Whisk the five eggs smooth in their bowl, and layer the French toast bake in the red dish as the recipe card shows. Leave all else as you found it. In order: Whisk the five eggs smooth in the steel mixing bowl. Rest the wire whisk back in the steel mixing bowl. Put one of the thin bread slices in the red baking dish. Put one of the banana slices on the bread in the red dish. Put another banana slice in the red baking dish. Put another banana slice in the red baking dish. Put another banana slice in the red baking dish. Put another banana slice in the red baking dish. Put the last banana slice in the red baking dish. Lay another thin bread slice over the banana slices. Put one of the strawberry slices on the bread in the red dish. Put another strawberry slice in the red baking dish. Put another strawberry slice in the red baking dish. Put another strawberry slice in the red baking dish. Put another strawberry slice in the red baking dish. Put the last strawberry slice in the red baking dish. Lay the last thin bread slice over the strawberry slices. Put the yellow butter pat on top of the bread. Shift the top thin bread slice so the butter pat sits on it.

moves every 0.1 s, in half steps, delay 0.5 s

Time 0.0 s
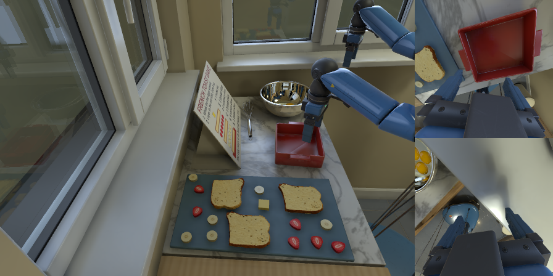C538 R651629542500600500559500580094e682594473 L578645436500600500559500580094e622599371

hold
R500496493503500502500
R499492483507500504500
R501486462513500506500
R500482438520500510500
R501486417516500513500
R503498404508500513500
R502506401504500512500
R501510400502498511500
R501512403501498510500
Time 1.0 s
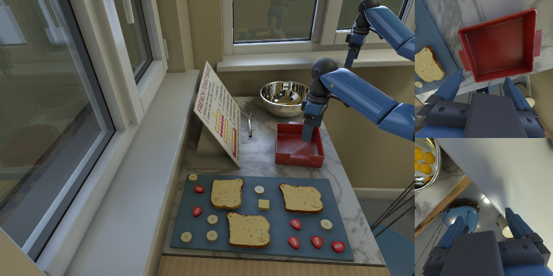C538 R651627536496600508559496580094e685596467 L578646437500600500559500580094e622599371

R504510407501500510500
R501508425501500510500
R501504448
R501502472498500503500
R501502491
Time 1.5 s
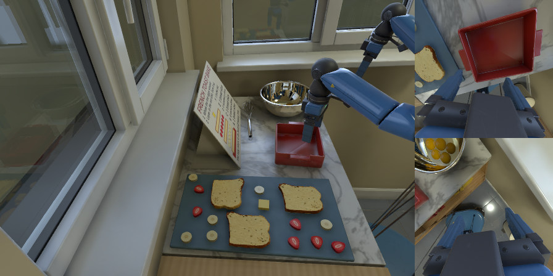C538 R651627510485598515559497580094e697601441 L578645436500600500559500580094e622599371

hold
hold
hold
B502495500
B508484500
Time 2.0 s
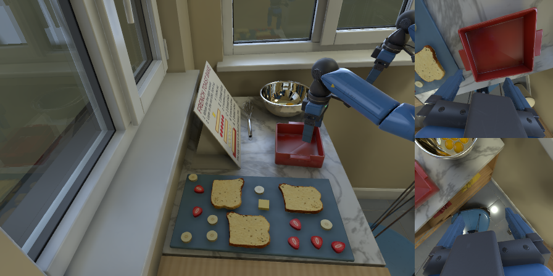C538 R651628495479597515560500580094e708599426 L578645436500600500559500580094e622599371

B514470500
B519460500
B520456500
B518460500
B513472500
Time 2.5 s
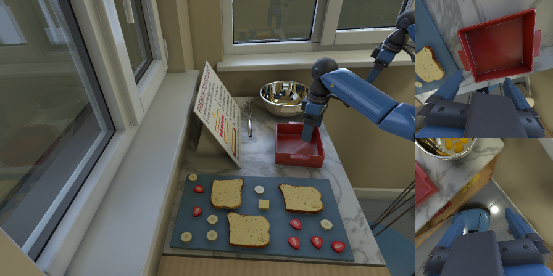C538 R651628496479597515560500580094e708599427 L578645437500600500559500580094e622599372

B506488500
hold
hold
hold
hold
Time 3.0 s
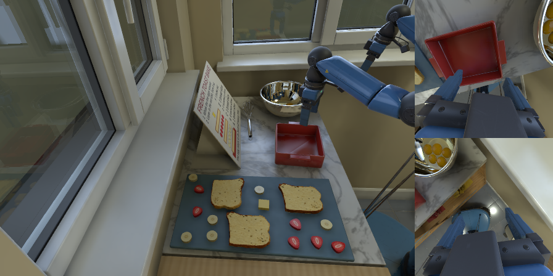C538 R656629522479597514560501580094e713599448 L583646463500600499559501580094e626599393

hold
hold
hold
hold
hold
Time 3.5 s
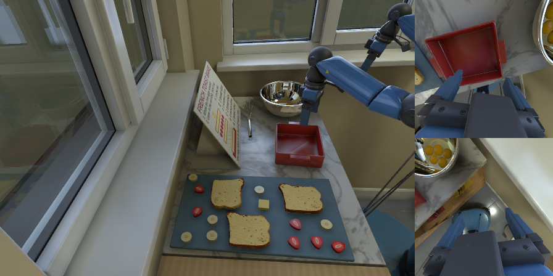C538 R656628519480597516560500580094e713599452 L582645460500600501559499581094e627599396

L490496501503504502460 B500500500
L481494511507510504460
L466492523511518505460
L454488527514524507500
L443486525518528509460
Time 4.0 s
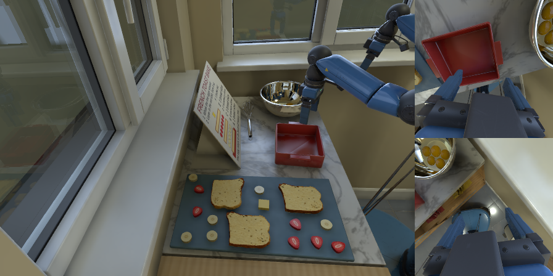C538 R656628521479597515560500580094e713599452 L583645462500600500559500580094e627599397

L441484524521528509464
L441484524521528509500
L443484525520530510500
L444484528520530510500
L445484529520528510500
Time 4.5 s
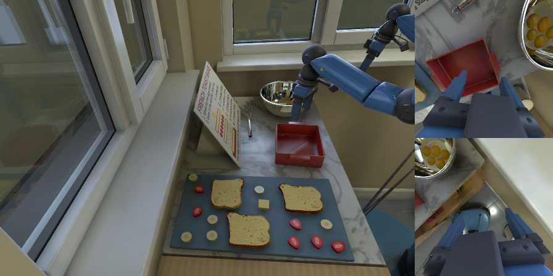C538 R657629522479597515560500580094e713599452 L575643467496599510571496570069e625598398

L443482529520528510500
L444484528518528509500
L445482526520528510500
L446482524521530509500
L446482524521530509500
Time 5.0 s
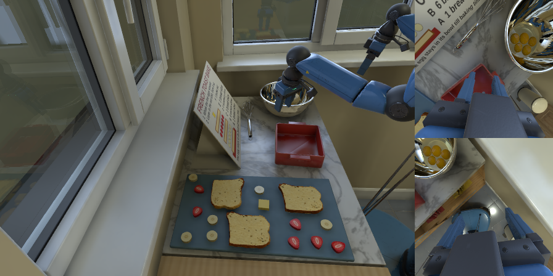C538 R656628521479597515560500580094e713599452 L558639474494595530588491546040e619597400

L445482526520528510500
L448484525518528509500
L451484523516526508500
L463486516513518506500
L477490509508512505500
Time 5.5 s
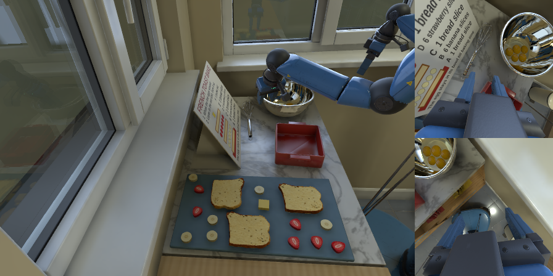C538 R656628521479597515560500580094e713599452 L543635482497587548598493518040e609593404

L491496503505506503500
hold
hold
hold
hold
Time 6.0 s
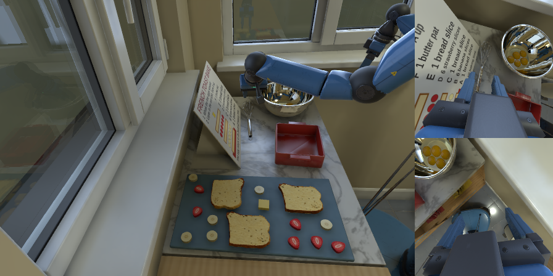C538 R656628521479597515560500580094e713599452 L531631488504579561600499495040e596586408

R500506500e500508500 L500506500e499506502
R500520500e500520500 L500518500e499518502
R500532500e500534500 L500532500e499532502
R500542500e501540498 L500544500e500540500
R500552500e502540497 L500552500e500542500
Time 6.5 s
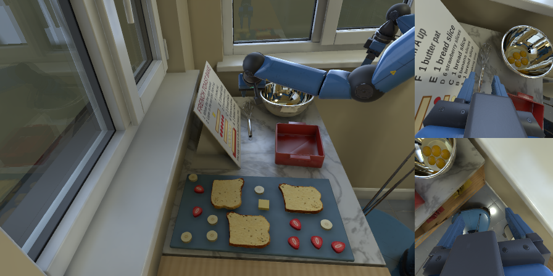C538 R656628521479597515560500580094e713599452 L530630488504578562600500494040e595585408

R500548500e502540497 L500546500e500540500
R500540500e500540500 L500540500e500540500
R501536498e500540500 L500538500e500540500
R501538498e500540500 L500538500e500540500
R500540500e500540500 L500538500e500540500
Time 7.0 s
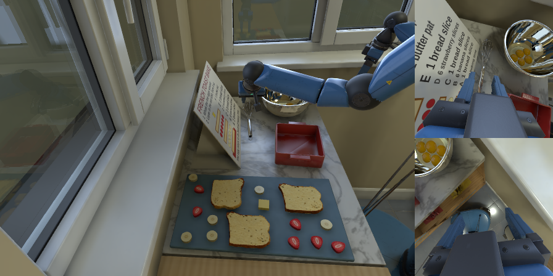C538 R656637521479597515560500580094e713605452 L530639488504578562600500494040e595591408

R500542500e500540500 L500540500e500540500
R500538500e500540500 L500540500e500540500
R500538500e500540500 L500538500e500540500
R500538500e499540502 L501538498e500540500
R500538500e500540500 L501538498e500540500
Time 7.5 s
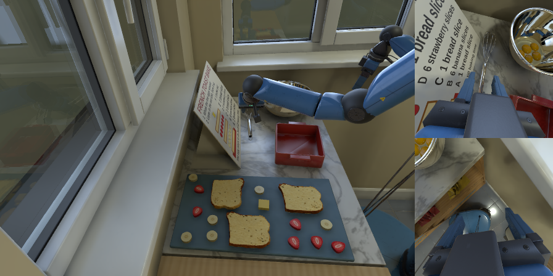C538 R656649521479597515560500580094e714616451 L530651488504578562600500494040e595602408

R500532500e499540502 L500532500e500540500
R500520500e497536505 L500520500e500534500
hold
hold
hold
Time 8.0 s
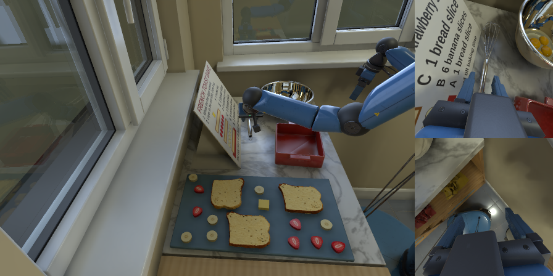C538 R656660521479597515560500580094e714628452 L530662488504578562600500494040e595613408

hold
hold
L502514504
L505528508
L505534508
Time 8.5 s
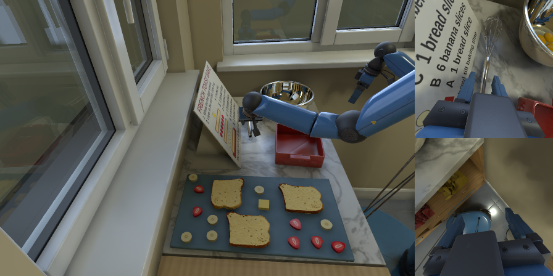C538 R656663521479597515560500580094e713634452 L530665488504578562600500494040e595620408

L504534505
L503530502
L502524501
L500514500
hold
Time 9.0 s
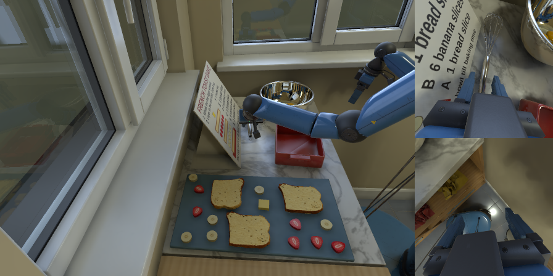C538 R656663521479597515560500580094e713634452 L531669489504578562600500494040e595620409

R500502500 L500506500500500500460
hold
hold
hold
hold
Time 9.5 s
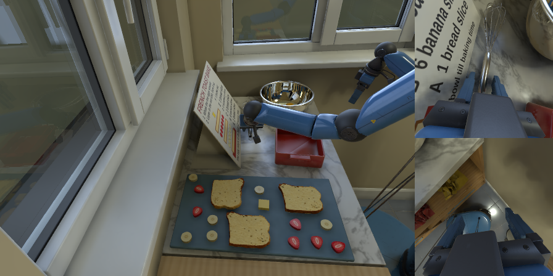C538 R656663521479597515560500580094e713634452 L531675490504578562600500494040e595619409

hold
hold
R499500502
hold
hold
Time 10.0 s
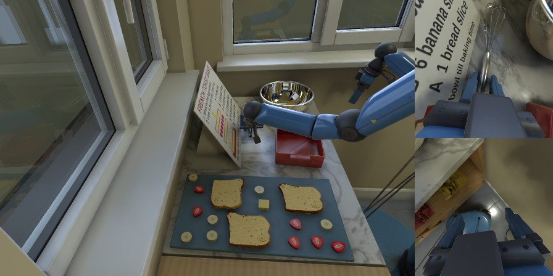C538 R657663521479597515560500580094e713634452 L531675490504578563600500494023e595619409

L497490501497502501500
L496472499495504504500
L486446500491512511500
L479430499485520519500
L475416502481522521500
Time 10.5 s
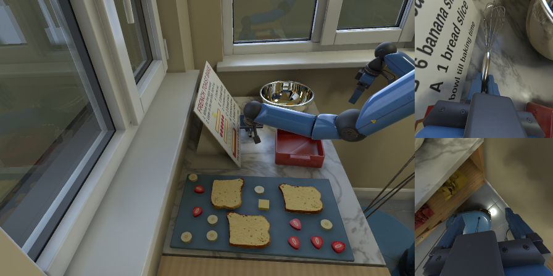C538 R657663521479597515560500580094e713634452 L531675490504578562600500494016e595619409

L472414506481524521500
L472410510480524523500
L476410511480524523500
L485410516480524523500
L493412522481524521500
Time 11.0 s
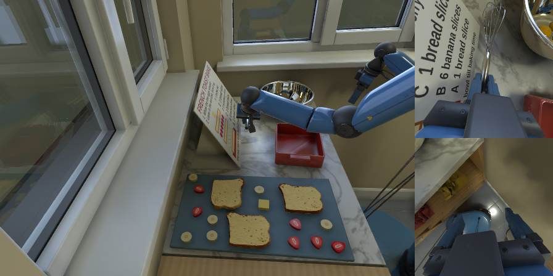C538 R656663521479597515560500580094e713634452 L528663489502584555598509482016e593617411

L504414527481522521500
L513418528480522523500
L524424532480524523500
L534430536480524523500
L543438537480524523500
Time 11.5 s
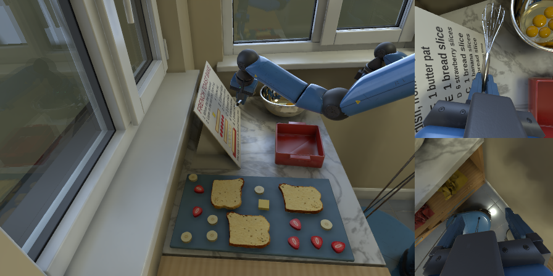C538 R656663521479597515560500580094e713634452 L522638493494592539587524458013e586607421

L551446538481524521500
L559454538481522521500
L563464539480522523500
L568476539480524523500
L569484538479524522500
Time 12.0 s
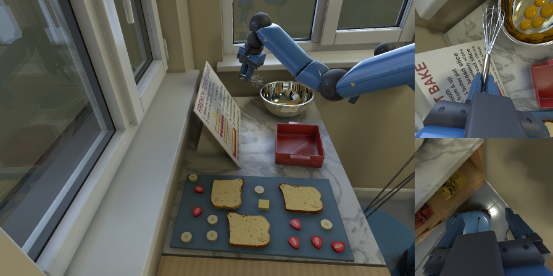C538 R656663521479597515560500580094e713634452 L527617502480595524569531435016e587598433

L566496534480524520500
L561504530481524521500
L556516524482524524500
L551524521480524523500
L540532516481522521500
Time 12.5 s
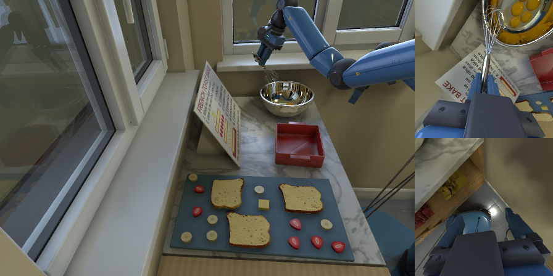C538 R656663521479597515560500580094e713634452 L544608512464592513546530416016e598595445

L527538513482522520500
L516538508488516514500
L509532504496508507500
L503518499499502502500
hold
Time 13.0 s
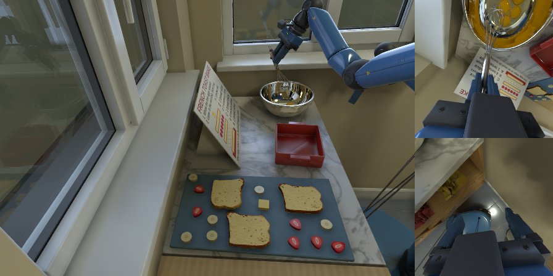C538 R656663521479597515560500580094e713634452 L560611519447585506519519404016e613599449

hold
hold
hold
L517522511503502499500
L523544520506504499500
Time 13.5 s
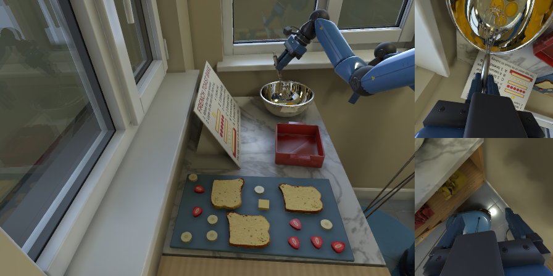C538 R656663521479597515560500580094e713634452 L563619521440580506509513401016e619604447

L482548517512500508500
L439540498512494515500
L461524450486490503500
L515510419463490488500
L576506483480504482500
L599508564511520483500
L522502584532514502500
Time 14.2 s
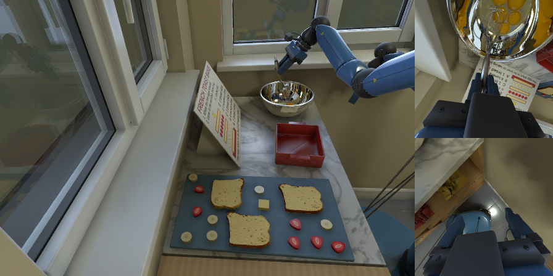C538 R657663521479597515560500580094e713634452 L564626524439579510508518402016e620606445

L428496551535498520500
L405492467503484517500
L440490401469480504500
L534498434468496486500
L608506506485512476500
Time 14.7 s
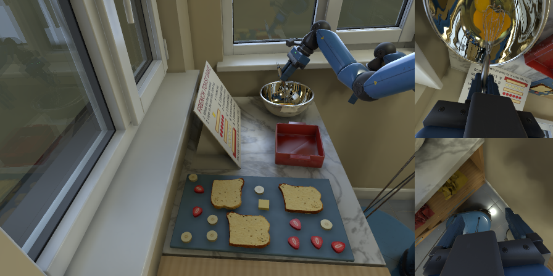C538 R656663521479597515560500580094e713634452 L571631521445583504506509401016e622607445

L574504570517516492500
L490500592541510510500
L419494521524494518500
L396488437492480516500
L473494413468486498500
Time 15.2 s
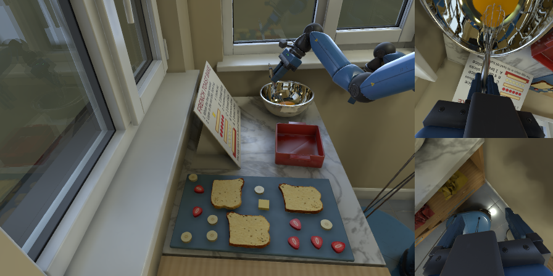C538 R656664521480597515560500580094e713634452 L561631515441580499512507401016e619607443

L572502444464500479500
L597504530497514483500
L561504597531518496500
L466500566535504513500
L392492494517488521500
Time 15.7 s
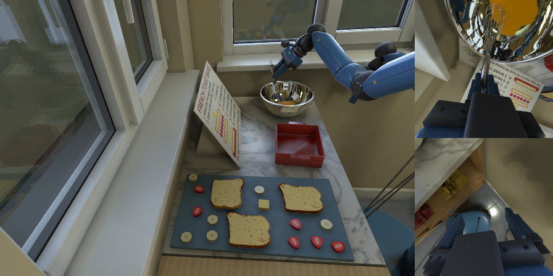C538 R657664522479597515560500580094e713634452 L558630522436577508510518402016e618607444

L425494428483484508500
L507496405459488490500
L582502477477506480500
L606506564509520482500
L524502585531512504500
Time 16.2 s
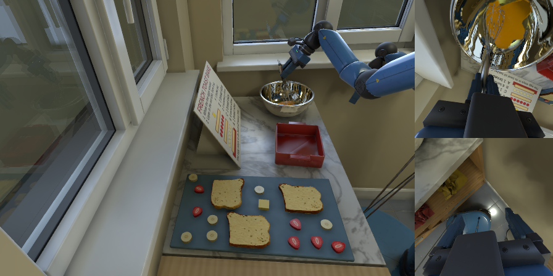C538 R657664521479597515560501580094e713634452 L568631527440579513505520402016e621606445

L424496551536498521500
L416494483509490515500
L469494430477488499500
L547498440468496484500
L593504482477506480500
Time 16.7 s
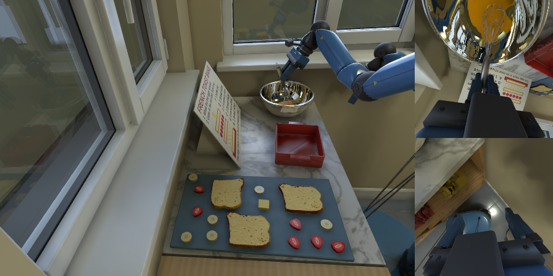C538 R656663521479597515560500580094e713634452 L571631521445583504506509401016e622607445

L547500533503508495500
L468498556528504511500
L413494517523494520500
L406492468503486517500
L487498458487494498500
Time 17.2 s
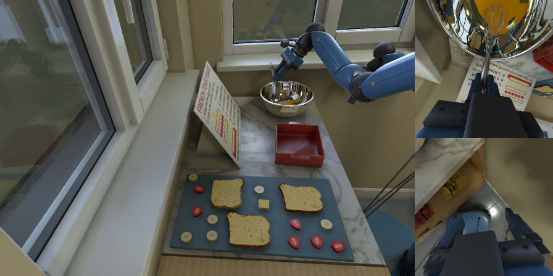C538 R656663521480597515560500580094e713634452 L563631518442581502510509401016e620607444

L579504478479506481500
L602506526493514481500
L566504560513514492500
L473498527516500508500
L396490473507484519500
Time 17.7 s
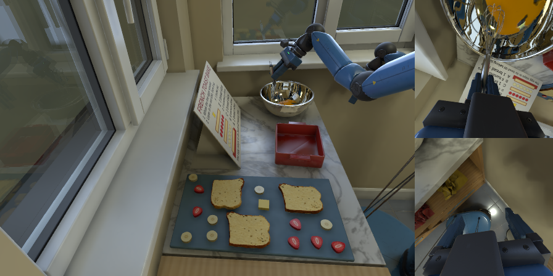C538 R656664521479597515560500580094e713634452 L557630521436576507510518402016e618607444

L414492437488482511500
L486496438478490497500
L562502504493508488500
L599506574515520488500
L548504577524514499500
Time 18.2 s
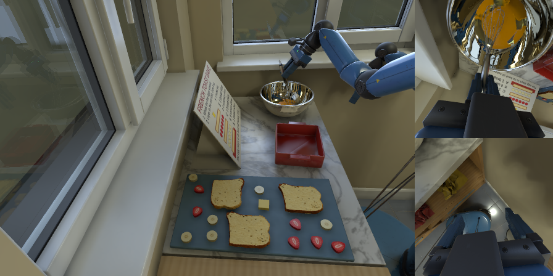C538 R657664521479597515560501580094e713634452 L569631525442581510506516401016e622606445

L473500535521502509500
L433496456493488507500
L441492400467480503500
L505496434473492494500
L561502506493506488500
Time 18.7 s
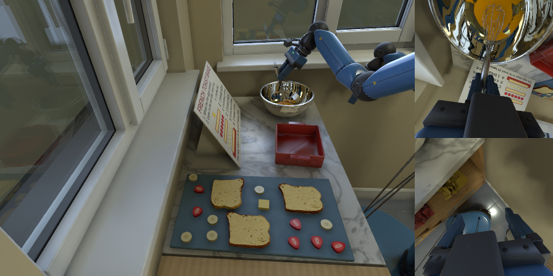C538 R656663521479597515560500580094e713634452 L568631522443582507507513401016e621607445

L547502571521514497500
L500502595539512509500
L459498533521500511500
L448494454491490506500
L496496421469490492500
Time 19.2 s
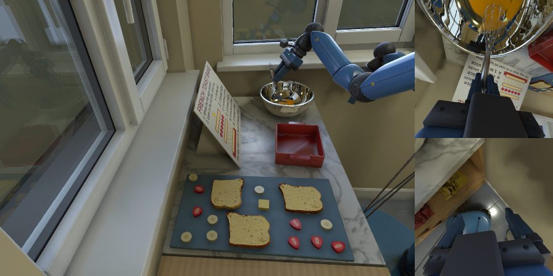C538 R656663521480597515560500580094e713634452 L561630514441580498512506401016e619607443

L555502433464496481500
L557502504492506490500
L521500566524510504500
L455496559531502515500
L413494517523494520500
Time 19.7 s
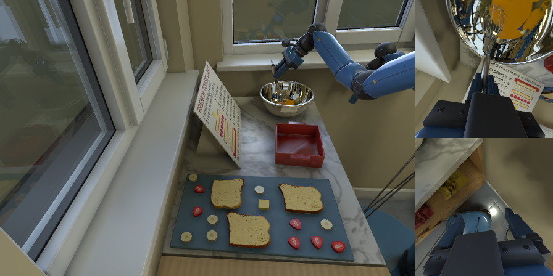C538 R657664522479597515560500580094e713634452 L561630523438578509509518402016e619607444

L457498467497492505500
L532500440470496488500
L585502479477506480500
L593504530497514483500
L511500541515506503500
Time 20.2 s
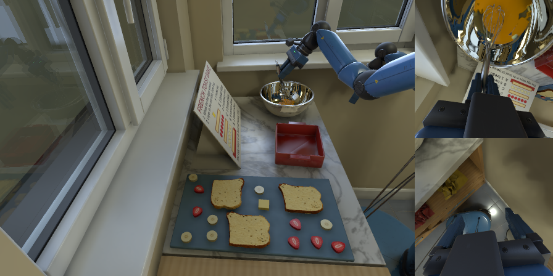C538 R657663521479597515560500580094e713634452 L565630525439579510507518402016e620606445

L423494524524494518500
L410494480507488514500
L444494447488488507500
L478494457488492504500
hold
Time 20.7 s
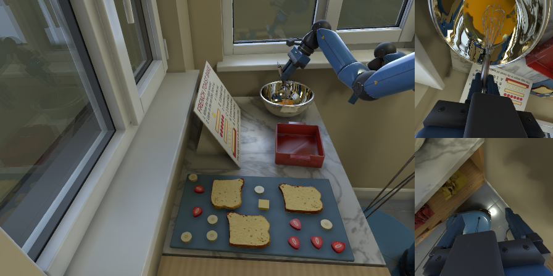C538 R656663521479597515560500580094e713634452 L572631521445583504506509401016e622607445

L506496499
hold
hold
hold
L497500498
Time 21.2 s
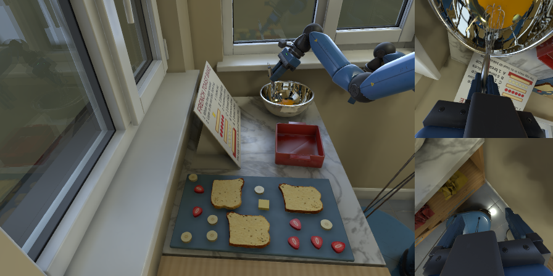C538 R656663521480597515560500580094e713634452 L557630517437578502512513402016e618607443

L497498498
hold
hold
hold
hold
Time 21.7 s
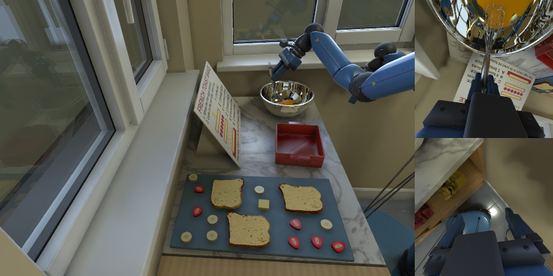C538 R656664521479597515560500580094e713634452 L558630517437577501513512402016e618607443

hold
L500500500
hold
hold
hold
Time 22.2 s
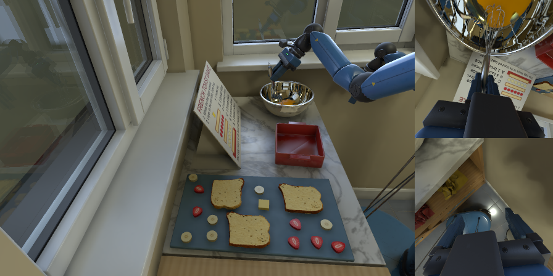C538 R656664521479597515560500580094e713634452 L557630517437577501513512402016e618607443

L554504502492506487500
L597508508486512477500
L561506538505512489500
L495500559527506506500
L429494521522494517500
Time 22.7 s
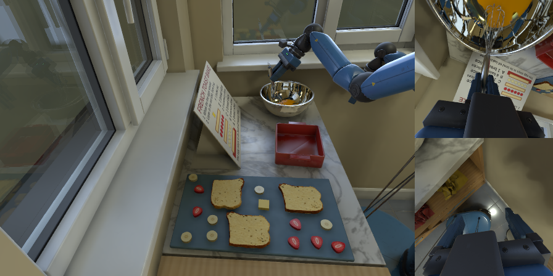C538 R656663521479597515560500580094e713634452 L557630517437577501513512402016e618607443

L404492468504486519500
L476498453484492502500
L569504471476504482500
L599506524493514481500
L570504565515516491500
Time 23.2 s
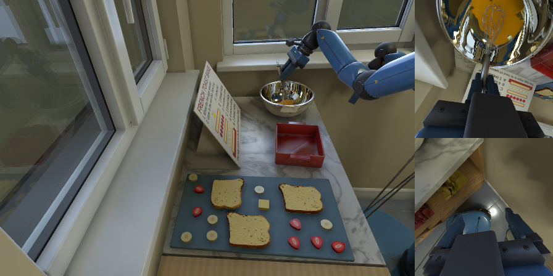C538 R657663521479597515560500580094e713634452 L568631524442581509506516401016e621606445

L478498533519502508500
L399492475509486520500
L418494435486482510500
L490496434474490495500
L563502505492508487500
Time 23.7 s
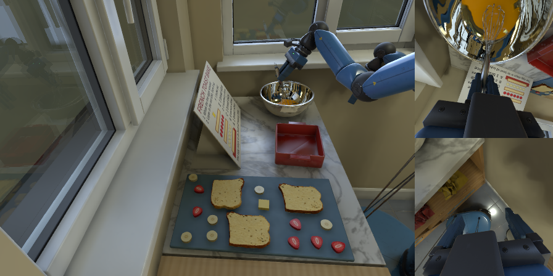C538 R656663521480597515560500580094e713634452 L568631520443582504507510401016e621607444

L597508578516520487500
L539502576526512500500
L458496528520498513500
L431494448490486508500
L455494397465482499500
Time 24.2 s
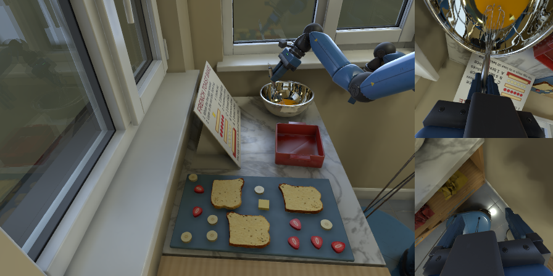C538 R656664521480597515560500580094e713634452 L558630515439579499513509401016e618607443

L536500449473498487500
L597506530495514482500
L550504581525516498500
L464500581542506516500
L410492499517490518500
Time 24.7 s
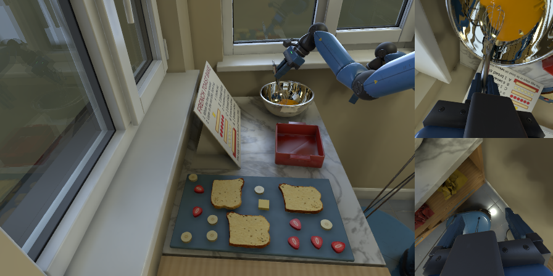C538 R657664522479597515560500580094e713634452 L562630522439579507509516402016e619607444

L412488416481480511500
L503498418467490493500
L596506474475506476500
L588504555509516487500
L524502602538514504500
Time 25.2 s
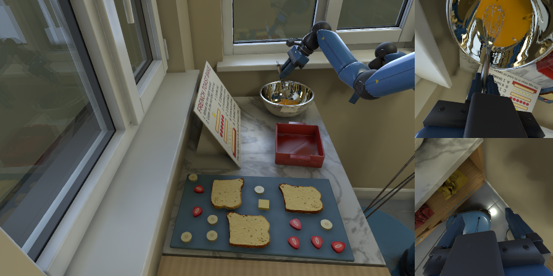C538 R657663521479597515560501580094e713634452 L567631528441579514505521402016e621606445

L439496542527498517500
L391490455500482519500
L456494417474486500500
L556502432463498480500
L597506516492512483500
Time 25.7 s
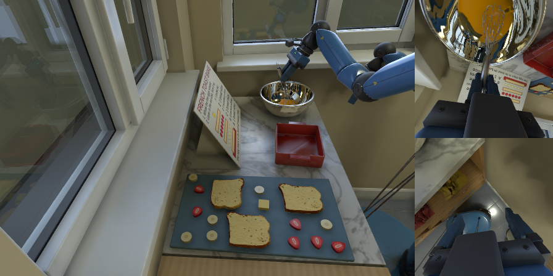C538 R656663521479597515560500580094e713634452 L569631520444583504507509401016e621607444

L575504594528518494500
L482498575533506512500
L399492505519490522500
L421494431487484508500
L501496403462486489500
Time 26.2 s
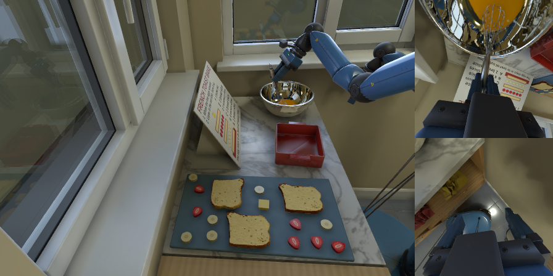C538 R655663521480597515560500580094e713634452 L562631514442581497512505401016e619607443

L577502474476504482500
L607506563508520484500
L529502583529514502500
L428496551535498520500
L405494467502486516500
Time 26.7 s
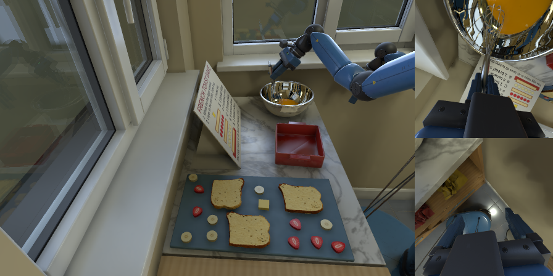C538 R656664522479597515560500580094e713634452 L558630521437577507510517402016e618607443

L444492399467480503500
L540498438468496486500
L612506516489514476500
L569506574519516493500
L478500586542508513500
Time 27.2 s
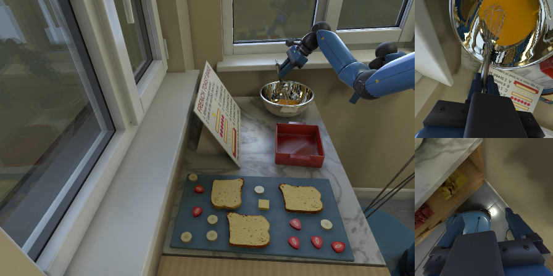C538 R657664521479597515560501580094e713634452 L565630528439578514506522403016e620606445

L414494508518492519500
L405490422484480513500
L494498417467488493500
L590506465470504476500
L593504548505516484500
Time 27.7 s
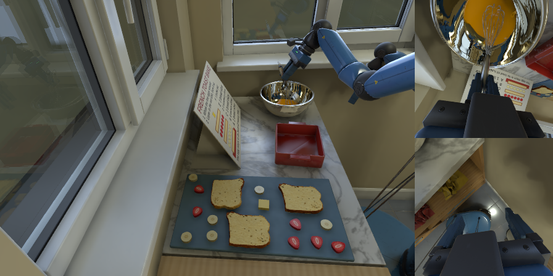C538 R657663521479597515560500580094e713634452 L571631523444582506506512401016e622606445

L534502601538516504500
L445496548530500517500
L390490464504484519500
L448494418476484501500
L546500425462494482500
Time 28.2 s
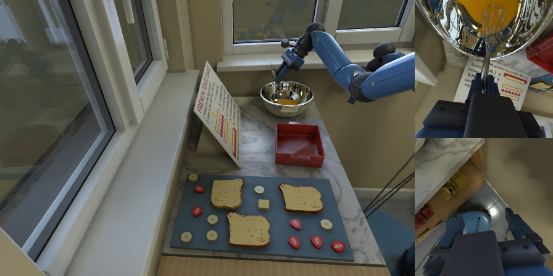C538 R655663521480597515560500580094e713634452 L565631515443582497511504401016e620607444

L596504510488512482500
L584506591524520492500
L491500576534508510500
L403494513524490523500
L416494438489484510500
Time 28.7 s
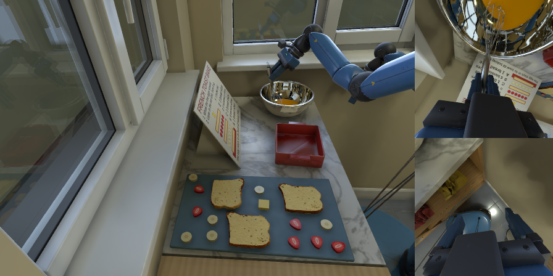C538 R656664521479597515560500580094e713634452 L557630518438578503512513402016e618607443

L491496401461486491500
L572500466474502481500
L610506555505518482500
L536502583529514502500
L436498558537500520500
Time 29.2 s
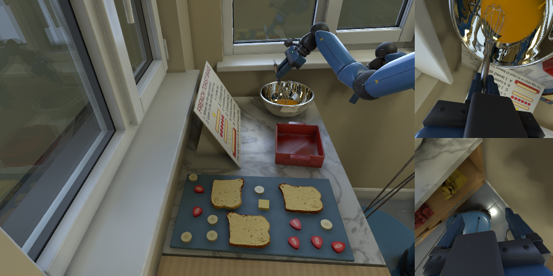C538 R657664522479597515560501580094e713634452 L562630526437577513507522403016e620607444

L413496479507488514500
L443492412473482504500
L476492427474488500500
L497494472
L505496496
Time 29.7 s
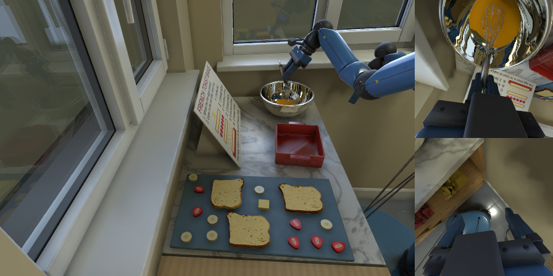C538 R657663521479597515560500580094e713634452 L570631525443581510505515401016e622606445

hold
hold
hold
hold
hold
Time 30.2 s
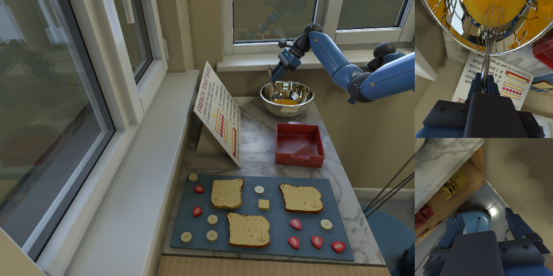C538 R656663521480597515560500580094e713634452 L557630515438578499513510401016e618607443

hold
hold
L553506511496508488500
L594510528497514479500
L552506563519514493500
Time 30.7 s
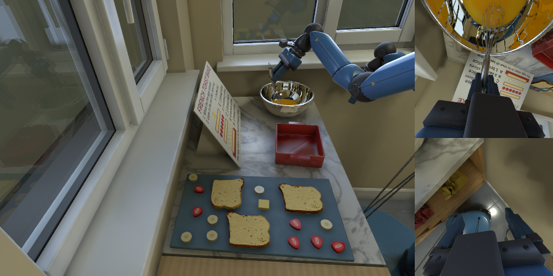C538 R656664521479597515560500580094e713634452 L557630515437578499513509401016e618607443

L484500580538508511500
L424494510518494516500
L406490429486482515500
L487496417467488495500
L581504457469502478500
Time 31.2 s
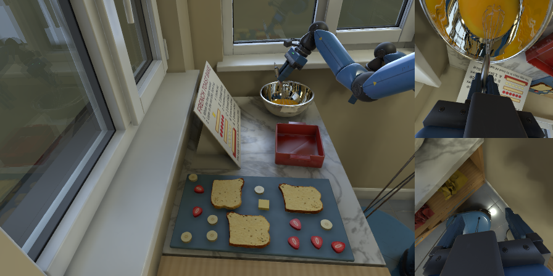C538 R656664521479597515560500580094e713634452 L568631518444583501509507401016e621607444

L591504540503514485500
L543504599533516500500
L452496555531500515500
L392490475510486521500
L440494420478484505500
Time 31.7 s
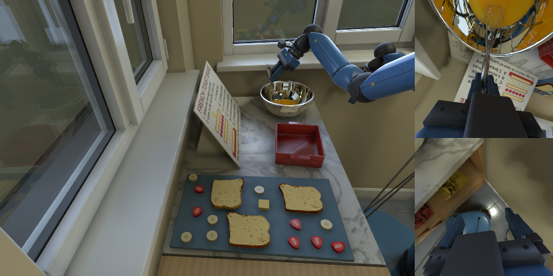C538 R656664521480597515560500580094e713634452 L558630516439579501512510401016e618607443

L533500416460492484500
L591504500484508480500
L591506583519520489500
L502500580532510509500
L407494525528494523500
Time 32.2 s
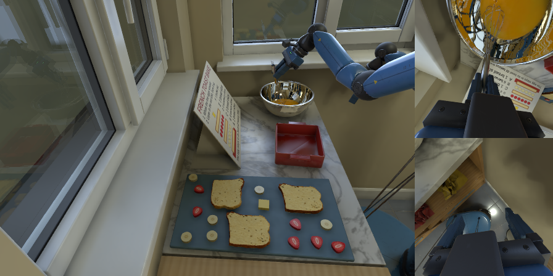C538 R657664522479597515560501580094e713634452 L559630524436576511508521403016e619607444

L409494445494484513500
L474496397463482495500
L562500457472500481500
L611506542499518480500
L547504581526514500500
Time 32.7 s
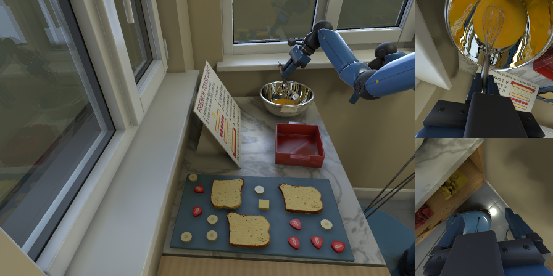C538 R657663521479597515560500580094e713634452 L569631526442580511505518402016e622606445

L451498568538502518500
L404492485511488517500
L421490408476480508500
L516498424467492488500
L603506488478510476500
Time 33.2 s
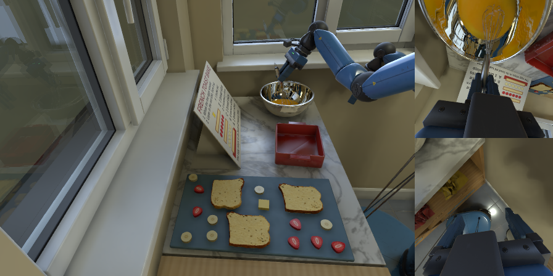C538 R656663521480597515560500580094e713634452 L569631519445583502507507401016e621607444

L583504564512516489500
L509502596541512507500
L428496530526496519500
L392490442495482518500
L465496415471486498500
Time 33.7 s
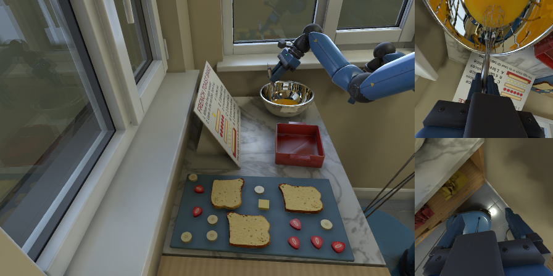C538 R656664521480597515560500580094e713634452 L559631515440580499512508401016e618607443

L567502441464498479500
L597504527497512483500
L563504598531518496500
L471498567533504512500
L395492493516488523500
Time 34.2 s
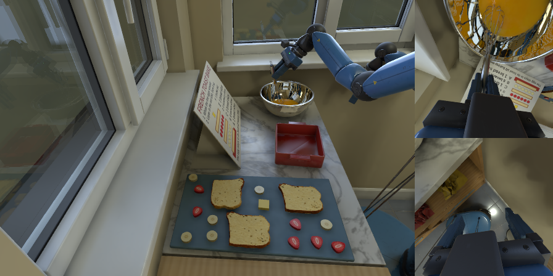C538 R657664522479597515560501580094e713634452 L557630522436576508510518402016e618607443

L428494427483484508500
L513498406458488487500
L583502483479506481500
L602506571513520484500
L519502584533512505500
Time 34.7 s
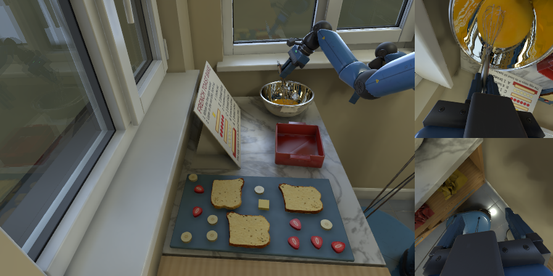C538 R657663521479597515560501580094e713634452 L567631527441579513506520402016e621606445

L419496543534496522500
L406494458499484516500
L455492397465482499500
L547498442469498485500
L611506524491516477500
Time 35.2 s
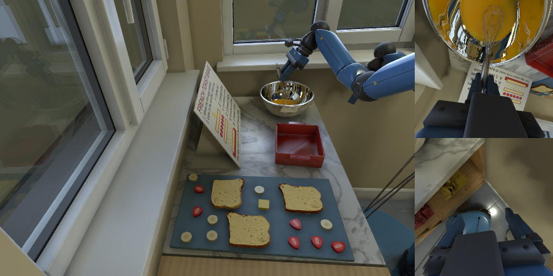C538 R656663521479597515560500580094e713634452 L570631521445583505506510401016e622607445

L561504578522516495500
L469500580541506515500
L410494499517490518500
L409490417481480511500
L500496419467490493500
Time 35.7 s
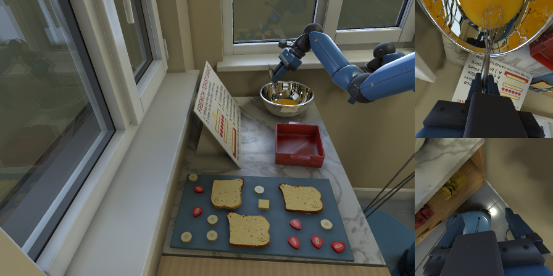C538 R655663521480597515560500580094e713634452 L561631515441581499512507401016e619607443

L594506473473506475500
L590506552507514486500
L526502598538514504500
L438496543528498519500
L389490458501484520500
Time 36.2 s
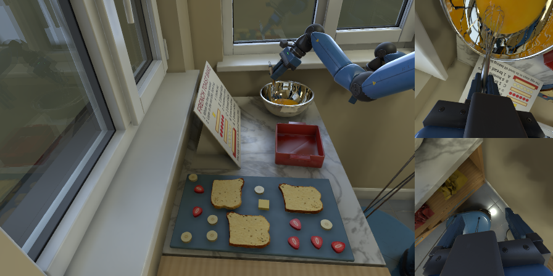C538 R656664522479597515560500580094e713634452 L557630520436577505511516402016e618607443

L452494416473486501500
L551500428462494482500
L596504515490510482500
L580504593527520491500
L487500575534508510500
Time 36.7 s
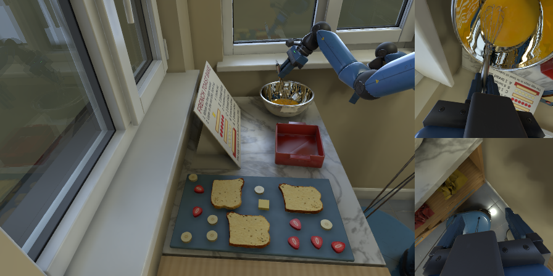C538 R657664522479597515560501580094e713634452 L565631527439578513506521402016e620607444

L401494509522490521500
L418494435488484511500
L493496400461486491500
L575502470474502481500
L609506559505518482500
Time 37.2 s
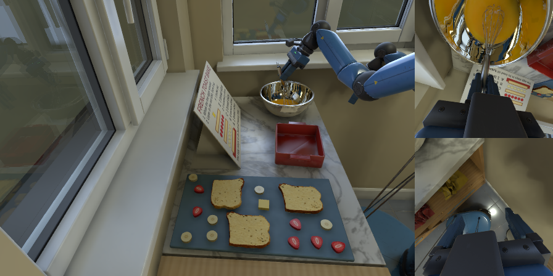C538 R657663521479597515560500580094e713634452 L570631523444582508505513401016e622607445

L535502585529514502500
L437496559537500520500
L416494479507488514500
L443492412473484504500
L476494427474488500500
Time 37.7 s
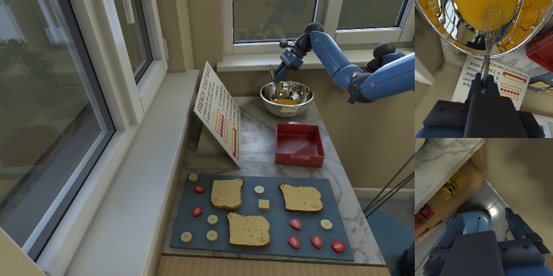C538 R655663521480597515560500580094e713634452 L563631515442582498511506401016e619607444

L497494472
hold
hold
hold
hold
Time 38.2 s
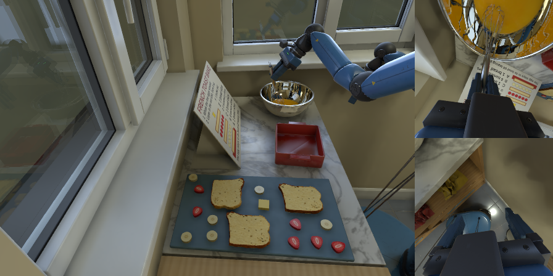C538 R656664521479597515560500580094e713634452 L558630519437578504511514402016e618607443

L498500496
hold
hold
hold
L554506512496508488500
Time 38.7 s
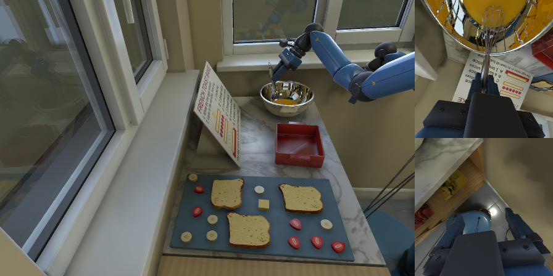C538 R657664521479597515560500580094e713634452 L558630516437578499513509401016e618607443

L595510526494514480500
L558508562517514492500
L491502583539510509500
L429494518522494517500
L401488436492480516500
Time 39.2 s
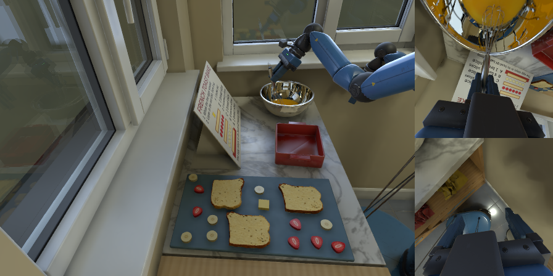C538 R656663521479597515560500580094e713634452 L557630515437578499513509401016e618607443

L475494414469486496500
L569504445464500479500
L595506531497514483500
L561504597531518496500
L469498566535504513500
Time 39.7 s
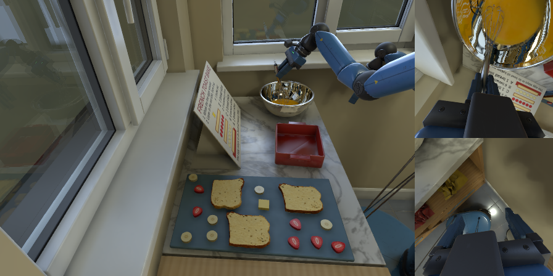C538 R657664521479597515560500580094e713634452 L563631526438578513506522403016e620607444

L393492495516488523500
L424494429483484508500
L505496405460488488500
L582502477477504480500
L607506563508518484500
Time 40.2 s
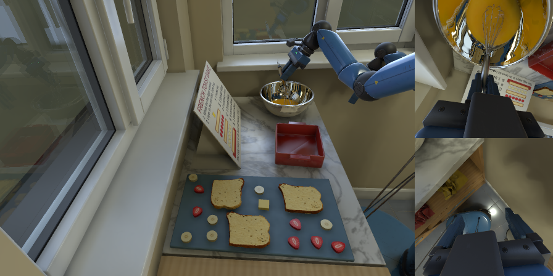C538 R657663521479597515560500580094e713634452 L571631524444582509505514401016e622607445

L528502585531514504500
L429498554537500520500
L402494467505486518500
L439492400469480504500
L534498434467494485500
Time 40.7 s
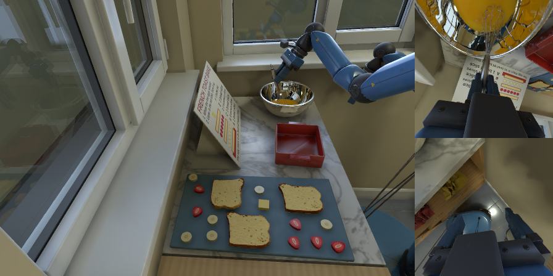C538 R656663521480597515560500580094e713634452 L564631515443582498511505401016e620607444

L608504506484512477500
L576504571517516492500
L494502594541510510500
L421496522522494517500
L397490435492482516500
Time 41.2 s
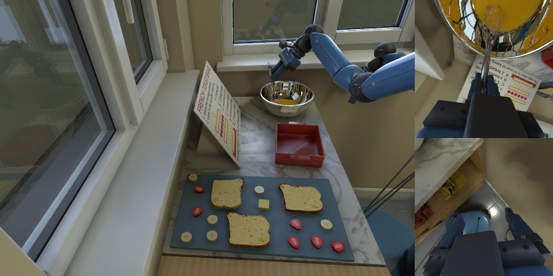C538 R656664521480597515560500580094e713634452 L557630517437578502512513402016e618608443

L471494412471486498500
L570502443464498479500
L597504530497514483500
L563504598531520496500
L468498567533504512500
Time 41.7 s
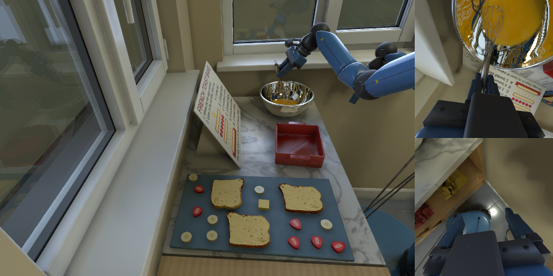C538 R657664522479597515560501580094e713634452 L564631526438578513506521402016e620607444

L393492495517488521500
L423494428485482509500
L507498405459488490500
L584502478477506480500
L608506566509520482500
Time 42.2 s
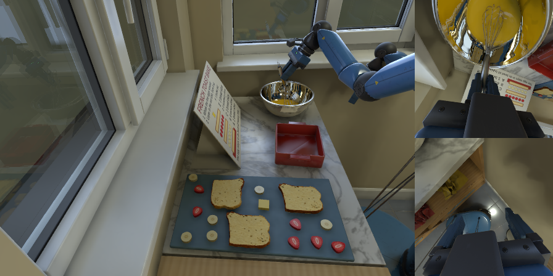C538 R657663521479597515560500580094e713634452 L571631524443582509505514401016e622607445

L526502584531512504500
L427498553536498521500
L401494469504486517500
L439492400469480504500
L535498432468494486500
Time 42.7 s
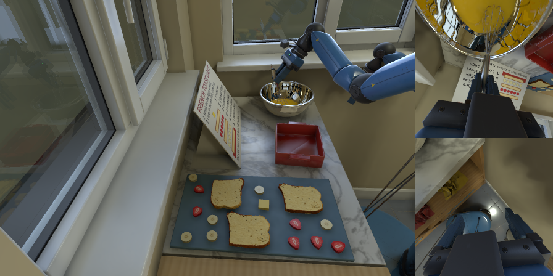C538 R656663521480597515560500580094e713634452 L564631515443582499510505401016e620607443

L611506506485512476500
L576504571515516491500
L492500593541510510500
L421496522524494518500
L397490435492482516500
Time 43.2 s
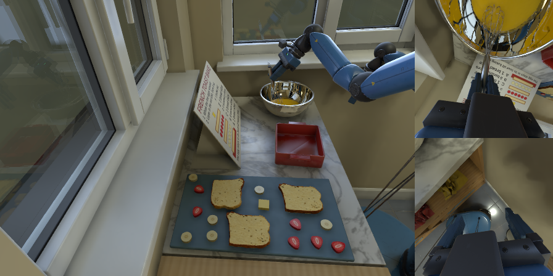C538 R656664521480597515560500580094e713634452 L557630517437578502512512402016e618607443

L473494413469486496500
L572502444464500479500
L596504532497514483500
L563506598531518496500
L468498567535504513500
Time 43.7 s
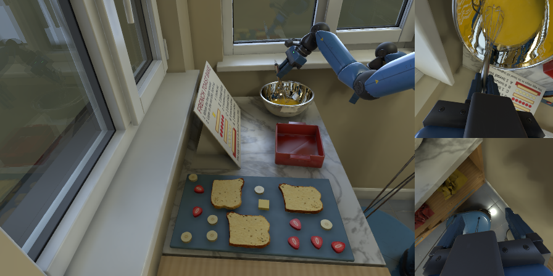C538 R657664522479597515560501580094e713634452 L564631526438578513507521403016e620607444

L392492494516488523500
L424494426483484508500
L507498405460488488500
L584502478479504481500
L608506566508520484500
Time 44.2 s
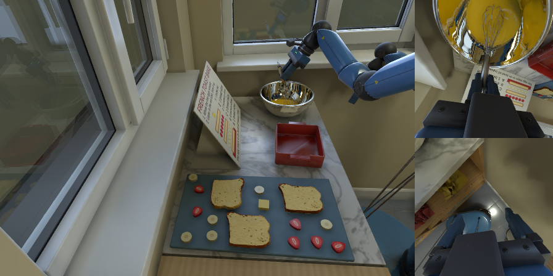C538 R657663521479597515560500580094e713634452 L571631524444582509505514401016e622607445

L528502585529514502500
L429498554536498519500
L413494477507488514500
L445492412475482505500
L479492426474486500500
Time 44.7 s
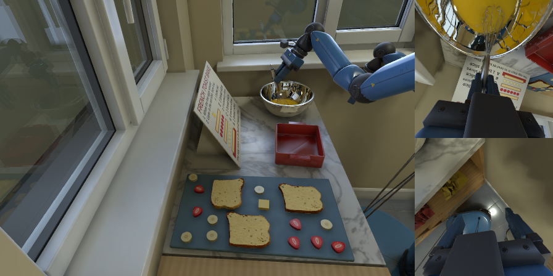C538 R656663521480597515560500580094e713634452 L564631515443582499511506401016e620607443

L499494473
hold
hold
hold
hold
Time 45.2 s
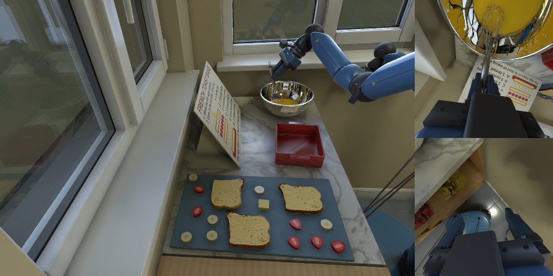C538 R656664521480597515560500580094e713634452 L558630519437578504511514402016e618607443

hold
hold
hold
hold
hold
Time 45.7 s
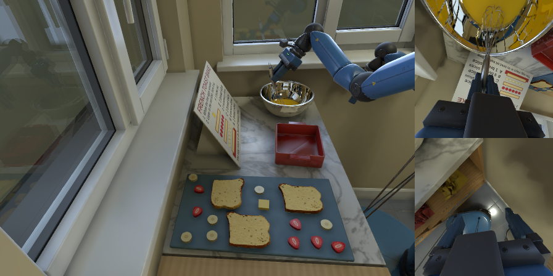C538 R657664521479597515560500580094e713634452 L558630515437578498514509401016e618607443

L549504506493508488500
L591508519493514478500
L568508561517516489500
L511504589537512505500
L438496536527498517500
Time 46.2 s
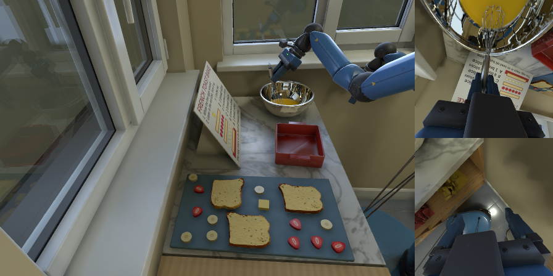C538 R656663521479597515560500580094e713634452 L557630515437578499514509401016e618607443

L393488463506484520500
L440492416476482504500
L525498414458490487500
L590502487479506481500
L605508566509520482500
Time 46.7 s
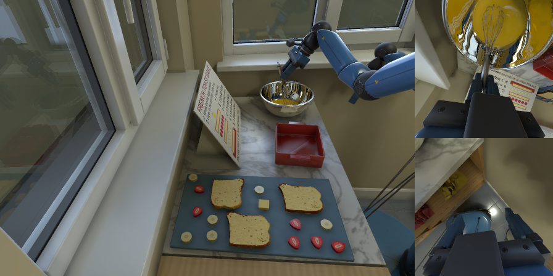C538 R657663521479597515560500580094e713634452 L569631527443581513504518402016e622606445

L530504589531514501500
L438498562538500518500
L399492482511488519500
L418490410479480510500
L507496416465490491500
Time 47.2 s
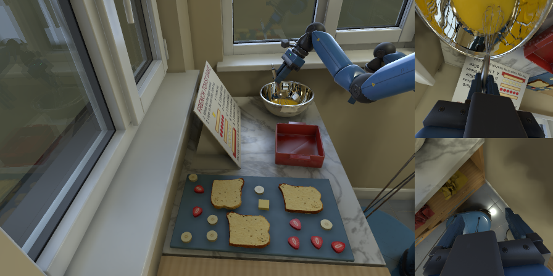C538 R656663521480597515560500580094e713634452 L565631515443582498511505401016e620607443

L591504466469504478500
L598506547501514484500
L550504599533518497500
L459498566536504514500
L393492499521488523500
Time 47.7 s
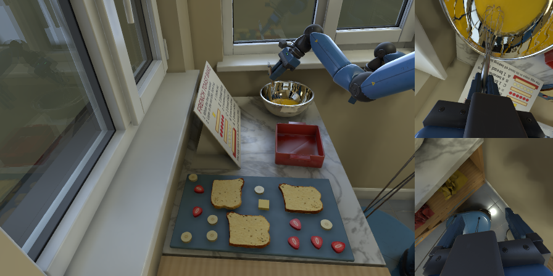C538 R656664521479597515560500580094e713634452 L556630519436577505511516402016e618607443

L417494429486482510500
L489494400461484494500
L571500458472502481500
L615506537495518478500
L561506583523516494500
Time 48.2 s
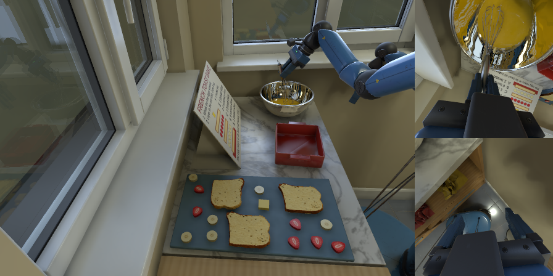C538 R657664522479597515560501580094e713634452 L567631527440579513505520402016e621606445

L473502585542506513500
L408496514523492520500
L395490434492482516500
L472492410468486498500
L564500434463496480500
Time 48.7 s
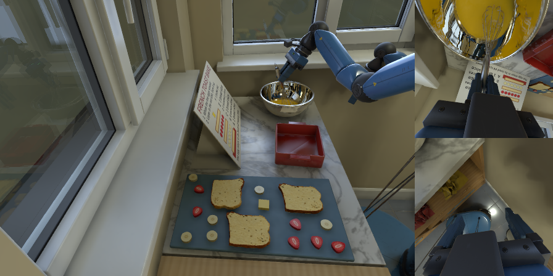C538 R656663521479597515560500580094e713634452 L569631518445583501507506400016e621607444

L602504516489510481500
L584508588521520490500
L495502585536510507500
L412496533532496521500
L409492460502486516500
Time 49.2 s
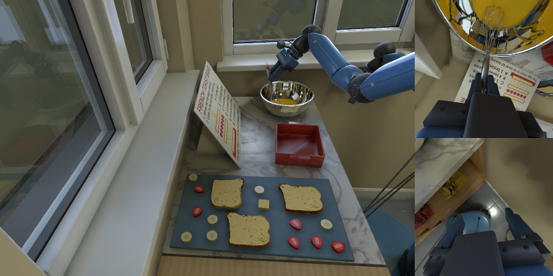C538 R656664521480597515560500580094e713634452 L556630516438578502512512401016e618607443

L455492411472482503500
L490492431475488498500
L502494475
hold
hold
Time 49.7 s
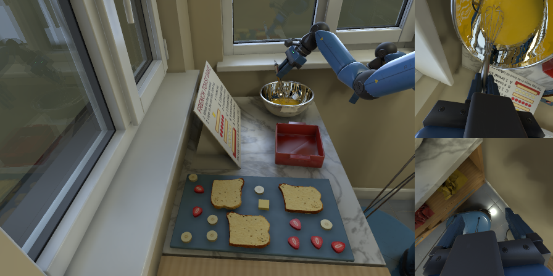C538 R657664522479597515560501580094e713634452 L563631528439578515506523403016e620607444

L498500499498500499500
hold
hold
hold
hold
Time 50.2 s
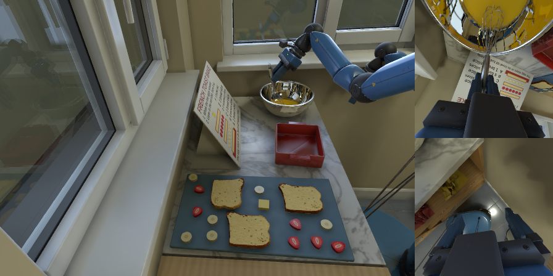C538 R657663521479597515560500580094e713634452 L558629515437578499513510401016e618607443

hold
L502484501
L503466502
L509446508
L516436513501498498500
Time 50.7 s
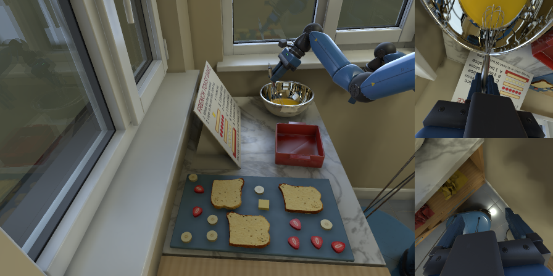C538 R656663521479597515560500580094e713634452 L557630515438578499513509401016e618607443

L511436512510494492500
L500446507517490485500
L484458499519486479500
L473466494523482476500
L461476487523480476500
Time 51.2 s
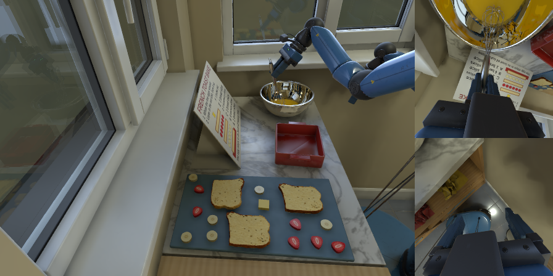C538 R656663521479597515560500580094e713634452 L558623516438578499513509401016e618605445

L454482479521480478500
L447492475521478478500
L440500471521478478500
L436512466520478477500
L435520465519478479500
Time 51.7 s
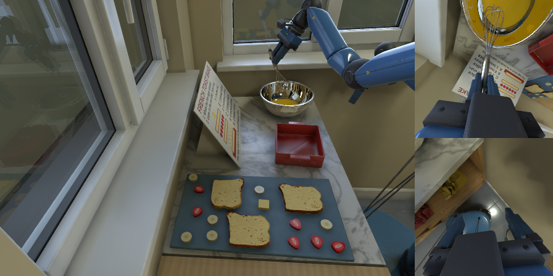C538 R656664521479597515560500580094e713634452 L557609517450586505526521406016e612598449

L436530463519478479500
L441538462519476479500
L447546461519476479500
L454554461520478480500
L464562464520478480500
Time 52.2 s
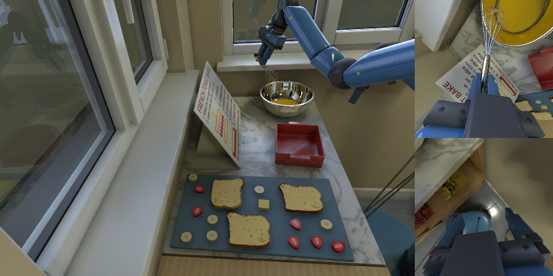C538 R656663521479597515560500580094e713634452 L542608510467593514550530419016e597595444

L471570467519476479500
L482574469519476479500
L493580471519478479500
L501582477519478479500
L510584480519476479500
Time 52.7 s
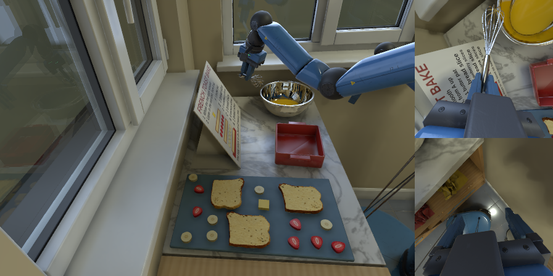C538 R656664521479597515560500580094e713634452 L526620500483595526572530438016e587598433

L518586483520476480500
L524584489521478478500
L526582493520478477500
L529580495519478479500
L525568498516478482500
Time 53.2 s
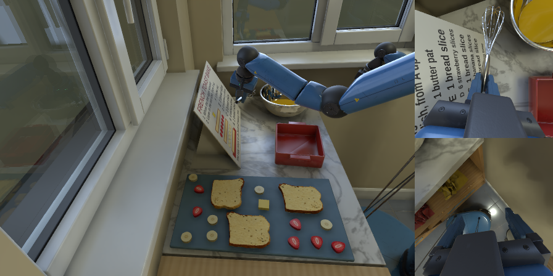C538 R656663521479597515560500580094e713634452 L522641492495592540589522461016e586607421

L519556500514482485500
L512540500508490491500
L507528500503496495520
L503514499
hold
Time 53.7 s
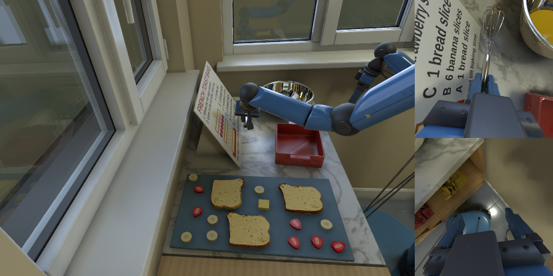C538 R656663521479597515560500580094e713634452 L528665490503583556598507484016e592617411

hold
hold
hold
hold
hold
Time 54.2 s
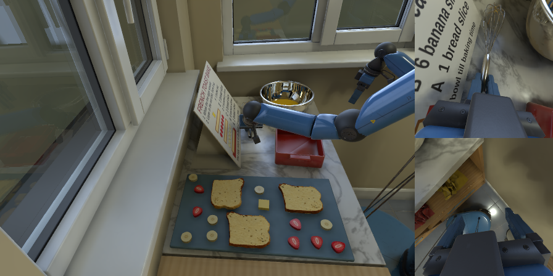C538 R656663521479597515560500580094e713634452 L531675490504578562600500494021e594619409

L499484502
L502466497
L520448480494500501500
L541436460490500501500
L549432443490502501500
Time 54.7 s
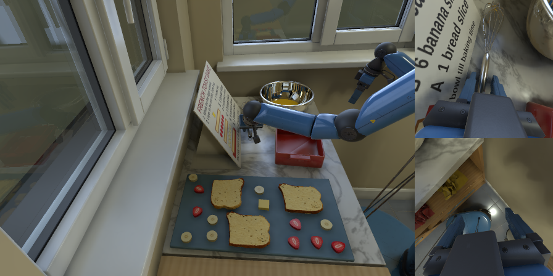C538 R656663521479597515560500580094e713634452 L531675489504579562600500494035e594619409

L544438433487502501540
L516460417486502500540
L485484402484502499540
L468498395484502499540
L463502395486502500540
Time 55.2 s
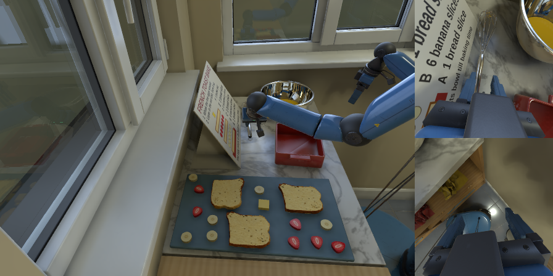C538 R656664521479597515560500580094e713634452 L535664485503581559600500494036e599623406

L462504394486502500540
L465504393486500500529
L463502395486500500500
L461502396484502502500
L461502396484502502500
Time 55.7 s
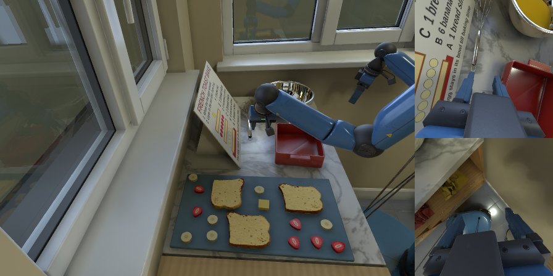C538 R656663521479597515560500580094e713634452 L537655462503588548600501492051e603627398

L462502394486500500500
L463500395486500500500
L463500395484502502500
L462502397484502502500
L461502398484500502500
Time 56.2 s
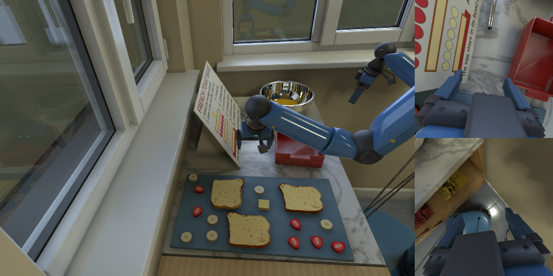C538 R656663521479597515560500580094e713634452 L526656433503593536600501491094e598626391

L453510407484500502500
L444522428486500500500
L437538476
L436548521496500502500
L453540536
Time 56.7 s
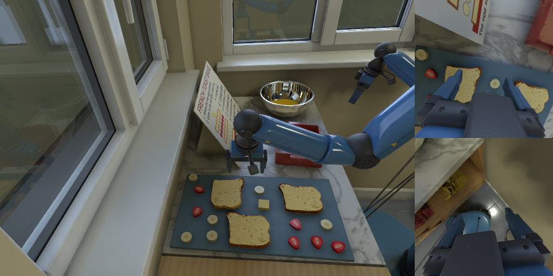C538 R656663521479597515560500580094e713634452 L515656404502597524600500490094e590622384

L471526529
L486512517
hold
hold
hold
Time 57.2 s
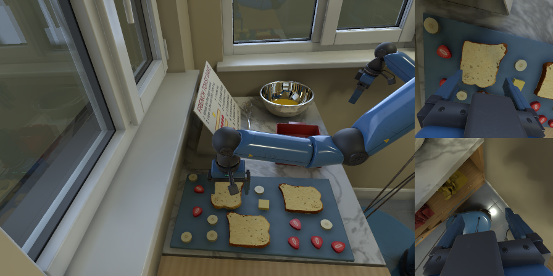C538 R656663521479597515560500580094e713634452 L500664392502599515599499490094e579614381

hold
hold
L501500503
L503498502
hold
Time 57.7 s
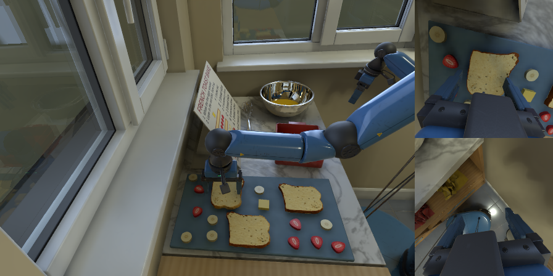C538 R656663521479597515560500580094e713634452 L496668396501599514600500490094e575611383

hold
hold
L509506501
L518512502
L518518502
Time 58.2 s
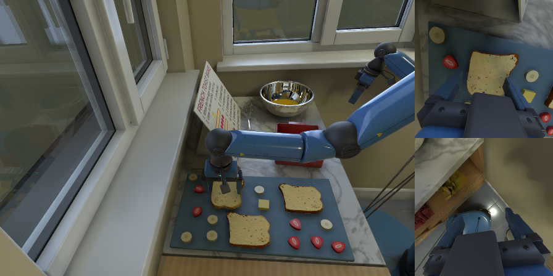C538 R656663521479597515560500580094e713634452 L497668396501599514600500490094e576611383

L509520501
L502522501
L500520500
L500514500
hold
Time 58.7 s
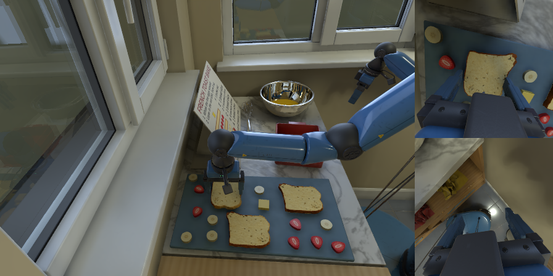C538 R656664521479597515560500580094e713634452 L499669396501599514600500490094e578613383

hold
L503510499499498497490
L503508499499498497490
L502508501499500497490
hold
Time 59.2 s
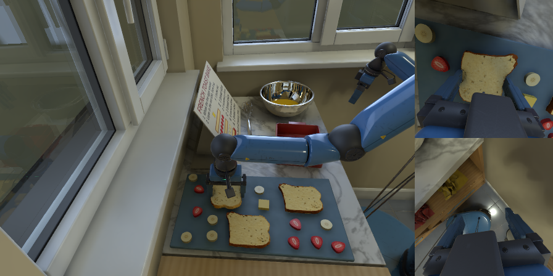C538 R657663521479597515560500580094e713634452 L499673396501599514599501490094e579614383

L503508499501500498490
L503508499501500498490
L503508499499500497490
L503508499499500497490
L506508499499500497493
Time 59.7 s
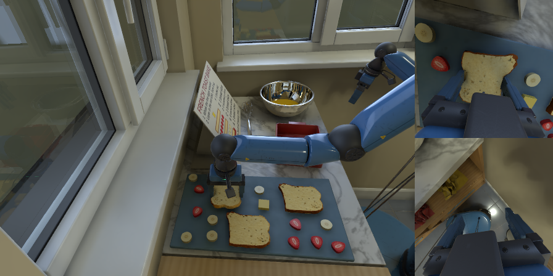C538 R657664521479597515560500580094e713634452 L499673396501599514600501491085e579614383

hold
hold
hold
L504498501
L504486501
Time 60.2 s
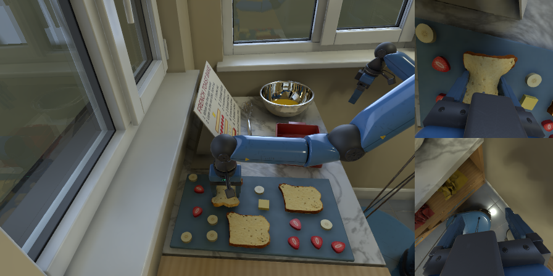C538 R656663521479597515560500580094e713634452 L499673397500599515600501491066e579614383

L503468499
L500454500
L500456500
L500468500
L500482500
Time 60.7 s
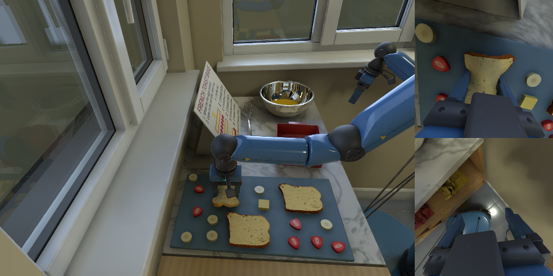C538 R656663521479597515560500580094e713634452 L499673396500599514600501491060e579614383

hold
hold
hold
hold
L503486502500494500500
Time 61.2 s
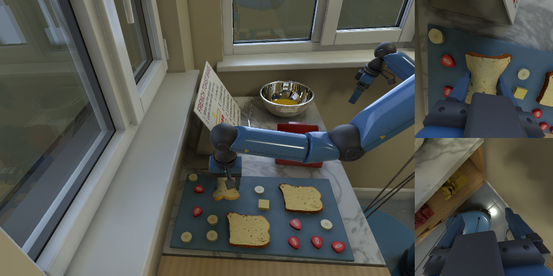C538 R656663521479597515560500580094e713634452 L500663396501599514600500491059e578613383

L508472505502488501500
L524466518503478502500
L540468531503470502500
L555474543505466503500
L564476552505464503500
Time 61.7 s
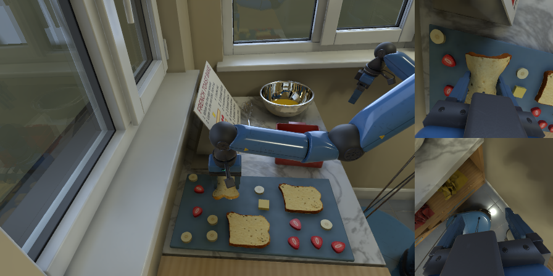C538 R656663521479597515560500580094e713634452 L500663396501599514600500491059e578613383

L574480558506464502500
L578482560506464502500
L569488555503464502500
L559494548503464502500
L558498547506462502500
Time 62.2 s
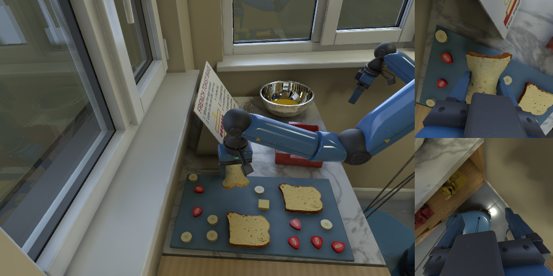C538 R656663521479597515560500580094e713634452 L508655403495598517599503513059e587620385

L562498548506462502500
L565498550505464503500
L566498553505464503500
L568498554506464502500
L569500552506464502500
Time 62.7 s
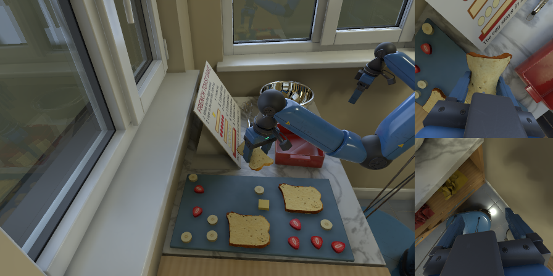C538 R656663521479597515560500580094e713634452 L527651418486597518588504546059e604629389

L569500552505462503500
L568500554505462503500
L570500553505464503500
L567500551506464502500
L559506545506464502500
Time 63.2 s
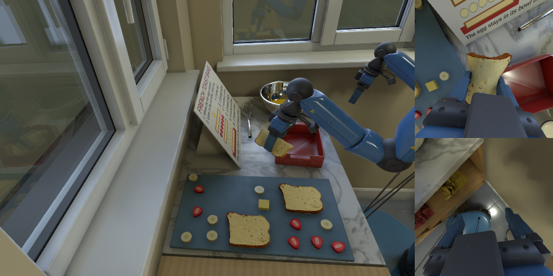C538 R656663521479597515560500580094e713634452 L545650431477596516566504575059e620633390

L548518536505468503500
L532552524503482502500
L520582513
L508580505501500498500
L502562501
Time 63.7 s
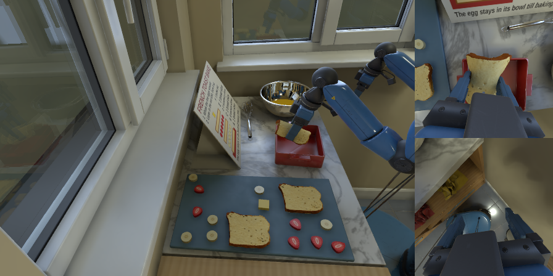C538 R656663521479597515560500580094e713634452 L564650446469595510536502593059e629635389

L500546500
L500534500500500500535
L500516500
L500504500
hold
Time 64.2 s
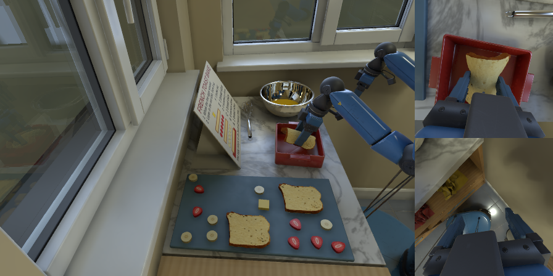C538 R656663521479597515560500580094e713634452 L572665452466594507521500598059e635636385

hold
hold
hold
hold
hold
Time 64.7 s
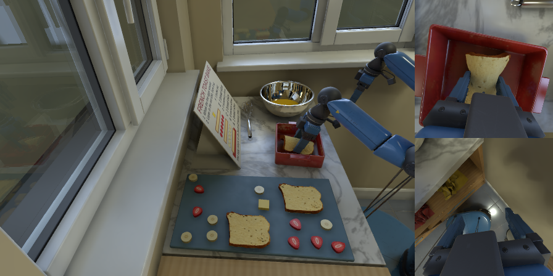C538 R656663521479597515560500580094e713634452 L572673452466594507521500598059e636636383

hold
hold
hold
L501498498
hold
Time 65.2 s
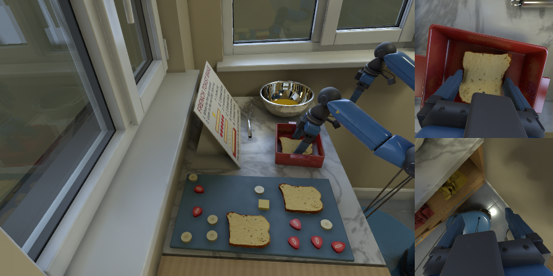C538 R656663521479597515560500580094e713634452 L572673452466594507521500598094e636636383

hold
hold
L500484500
L498462499
L495434497502498501500
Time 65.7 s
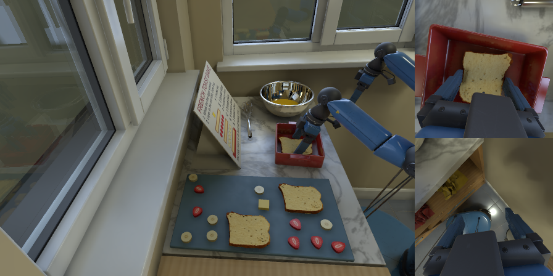C538 R656663521479597515560500580094e713634452 L572672452466594507521500598094e636636383

L486416488501496503460
L461432465501496503460
L436464444501496503460
L421486431499496504500
L418496428499494504460
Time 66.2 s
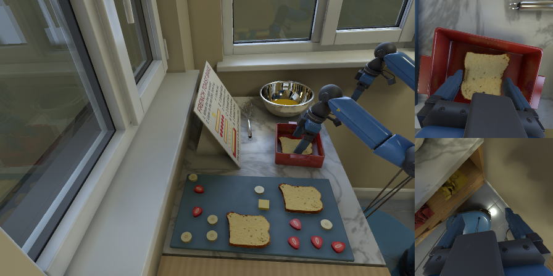C538 R656663521479597515560500580094e713634452 L572669451466594507521500598094e635636384

L417500427499494504471
L418500428499496504500
L418500428499496504500
L418500428499496504500
L417500427499496504500
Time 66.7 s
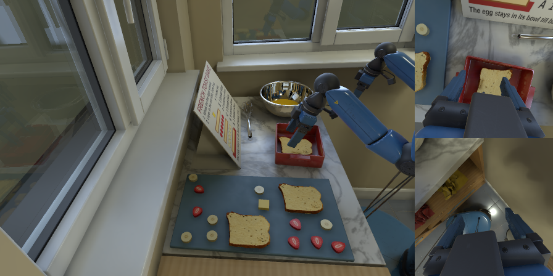C538 R656664521479597515560500580094e713634452 L559654441464593507518499598073e632635386

L417500427499494504500
L417502427499494504500
L417502427499496504500
L418504428499496504500
L418504428499496504500
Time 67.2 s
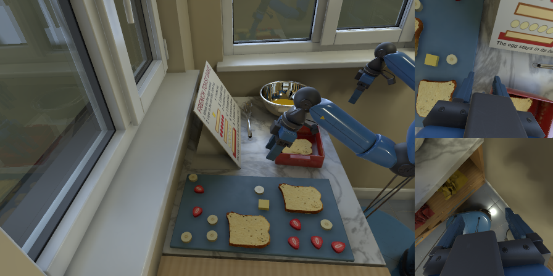C538 R656663521479597515560500580094e713634452 L537654421461592506514499599044e625635386

L418506428499496504500
L418506428499494504500
L418508428499494504500
L417506429499496504500
L416506428499496504500
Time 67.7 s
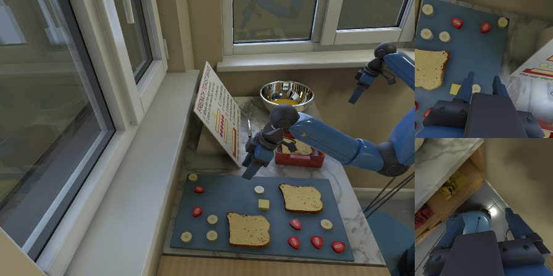C538 R656663521479597515560500580094e713634452 L514655401458590505510500600044e612632385

L417506427501496506500
L418506428501496506500
L420508429499494504500
L424516434499494504500
L433528442499496504500
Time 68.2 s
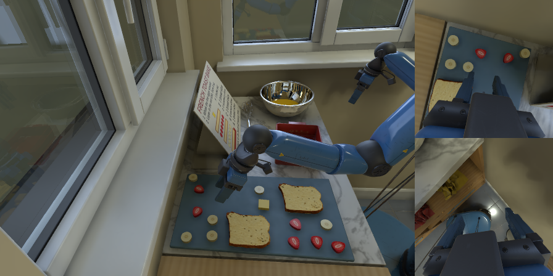C538 R656663521479597515560500580094e713634452 L491657381454589503506500600044e595625380

L458534465
L484534487
L498522499
hold
hold
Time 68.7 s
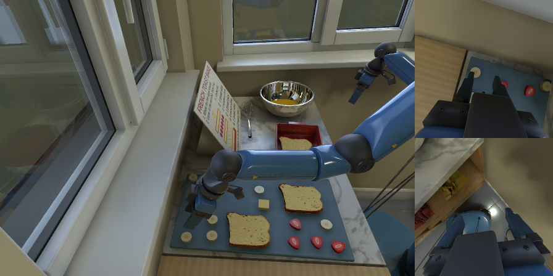C538 R656663521479597515560500580094e713634452 L469659362451587501501499600044e577611372

hold
hold
hold
L505512503
L510524507500500500489
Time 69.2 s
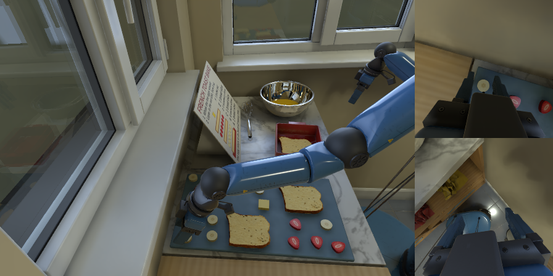C538 R656663521479597515560500580094e713634452 L463666357450587501501500600044e571605369

L508528505
L503526502
L502516501
hold
L500500500
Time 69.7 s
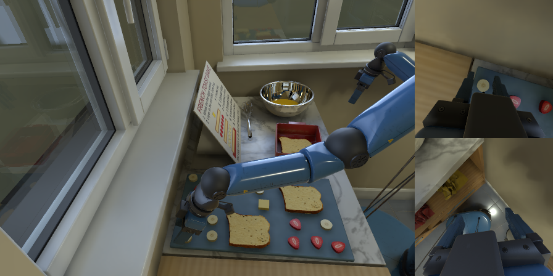C538 R656663521479597515560500580094e713634452 L464667357450587501501500600044e571606369

L500500500500500500496
hold
hold
L500500500500500500497
hold
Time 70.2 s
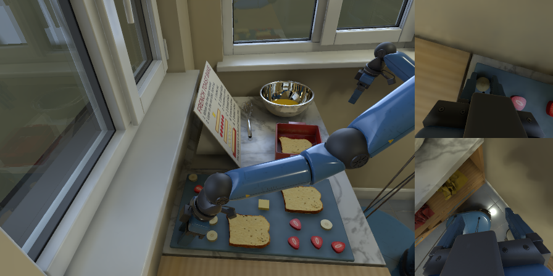C538 R656663521479597515560500580094e713634452 L465672358450587501501500600033e572606370

hold
L500484500
L502464501
L513442513500502500500
L529432529
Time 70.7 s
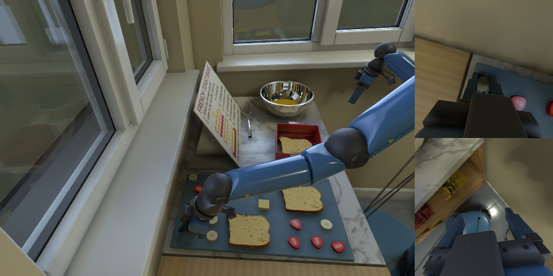C538 R656663521479597515560500580094e713634452 L465672358450587501501500600028e572606370

L548448551500504500500
L563472568500506500500
L572488576500506500500
L572494576500504500500
L571496577501504498500
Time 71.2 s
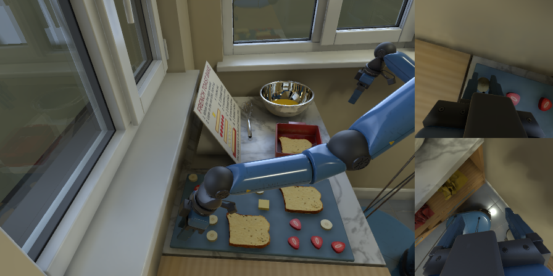C538 R656663521479597515560500580094e713634452 L466665359450587501501500600028e574609370

L573496579501506498500
L573496579
L574496577500504500500
L574494577500504500500
L573496579500506500500
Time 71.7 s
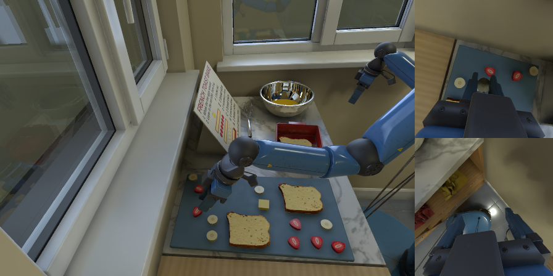C538 R656663521479597515560500580094e713634452 L483657376450586503505500600028e590622378

L573498579
L573498579501504498500
L571498578501506498500
L571500578
L573500579500504500500
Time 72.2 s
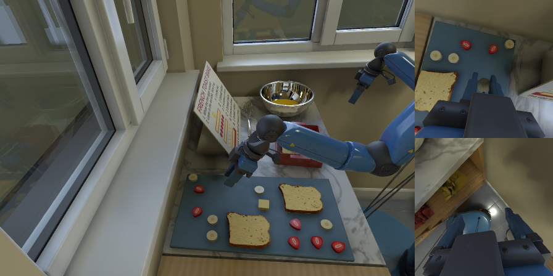C538 R656663521479597515560500580094e713634452 L503655397450586505509500600028e607630384

L574500577500506500500
L572500576
L572500576501504498500
L571500578501506498500
L571500578
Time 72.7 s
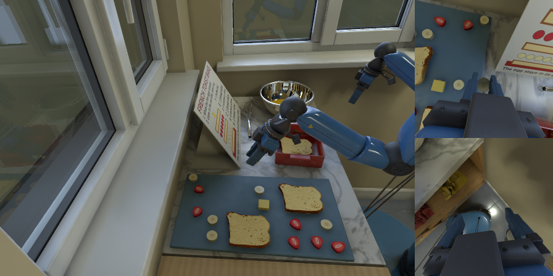C538 R656663521479597515560500580094e713634452 L523655419450586507513500599028e621634387

L574500577500504500500
L572502576500506500500
L563520568
L549536556501504498500
L529542533
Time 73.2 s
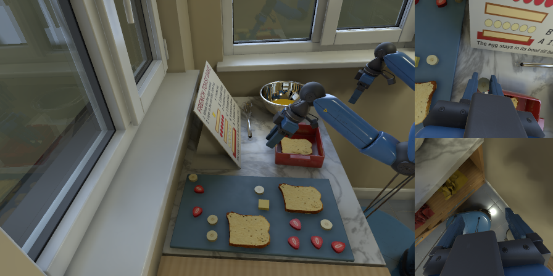C538 R656663521479597515560500580094e713634452 L543654440451586509518500598027e629635388

L510536511
L502520501
L501506498
hold
hold
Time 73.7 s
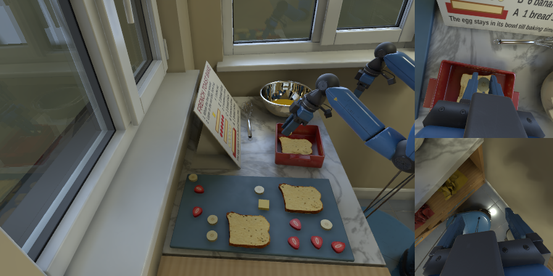C538 R656663521479597515560500580094e713634452 L561659458451586511521500598027e632635390

L496510499500496500500
L491522499500494500500
L494526498500496500500
L498524499500498500511
L500516500
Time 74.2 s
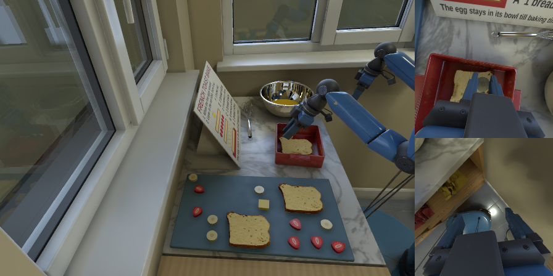C538 R656663521479597515560500580094e713634452 L563664460451587511522499598027e633635389

hold
hold
hold
hold
hold
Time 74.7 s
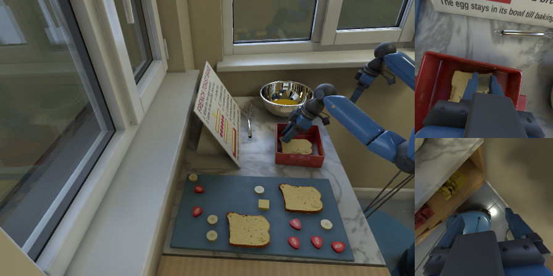C538 R656663521479597515560500580094e713634452 L561669460451587510519500598027e633635388

hold
L500482500
L500462500500502500500
L500434500500506500500
L500412500500512500500
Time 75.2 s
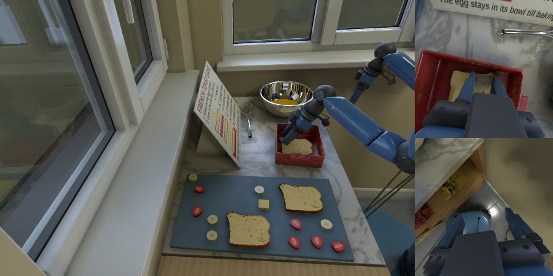C538 R656663521479597515560500580094e713634452 L562670460451587510519500598038e633635388

L493400496500516500500
L484406485500516500505
L460436462500518500500
L437470440500520500500
L427490429500518500500
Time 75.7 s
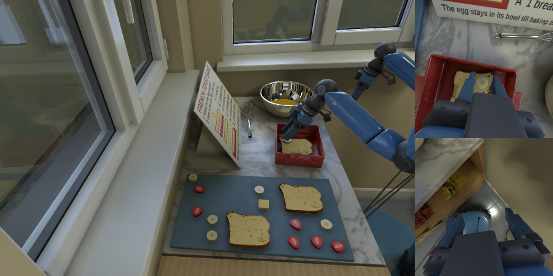C538 R656663521479597515560500580094e713634452 L562661460451587511521499598038e632635390

L427498426499516502500
L424500426499516502500
L424500429500516500500
L421502434500516500500
L416502438499516502500
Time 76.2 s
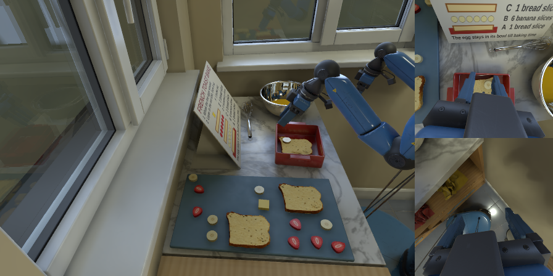C538 R656664521479597515560500580094e713634452 L553642452454587519537499593044e627634392

L413504443499514502500
L410504448500516500500
L407504452500516500500
L407504456499516502500
L406506458499516502500
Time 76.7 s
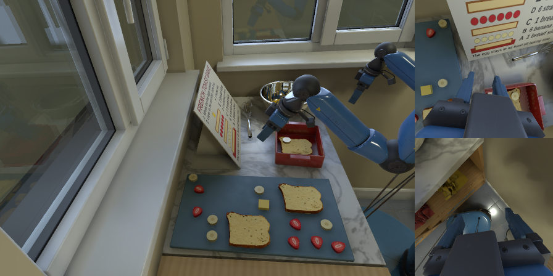C538 R656663521479597515560500580094e713634452 L532642433458587527552499586043e619633389

L405506459499516502500
L407512463500516500500
L408520473500516500500
L415540495499510502500
L424560517
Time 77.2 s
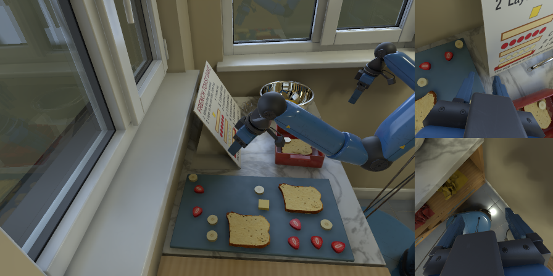C538 R656663521479597515560500580094e713634452 L507643419462586533564499576043e600627387

L439570534
L454570542
L467556536
L479536525
L491518513
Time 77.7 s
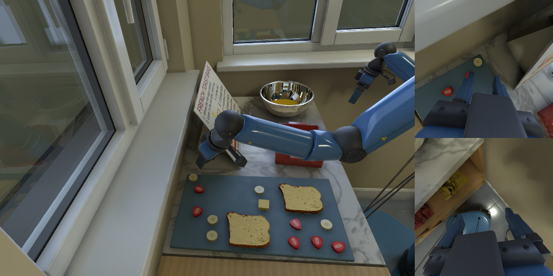C538 R656663521479597515560500580094e713634452 L481649411467586538575499566043e579614384

L498506506500500500500
hold
hold
hold
hold
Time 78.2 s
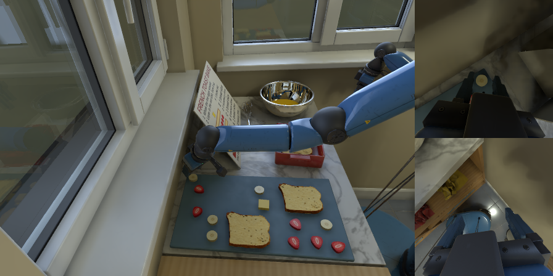C538 R656664521479597515560500580094e713634452 L469665419467586538575500566043e567601388

L502500501
L502500501
L502500501
hold
hold
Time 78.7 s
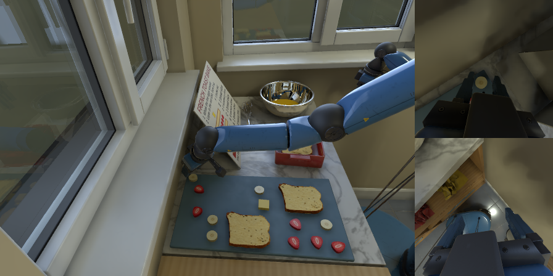C538 R656663521479597515560500580094e713634452 L469665420467586538575500566043e566600388

L498512499
L498526496500500500489
L498530496
L499526497
L501514498
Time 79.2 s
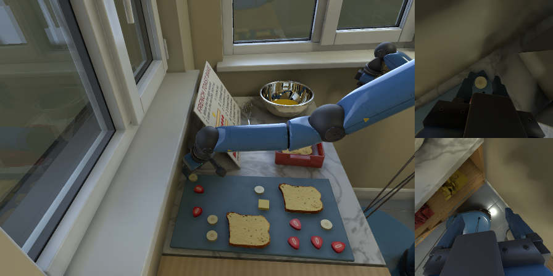C538 R656663521479597515560500580094e713634452 L469666420467586538575500566043e567600388

L500504500
hold
L500500500500500500496
hold
hold
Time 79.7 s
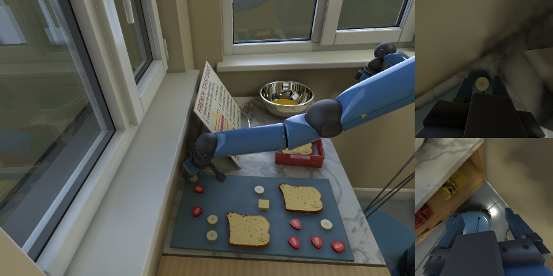C538 R656663521479597515560500580094e713634452 L469672419467586538575499566037e564597388

hold
L501484498
L506466494500498500500
L516458482500494500500
L529456471500492500500
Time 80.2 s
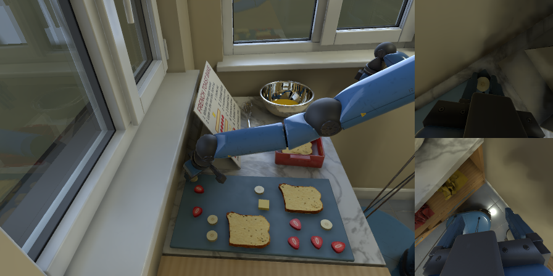C538 R656663521479597515560500580094e713634452 L469672419467586538575500566029e563596388

L538454467500490500500
L553450470500488500500
L569448475500486500500
L584460493500484500500
L594476516501484498500
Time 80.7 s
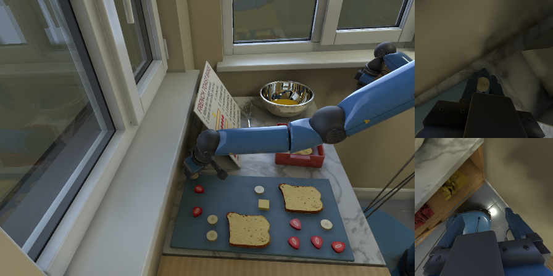C538 R656664521479597515560500580094e713634452 L470667417466587537573500568029e569603387

L601488535501484498500
L602492541500482500500
L601492542500484500500
L600492541501484498500
L600496544501484498500
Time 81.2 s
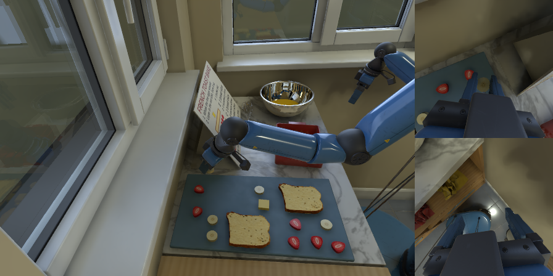C538 R656663521479597515560500580094e713634452 L486654411461586533564500577029e587620385

L598496547500484500500
L597496553498484499500
L593498558499484497500
L590500563501484498500
L588500567500484500500
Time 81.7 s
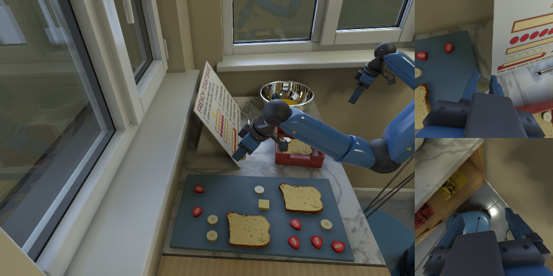C538 R656663521479597515560500580094e713634452 L514651421457586526551500586029e611631387

L586500566500484500500
L586500566501486498500
L586502566501484498500
L584504565501484498500
L570530553500488500500
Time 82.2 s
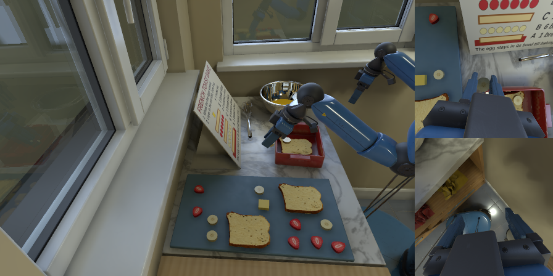C538 R656663521479597515560500580094e713634452 L540650435454587519537500593029e628635386

L547564538500492500500
L526576519
L508566505
L502550501
L500536500501500498509
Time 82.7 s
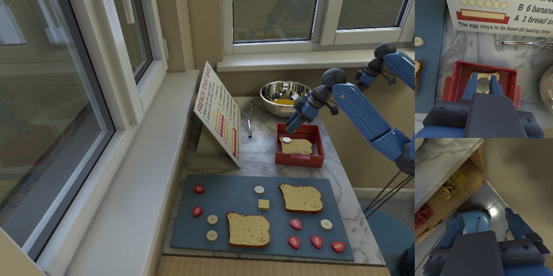C538 R656663521479597515560500580094e713634452 L564650453451586511522500598029e633635387

L500522500
hold
hold
hold
hold
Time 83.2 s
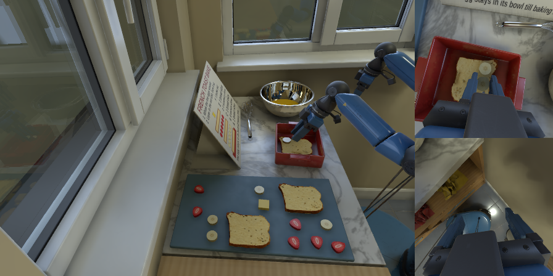C538 R656663521479597515560500580094e713634452 L571666458450586509518500598029e636636384

L500500500
hold
hold
L500482500
L499464497500500500506
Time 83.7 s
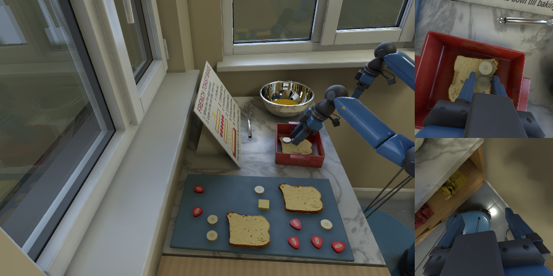C538 R656663521479597515560500580094e713634452 L571669458451587510518499598038e636636383

L489442488499500497500
L474430474
L452450452499502494500
L434482433497502493500
L425496425499500494500
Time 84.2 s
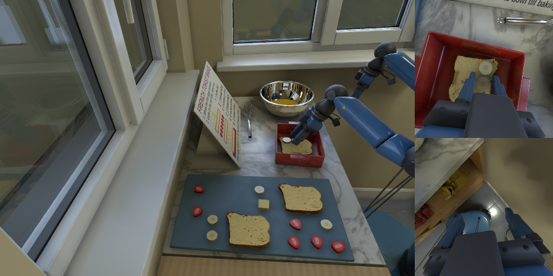C538 R656663521479597515560500580094e713634452 L571668458451587510518500598038e636636384

L426500423499500494500
L426500423499500494500
L425500425498500496500
L425500425498500496500
L425502425498500496500
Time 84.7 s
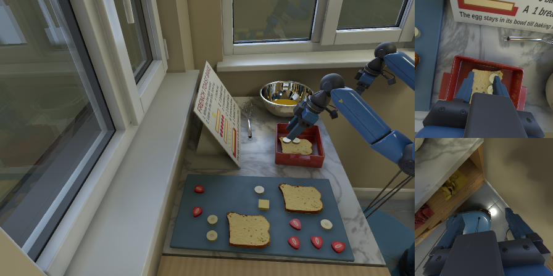C538 R656664521479597515560500580094e713634452 L561656448455589509519500598044e634636386

L425502425498500496500
L423500424498500496500
L424500422499500494500
L426502423499500494500
L428504424498500496500
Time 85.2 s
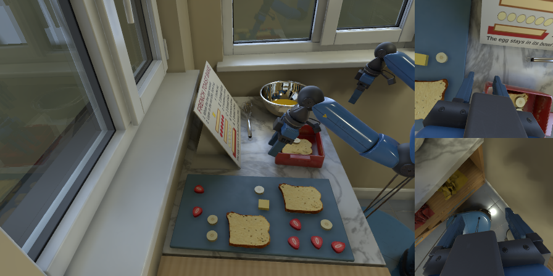C538 R656663521479597515560500580094e713634452 L540656427460591509520499598044e627635386

L425506425498500496500
L425506425498500496500
L426506423498500496500
L428506424498500496500
L427508426499500494500
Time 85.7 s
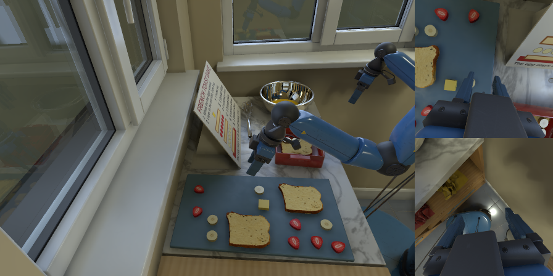C538 R656663521479597515560500580094e713634452 L519656406464593508521499598044e612632386

L431516431
L439526439499500497500
L465534463
L485534486
L498522499
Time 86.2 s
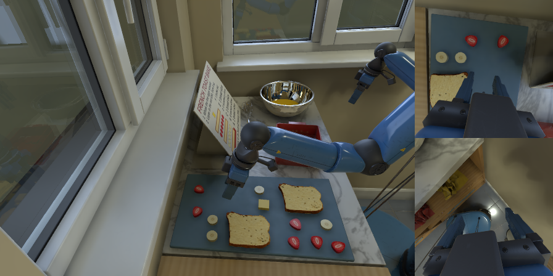C538 R656663521479597515560500580094e713634452 L498658385469595507521500598044e594624380

hold
hold
hold
L497514501
L496526499500500500489
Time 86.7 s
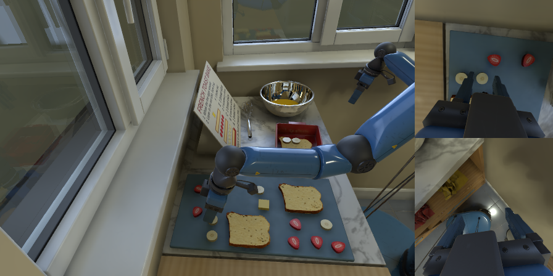C538 R656663521479597515560500580094e713634452 L485666372472596507521499598044e581616375

L498528499
L500524500
L500514500
L500504500
hold
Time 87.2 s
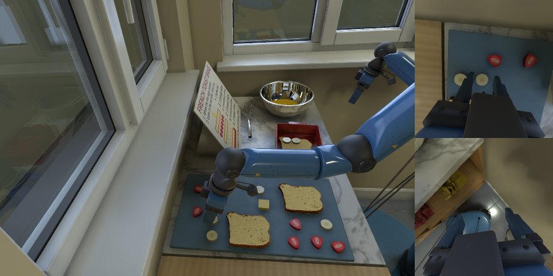C538 R656663521479597515560500580094e713634452 L485668372471596507521499598044e581616375

L503500499500500500496
hold
L500500500500500500497
hold
hold
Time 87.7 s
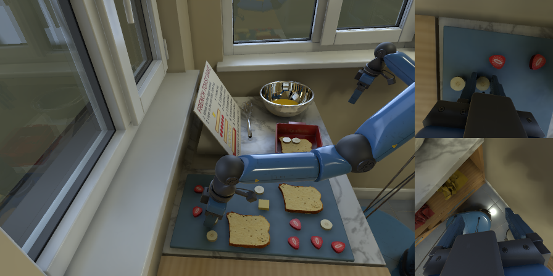C538 R656663521479597515560500580094e713634452 L485673372471596507521499598033e581616375

hold
hold
L498500499
hold
hold
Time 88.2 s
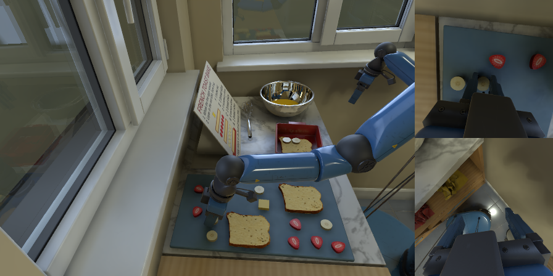C538 R656663521479597515560500580094e713634452 L485673372471596507521499598028e581616375

hold
L500482500
L503462502
L517440514
L535430530
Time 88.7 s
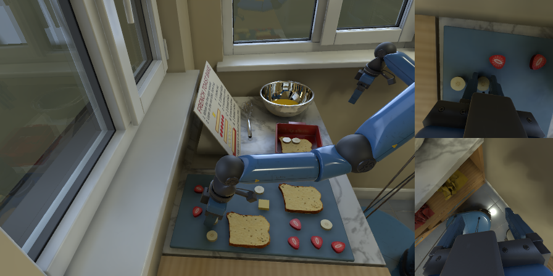C538 R656663521479597515560500580094e713634452 L485673372471596507521499598028e581616375

L555448550
L573472567
L582488572
L583494573
L583496573499498497500
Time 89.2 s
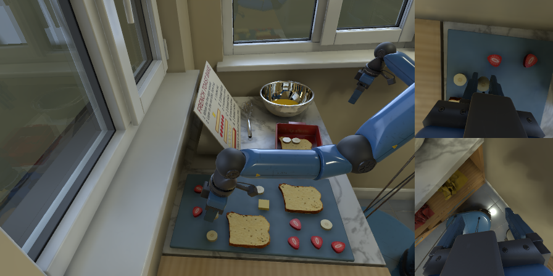C538 R656663521479597515560500580094e713634452 L486665373471595507521499598028e583617375

L583494573
L582494575
L582496575
L583496574
L583498573
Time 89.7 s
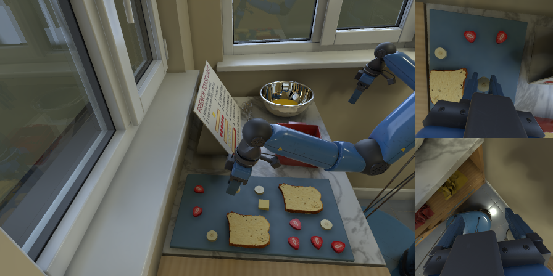C538 R656663521479597515560500580094e713634452 L505657390471595507521500598028e598627382

L583500573
L582500575500498500500
L582500575
L583500574
L583500573
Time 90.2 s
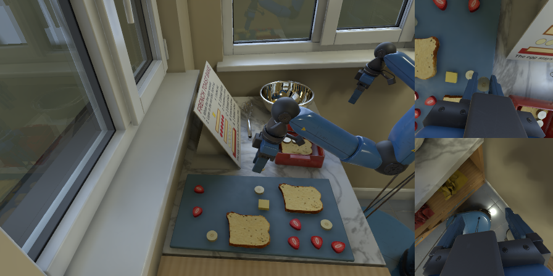C538 R656663521479597515560500580094e713634452 L528655410471596506520500598028e615633387

L581504574
L573520567501500498500
L562538555
L538550534
L514554512
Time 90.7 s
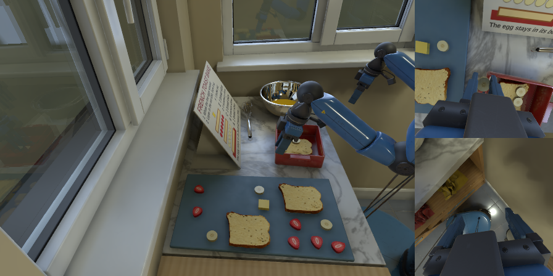C538 R656663521479597515560500580094e713634452 L551655430471595505519500598028e627635387

L502546501
L500534500503500499511
L500518500
L500506500500500500500
hold
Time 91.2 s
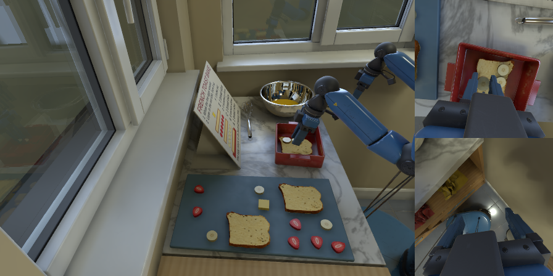C538 R656664521479597515560500580094e713634452 L568662446471596505519500598028e633636386

hold
hold
L500482500
L498462499500500500505
L489440488
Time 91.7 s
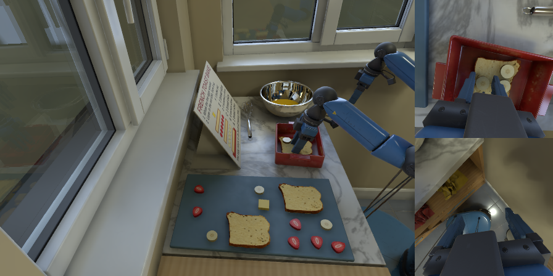C538 R656663521479597515560500580094e713634452 L568670446471596506519500598039e635636384

L475430472
L453452451
L434480433
L426496423
L425500420500502500500
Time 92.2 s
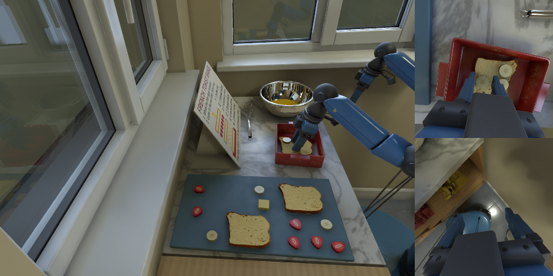C538 R656663521479597515560500580094e713634452 L568666446471596506519499598039e634636385

L425502420
L427500421
L426500423
L426502423
L424502422499500502500
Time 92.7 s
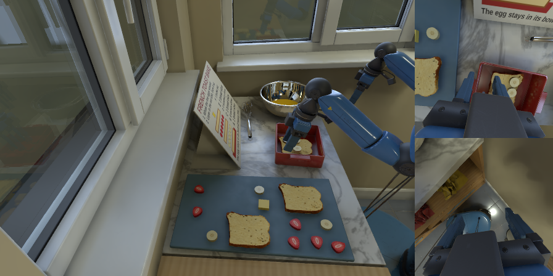C538 R656663521479597515560500580094e713634452 L554656432472596506519499598044e629635386

L425502420
L427504421
L426506423
L426506423
L426504423499502502500
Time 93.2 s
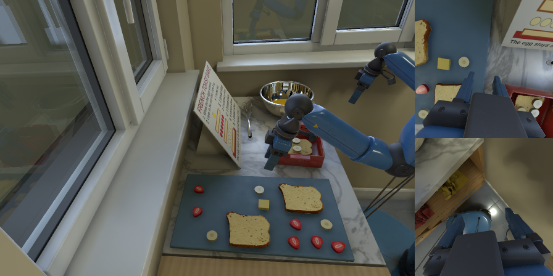C538 R656663521479597515560500580094e713634452 L534656410472596507520499598044e620634385

L426504423
L426506423
L425506420
L426508423
L432516429
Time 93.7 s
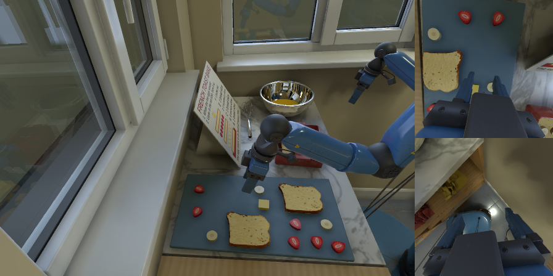C538 R656663521479597515560500580094e713634452 L513657389472596507520499598044e605629381

L439526439
L463532462
L485532486
L498522499
hold
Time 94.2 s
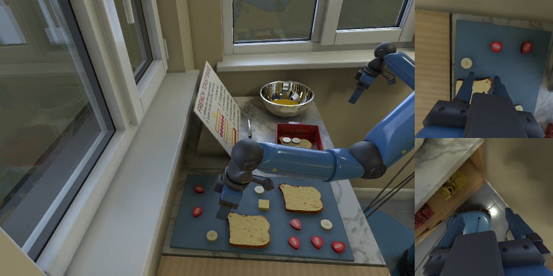C538 R656663521479597515560500580094e713634452 L493659368472596507521499598044e587620373

hold
hold
L497512501
L497526501500502500489
L497528501
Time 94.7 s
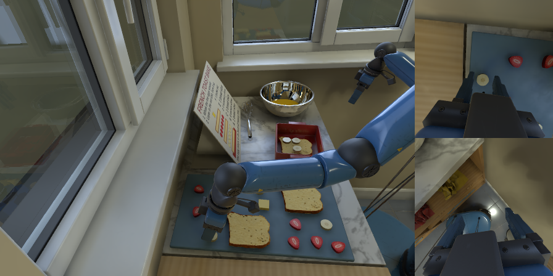C538 R656663521479597515560500580094e713634452 L484667358471596507521499598044e579614369

L500524500500500500500
L502514501
hold
hold
L501500498500500500496
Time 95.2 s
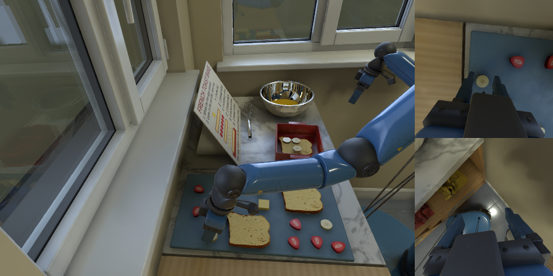C538 R656663521479597515560500580094e713634452 L484669359471596507522499598044e579613369

hold
L500500500
hold
hold
L500484500
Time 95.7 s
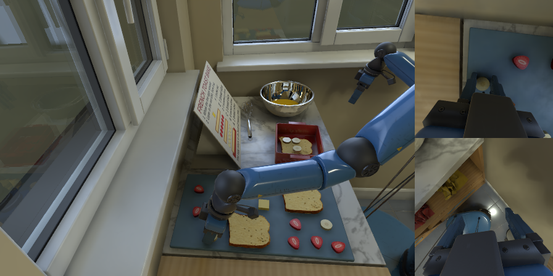C538 R656663521479597515560500580094e713634452 L484673359471596507522499598033e579613369

L502466501
L513442513
L528430530
L544448553
L560474570
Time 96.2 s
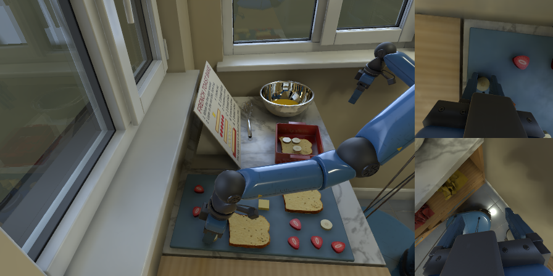C538 R656663521479597515560500580094e713634452 L484673359471596507522499598029e579613369

L567488580501498498500
L570492584
L570496584
L569496581
L569494581
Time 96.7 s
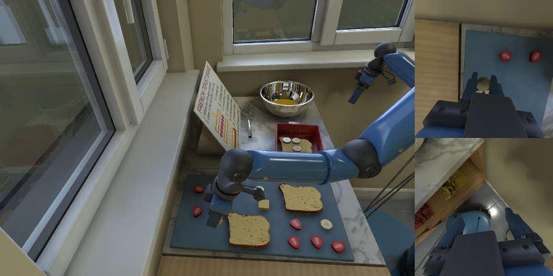C538 R656663521479597515560500580094e713634452 L489659365471595507522500598029e584618372

L568494583500498500500
L568496583
L568496583
L567498580
L567498580
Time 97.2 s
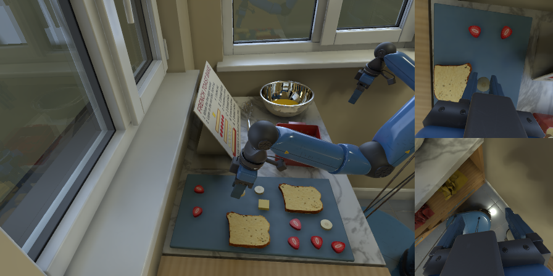C538 R656663521479597515560500580094e713634452 L508657387471595507521499598029e600628381

L569500581
L568500583501500498500
L566500581
L567500580
L567500580
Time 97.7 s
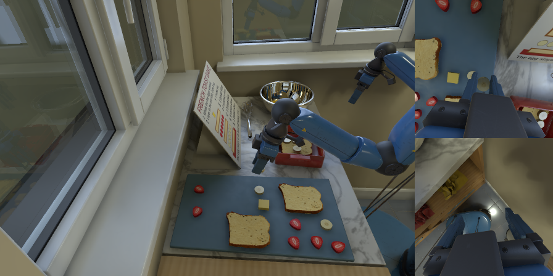C538 R656663521479597515560500580094e713634452 L527655409471595506520500598029e614632386

L566502579500498500500
L557522570
L547544557501500498500
L527552532
L508550510
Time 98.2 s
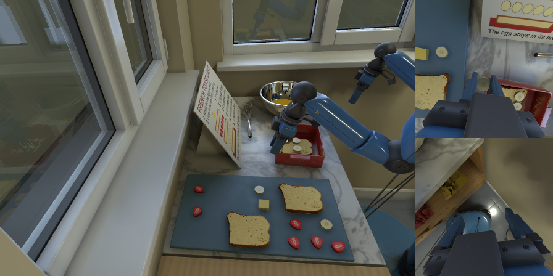C538 R656663521479597515560500580094e713634452 L546655431471596506519500598029e624634389

L500540500
L498530499500500500509
L501516498
L501506498
L500500500
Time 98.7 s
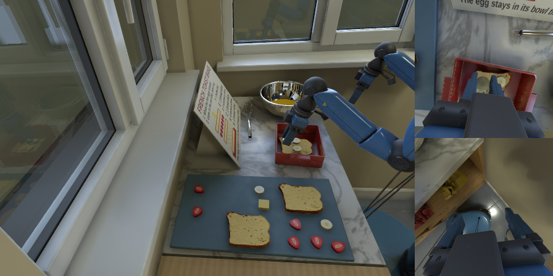C538 R656664521479597515560500580094e713634452 L560663448471596505518500598029e628635390

hold
hold
hold
R500494500 L500494500
R500482500e500484500 L500482500e500484500
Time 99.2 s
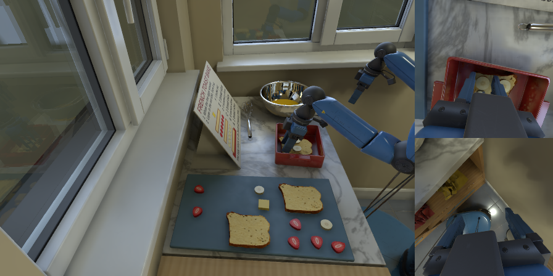C538 R656663521479597515560500580094e713634452 L560670448471596505518500598038e630635389

R500466500e500466500 L500466500e501466498
R500454500e499458502 L500454500e500456500
R501450498e498458503 L501450498e499458502
R500452500e499460502 L500452500e500458500
R500462500e501458498 L500462500e501458498
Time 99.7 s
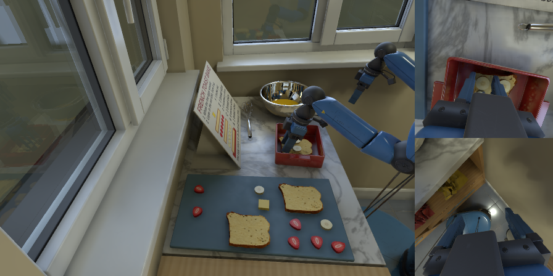C538 R656663521479597515560500580094e713634452 L560670448471596505518500598038e630635389

R500478500e503464495 L500478500e502466497
hold
hold
hold
hold
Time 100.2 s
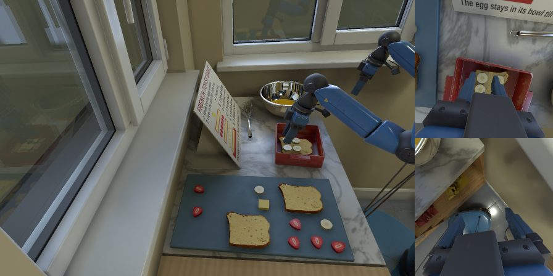C538 R656651521479597515560500580094e713624453 L560658447471596506518500598038e629625389

hold
L500482500
L498466496500500500506
L483460475501500498500
L466462449501502496500
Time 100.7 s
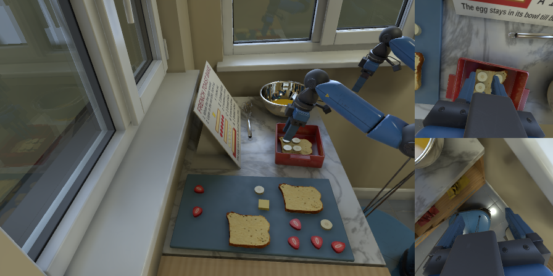C538 R656649521479597515560500580094e713619452 L560655447471596505518500598038e630620389

L450476429
L441492418498500496500
L440500413498500496500
L440502413498502496500
L440510416498502496500
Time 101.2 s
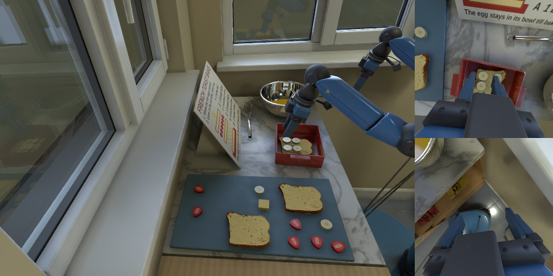C538 R656649521479597515560500580094e713619452 L558649445472596506518500598038e629620389

L442518417499500497500
L445534419499500497500
L447548425498502496500
L453560436
L465566448498500499500
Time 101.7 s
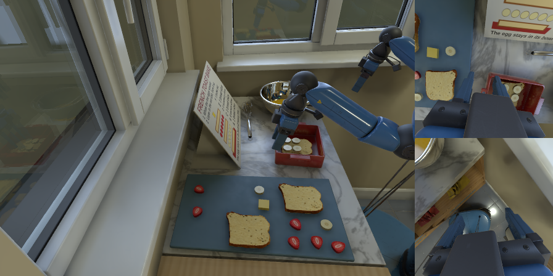C538 R656648521479597515560500580094e713619452 L543647424476597506520499598044e623620387

L479556470
L492540490
L500520500
L502506501
hold
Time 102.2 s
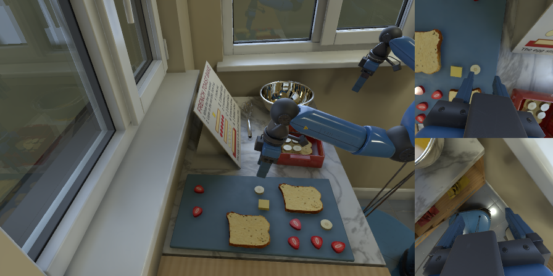C538 R656648521479597515560500580094e713619452 L528657403479598505522499598044e616618384

hold
L503514499
L504526501500500500488
L503530502
L502526501
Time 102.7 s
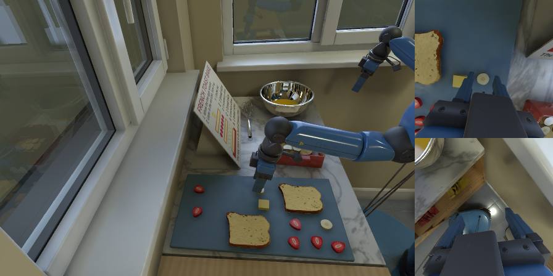C538 R656648521479597515560500580094e713619452 L525666399480598505521500598044e615618383

L500516500
hold
hold
L500498500500500500496
hold
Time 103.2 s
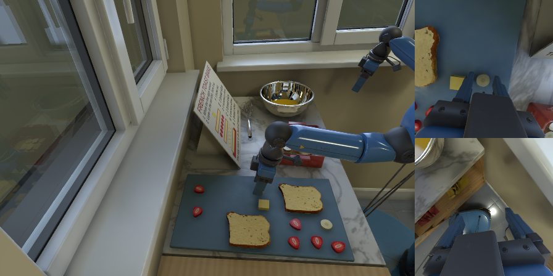C538 R656648521479597515560500580094e713619452 L525671399480598505521500598044e616618383

hold
L500500500
hold
hold
L500484500
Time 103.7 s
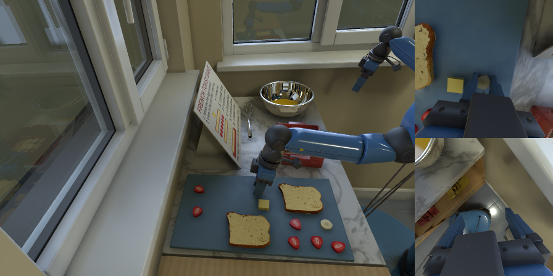C538 R656648521479597515560500580094e713619452 L525673399480598505521500598029e616618383

L502466501
L510442511
L522428524
L544440546
L561462564
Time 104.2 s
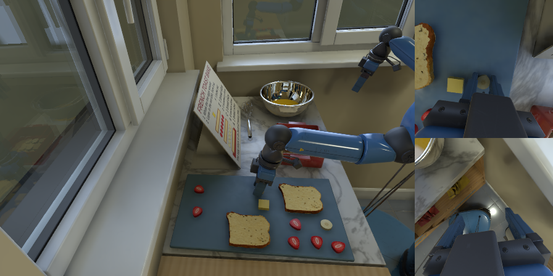C538 R656648521479597515560500580094e713619452 L525673399480598505521500598029e616618383

L570480572501498498500
L573490574
L572494576
L572498576
L572500576500498500500
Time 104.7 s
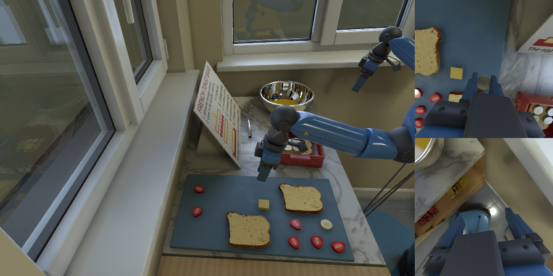C538 R656648521479597515560500580094e713619452 L530659404479598505521500598029e619619384

L572500576
L572500576
L573500579
L571502578
L571506575501498498500
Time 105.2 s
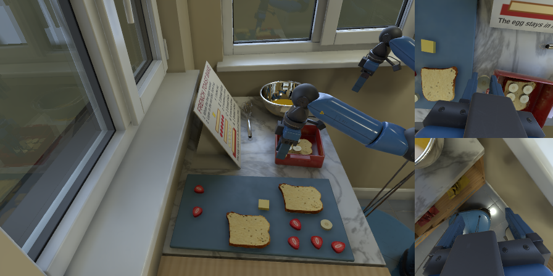C538 R656648521479597515560500580094e713619452 L550656424479598504520500598029e629621385

L561524564
L548544551
L528552530
L510550511
L502540501
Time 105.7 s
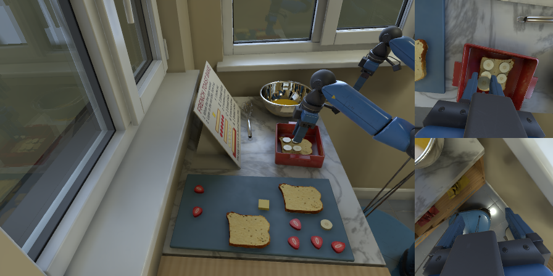C538 R656648521479597515560500580094e713619452 L570656445479598504519500598029e633621386

L500530500501500498509
L500516500
hold
L501500498
hold
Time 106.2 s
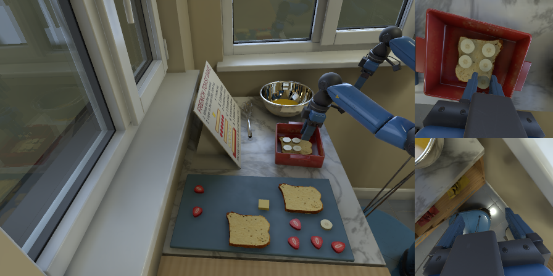C538 R656648521479597515560500580094e713619452 L580666456479598504518500598029e634621387

L500500500
hold
hold
L500482500
L499464497500502500506
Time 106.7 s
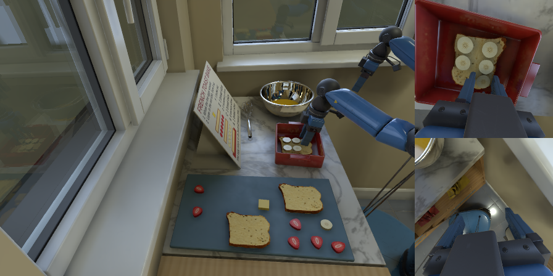C538 R656648521479597515560500580094e713619452 L580670456480598504518500598038e634621386

L498442484498510499500
L499430466496518495500
L496450440495524492500
L493482416494528491500
L492498399493528493500
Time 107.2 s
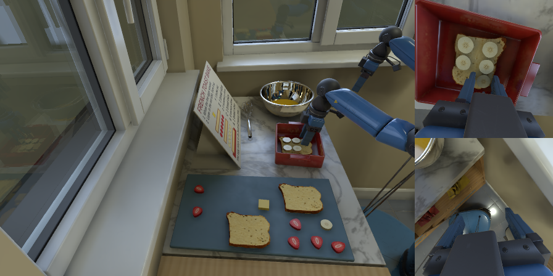C538 R656648521479597515560500580094e713619452 L580669456480598504518500598038e634621386

L492500392493528493500
L490500391493526493500
L490502391493526493500
L490502391493526493500
L490502391493526493500
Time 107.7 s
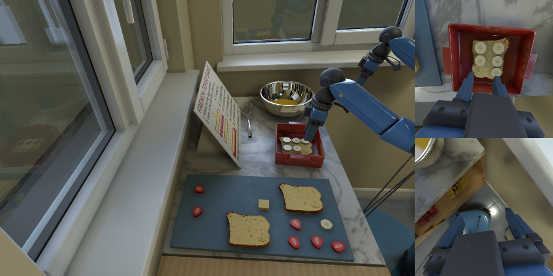C538 R656649521479597515560500580094e713619452 L579656444485599504536501593044e636621382

L490504391493526493500
L490506391493526493500
L490508391493524493500
L490510391493524493500
L488510390493524493500
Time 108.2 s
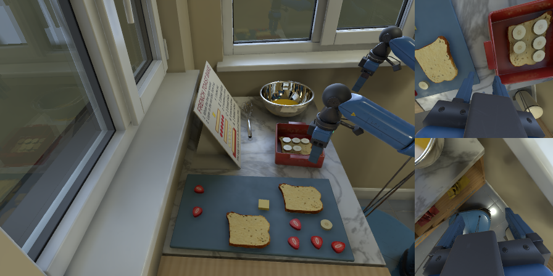C538 R656648521479597515560500580094e713619452 L576656414493600502558502581044e647621375

L487512391493524493500
L490522402492524495500
L493530419493520496500
L496536452495512497500
L499534480
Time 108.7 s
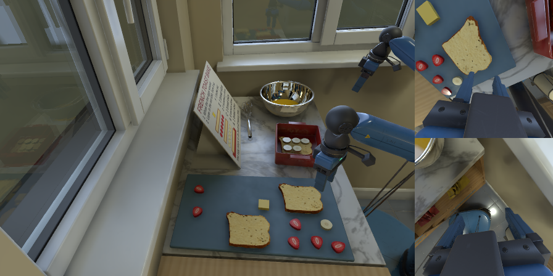C538 R656648521479597515560500580094e713619452 L573658385500600498576501565044e650620379

L499522494
hold
hold
hold
L497512501
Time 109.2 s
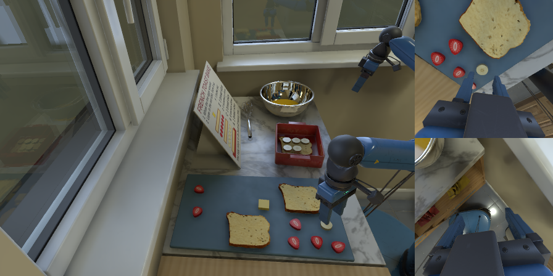C538 R656648521479597515560500580094e713619452 L571664362504600494587499549044e645621381

L496524502500500500489
L498528503
L499526502
L500516500
hold
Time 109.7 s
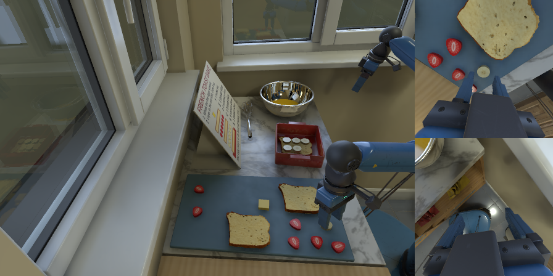C538 R656648521479597515560500580094e713619452 L571667362504600493587500549044e646621381

hold
L500500500500500500496
hold
hold
hold
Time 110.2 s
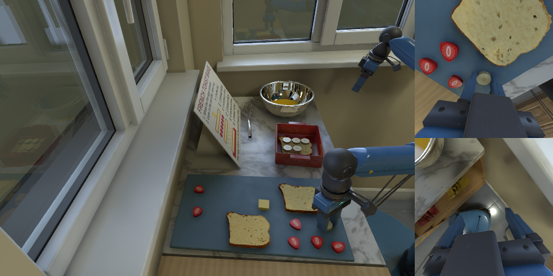C538 R656648521479597515560500580094e713619452 L570674362505600493587500549033e646621381

L500482500502498501500
L501462503502496501500
L501442520507488504500
L503430540511478509500
L508446565509470508500
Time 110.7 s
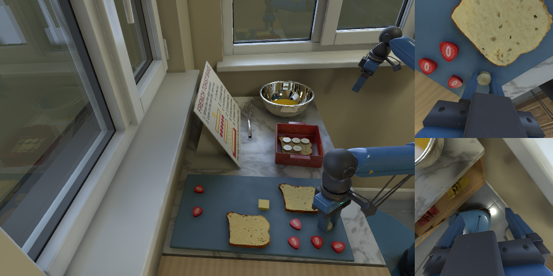C538 R656648521479597515560500580094e713619452 L570674362505600493587500549029e646621381

L511470586507468504500
L512484599503468502500
L512488606503470502500
L511490608505472503500
L512492610505472503500
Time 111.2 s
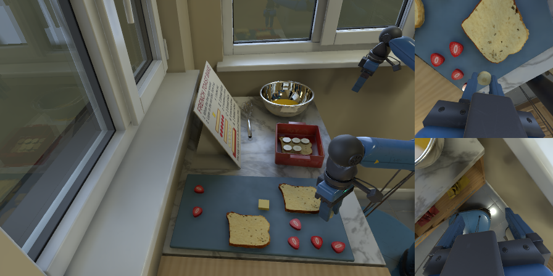C538 R656648521479597515560500580094e713619452 L570662366501600498582501557029e647621381

L512496610505470503500
L512496610505470503500
L512498610505470503500
L513500611503470502500
L513500609503470502500
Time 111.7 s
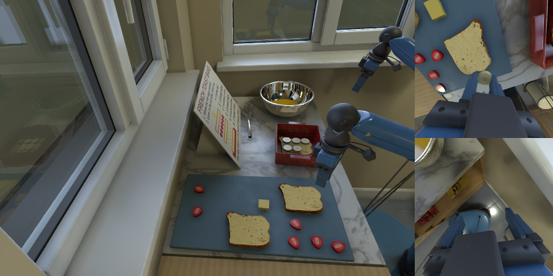C538 R656648521479597515560500580094e713619452 L574656393497600500562501578029e650620377

L512502606503470502500
L512520591503476499500
L509540570503482495500
L505550539502490494500
L503552514500496493500
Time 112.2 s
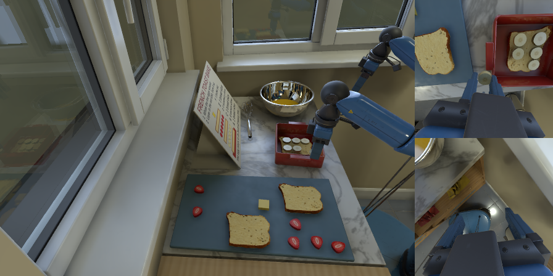C538 R656648521479597515560500580094e713619452 L577655422493600501538501593029e643621377

L502544504
L500534500501500498509
L501518498
hold
hold
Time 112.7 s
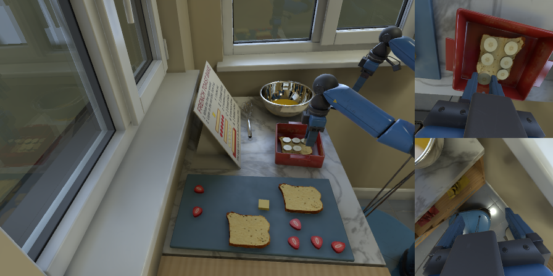C538 R656649521479597515560500580094e713619452 L580663443495600501519500598029e635621384

hold
hold
L500484500
L498462499
L494434494
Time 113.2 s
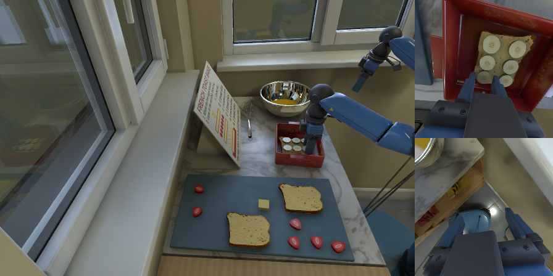C538 R656648521479597515560500580094e713619452 L580670443497600501519500598038e635621384

L485420483500498500540
L465440455500498500540
L443470430498498499540
L433490416499498497540
L430498414499498497540
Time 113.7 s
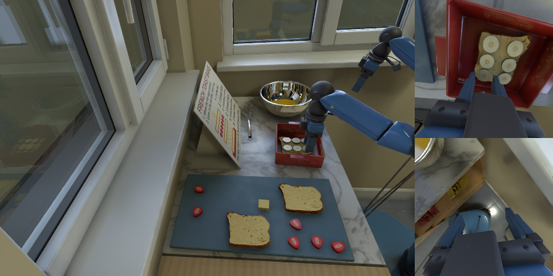C538 R656648521479597515560500580094e713619452 L580666443497600501519500598038e635621384

L430502414498498499535
L430502414497498501500
L430502414497498501500
L431502415500498500500
L431504415500498500500
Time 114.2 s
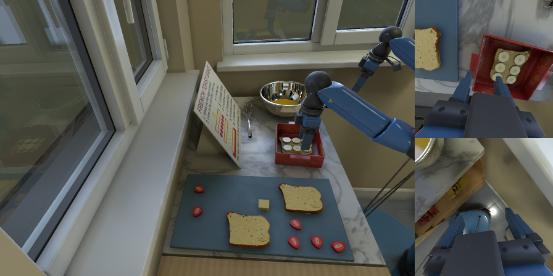C538 R656648521479597515560500580094e713619452 L569653430498600502517499599059e632621385

L430506414497498501500
L428508413497498501500
L430510414498498499500
L431510415
L430510416499498502500
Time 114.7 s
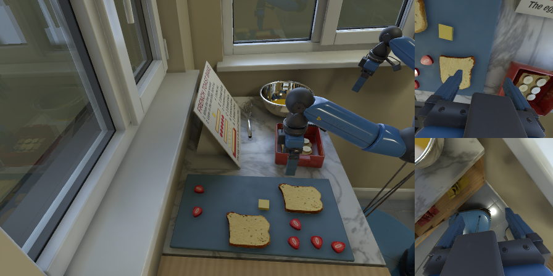C538 R656649521479597515560500580094e713619452 L550654407499600502515499599094e623620384

L430510416499496502500
L431514415498498499500
L438530424498498499500
L449546438
L470548461
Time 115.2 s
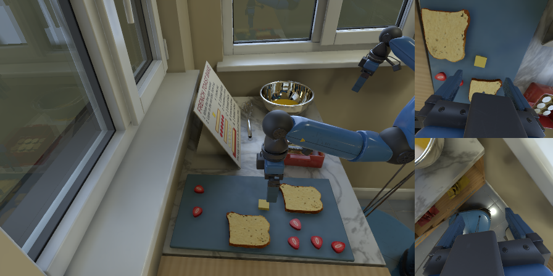C538 R656648521479597515560500580094e713619452 L531656384500600501514499599094e609616381

L488538485
L498522499
hold
hold
hold
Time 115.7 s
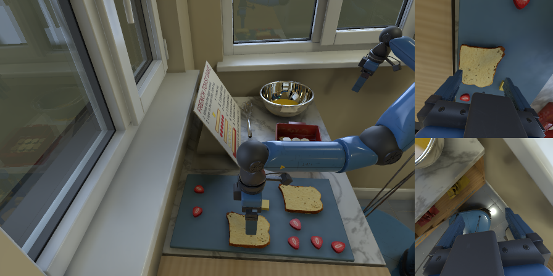C538 R656648521479597515560500580094e713619452 L514663363501600501511499599094e592608374

L505508496500498500500
L510516495500494500500
L509520497
L504522498
L500520500
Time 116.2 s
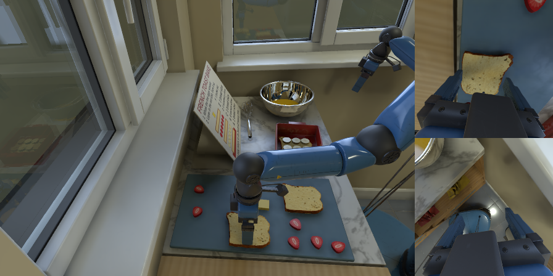C538 R656648521479597515560500580094e713619452 L512668361500600500511500599094e591608373

L502520501
L502516501
L502512501501500498490
L502510501501500498490
L502510501503500499490
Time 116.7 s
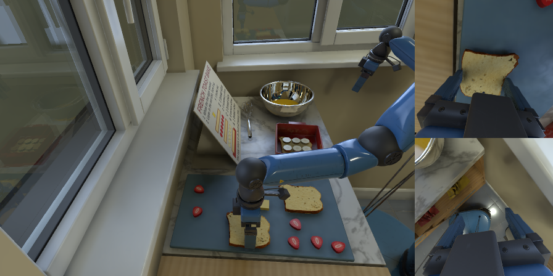C538 R656648521479597515560500580094e713619452 L513672360500600500509500600094e592608373

L502510501503500499490
L501510503503500499490
L502510504504502498490
L502510504504502498490
L501510506503500499490
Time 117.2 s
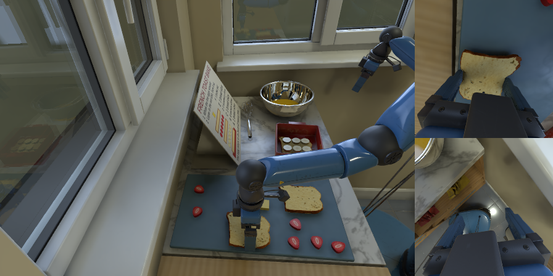C538 R657649521479597515560500580094e713619452 L513673360500600499509501600087e592608373

hold
hold
hold
hold
L502500504
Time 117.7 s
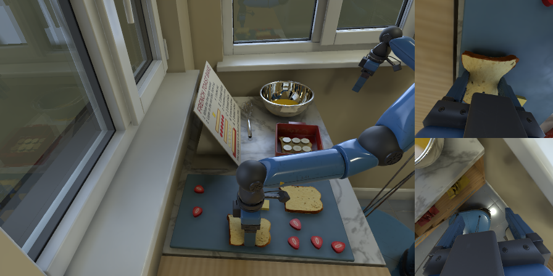C538 R657648521479597515560500580094e713619452 L513673360499600499509501600067e592608373

L502488504
L501470503
L502454501
L502456501501500498500
L500468500
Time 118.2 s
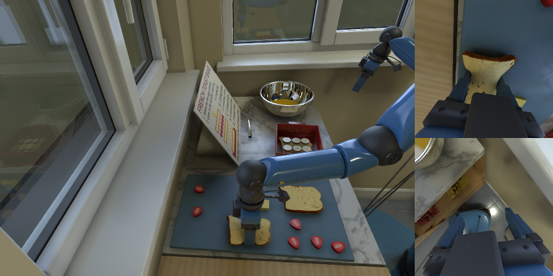C538 R657648521479597515560500580094e713619452 L513673360499600499509501600059e592608373

L500482500
hold
hold
hold
hold
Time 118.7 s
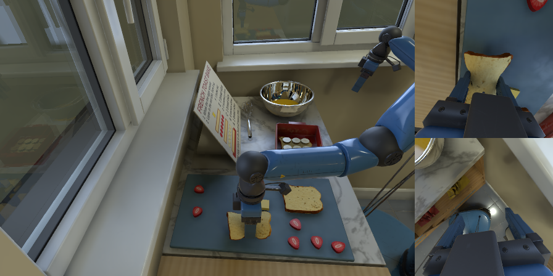C538 R656648521479597515560500580094e713619452 L514666361500600500509500600059e593609373

L501484503
L505470510
L524468537501502503500
L541472565501504503500
L550478580501504503500
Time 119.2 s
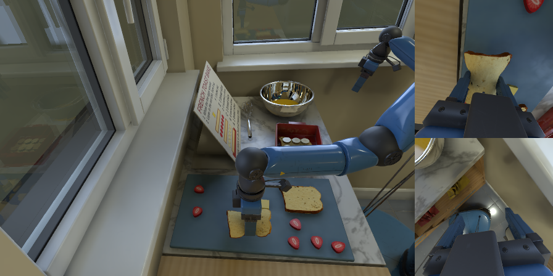C538 R656648521479597515560500580094e713619452 L514663361500600501509499600059e592608373

L554482585501502503500
L557484588501502503500
L556486587
L556488587502502501500
L555490588502502501500
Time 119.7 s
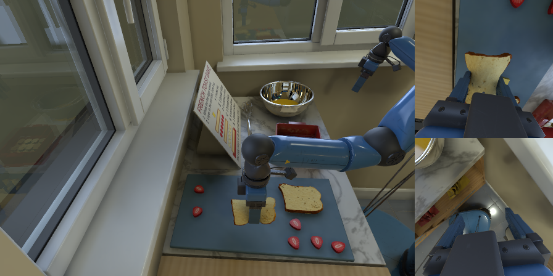C538 R656648521479597515560500580094e713619452 L518657368499600501510499599059e598611376

L555492588502504501500
L555494588501504503500
L556496589501502503500
L556498589502502501500
L555500588502502501500
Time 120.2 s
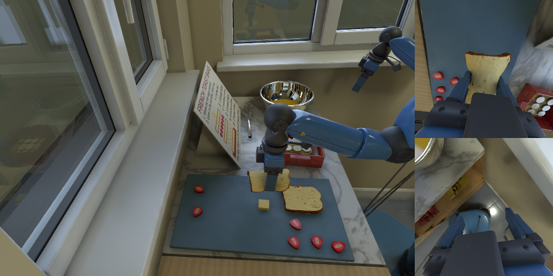C538 R656648521479597515560500580094e713619452 L533653392496600501512500599059e612617383

L555500588502502501500
L555500588501502503500
L555500588501504503500
L555500588503504502500
L554504585503502502500
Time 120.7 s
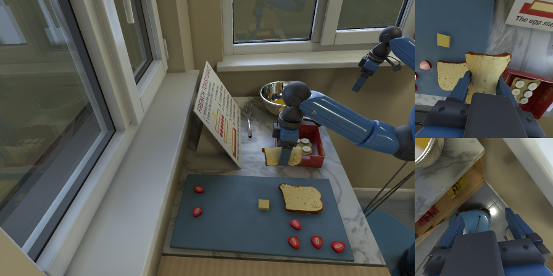C538 R656648521479597515560500580094e713619452 L549651416493600501515500599059e622619387

L545530570502502501500
L531556551
L516562527
L505554508
L500542500
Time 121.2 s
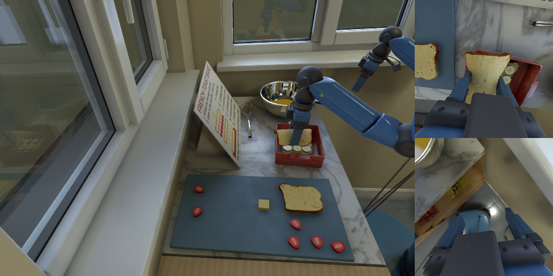C538 R656648521479597515560500580094e713619452 L564651440491600502518500598059e627620390

L498530499502500501535
L500516500
hold
hold
hold
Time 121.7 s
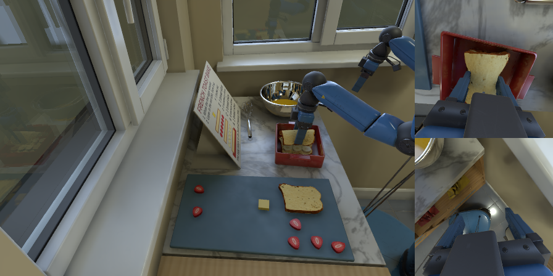C538 R656648521479597515560500580094e713619452 L572663451490599502519500598059e629620391

hold
hold
hold
hold
L500484500
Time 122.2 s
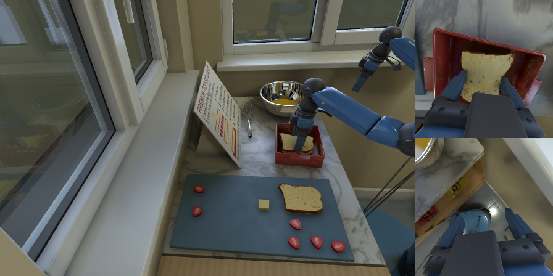C538 R656648521479597515560500580094e713619452 L572668451490599503519499598087e630620390

L497466498500500500460
L479448489499502504460
L458440477502502508460
L435458465502504511460
L416486453502504511465
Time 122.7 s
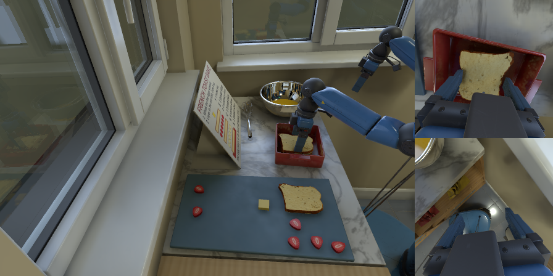C538 R656648521479597515560500580094e713619452 L572668451490599503519499598094e630620390

L408498447502504511500
L406500446503504514500
L408500447501502513500
L408498447502502511500
L408498447502504511500
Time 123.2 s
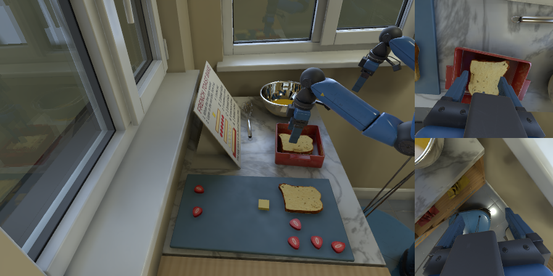C538 R656648521479597515560500580094e713619452 L563656447484599504521499598062e627620391

L408500447501504513500
L407502449501504513500
L407504449502504511500
L406504450504502512500
L405504452504502512500
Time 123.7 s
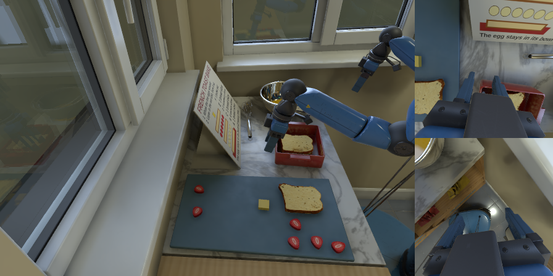C538 R656648521479597515560500580094e713619452 L537655433474596508524498597042e620619390

L406506453502504511500
L406506453501504513500
L406508453501502513500
L407510456502502511500
L411520464503502509500
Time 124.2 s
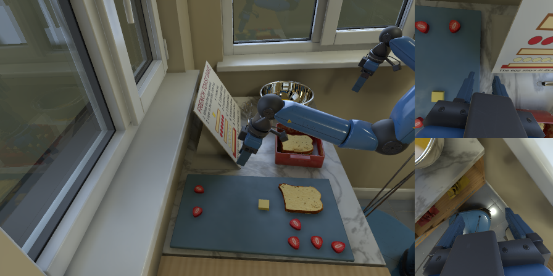C538 R656648521479597515560500580094e713619452 L512656419465593511527499596042e608615389

L421530475503502509500
L448534492
L475530505
L492516509
hold
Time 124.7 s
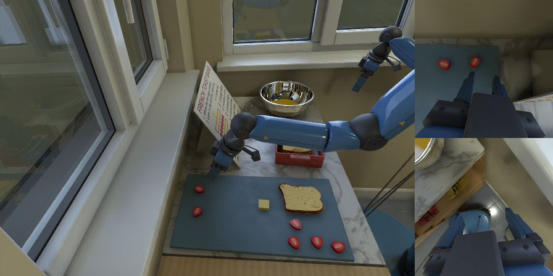C538 R656648521479597515560500580094e713619452 L486658406456589515530499595042e591607386

hold
L502500501
hold
hold
L499514502
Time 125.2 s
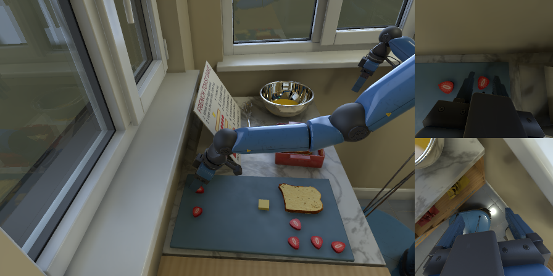C538 R656648521479597515560500580094e713619452 L473666403453587516531499595042e579599386

L498528503500500500489
L498530503
L499526502
L500516500
hold
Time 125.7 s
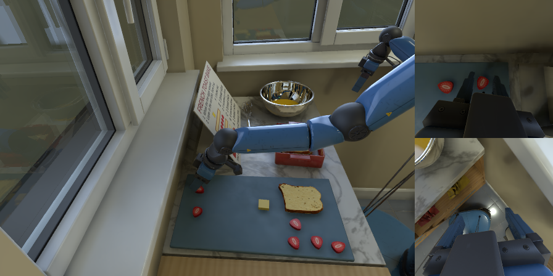C538 R656648521479597515560500580094e713619452 L473666404453587516531499595042e579599386

hold
L502500501500500500496
hold
hold
hold
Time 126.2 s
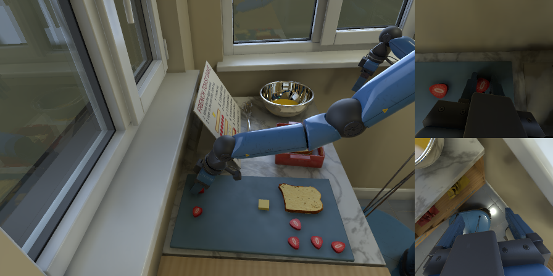C538 R656648521479597515560500580094e713619452 L473672404453587516531499595031e576596387

L502484497
L508466495
L524450489
L546442485500498500500
L567448500500496500500
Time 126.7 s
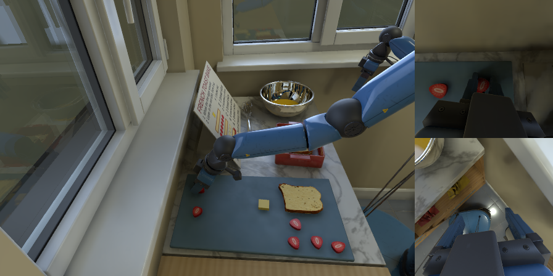C538 R656648521479597515560500580094e713619452 L473672404453587516531499595028e576596387

L583464530500496500500
L591480550500496500500
L593488558500496500500
L593492563500496500500
L593494563500496500500
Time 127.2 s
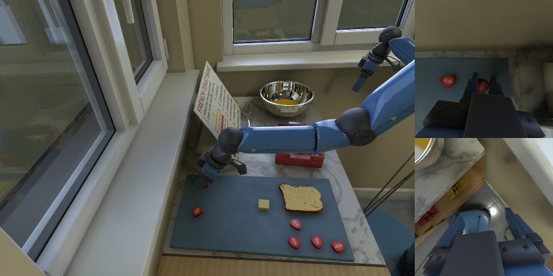C538 R656649521479597515560500580094e713619452 L478663402453587516531499595028e585604385

L593494563
L592494565501496498500
L589496568
L588498570500496500500
L586500570
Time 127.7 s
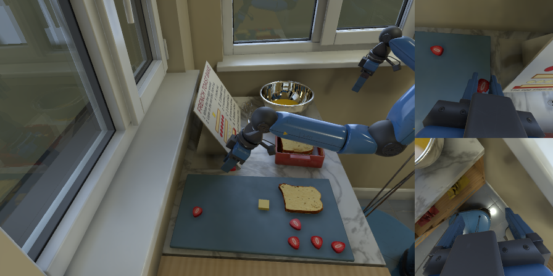C538 R656649521479597515560500580094e713619452 L503656414452586514527500596028e608616387

L583500574500498500500
L583500573501496498500
L583500574501496498500
L582500572
L580500571500498500500
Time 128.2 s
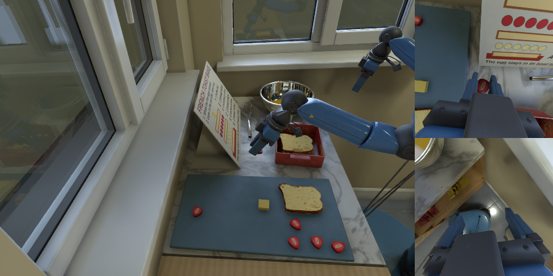C538 R656648521479597515560500580094e713619452 L528655431451586512523500597027e625620387

L564508556
L536520533501498498500
L516520513
L505510503
hold
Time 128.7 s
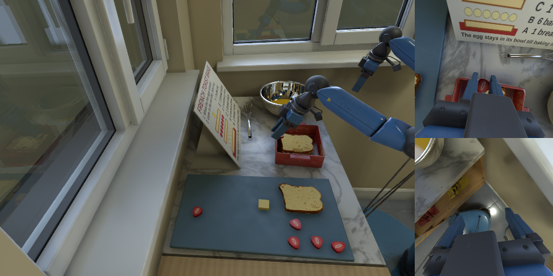C538 R656648521479597515560500580094e713619452 L551655451451586510520500598027e632621387

hold
L500502500
L495510497500498500500
L491520492500496500500
L494524491
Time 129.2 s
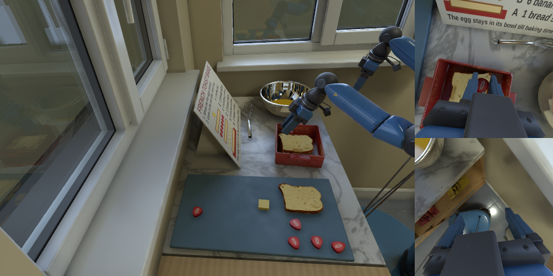C538 R656648521479597515560500580094e713619452 L560658459451587509518500598027e633621388

L498524496500500500509
L501514498
hold
hold
L500500500
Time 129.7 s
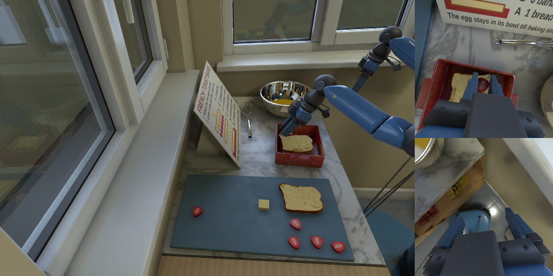C538 R656649521479597515560500580094e713619452 L559660459451587509517500599027e633621388

hold
hold
hold
L500484500
L499468497500500500505
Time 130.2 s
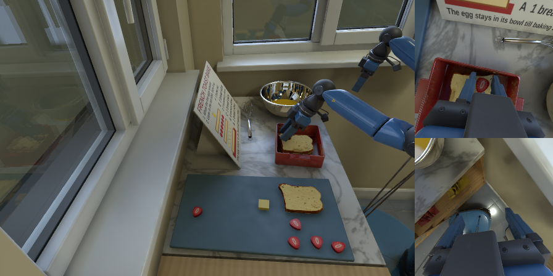C538 R656648521479597515560500580094e713619452 L559663458451587509517500599036e633621387

L499460480499510497500
L495462456496520495500
L492476428493524493500
L491494408494526491500
L489500400495526492500
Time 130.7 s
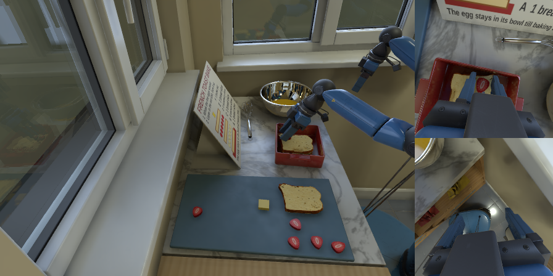C538 R656648521479597515560500580094e713619452 L559662458451587509517500599036e633621387

L487502399494526494500
L489502400493526493500
L488502401493526493500
L489502400494528491500
L490504398492528490500
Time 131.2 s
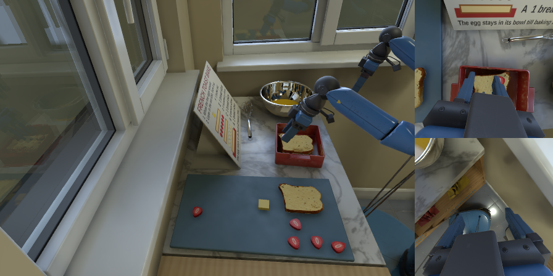C538 R656649521479597515560500580094e713619452 L557655443458590514534502594041e638621381

L488506397491528492500
L487506399493526493500
L487508399493524493500
L488510397493526493500
L488512397494526491500
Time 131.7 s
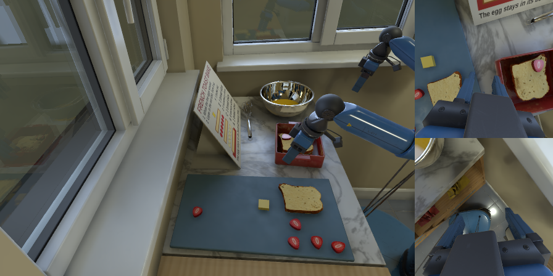C538 R656648521479597515560500580094e713619452 L554656416469593519557502582041e645621377

L489514400492526490500
L490522412493522493500
L491532430494518494500
L494536458495510497500
L498532484
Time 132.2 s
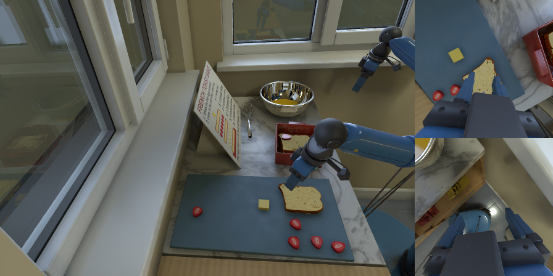C538 R656648521479597515560500580094e713619452 L551657388480596521576502565041e640621380

L501518498
L500506500
hold
hold
L494512501
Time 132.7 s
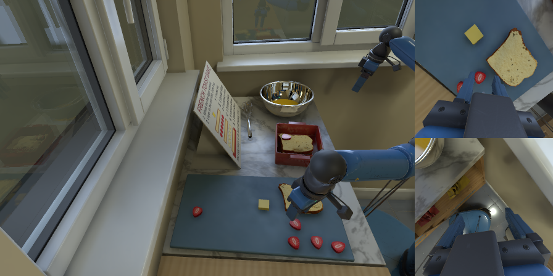C538 R656648521479597515560500580094e713619452 L548664367489597520587499550041e630621378

L489524502500500500489
L492526502
L497524501
L500516500
hold
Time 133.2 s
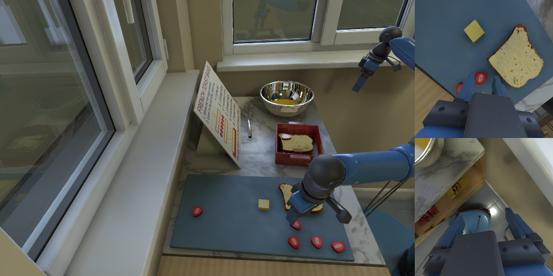C538 R656648521479597515560500580094e713619452 L549667367489598519587500550041e631621378

hold
L500500500500500500496
hold
hold
hold
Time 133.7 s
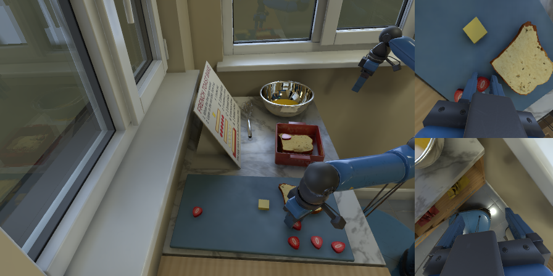C538 R656648521479597515560500580094e713619452 L547673367490598519587500550030e630621378

L500484500
L502466501500498500500
L503442514500490500500
L507430533500482500500
L513446556500474500500
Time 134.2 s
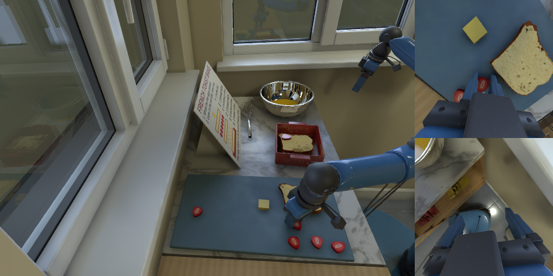C538 R656648521479597515560500580094e713619452 L547673367490598519587500550027e630621378

L518470579501470498500
L521484592501472498500
L522488598500474500500
L524490599500476500500
L524492599503476499500
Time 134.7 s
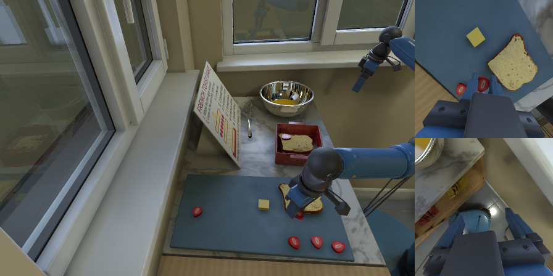C538 R656648521479597515560500580094e713619452 L548662370488598518583500556027e631621378

L523494601503476499500
L524496602500474500500
L524498599500474500500
L523500601503474499500
L524500602503474499500
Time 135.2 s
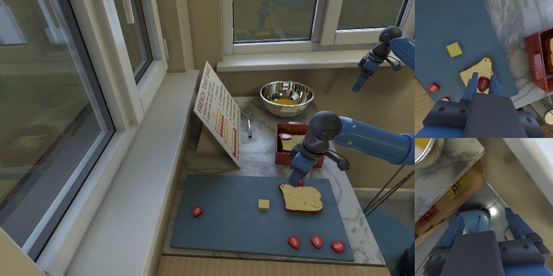C538 R656648521479597515560500580094e713619452 L554656395484598513566500575027e639621380

L524500602503474499500
L523500601501476498500
L523500601501476498500
L523502594500476500500
L520506582502478501500
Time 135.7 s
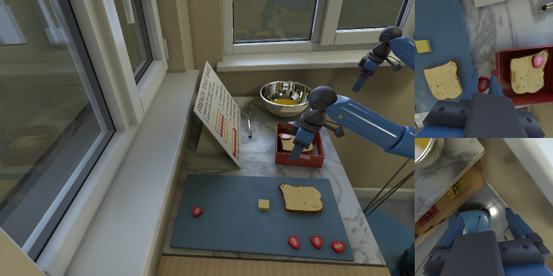C538 R656648521479597515560500580094e713619452 L560655422481598509545500589027e638621380

L513520554503486499500
L505536522
L501538506
L500530500500502500509
L501516498
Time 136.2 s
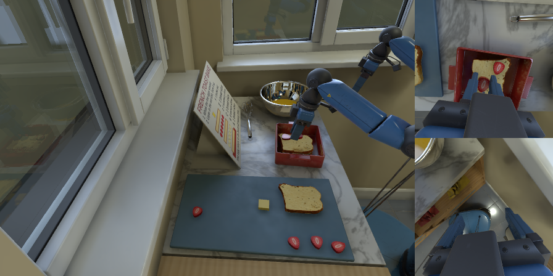C538 R656648521479597515560500580094e713619452 L567656449480598504523500597027e630620389

hold
hold
hold
hold
hold
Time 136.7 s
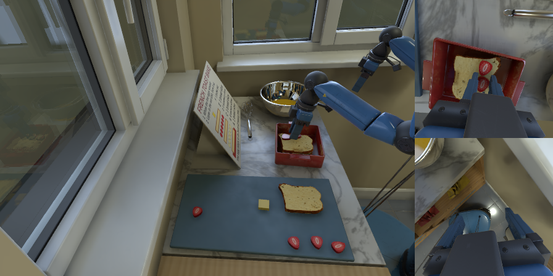C538 R656648521479597515560500580094e713619452 L569663456480598504517500599027e629620392

hold
L500484500
L495468497500498500510
L474460481501498503500
L453462462501496506500
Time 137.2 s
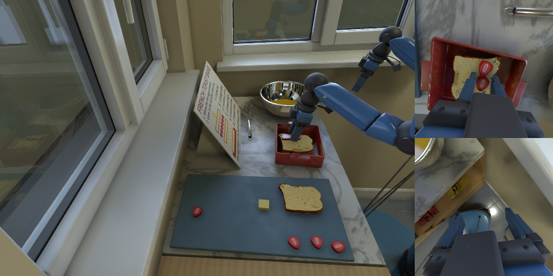C538 R656649521479597515560500580094e713619452 L569664456479598504517500599036e629620392

L432476446500496507500
L419490438499496509500
L417498434500496507500
L418500435502496508500
L417500434501496510500
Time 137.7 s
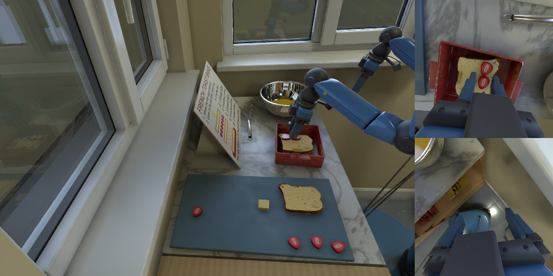C538 R656649521479597515560500580094e713619452 L566658455479598504516500599041e628620392

L417500434499496509500
L417500434499496509500
L415498433499496509500
L417500434500496507500
L416500435502496508500
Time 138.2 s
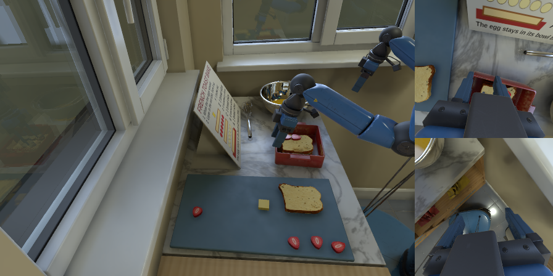C538 R656648521479597515560500580094e713619452 L545655438472596504512499599046e624619390

L417502434501496510500
L418504435499496509500
L417504434500496507500
L417504434502496508500
L416506435501496510500
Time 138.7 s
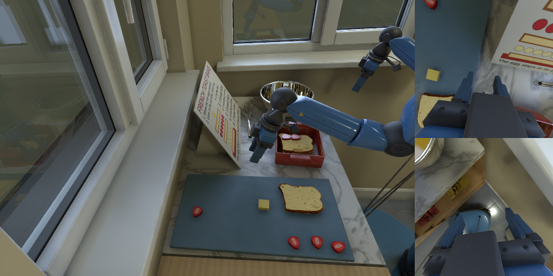C538 R656648521479597515560500580094e713619452 L522655420465594503509500600046e615618389

L416508435499496509500
L417506434500496507500
L418508435500496507500
L424518441501496510500
L435528450500496507500
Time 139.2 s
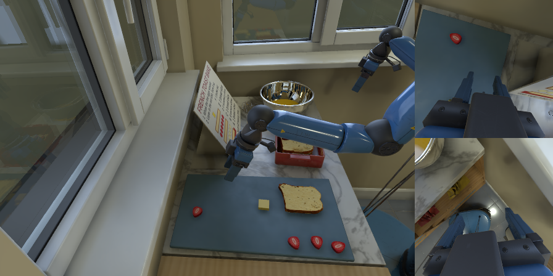C538 R656648521479597515560500580094e713619452 L499656402458591503505499600046e602613386

L460532469499498504500
L485530490
L497520501
L501506503
hold
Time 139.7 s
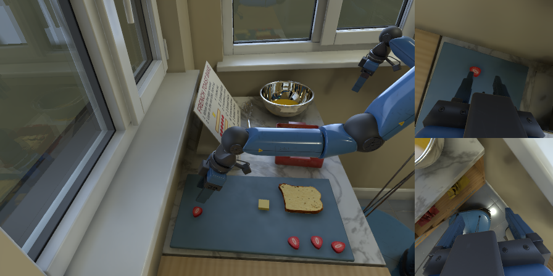C538 R656648521479597515560500580094e713619452 L477660384452588501502500600046e585604381

hold
L501512498
L499526497500500500489
L498530499
L500524500
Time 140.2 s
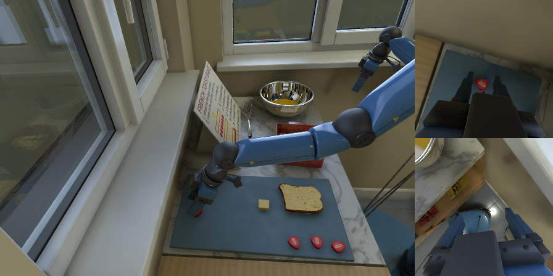C538 R656648521479597515560500580094e713619452 L471666380450587501501500600046e579599380

L502514501
hold
hold
L500500500500500500496
hold
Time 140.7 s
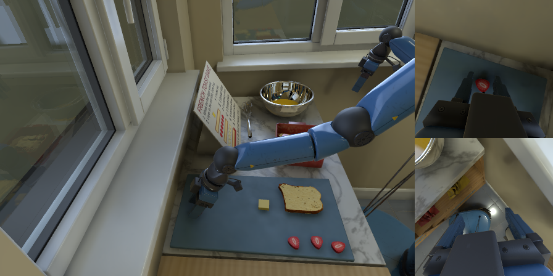C538 R656648521479597515560500580094e713619452 L471670380450587501501500600042e577598380

hold
hold
L501482498
L504462501
L517442511500502500500
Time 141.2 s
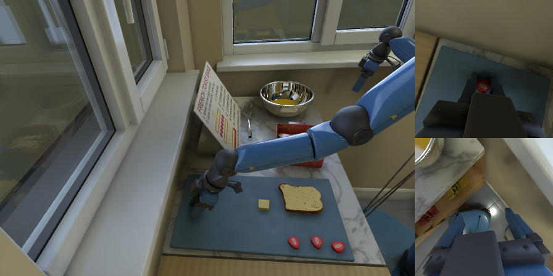C538 R656648521479597515560500580094e713619452 L471672380450587501501500600032e577597380

L537430524500504500500
L561446542500504500500
L579472554500504500500
L588488562500504500500
L590494563500504500500
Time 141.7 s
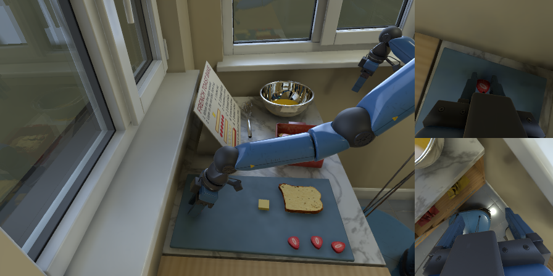C538 R656648521479597515560500580094e713619452 L472668380450587501501500600032e579599380

L590496563501504498500
L591494562501504498500
L589494561500504500500
L590496563500504500500
L590496563500506500500
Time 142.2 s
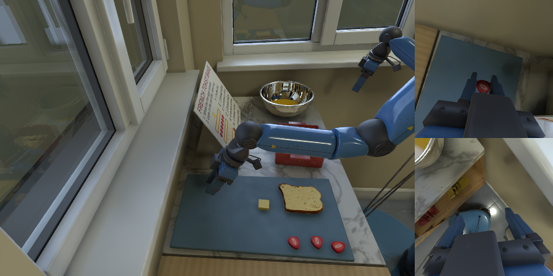C538 R656648521479597515560500580094e713619452 L489657392450586502504500600032e598612383

L590498563
L589500561501504498500
L590500563501504498500
L590500563500504500500
L588502562500504500500
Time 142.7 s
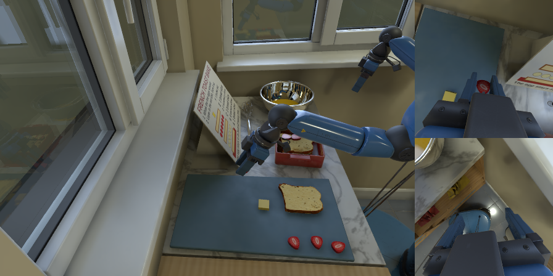C538 R656648521479597515560500580094e713619452 L514655408450586504508500600032e619619385

L590502563501506498500
L590500563501506498500
L588500562500504500500
L582506558500504500500
L553522539
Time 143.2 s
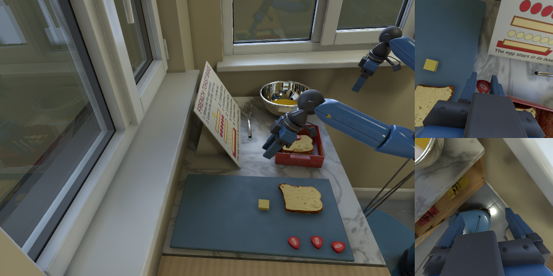C538 R656648521479597515560500580094e713619452 L538654425450586506512500599032e635621382

L526538519501502498500
L508542505
L502534501501500498509
L500518500
hold
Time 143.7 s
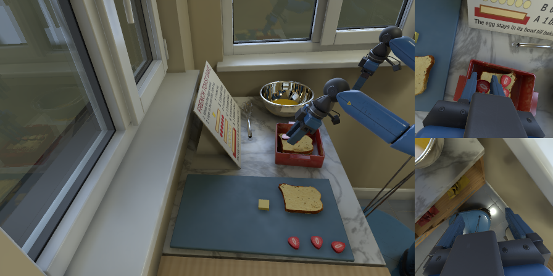C538 R656648521479597515560500580094e713619452 L563655442450586508516500599032e641621376

hold
hold
hold
hold
hold
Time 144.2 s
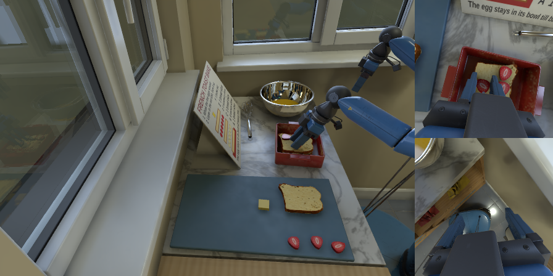C538 R656648521479597515560500580094e713619452 L566663444451587509516499599032e642621375

L500484500
L499466497500504500500
L496460481497514498500
L491464456493524493500
L483478427492530490500
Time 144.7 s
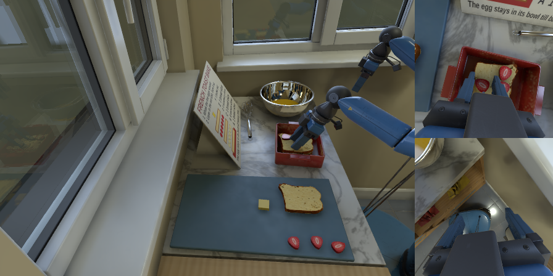C538 R656648521479597515560500580094e713619452 L566663444451587509516499599041e642621375

L477494406490532489500
L475502400489532491500
L476502398491532492500
L476502398492532490500
L476504398489532491500
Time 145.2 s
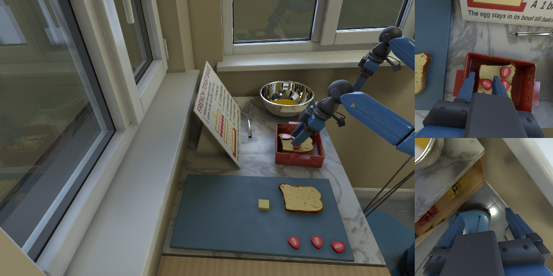C538 R656649521479597515560500580094e713619452 L565655440454588511526501596041e643621374

L474506397489532491500
L474506397489534491500
L474508397488534490500
L475510395488532490500
L475512395490532489500
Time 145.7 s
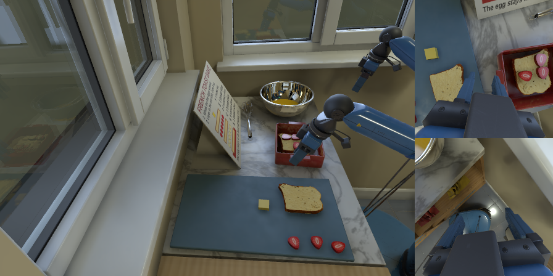C538 R656648521479597515560500580094e713619452 L558655413467593517555504584041e650620376

L473512394490532489500
L473510394488534490500
L476512398488532490500
L479520412489528491500
L483528434493522493500
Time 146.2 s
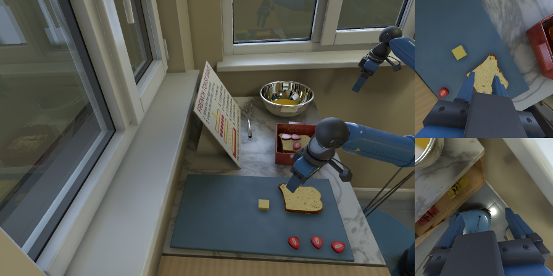C538 R656648521479597515560500580094e713619452 L551657385481597517579505562041e639621380

L489534462495512497500
L495534485
L499520497
hold
hold
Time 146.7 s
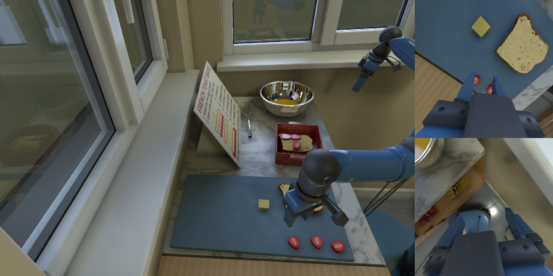C538 R656648521479597515560500580094e713619452 L545661358494599513594501535041e622620375

hold
L498514499
L497526498500500500490
L499528497
L498524499
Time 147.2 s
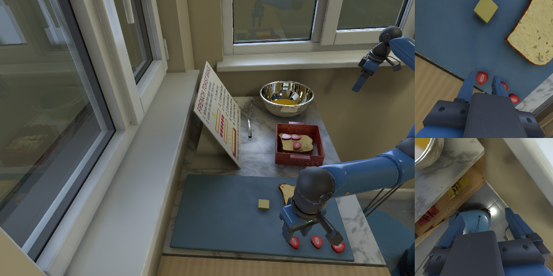C538 R656648521479597515560500580094e713619452 L543667352497599511595500530041e620619373

L500516500
hold
hold
L500498500498500499496
hold
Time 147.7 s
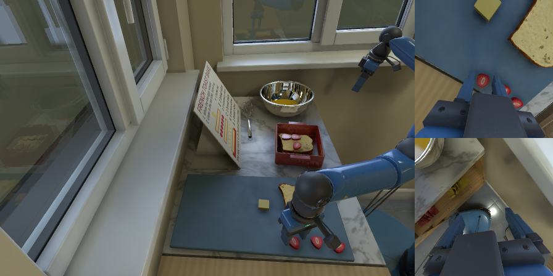C538 R656648521479597515560500580094e713619452 L543672352497599511595500530041e620619373

L500500500500500500500
hold
hold
hold
L500482500
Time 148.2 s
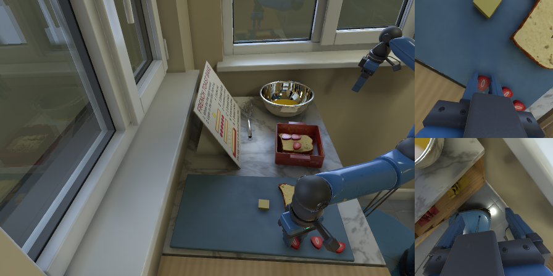C538 R656648521479597515560500580094e713619452 L543674352497599510595500530028e620619373

L501464503500496500500
L502442518500486500500
L506430538500478500500
L511446557500470500500
L514472574501466498500
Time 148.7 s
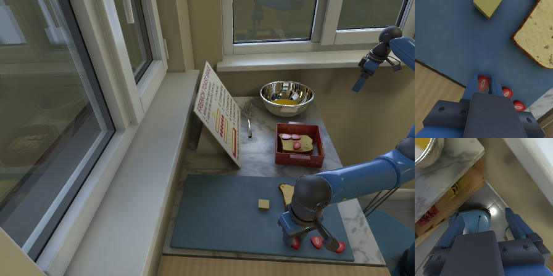C538 R656648521479597515560500580094e713619452 L543674352497599510595500530028e620619373

L515488591501466498500
L515492601501468498500
L515492605502468501500
L517492606502468501500
L517492606503468499500
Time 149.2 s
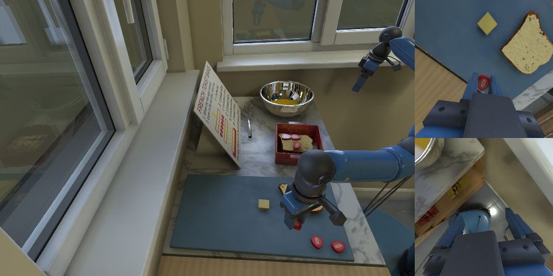C538 R656648521479597515560500580094e713619452 L544660360495599509589501545028e622620375

L518494605501468498500
L515494605500468500500
L515496605502470501500
L514498607503470499500
L517500606503468499500
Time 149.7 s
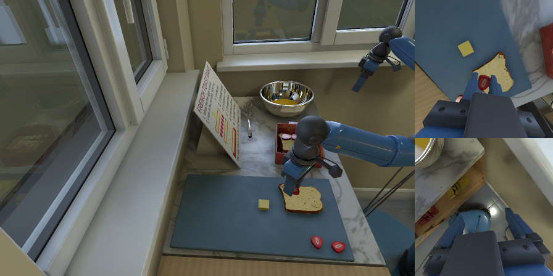C538 R656648521479597515560500580094e713619452 L548657387492599507571500570028e630621380

L517500606503468499500
L517500606503468499500
L515500601500470500500
L511504589500472500500
L508520558503482499500
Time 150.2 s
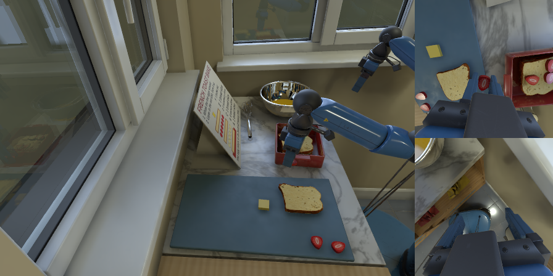C538 R656648521479597515560500580094e713619452 L553656415491599505547500588027e629621384

L504536527503494499500
L502538508
L501530503500500500508
L500518500
hold
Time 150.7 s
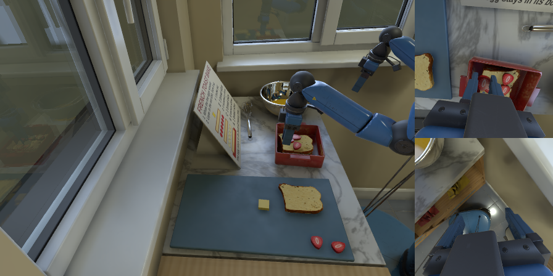C538 R656648521479597515560500580094e713619452 L558656443489599501519501598027e623619392

hold
hold
hold
L500482500
L501466496501500498506
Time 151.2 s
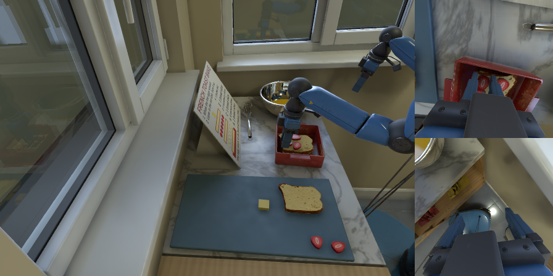C538 R656648521479597515560500580094e713619452 L558664446490599501516500599027e623619393

L505460467501496498500
L508462436501490498500
L513476411499488497500
L515494397499490497500
L513502392499490497500
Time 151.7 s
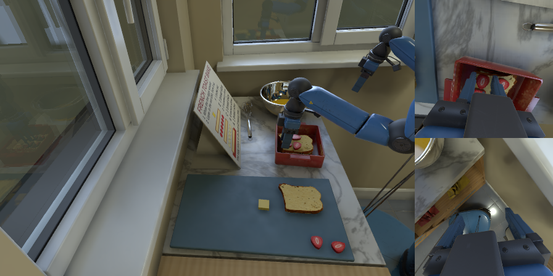C538 R656648521479597515560500580094e713619452 L558663446490599502516500599035e623619393

L513502392498488496500
L515502393498488496500
L515502393498490496500
L513504392499490497500
L513506392499490497500
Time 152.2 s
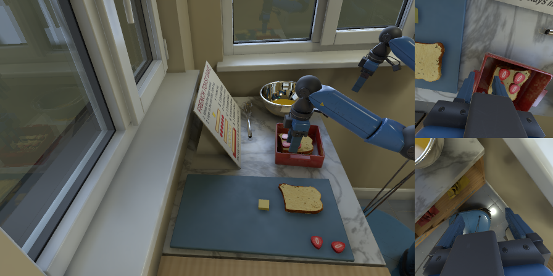C538 R656649521479597515560500580094e713619452 L561655428491600502509499600041e630621385

L515508393498488496500
L515508393498488496500
L513510392498490496500
L513510392498490496500
L515510393498488496500
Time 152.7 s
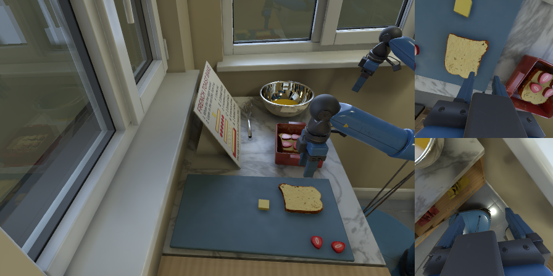C538 R656649521479597515560500580094e713619452 L564656399494600502499498600041e641621379

L515512393498488496500
L513522399498490496500
L510530411497492498500
L506536444498494499500
L501534477
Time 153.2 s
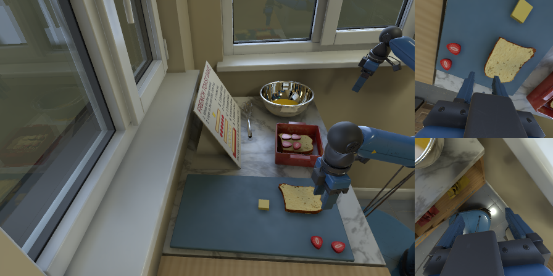C538 R656648521479597515560500580094e713619452 L568658370498600502489498599041e645621381

L501522496
hold
hold
hold
L498514496
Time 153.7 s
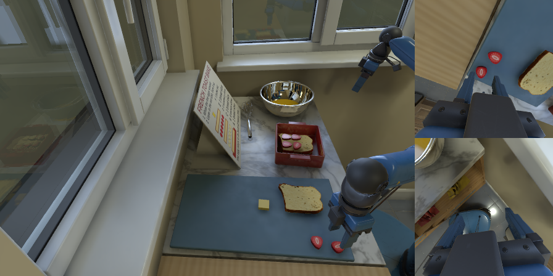C538 R656648521479597515560500580094e713619452 L571665346500600502480498598041e641621381

L498526496500500500489
L499528497
L500526500
L500516500
hold
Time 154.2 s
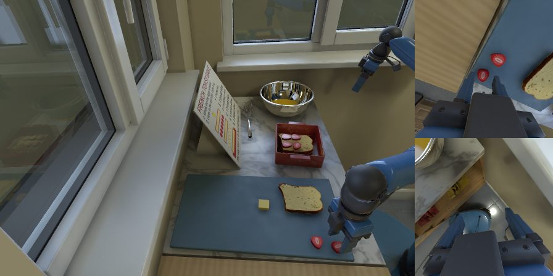C538 R656648521479597515560500580094e713619452 L571667346500600501480499598041e641621381

hold
L500498500500500500496
hold
hold
hold
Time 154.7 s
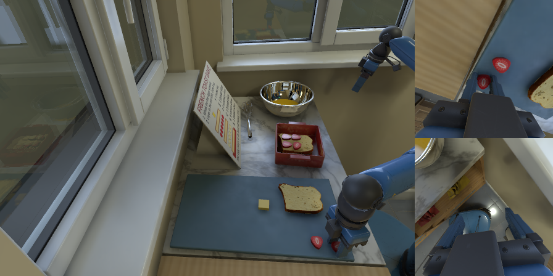C538 R656648521479597515560500580094e713619452 L571674345500600501480499598030e641621381

L500484500
L501466503
L501444517500504500500
L503430540500508500500
L506446568500510500500
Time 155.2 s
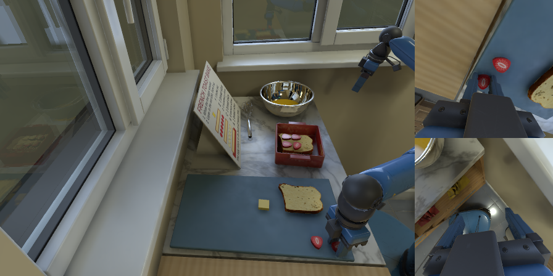C538 R656648521479597515560500580094e713619452 L571674345500600501480499598027e641621381

L508472594500512500500
L510486605501512498500
L509490606501510498500
L508492605501508498500
L509494606503510499500
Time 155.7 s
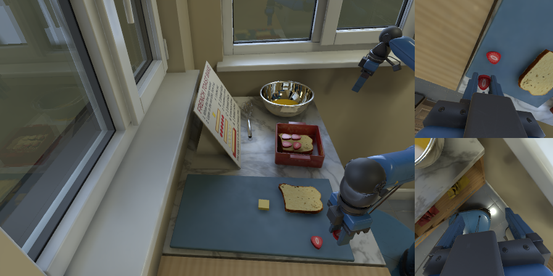C538 R656648521479597515560500580094e713619452 L571663349500600501483499599027e642621382

L509496606502510501500
L508496608502508501500
L508496608503508499500
L508496608503510499500
L507498607503510499500
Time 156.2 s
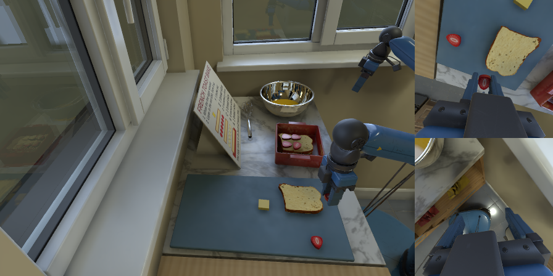C538 R656648521479597515560500580094e713619452 L573657376500600500492500600027e650620380

L507500607501510498500
L509502606501510498500
L508500608503510499500
L508500608503510499500
L509500606503510499500
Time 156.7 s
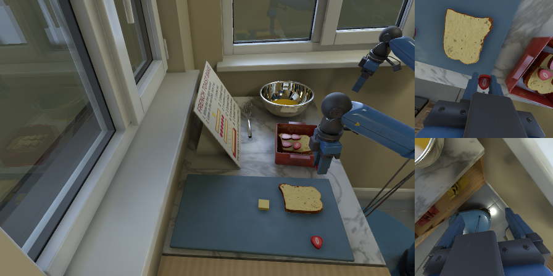C538 R656648521479597515560500580094e713619452 L576656405500600500501500600027e647621377

L508502605501508498500
L506506597500508500500
L505520565502506501500
L503536528
L500538507
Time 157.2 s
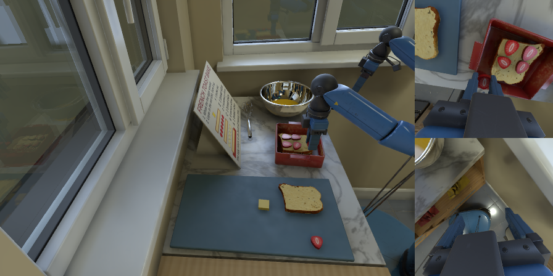C538 R656648521479597515560500580094e713619452 L578656434500600500511500599027e635621383

L500532500501500498509
L500518500
hold
hold
hold
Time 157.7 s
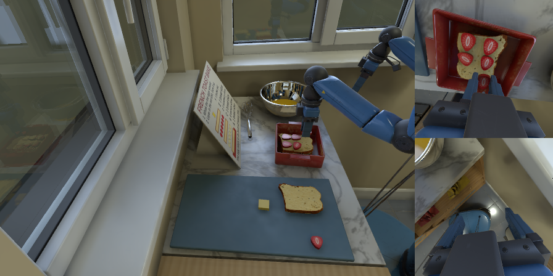C538 R656649521479597515560500580094e713619452 L579660454500600500517500599027e628620393

hold
L501500498
hold
hold
L500484500
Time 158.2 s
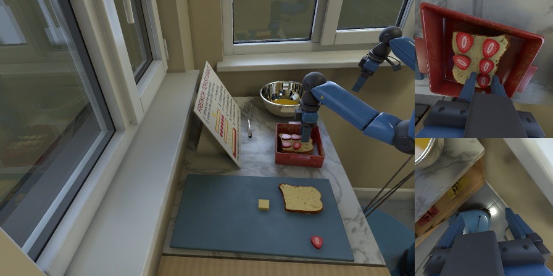C538 R656648521479597515560500580094e713619452 L579665454500600500517500599036e628620393

L499468497500498500505
L496458481499486502500
L491460456499474502500
L486476426499468502500
L481494404498464503500
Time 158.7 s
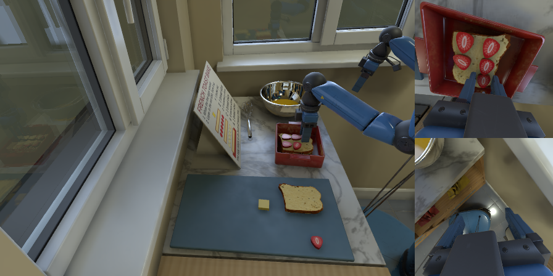C538 R656648521479597515560500580094e713619452 L579665454500600500517500599036e628620392

L481502394498464503500
L479502393498464503500
L479500393498464503500
L480500396496464502500
L480502396496464502500
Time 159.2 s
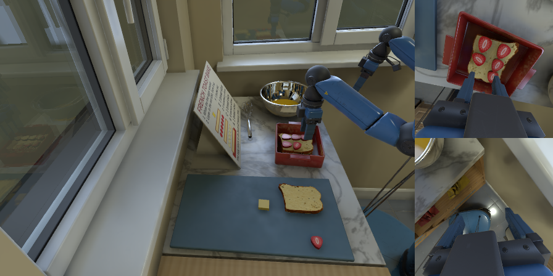C538 R656649521479597515560500580094e713619452 L577656445499600500500500600041e630620389

L480502396498464503500
L480504396498464503500
L480506396496464502500
L480506396496464502500
L479508393495464504500
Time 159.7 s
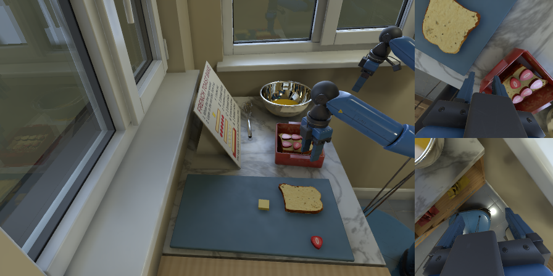C538 R656648521479597515560500580094e713619452 L572656416497600498466501594041e639621379

L479508393495464504500
L479508393496464502500
L479510393498464503500
L478512398498466503500
L481518411496470502500
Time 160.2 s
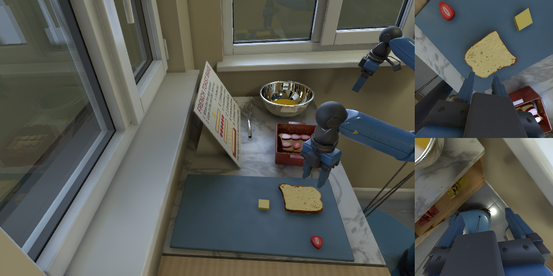C538 R656648521479597515560500580094e713619452 L566657388496600496436501577041e644621379

L486528434496476502500
L492534461497486501500
L495532485
L498520496
hold
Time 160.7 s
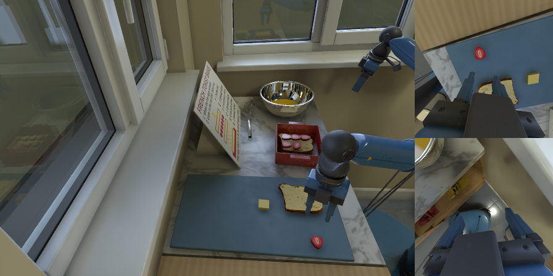C538 R656648521479597515560500580094e713619452 L560660359496600493414500552041e639621380

hold
hold
L503512499
L503526499500500500490
L503530499
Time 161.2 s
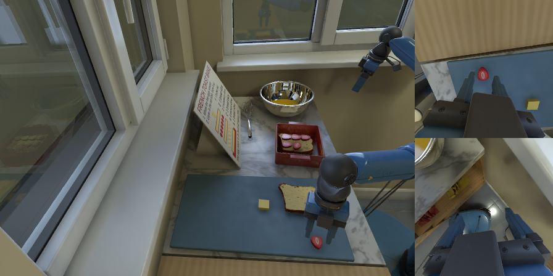C538 R656648521479597515560500580094e713619452 L558667350496600491409500541041e636621379

L500524500
L500514500
L500504500
hold
L500500500500500500496
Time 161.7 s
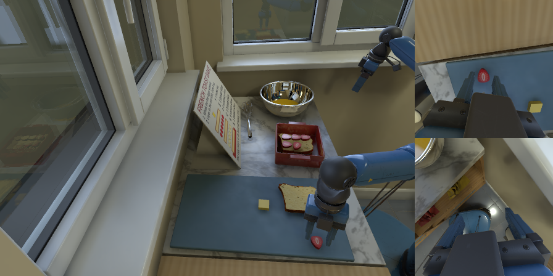C538 R656648521479597515560500580094e713619452 L559670350496600491409500541041e636621379

hold
hold
hold
L500482500500502500500
L501462503500504500500
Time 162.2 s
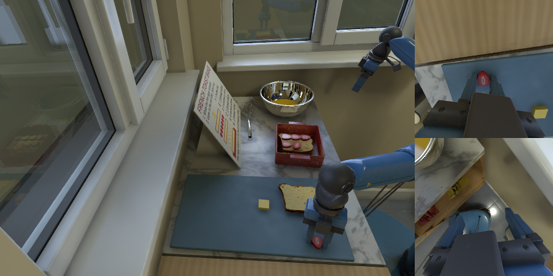C538 R656648521479597515560500580094e713619452 L559674350496600491409500541031e637621379

L504442519500516500500
L508432539500528500497
L513448554500534500496
L514474566500538500509
L516488585500538500500
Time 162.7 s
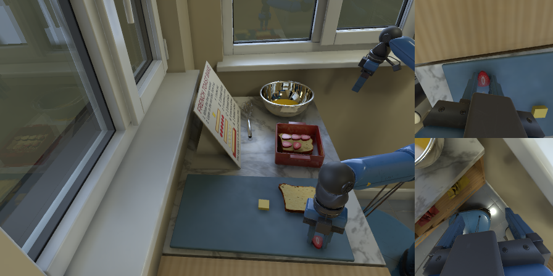C538 R656648521479597515560500580094e713619452 L559672350496600491409500542028e637621379

L520492597503538499490
L523492604503538499500
L522492605502538501500
L522494605502538501497
L523494604501540498505
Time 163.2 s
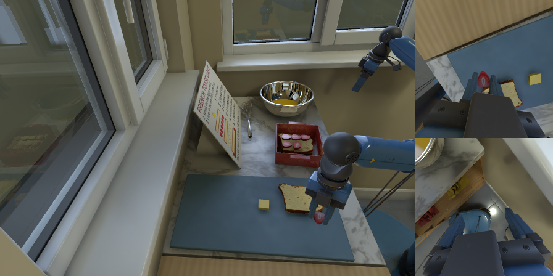C538 R656648521479597515560500580094e713619452 L561659361493599492423500564027e641621380

L522496605501538498500
L521498607503538499500
L524498606503538499500
L524498606503538499500
L522498605503538499500
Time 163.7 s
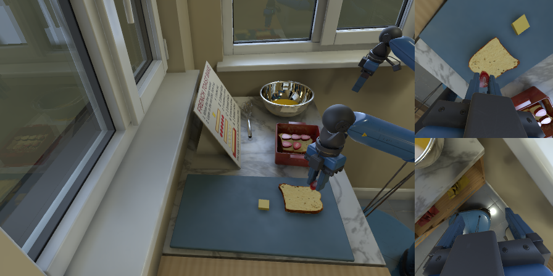C538 R656648521479597515560500580094e713619452 L567657389490599495450500587021e648621378

L522500605500538500500
L521500600500538500500
L519504589503536499500
L511520560503522499500
L506536530501508498500
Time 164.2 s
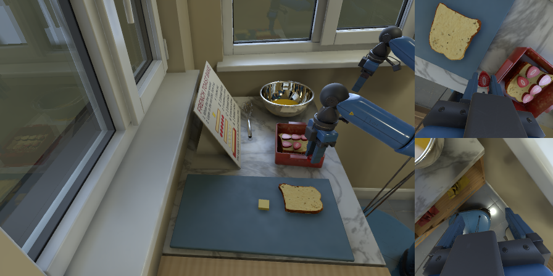C538 R656648521479597515560500580094e713619452 L574656418490599498485500599027e644621376

L502540511
L501532503503500499509
L500518500
hold
hold
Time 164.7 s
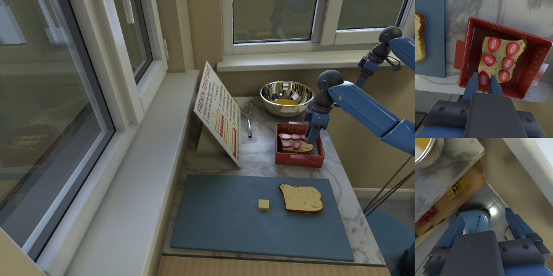C538 R656649521479597515560500580094e713619452 L579658441489599501516500599027e636621382

hold
hold
L500486500
L499468497499500502500
L496444488501500506500
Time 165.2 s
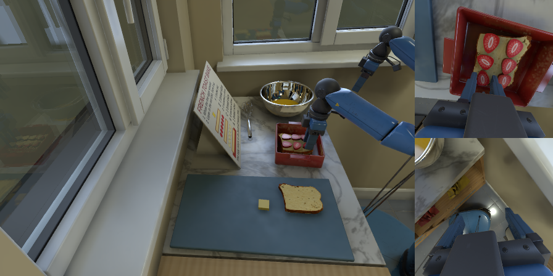C538 R656648521479597515560500580094e713619452 L579664443490599502517499599036e637621382

L491432473502500508540
L485450442499498504540
L479478415498498499540
L478496402499498494540
L476500401499498494540
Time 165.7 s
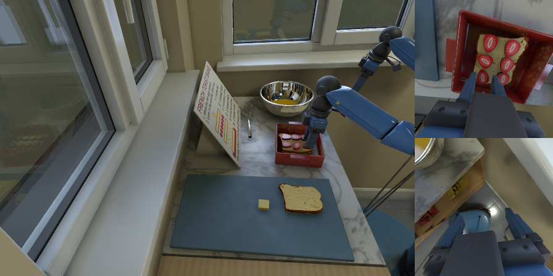C538 R656648521479597515560500580094e713619452 L579661443489599502517499599036e636621382

L476502401498498496540
L475504403498498496531
L474508404498500496500
L471514405498500496500
L469524405498498496500
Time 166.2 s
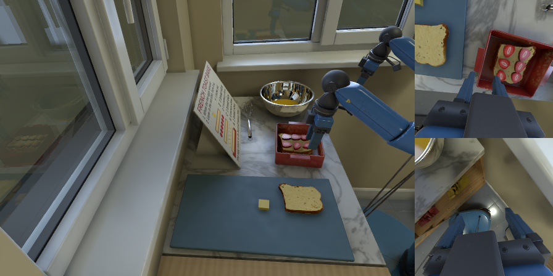C538 R656648521479597515560500580094e713619452 L575651426488599503516499599049e641621378

L465532415498498496500
L466552439495498492500
L467566466497498491500
L476558489498500492500
L487538501499500494500
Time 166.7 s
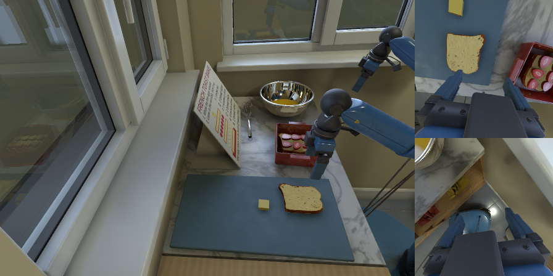C538 R656648521479597515560500580094e713619452 L568652399492600503515499599094e645621378

L495518504
hold
hold
hold
L502506501498498499500
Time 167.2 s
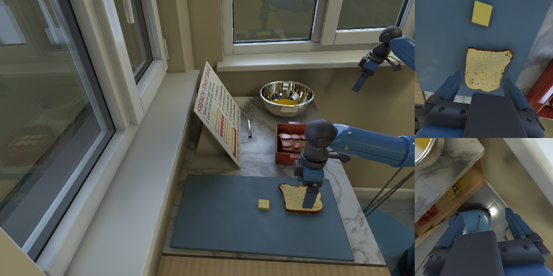C538 R656648521479597515560500580094e713619452 L559666386499600502513499599094e638621380

L503514502498494499500
L502520501
L502522501
L502520501
L500520500
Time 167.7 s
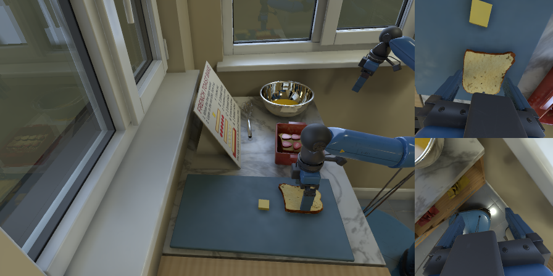C538 R656648521479597515560500580094e713619452 L559668386500600501513499599094e637621380

hold
L500510500502500501490
L502510501503500499490
L502508501501500498490
L500508500
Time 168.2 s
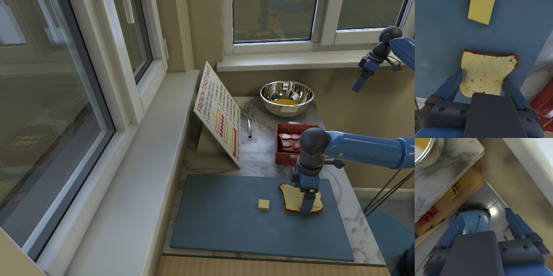C538 R656648521479597515560500580094e713619452 L559672387500600500511500599094e638621380

hold
hold
hold
L502508501503500499490
L502508501503500499490
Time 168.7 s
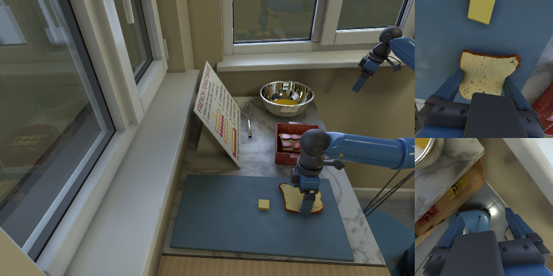C538 R657649521479597515560500580094e713619452 L559673386499600499510501599094e638621380

L501508503504500498490
L501508503504500498490
L502508504503500499490
hold
hold
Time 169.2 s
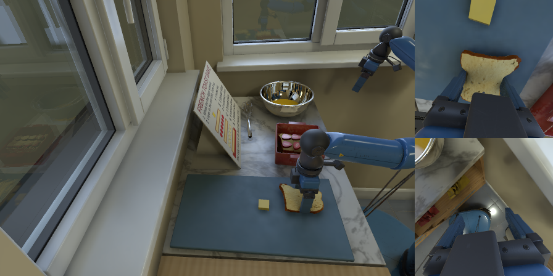C538 R657648521479597515560500580094e713619452 L559673386499600499510501599079e638621380

hold
hold
hold
L501498503
L501486503
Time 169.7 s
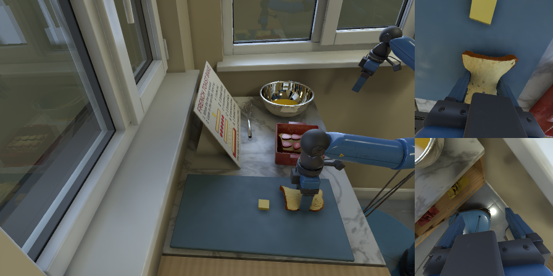C538 R656648521479597515560500580094e713619452 L559674386499600499510501599061e639621380

L499468502
L499454502
L500458500
L500468500
L500482500
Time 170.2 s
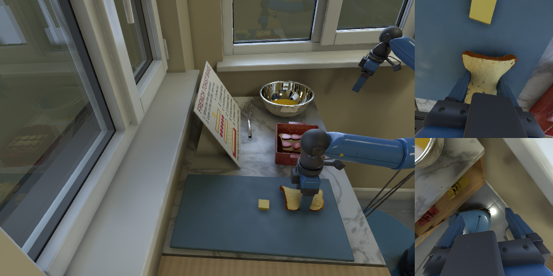C538 R657648521479597515560500580094e713619452 L559673386499600499510501599060e639621380

hold
hold
L499488502502500504500
L501472510502500508500
L506462538501502510500
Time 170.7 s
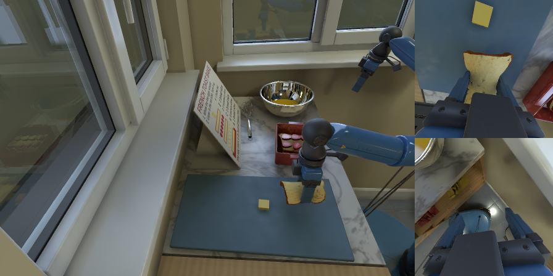C538 R656648521479597515560500580094e713619452 L559664386500600500510500599060e637621380

L511458567501502510500
L514464585500502507500
L514474595501502506500
L515482601502504504500
L517490602502504504500
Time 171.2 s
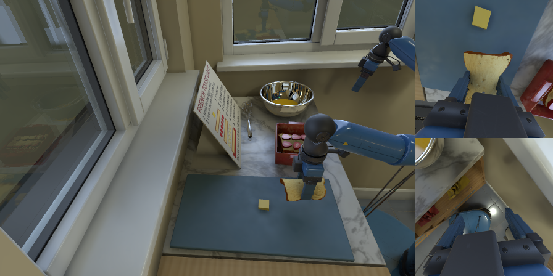C538 R656648521479597515560500580094e713619452 L559660387497600501510499599060e638621380

L517496602502502504500
L519500603502502504500
L519500603502504504500
L517500602502504504500
L516506596
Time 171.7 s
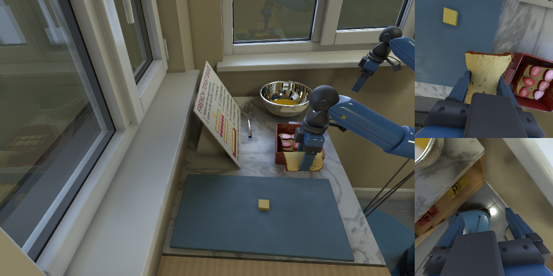C538 R656648521479597515560500580094e713619452 L563652410490599501513500599060e638621380

L515518586501502498500
L511532553500502493500
L506540520500502493500
L502538504501500496500
L501530498501500498534
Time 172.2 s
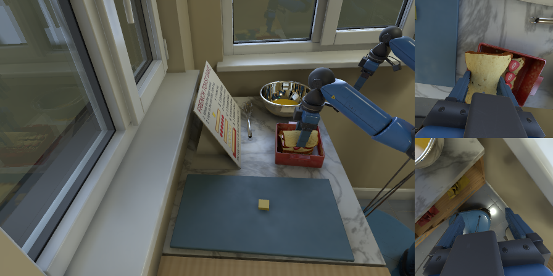C538 R656648521479597515560500580094e713619452 L568651438486599502516500599060e632621386

L501516498
hold
hold
hold
hold
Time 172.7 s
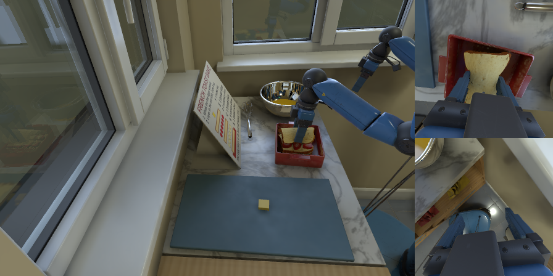C538 R656649521479597515560500580094e713619452 L571660450489599502517500599060e628620391

hold
hold
hold
hold
L500482500
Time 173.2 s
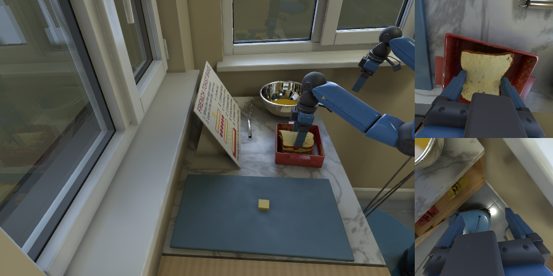C538 R656649521479597515560500580094e713619452 L571662450489599502517500599087e629620390

L496466495500500500460
L481460471499500497460
L464464441499500494460
L451478421
L445494409499502497464
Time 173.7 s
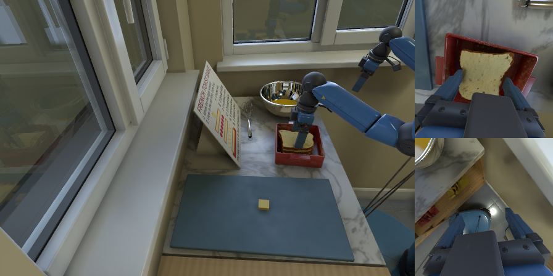C538 R656648521479597515560500580094e713619452 L571662450489599502517500599094e629620390

L442500405498502496500
L441500407498500496500
L441504407498500496500
L442506405
L441510407497502498500
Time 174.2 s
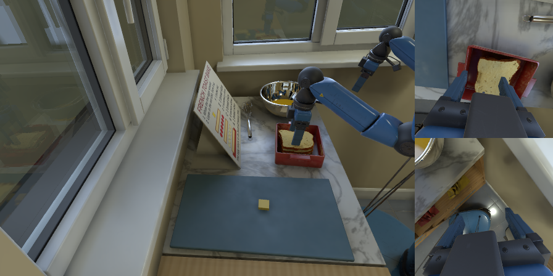C538 R656649521479597515560500580094e713619452 L564653439492600502517499599066e627620389

L440516406498502496500
L441520407
L443524408498500499500
L446532415497500498500
L453540426498500496500
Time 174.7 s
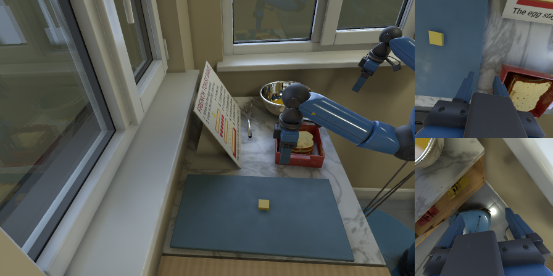C538 R656648521479597515560500580094e713619452 L548654413496600502518499598044e622619386

L470544454
L488538482
L497522498
hold
hold
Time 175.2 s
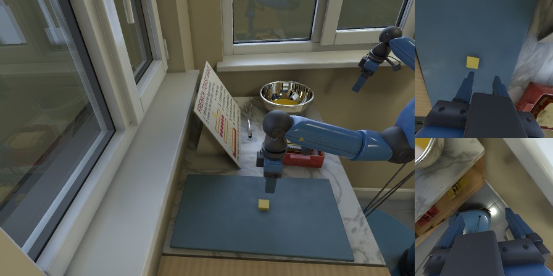C538 R656648521479597515560500580094e713619452 L532660389499600501519499598044e610617382

hold
L502514501500502500500
L503528502500502500490
L503530502
L502526501
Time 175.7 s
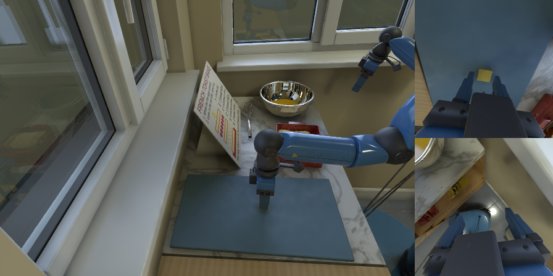C538 R656648521479597515560500580094e713619452 L528668383500600501519499598044e607616381

hold
L500504500
L500500500500500500496
hold
hold
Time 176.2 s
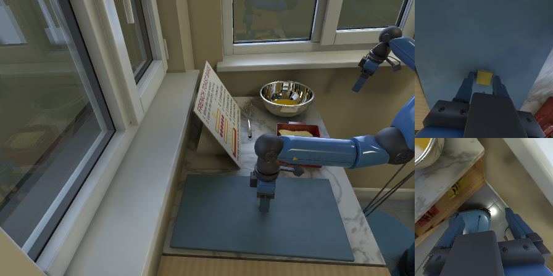C538 R656648521479597515560500580094e713619452 L528672383500600501520499598044e608616381

hold
L500486500
L501468503
L505444510501500503500
L512428525
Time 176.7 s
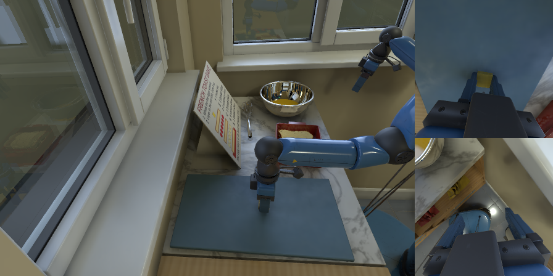C538 R656648521479597515560500580094e713619452 L528674383500600501520499598031e608616381

L529432547501498503500
L543448566499498504500
L550462578
L552470582501500503500
L552476584502500504500
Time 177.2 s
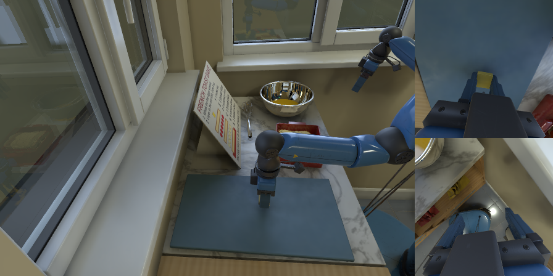C538 R656648521479597515560500580094e713619452 L529667384499600501520499598031e609616381

L554482583
L554488583502498501500
L554492585502498504500
L556498587502498504500
L554500585502500504500
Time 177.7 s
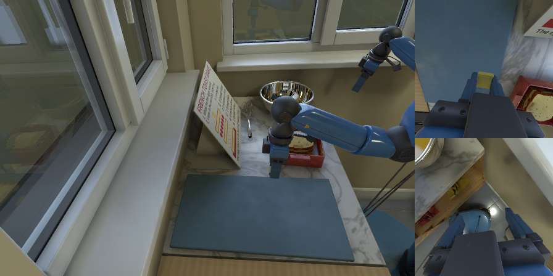C538 R656648521479597515560500580094e713619452 L540653402495600501519500598031e617618385

L554500585501500503500
L554500585501498503500
L552500584502498504500
L548504577
L531514551
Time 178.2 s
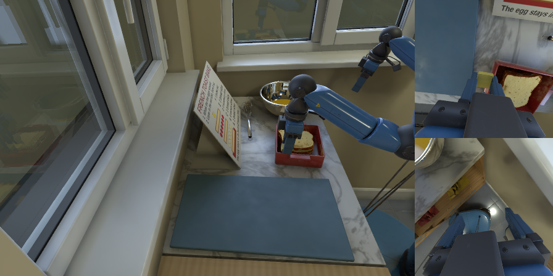C538 R656648521479597515560500580094e713619452 L554650424492600502517500598031e625620387

L515522524
L505516508
L502506501
hold
hold
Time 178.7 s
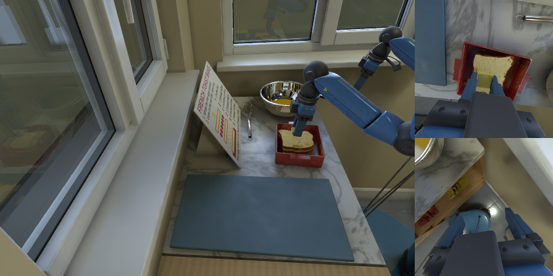C538 R656648521479597515560500580094e713619452 L569650447488599502517500599031e627620391

hold
hold
L501510498
L501522496
L501526496
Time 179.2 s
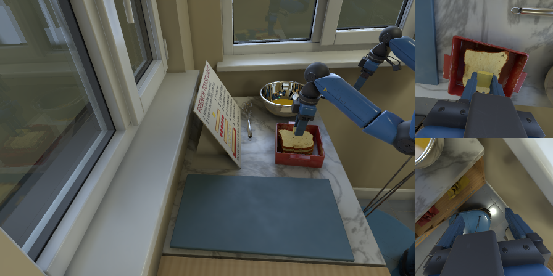C538 R656648521479597515560500580094e713619452 L571653450488599502517500599031e628620392

L499524497500500500511
L500514500
hold
hold
hold
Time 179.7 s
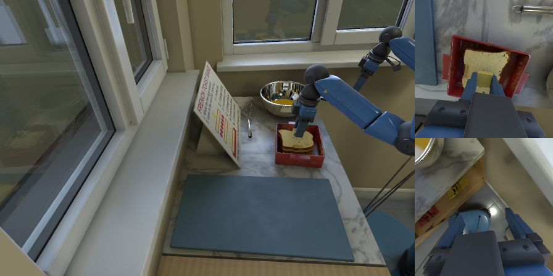C538 R656649521479597515560500580094e713619452 L571656450488599502517500599031e629620391

hold
hold
hold
L500498500503500514500
L500496500505500529500
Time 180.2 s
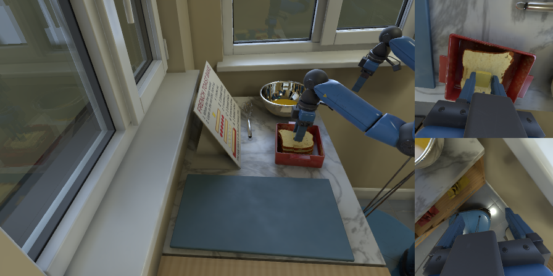C538 R656648521479597515560500580094e713619452 L571659450488599502517500599042e629620390

L503496499504500534500
L503494499505500532500
L501494498507500533500
L501490498506500530500
L500480500502500518500
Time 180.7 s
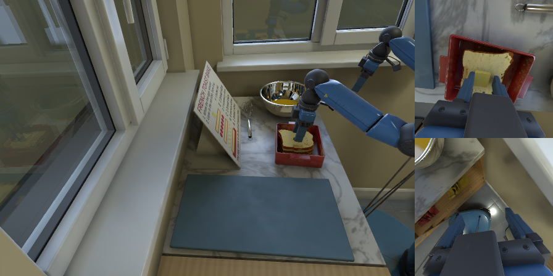C538 R656649521479597515560500580094e713619452 L571659450484599503517500599042e630620389

L498468499
L498444492
L496428476500500500540
L492440447499500497540
L486464419499500494540
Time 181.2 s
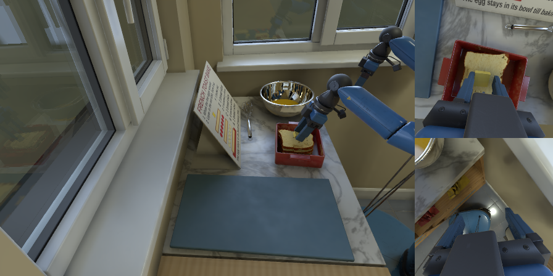C538 R656648521479597515560500580094e713619452 L571657449455589508517499599042e639621378

L483478405500500493540
L483484401499500494535
L483488405499500494500
L485488414497500493500
L488492435
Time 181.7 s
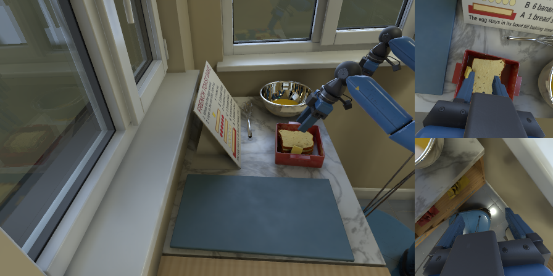C538 R656649521479597515560500580094e713619452 L570643443454588508517500599044e640621378

L493496460
L496498481
hold
hold
hold
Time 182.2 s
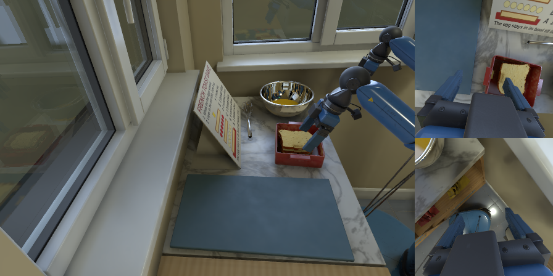C538 R656648521479597515560500580094e713619452 L565638418459591508517499598094e649620373

L501502503501494498460
L501504506503488495460
L499506509506480494460
L498510513509472494500
L501512517511468490460
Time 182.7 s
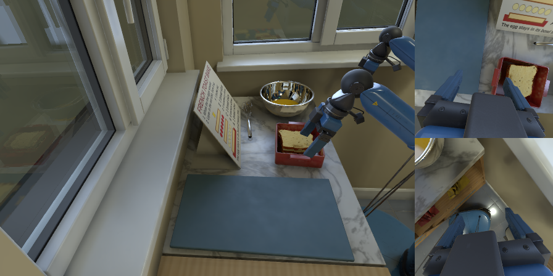C538 R656648521479597515560500580094e713619452 L564638412460591508517499599094e650620373

L501512517511468490470
L501510517511466490500
L500510519511466490500
L500512519511468490500
L501512517511466490500
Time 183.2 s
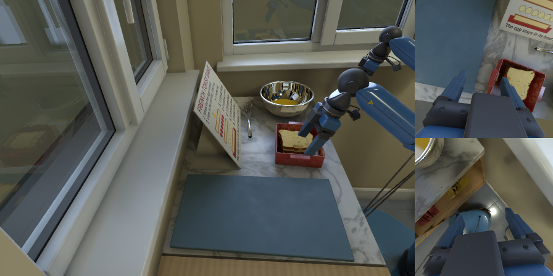C538 R656648521479597515560500580094e713619452 L564639414462592506502495600071e648620374

L501512517511466490500
L501512517511468490500
L500512519511466490500
L500510519511466490500
L501510517509468489500
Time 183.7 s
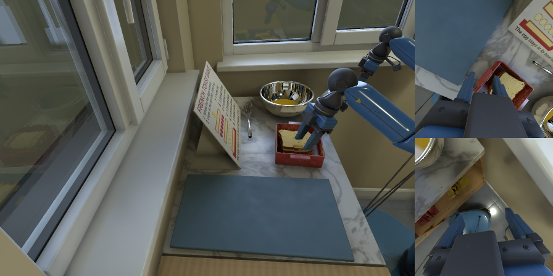C538 R656648521479597515560500580094e713619452 L564643419469595504470486594041e643621377

L501512517511468490500
L501512520511466490500
L500510519511466490500
L501510517511466490500
L501510513508466491500
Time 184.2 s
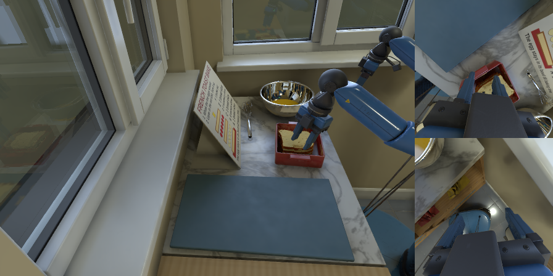C538 R656648521479597515560500580094e713619452 L564646424477597505440481578041e638621380

L503516514503468488500
L503524514500470486500
L504528512494472484500
L507528507490476482500
L504522505493482486500
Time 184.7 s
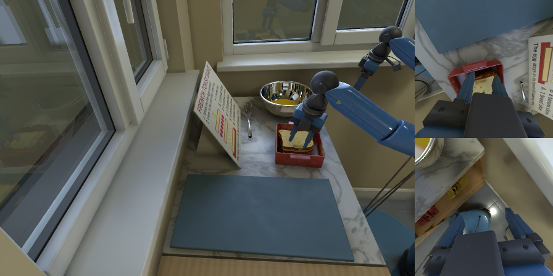C538 R656648521479597515560500580094e713619452 L565649429484598509417482552041e635621382

L503514502494488491500
L502506501498494496500
hold
hold
hold
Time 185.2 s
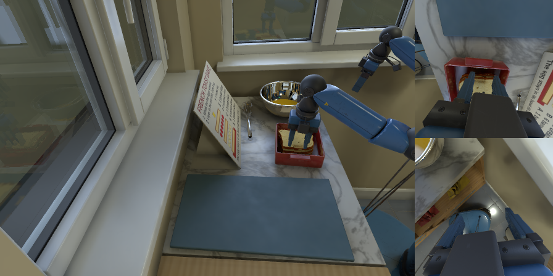C538 R656648521479597515560500580094e713619452 L566656432496600503404495527041e630621386

L504508501
L507518500
L504524501
L503526499
L500528500
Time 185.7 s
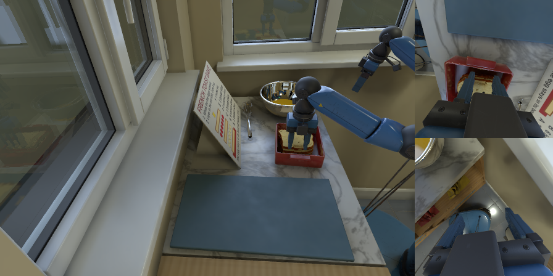C538 R656648521479597515560500580094e713619452 L566658433500600500402500521041e628620387

L500530500
L500530500
L500528500
L500524500
L500522500
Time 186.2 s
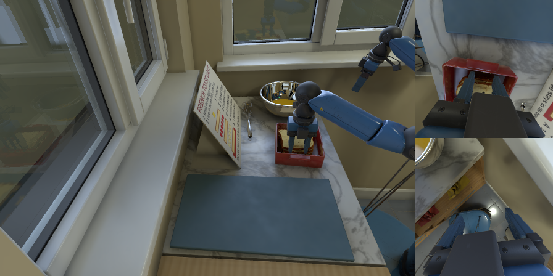C538 R656648521479597515560500580094e713619452 L567663433500600500402500522041e630621386

L500512500
hold
hold
L502500501500500500490
hold
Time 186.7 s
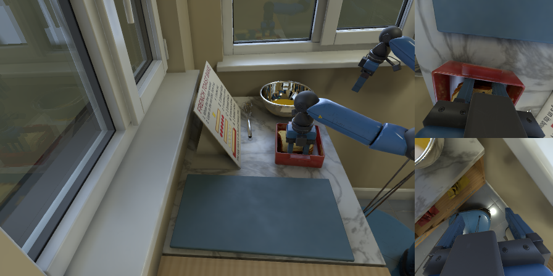C538 R656648521479597515560500580094e713619452 L567671433500600500402500522041e631621385

L500500500
hold
hold
L500500500500500500497
hold
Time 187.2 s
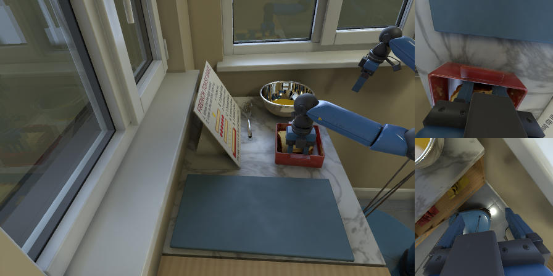C538 R656648521479597515560500580094e713619452 L567672433500600501402500521041e631621385

hold
hold
hold
L501488498
L501476498
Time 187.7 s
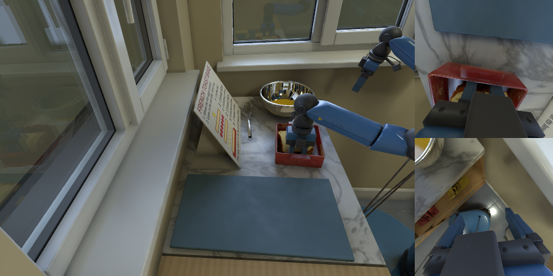C538 R656648521479597515560500580094e713619452 L567672433500600501402500522031e631621385

L500468500
L498464499
L498468499
hold
hold
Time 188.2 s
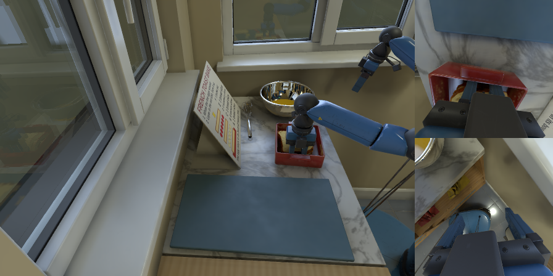C538 R656649521479597515560500580094e713619452 L567671433500600501402500522030e631621385

L500486500
L500472500
L500468500506500499500
L500470500511500498500
L501472498520500494500
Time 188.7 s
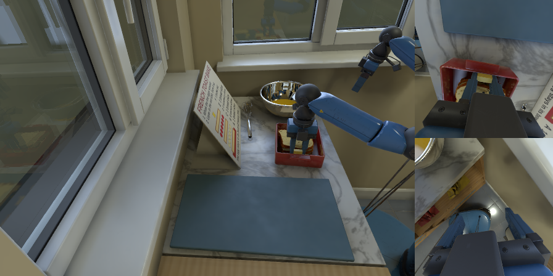C538 R656648521479597515560500580094e713619452 L567664433500600501402500521030e630621386

L501474498529500493500
L501478503533500493500
L502482508535500494500
L502486511536500492500
L503490514534500491500
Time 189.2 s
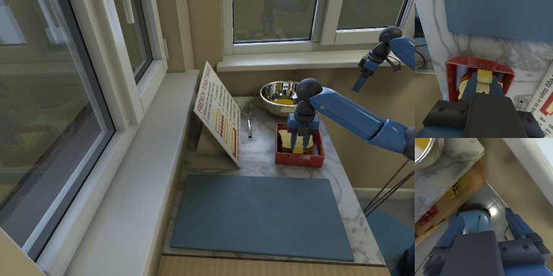C538 R656648521479597515560500580094e713619452 L567658433501600505402500521030e630621386

L503494514534500491500
L505494515536500492500
L503494517535500494500
L503494517533500493500
L503494517534500491500
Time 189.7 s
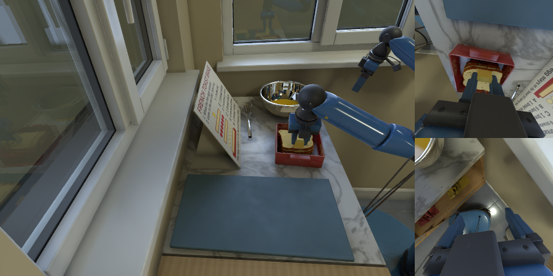C538 R656648521479597515560500580094e713619452 L567652434508593535402500522030e632621382

L503496517536500492500
L504500519535500494500
L506502523535500494500
L507504526534500491500
L507508526534500491500
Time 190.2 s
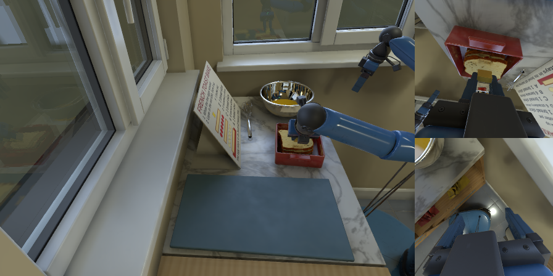C538 R656648521479597515560500580094e713619452 L568650439514576563402500522030e635621381

L505508525533498493500
L504506524530498494500
L503504517524500496500
L502504511516500498500
L501502506508500498500
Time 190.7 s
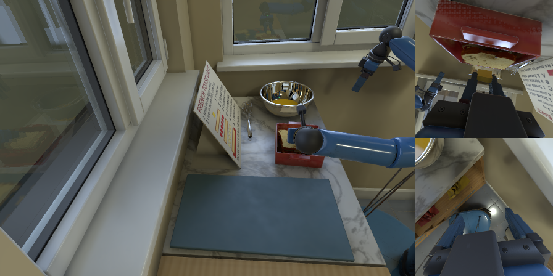C538 R656648521479597515560500580094e713619452 L570650444519550584402500522030e637621380

hold
hold
hold
hold
hold
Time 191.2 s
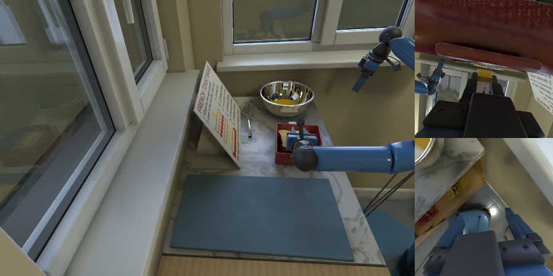C538 R656648521479597515560500580094e713619452 L571652450521527594402500521030e636621380

L503498499
hold
hold
L500500500
hold
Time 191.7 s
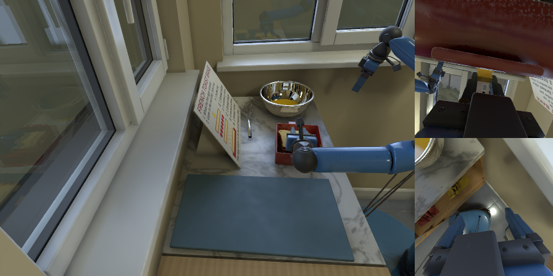C538 R656648521479597515560500580094e713619452 L571652450521525594402500521030e636621380

L500504500
L500510500
L498512499
L498512499
L500510500500500500516
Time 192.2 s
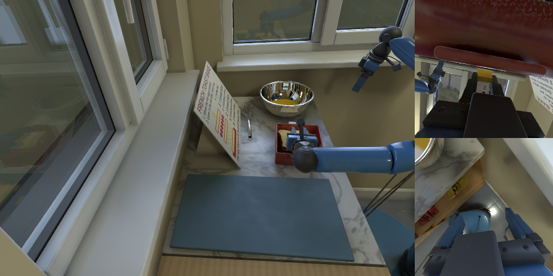C538 R656648521479597515560500580094e713619452 L571652450521526594402500521030e636621380

L500506500
hold
hold
hold
hold
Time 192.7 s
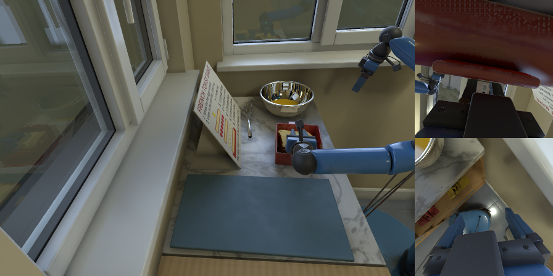C538 R656648521479597515560500580094e713619452 L571655450521525594402500522030e635621380

hold
hold
L499486497
L498472492500500500540
L496464481497500501540
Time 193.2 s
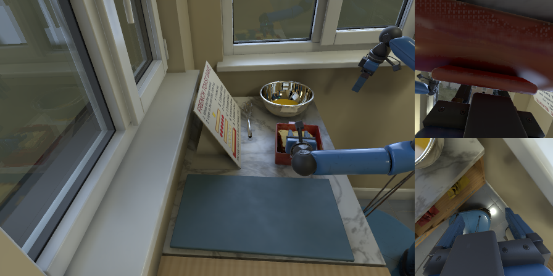C538 R656648521479597515560500580094e713619452 L571655450521525594402500522046e635621381

L495462468492500502540
L489468443486500503540
L484478418478500505533
L481484409475502505500
L481486411475502505500
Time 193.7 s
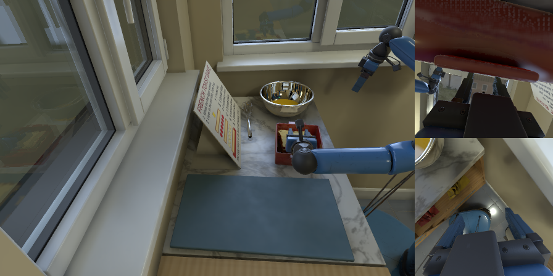C538 R656648521479597515560500580094e713619452 L571653449521526594402500521046e636621380

L486488434481500504500
L491492458489500502500
L496498481494502501500
hold
hold
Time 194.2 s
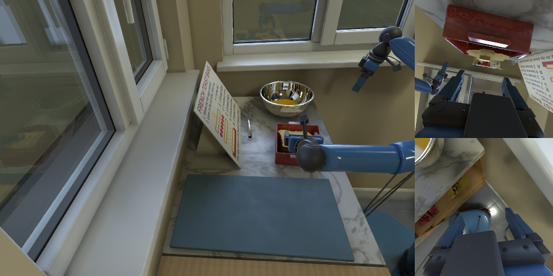C538 R656648521479597515560500580094e713619452 L567645432519541589402500521091e636621380

hold
hold
hold
hold
hold
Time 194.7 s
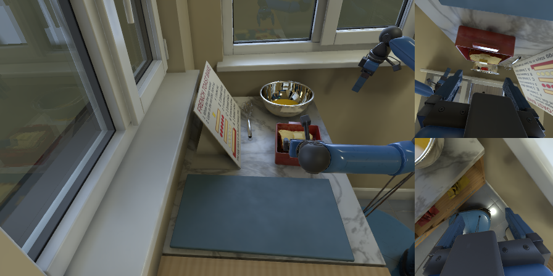C538 R656648521479597515560500580094e713619452 L565643421519550585402500522094e633621379

hold
hold
hold
hold
hold
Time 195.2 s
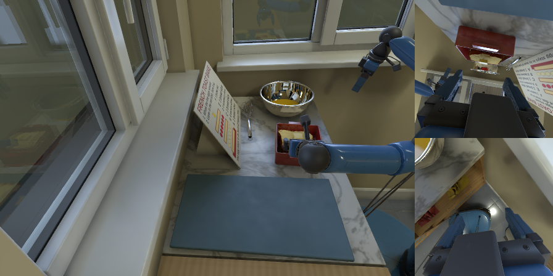C538 R656648521479597515560500580094e713619452 L565643421519550585402500522094e633621379

hold
hold
hold
hold
hold
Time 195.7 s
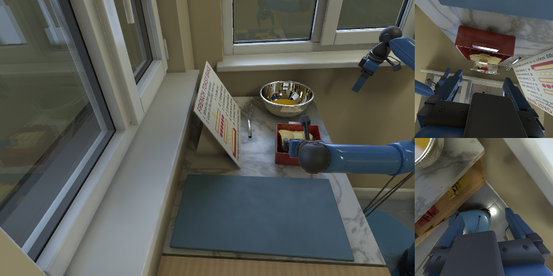C538 R656648521479597515560500580094e713619452 L565643421519550585402500522094e633621379

hold
hold
hold
hold
hold
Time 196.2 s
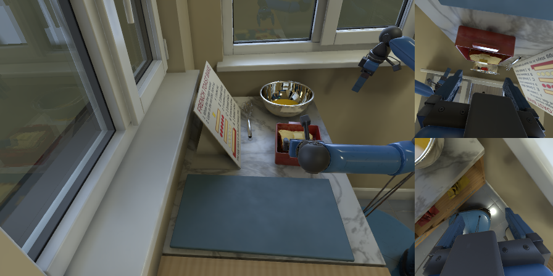C538 R656648521479597515560500580094e713619452 L565643421519550585402500522094e633621379

done
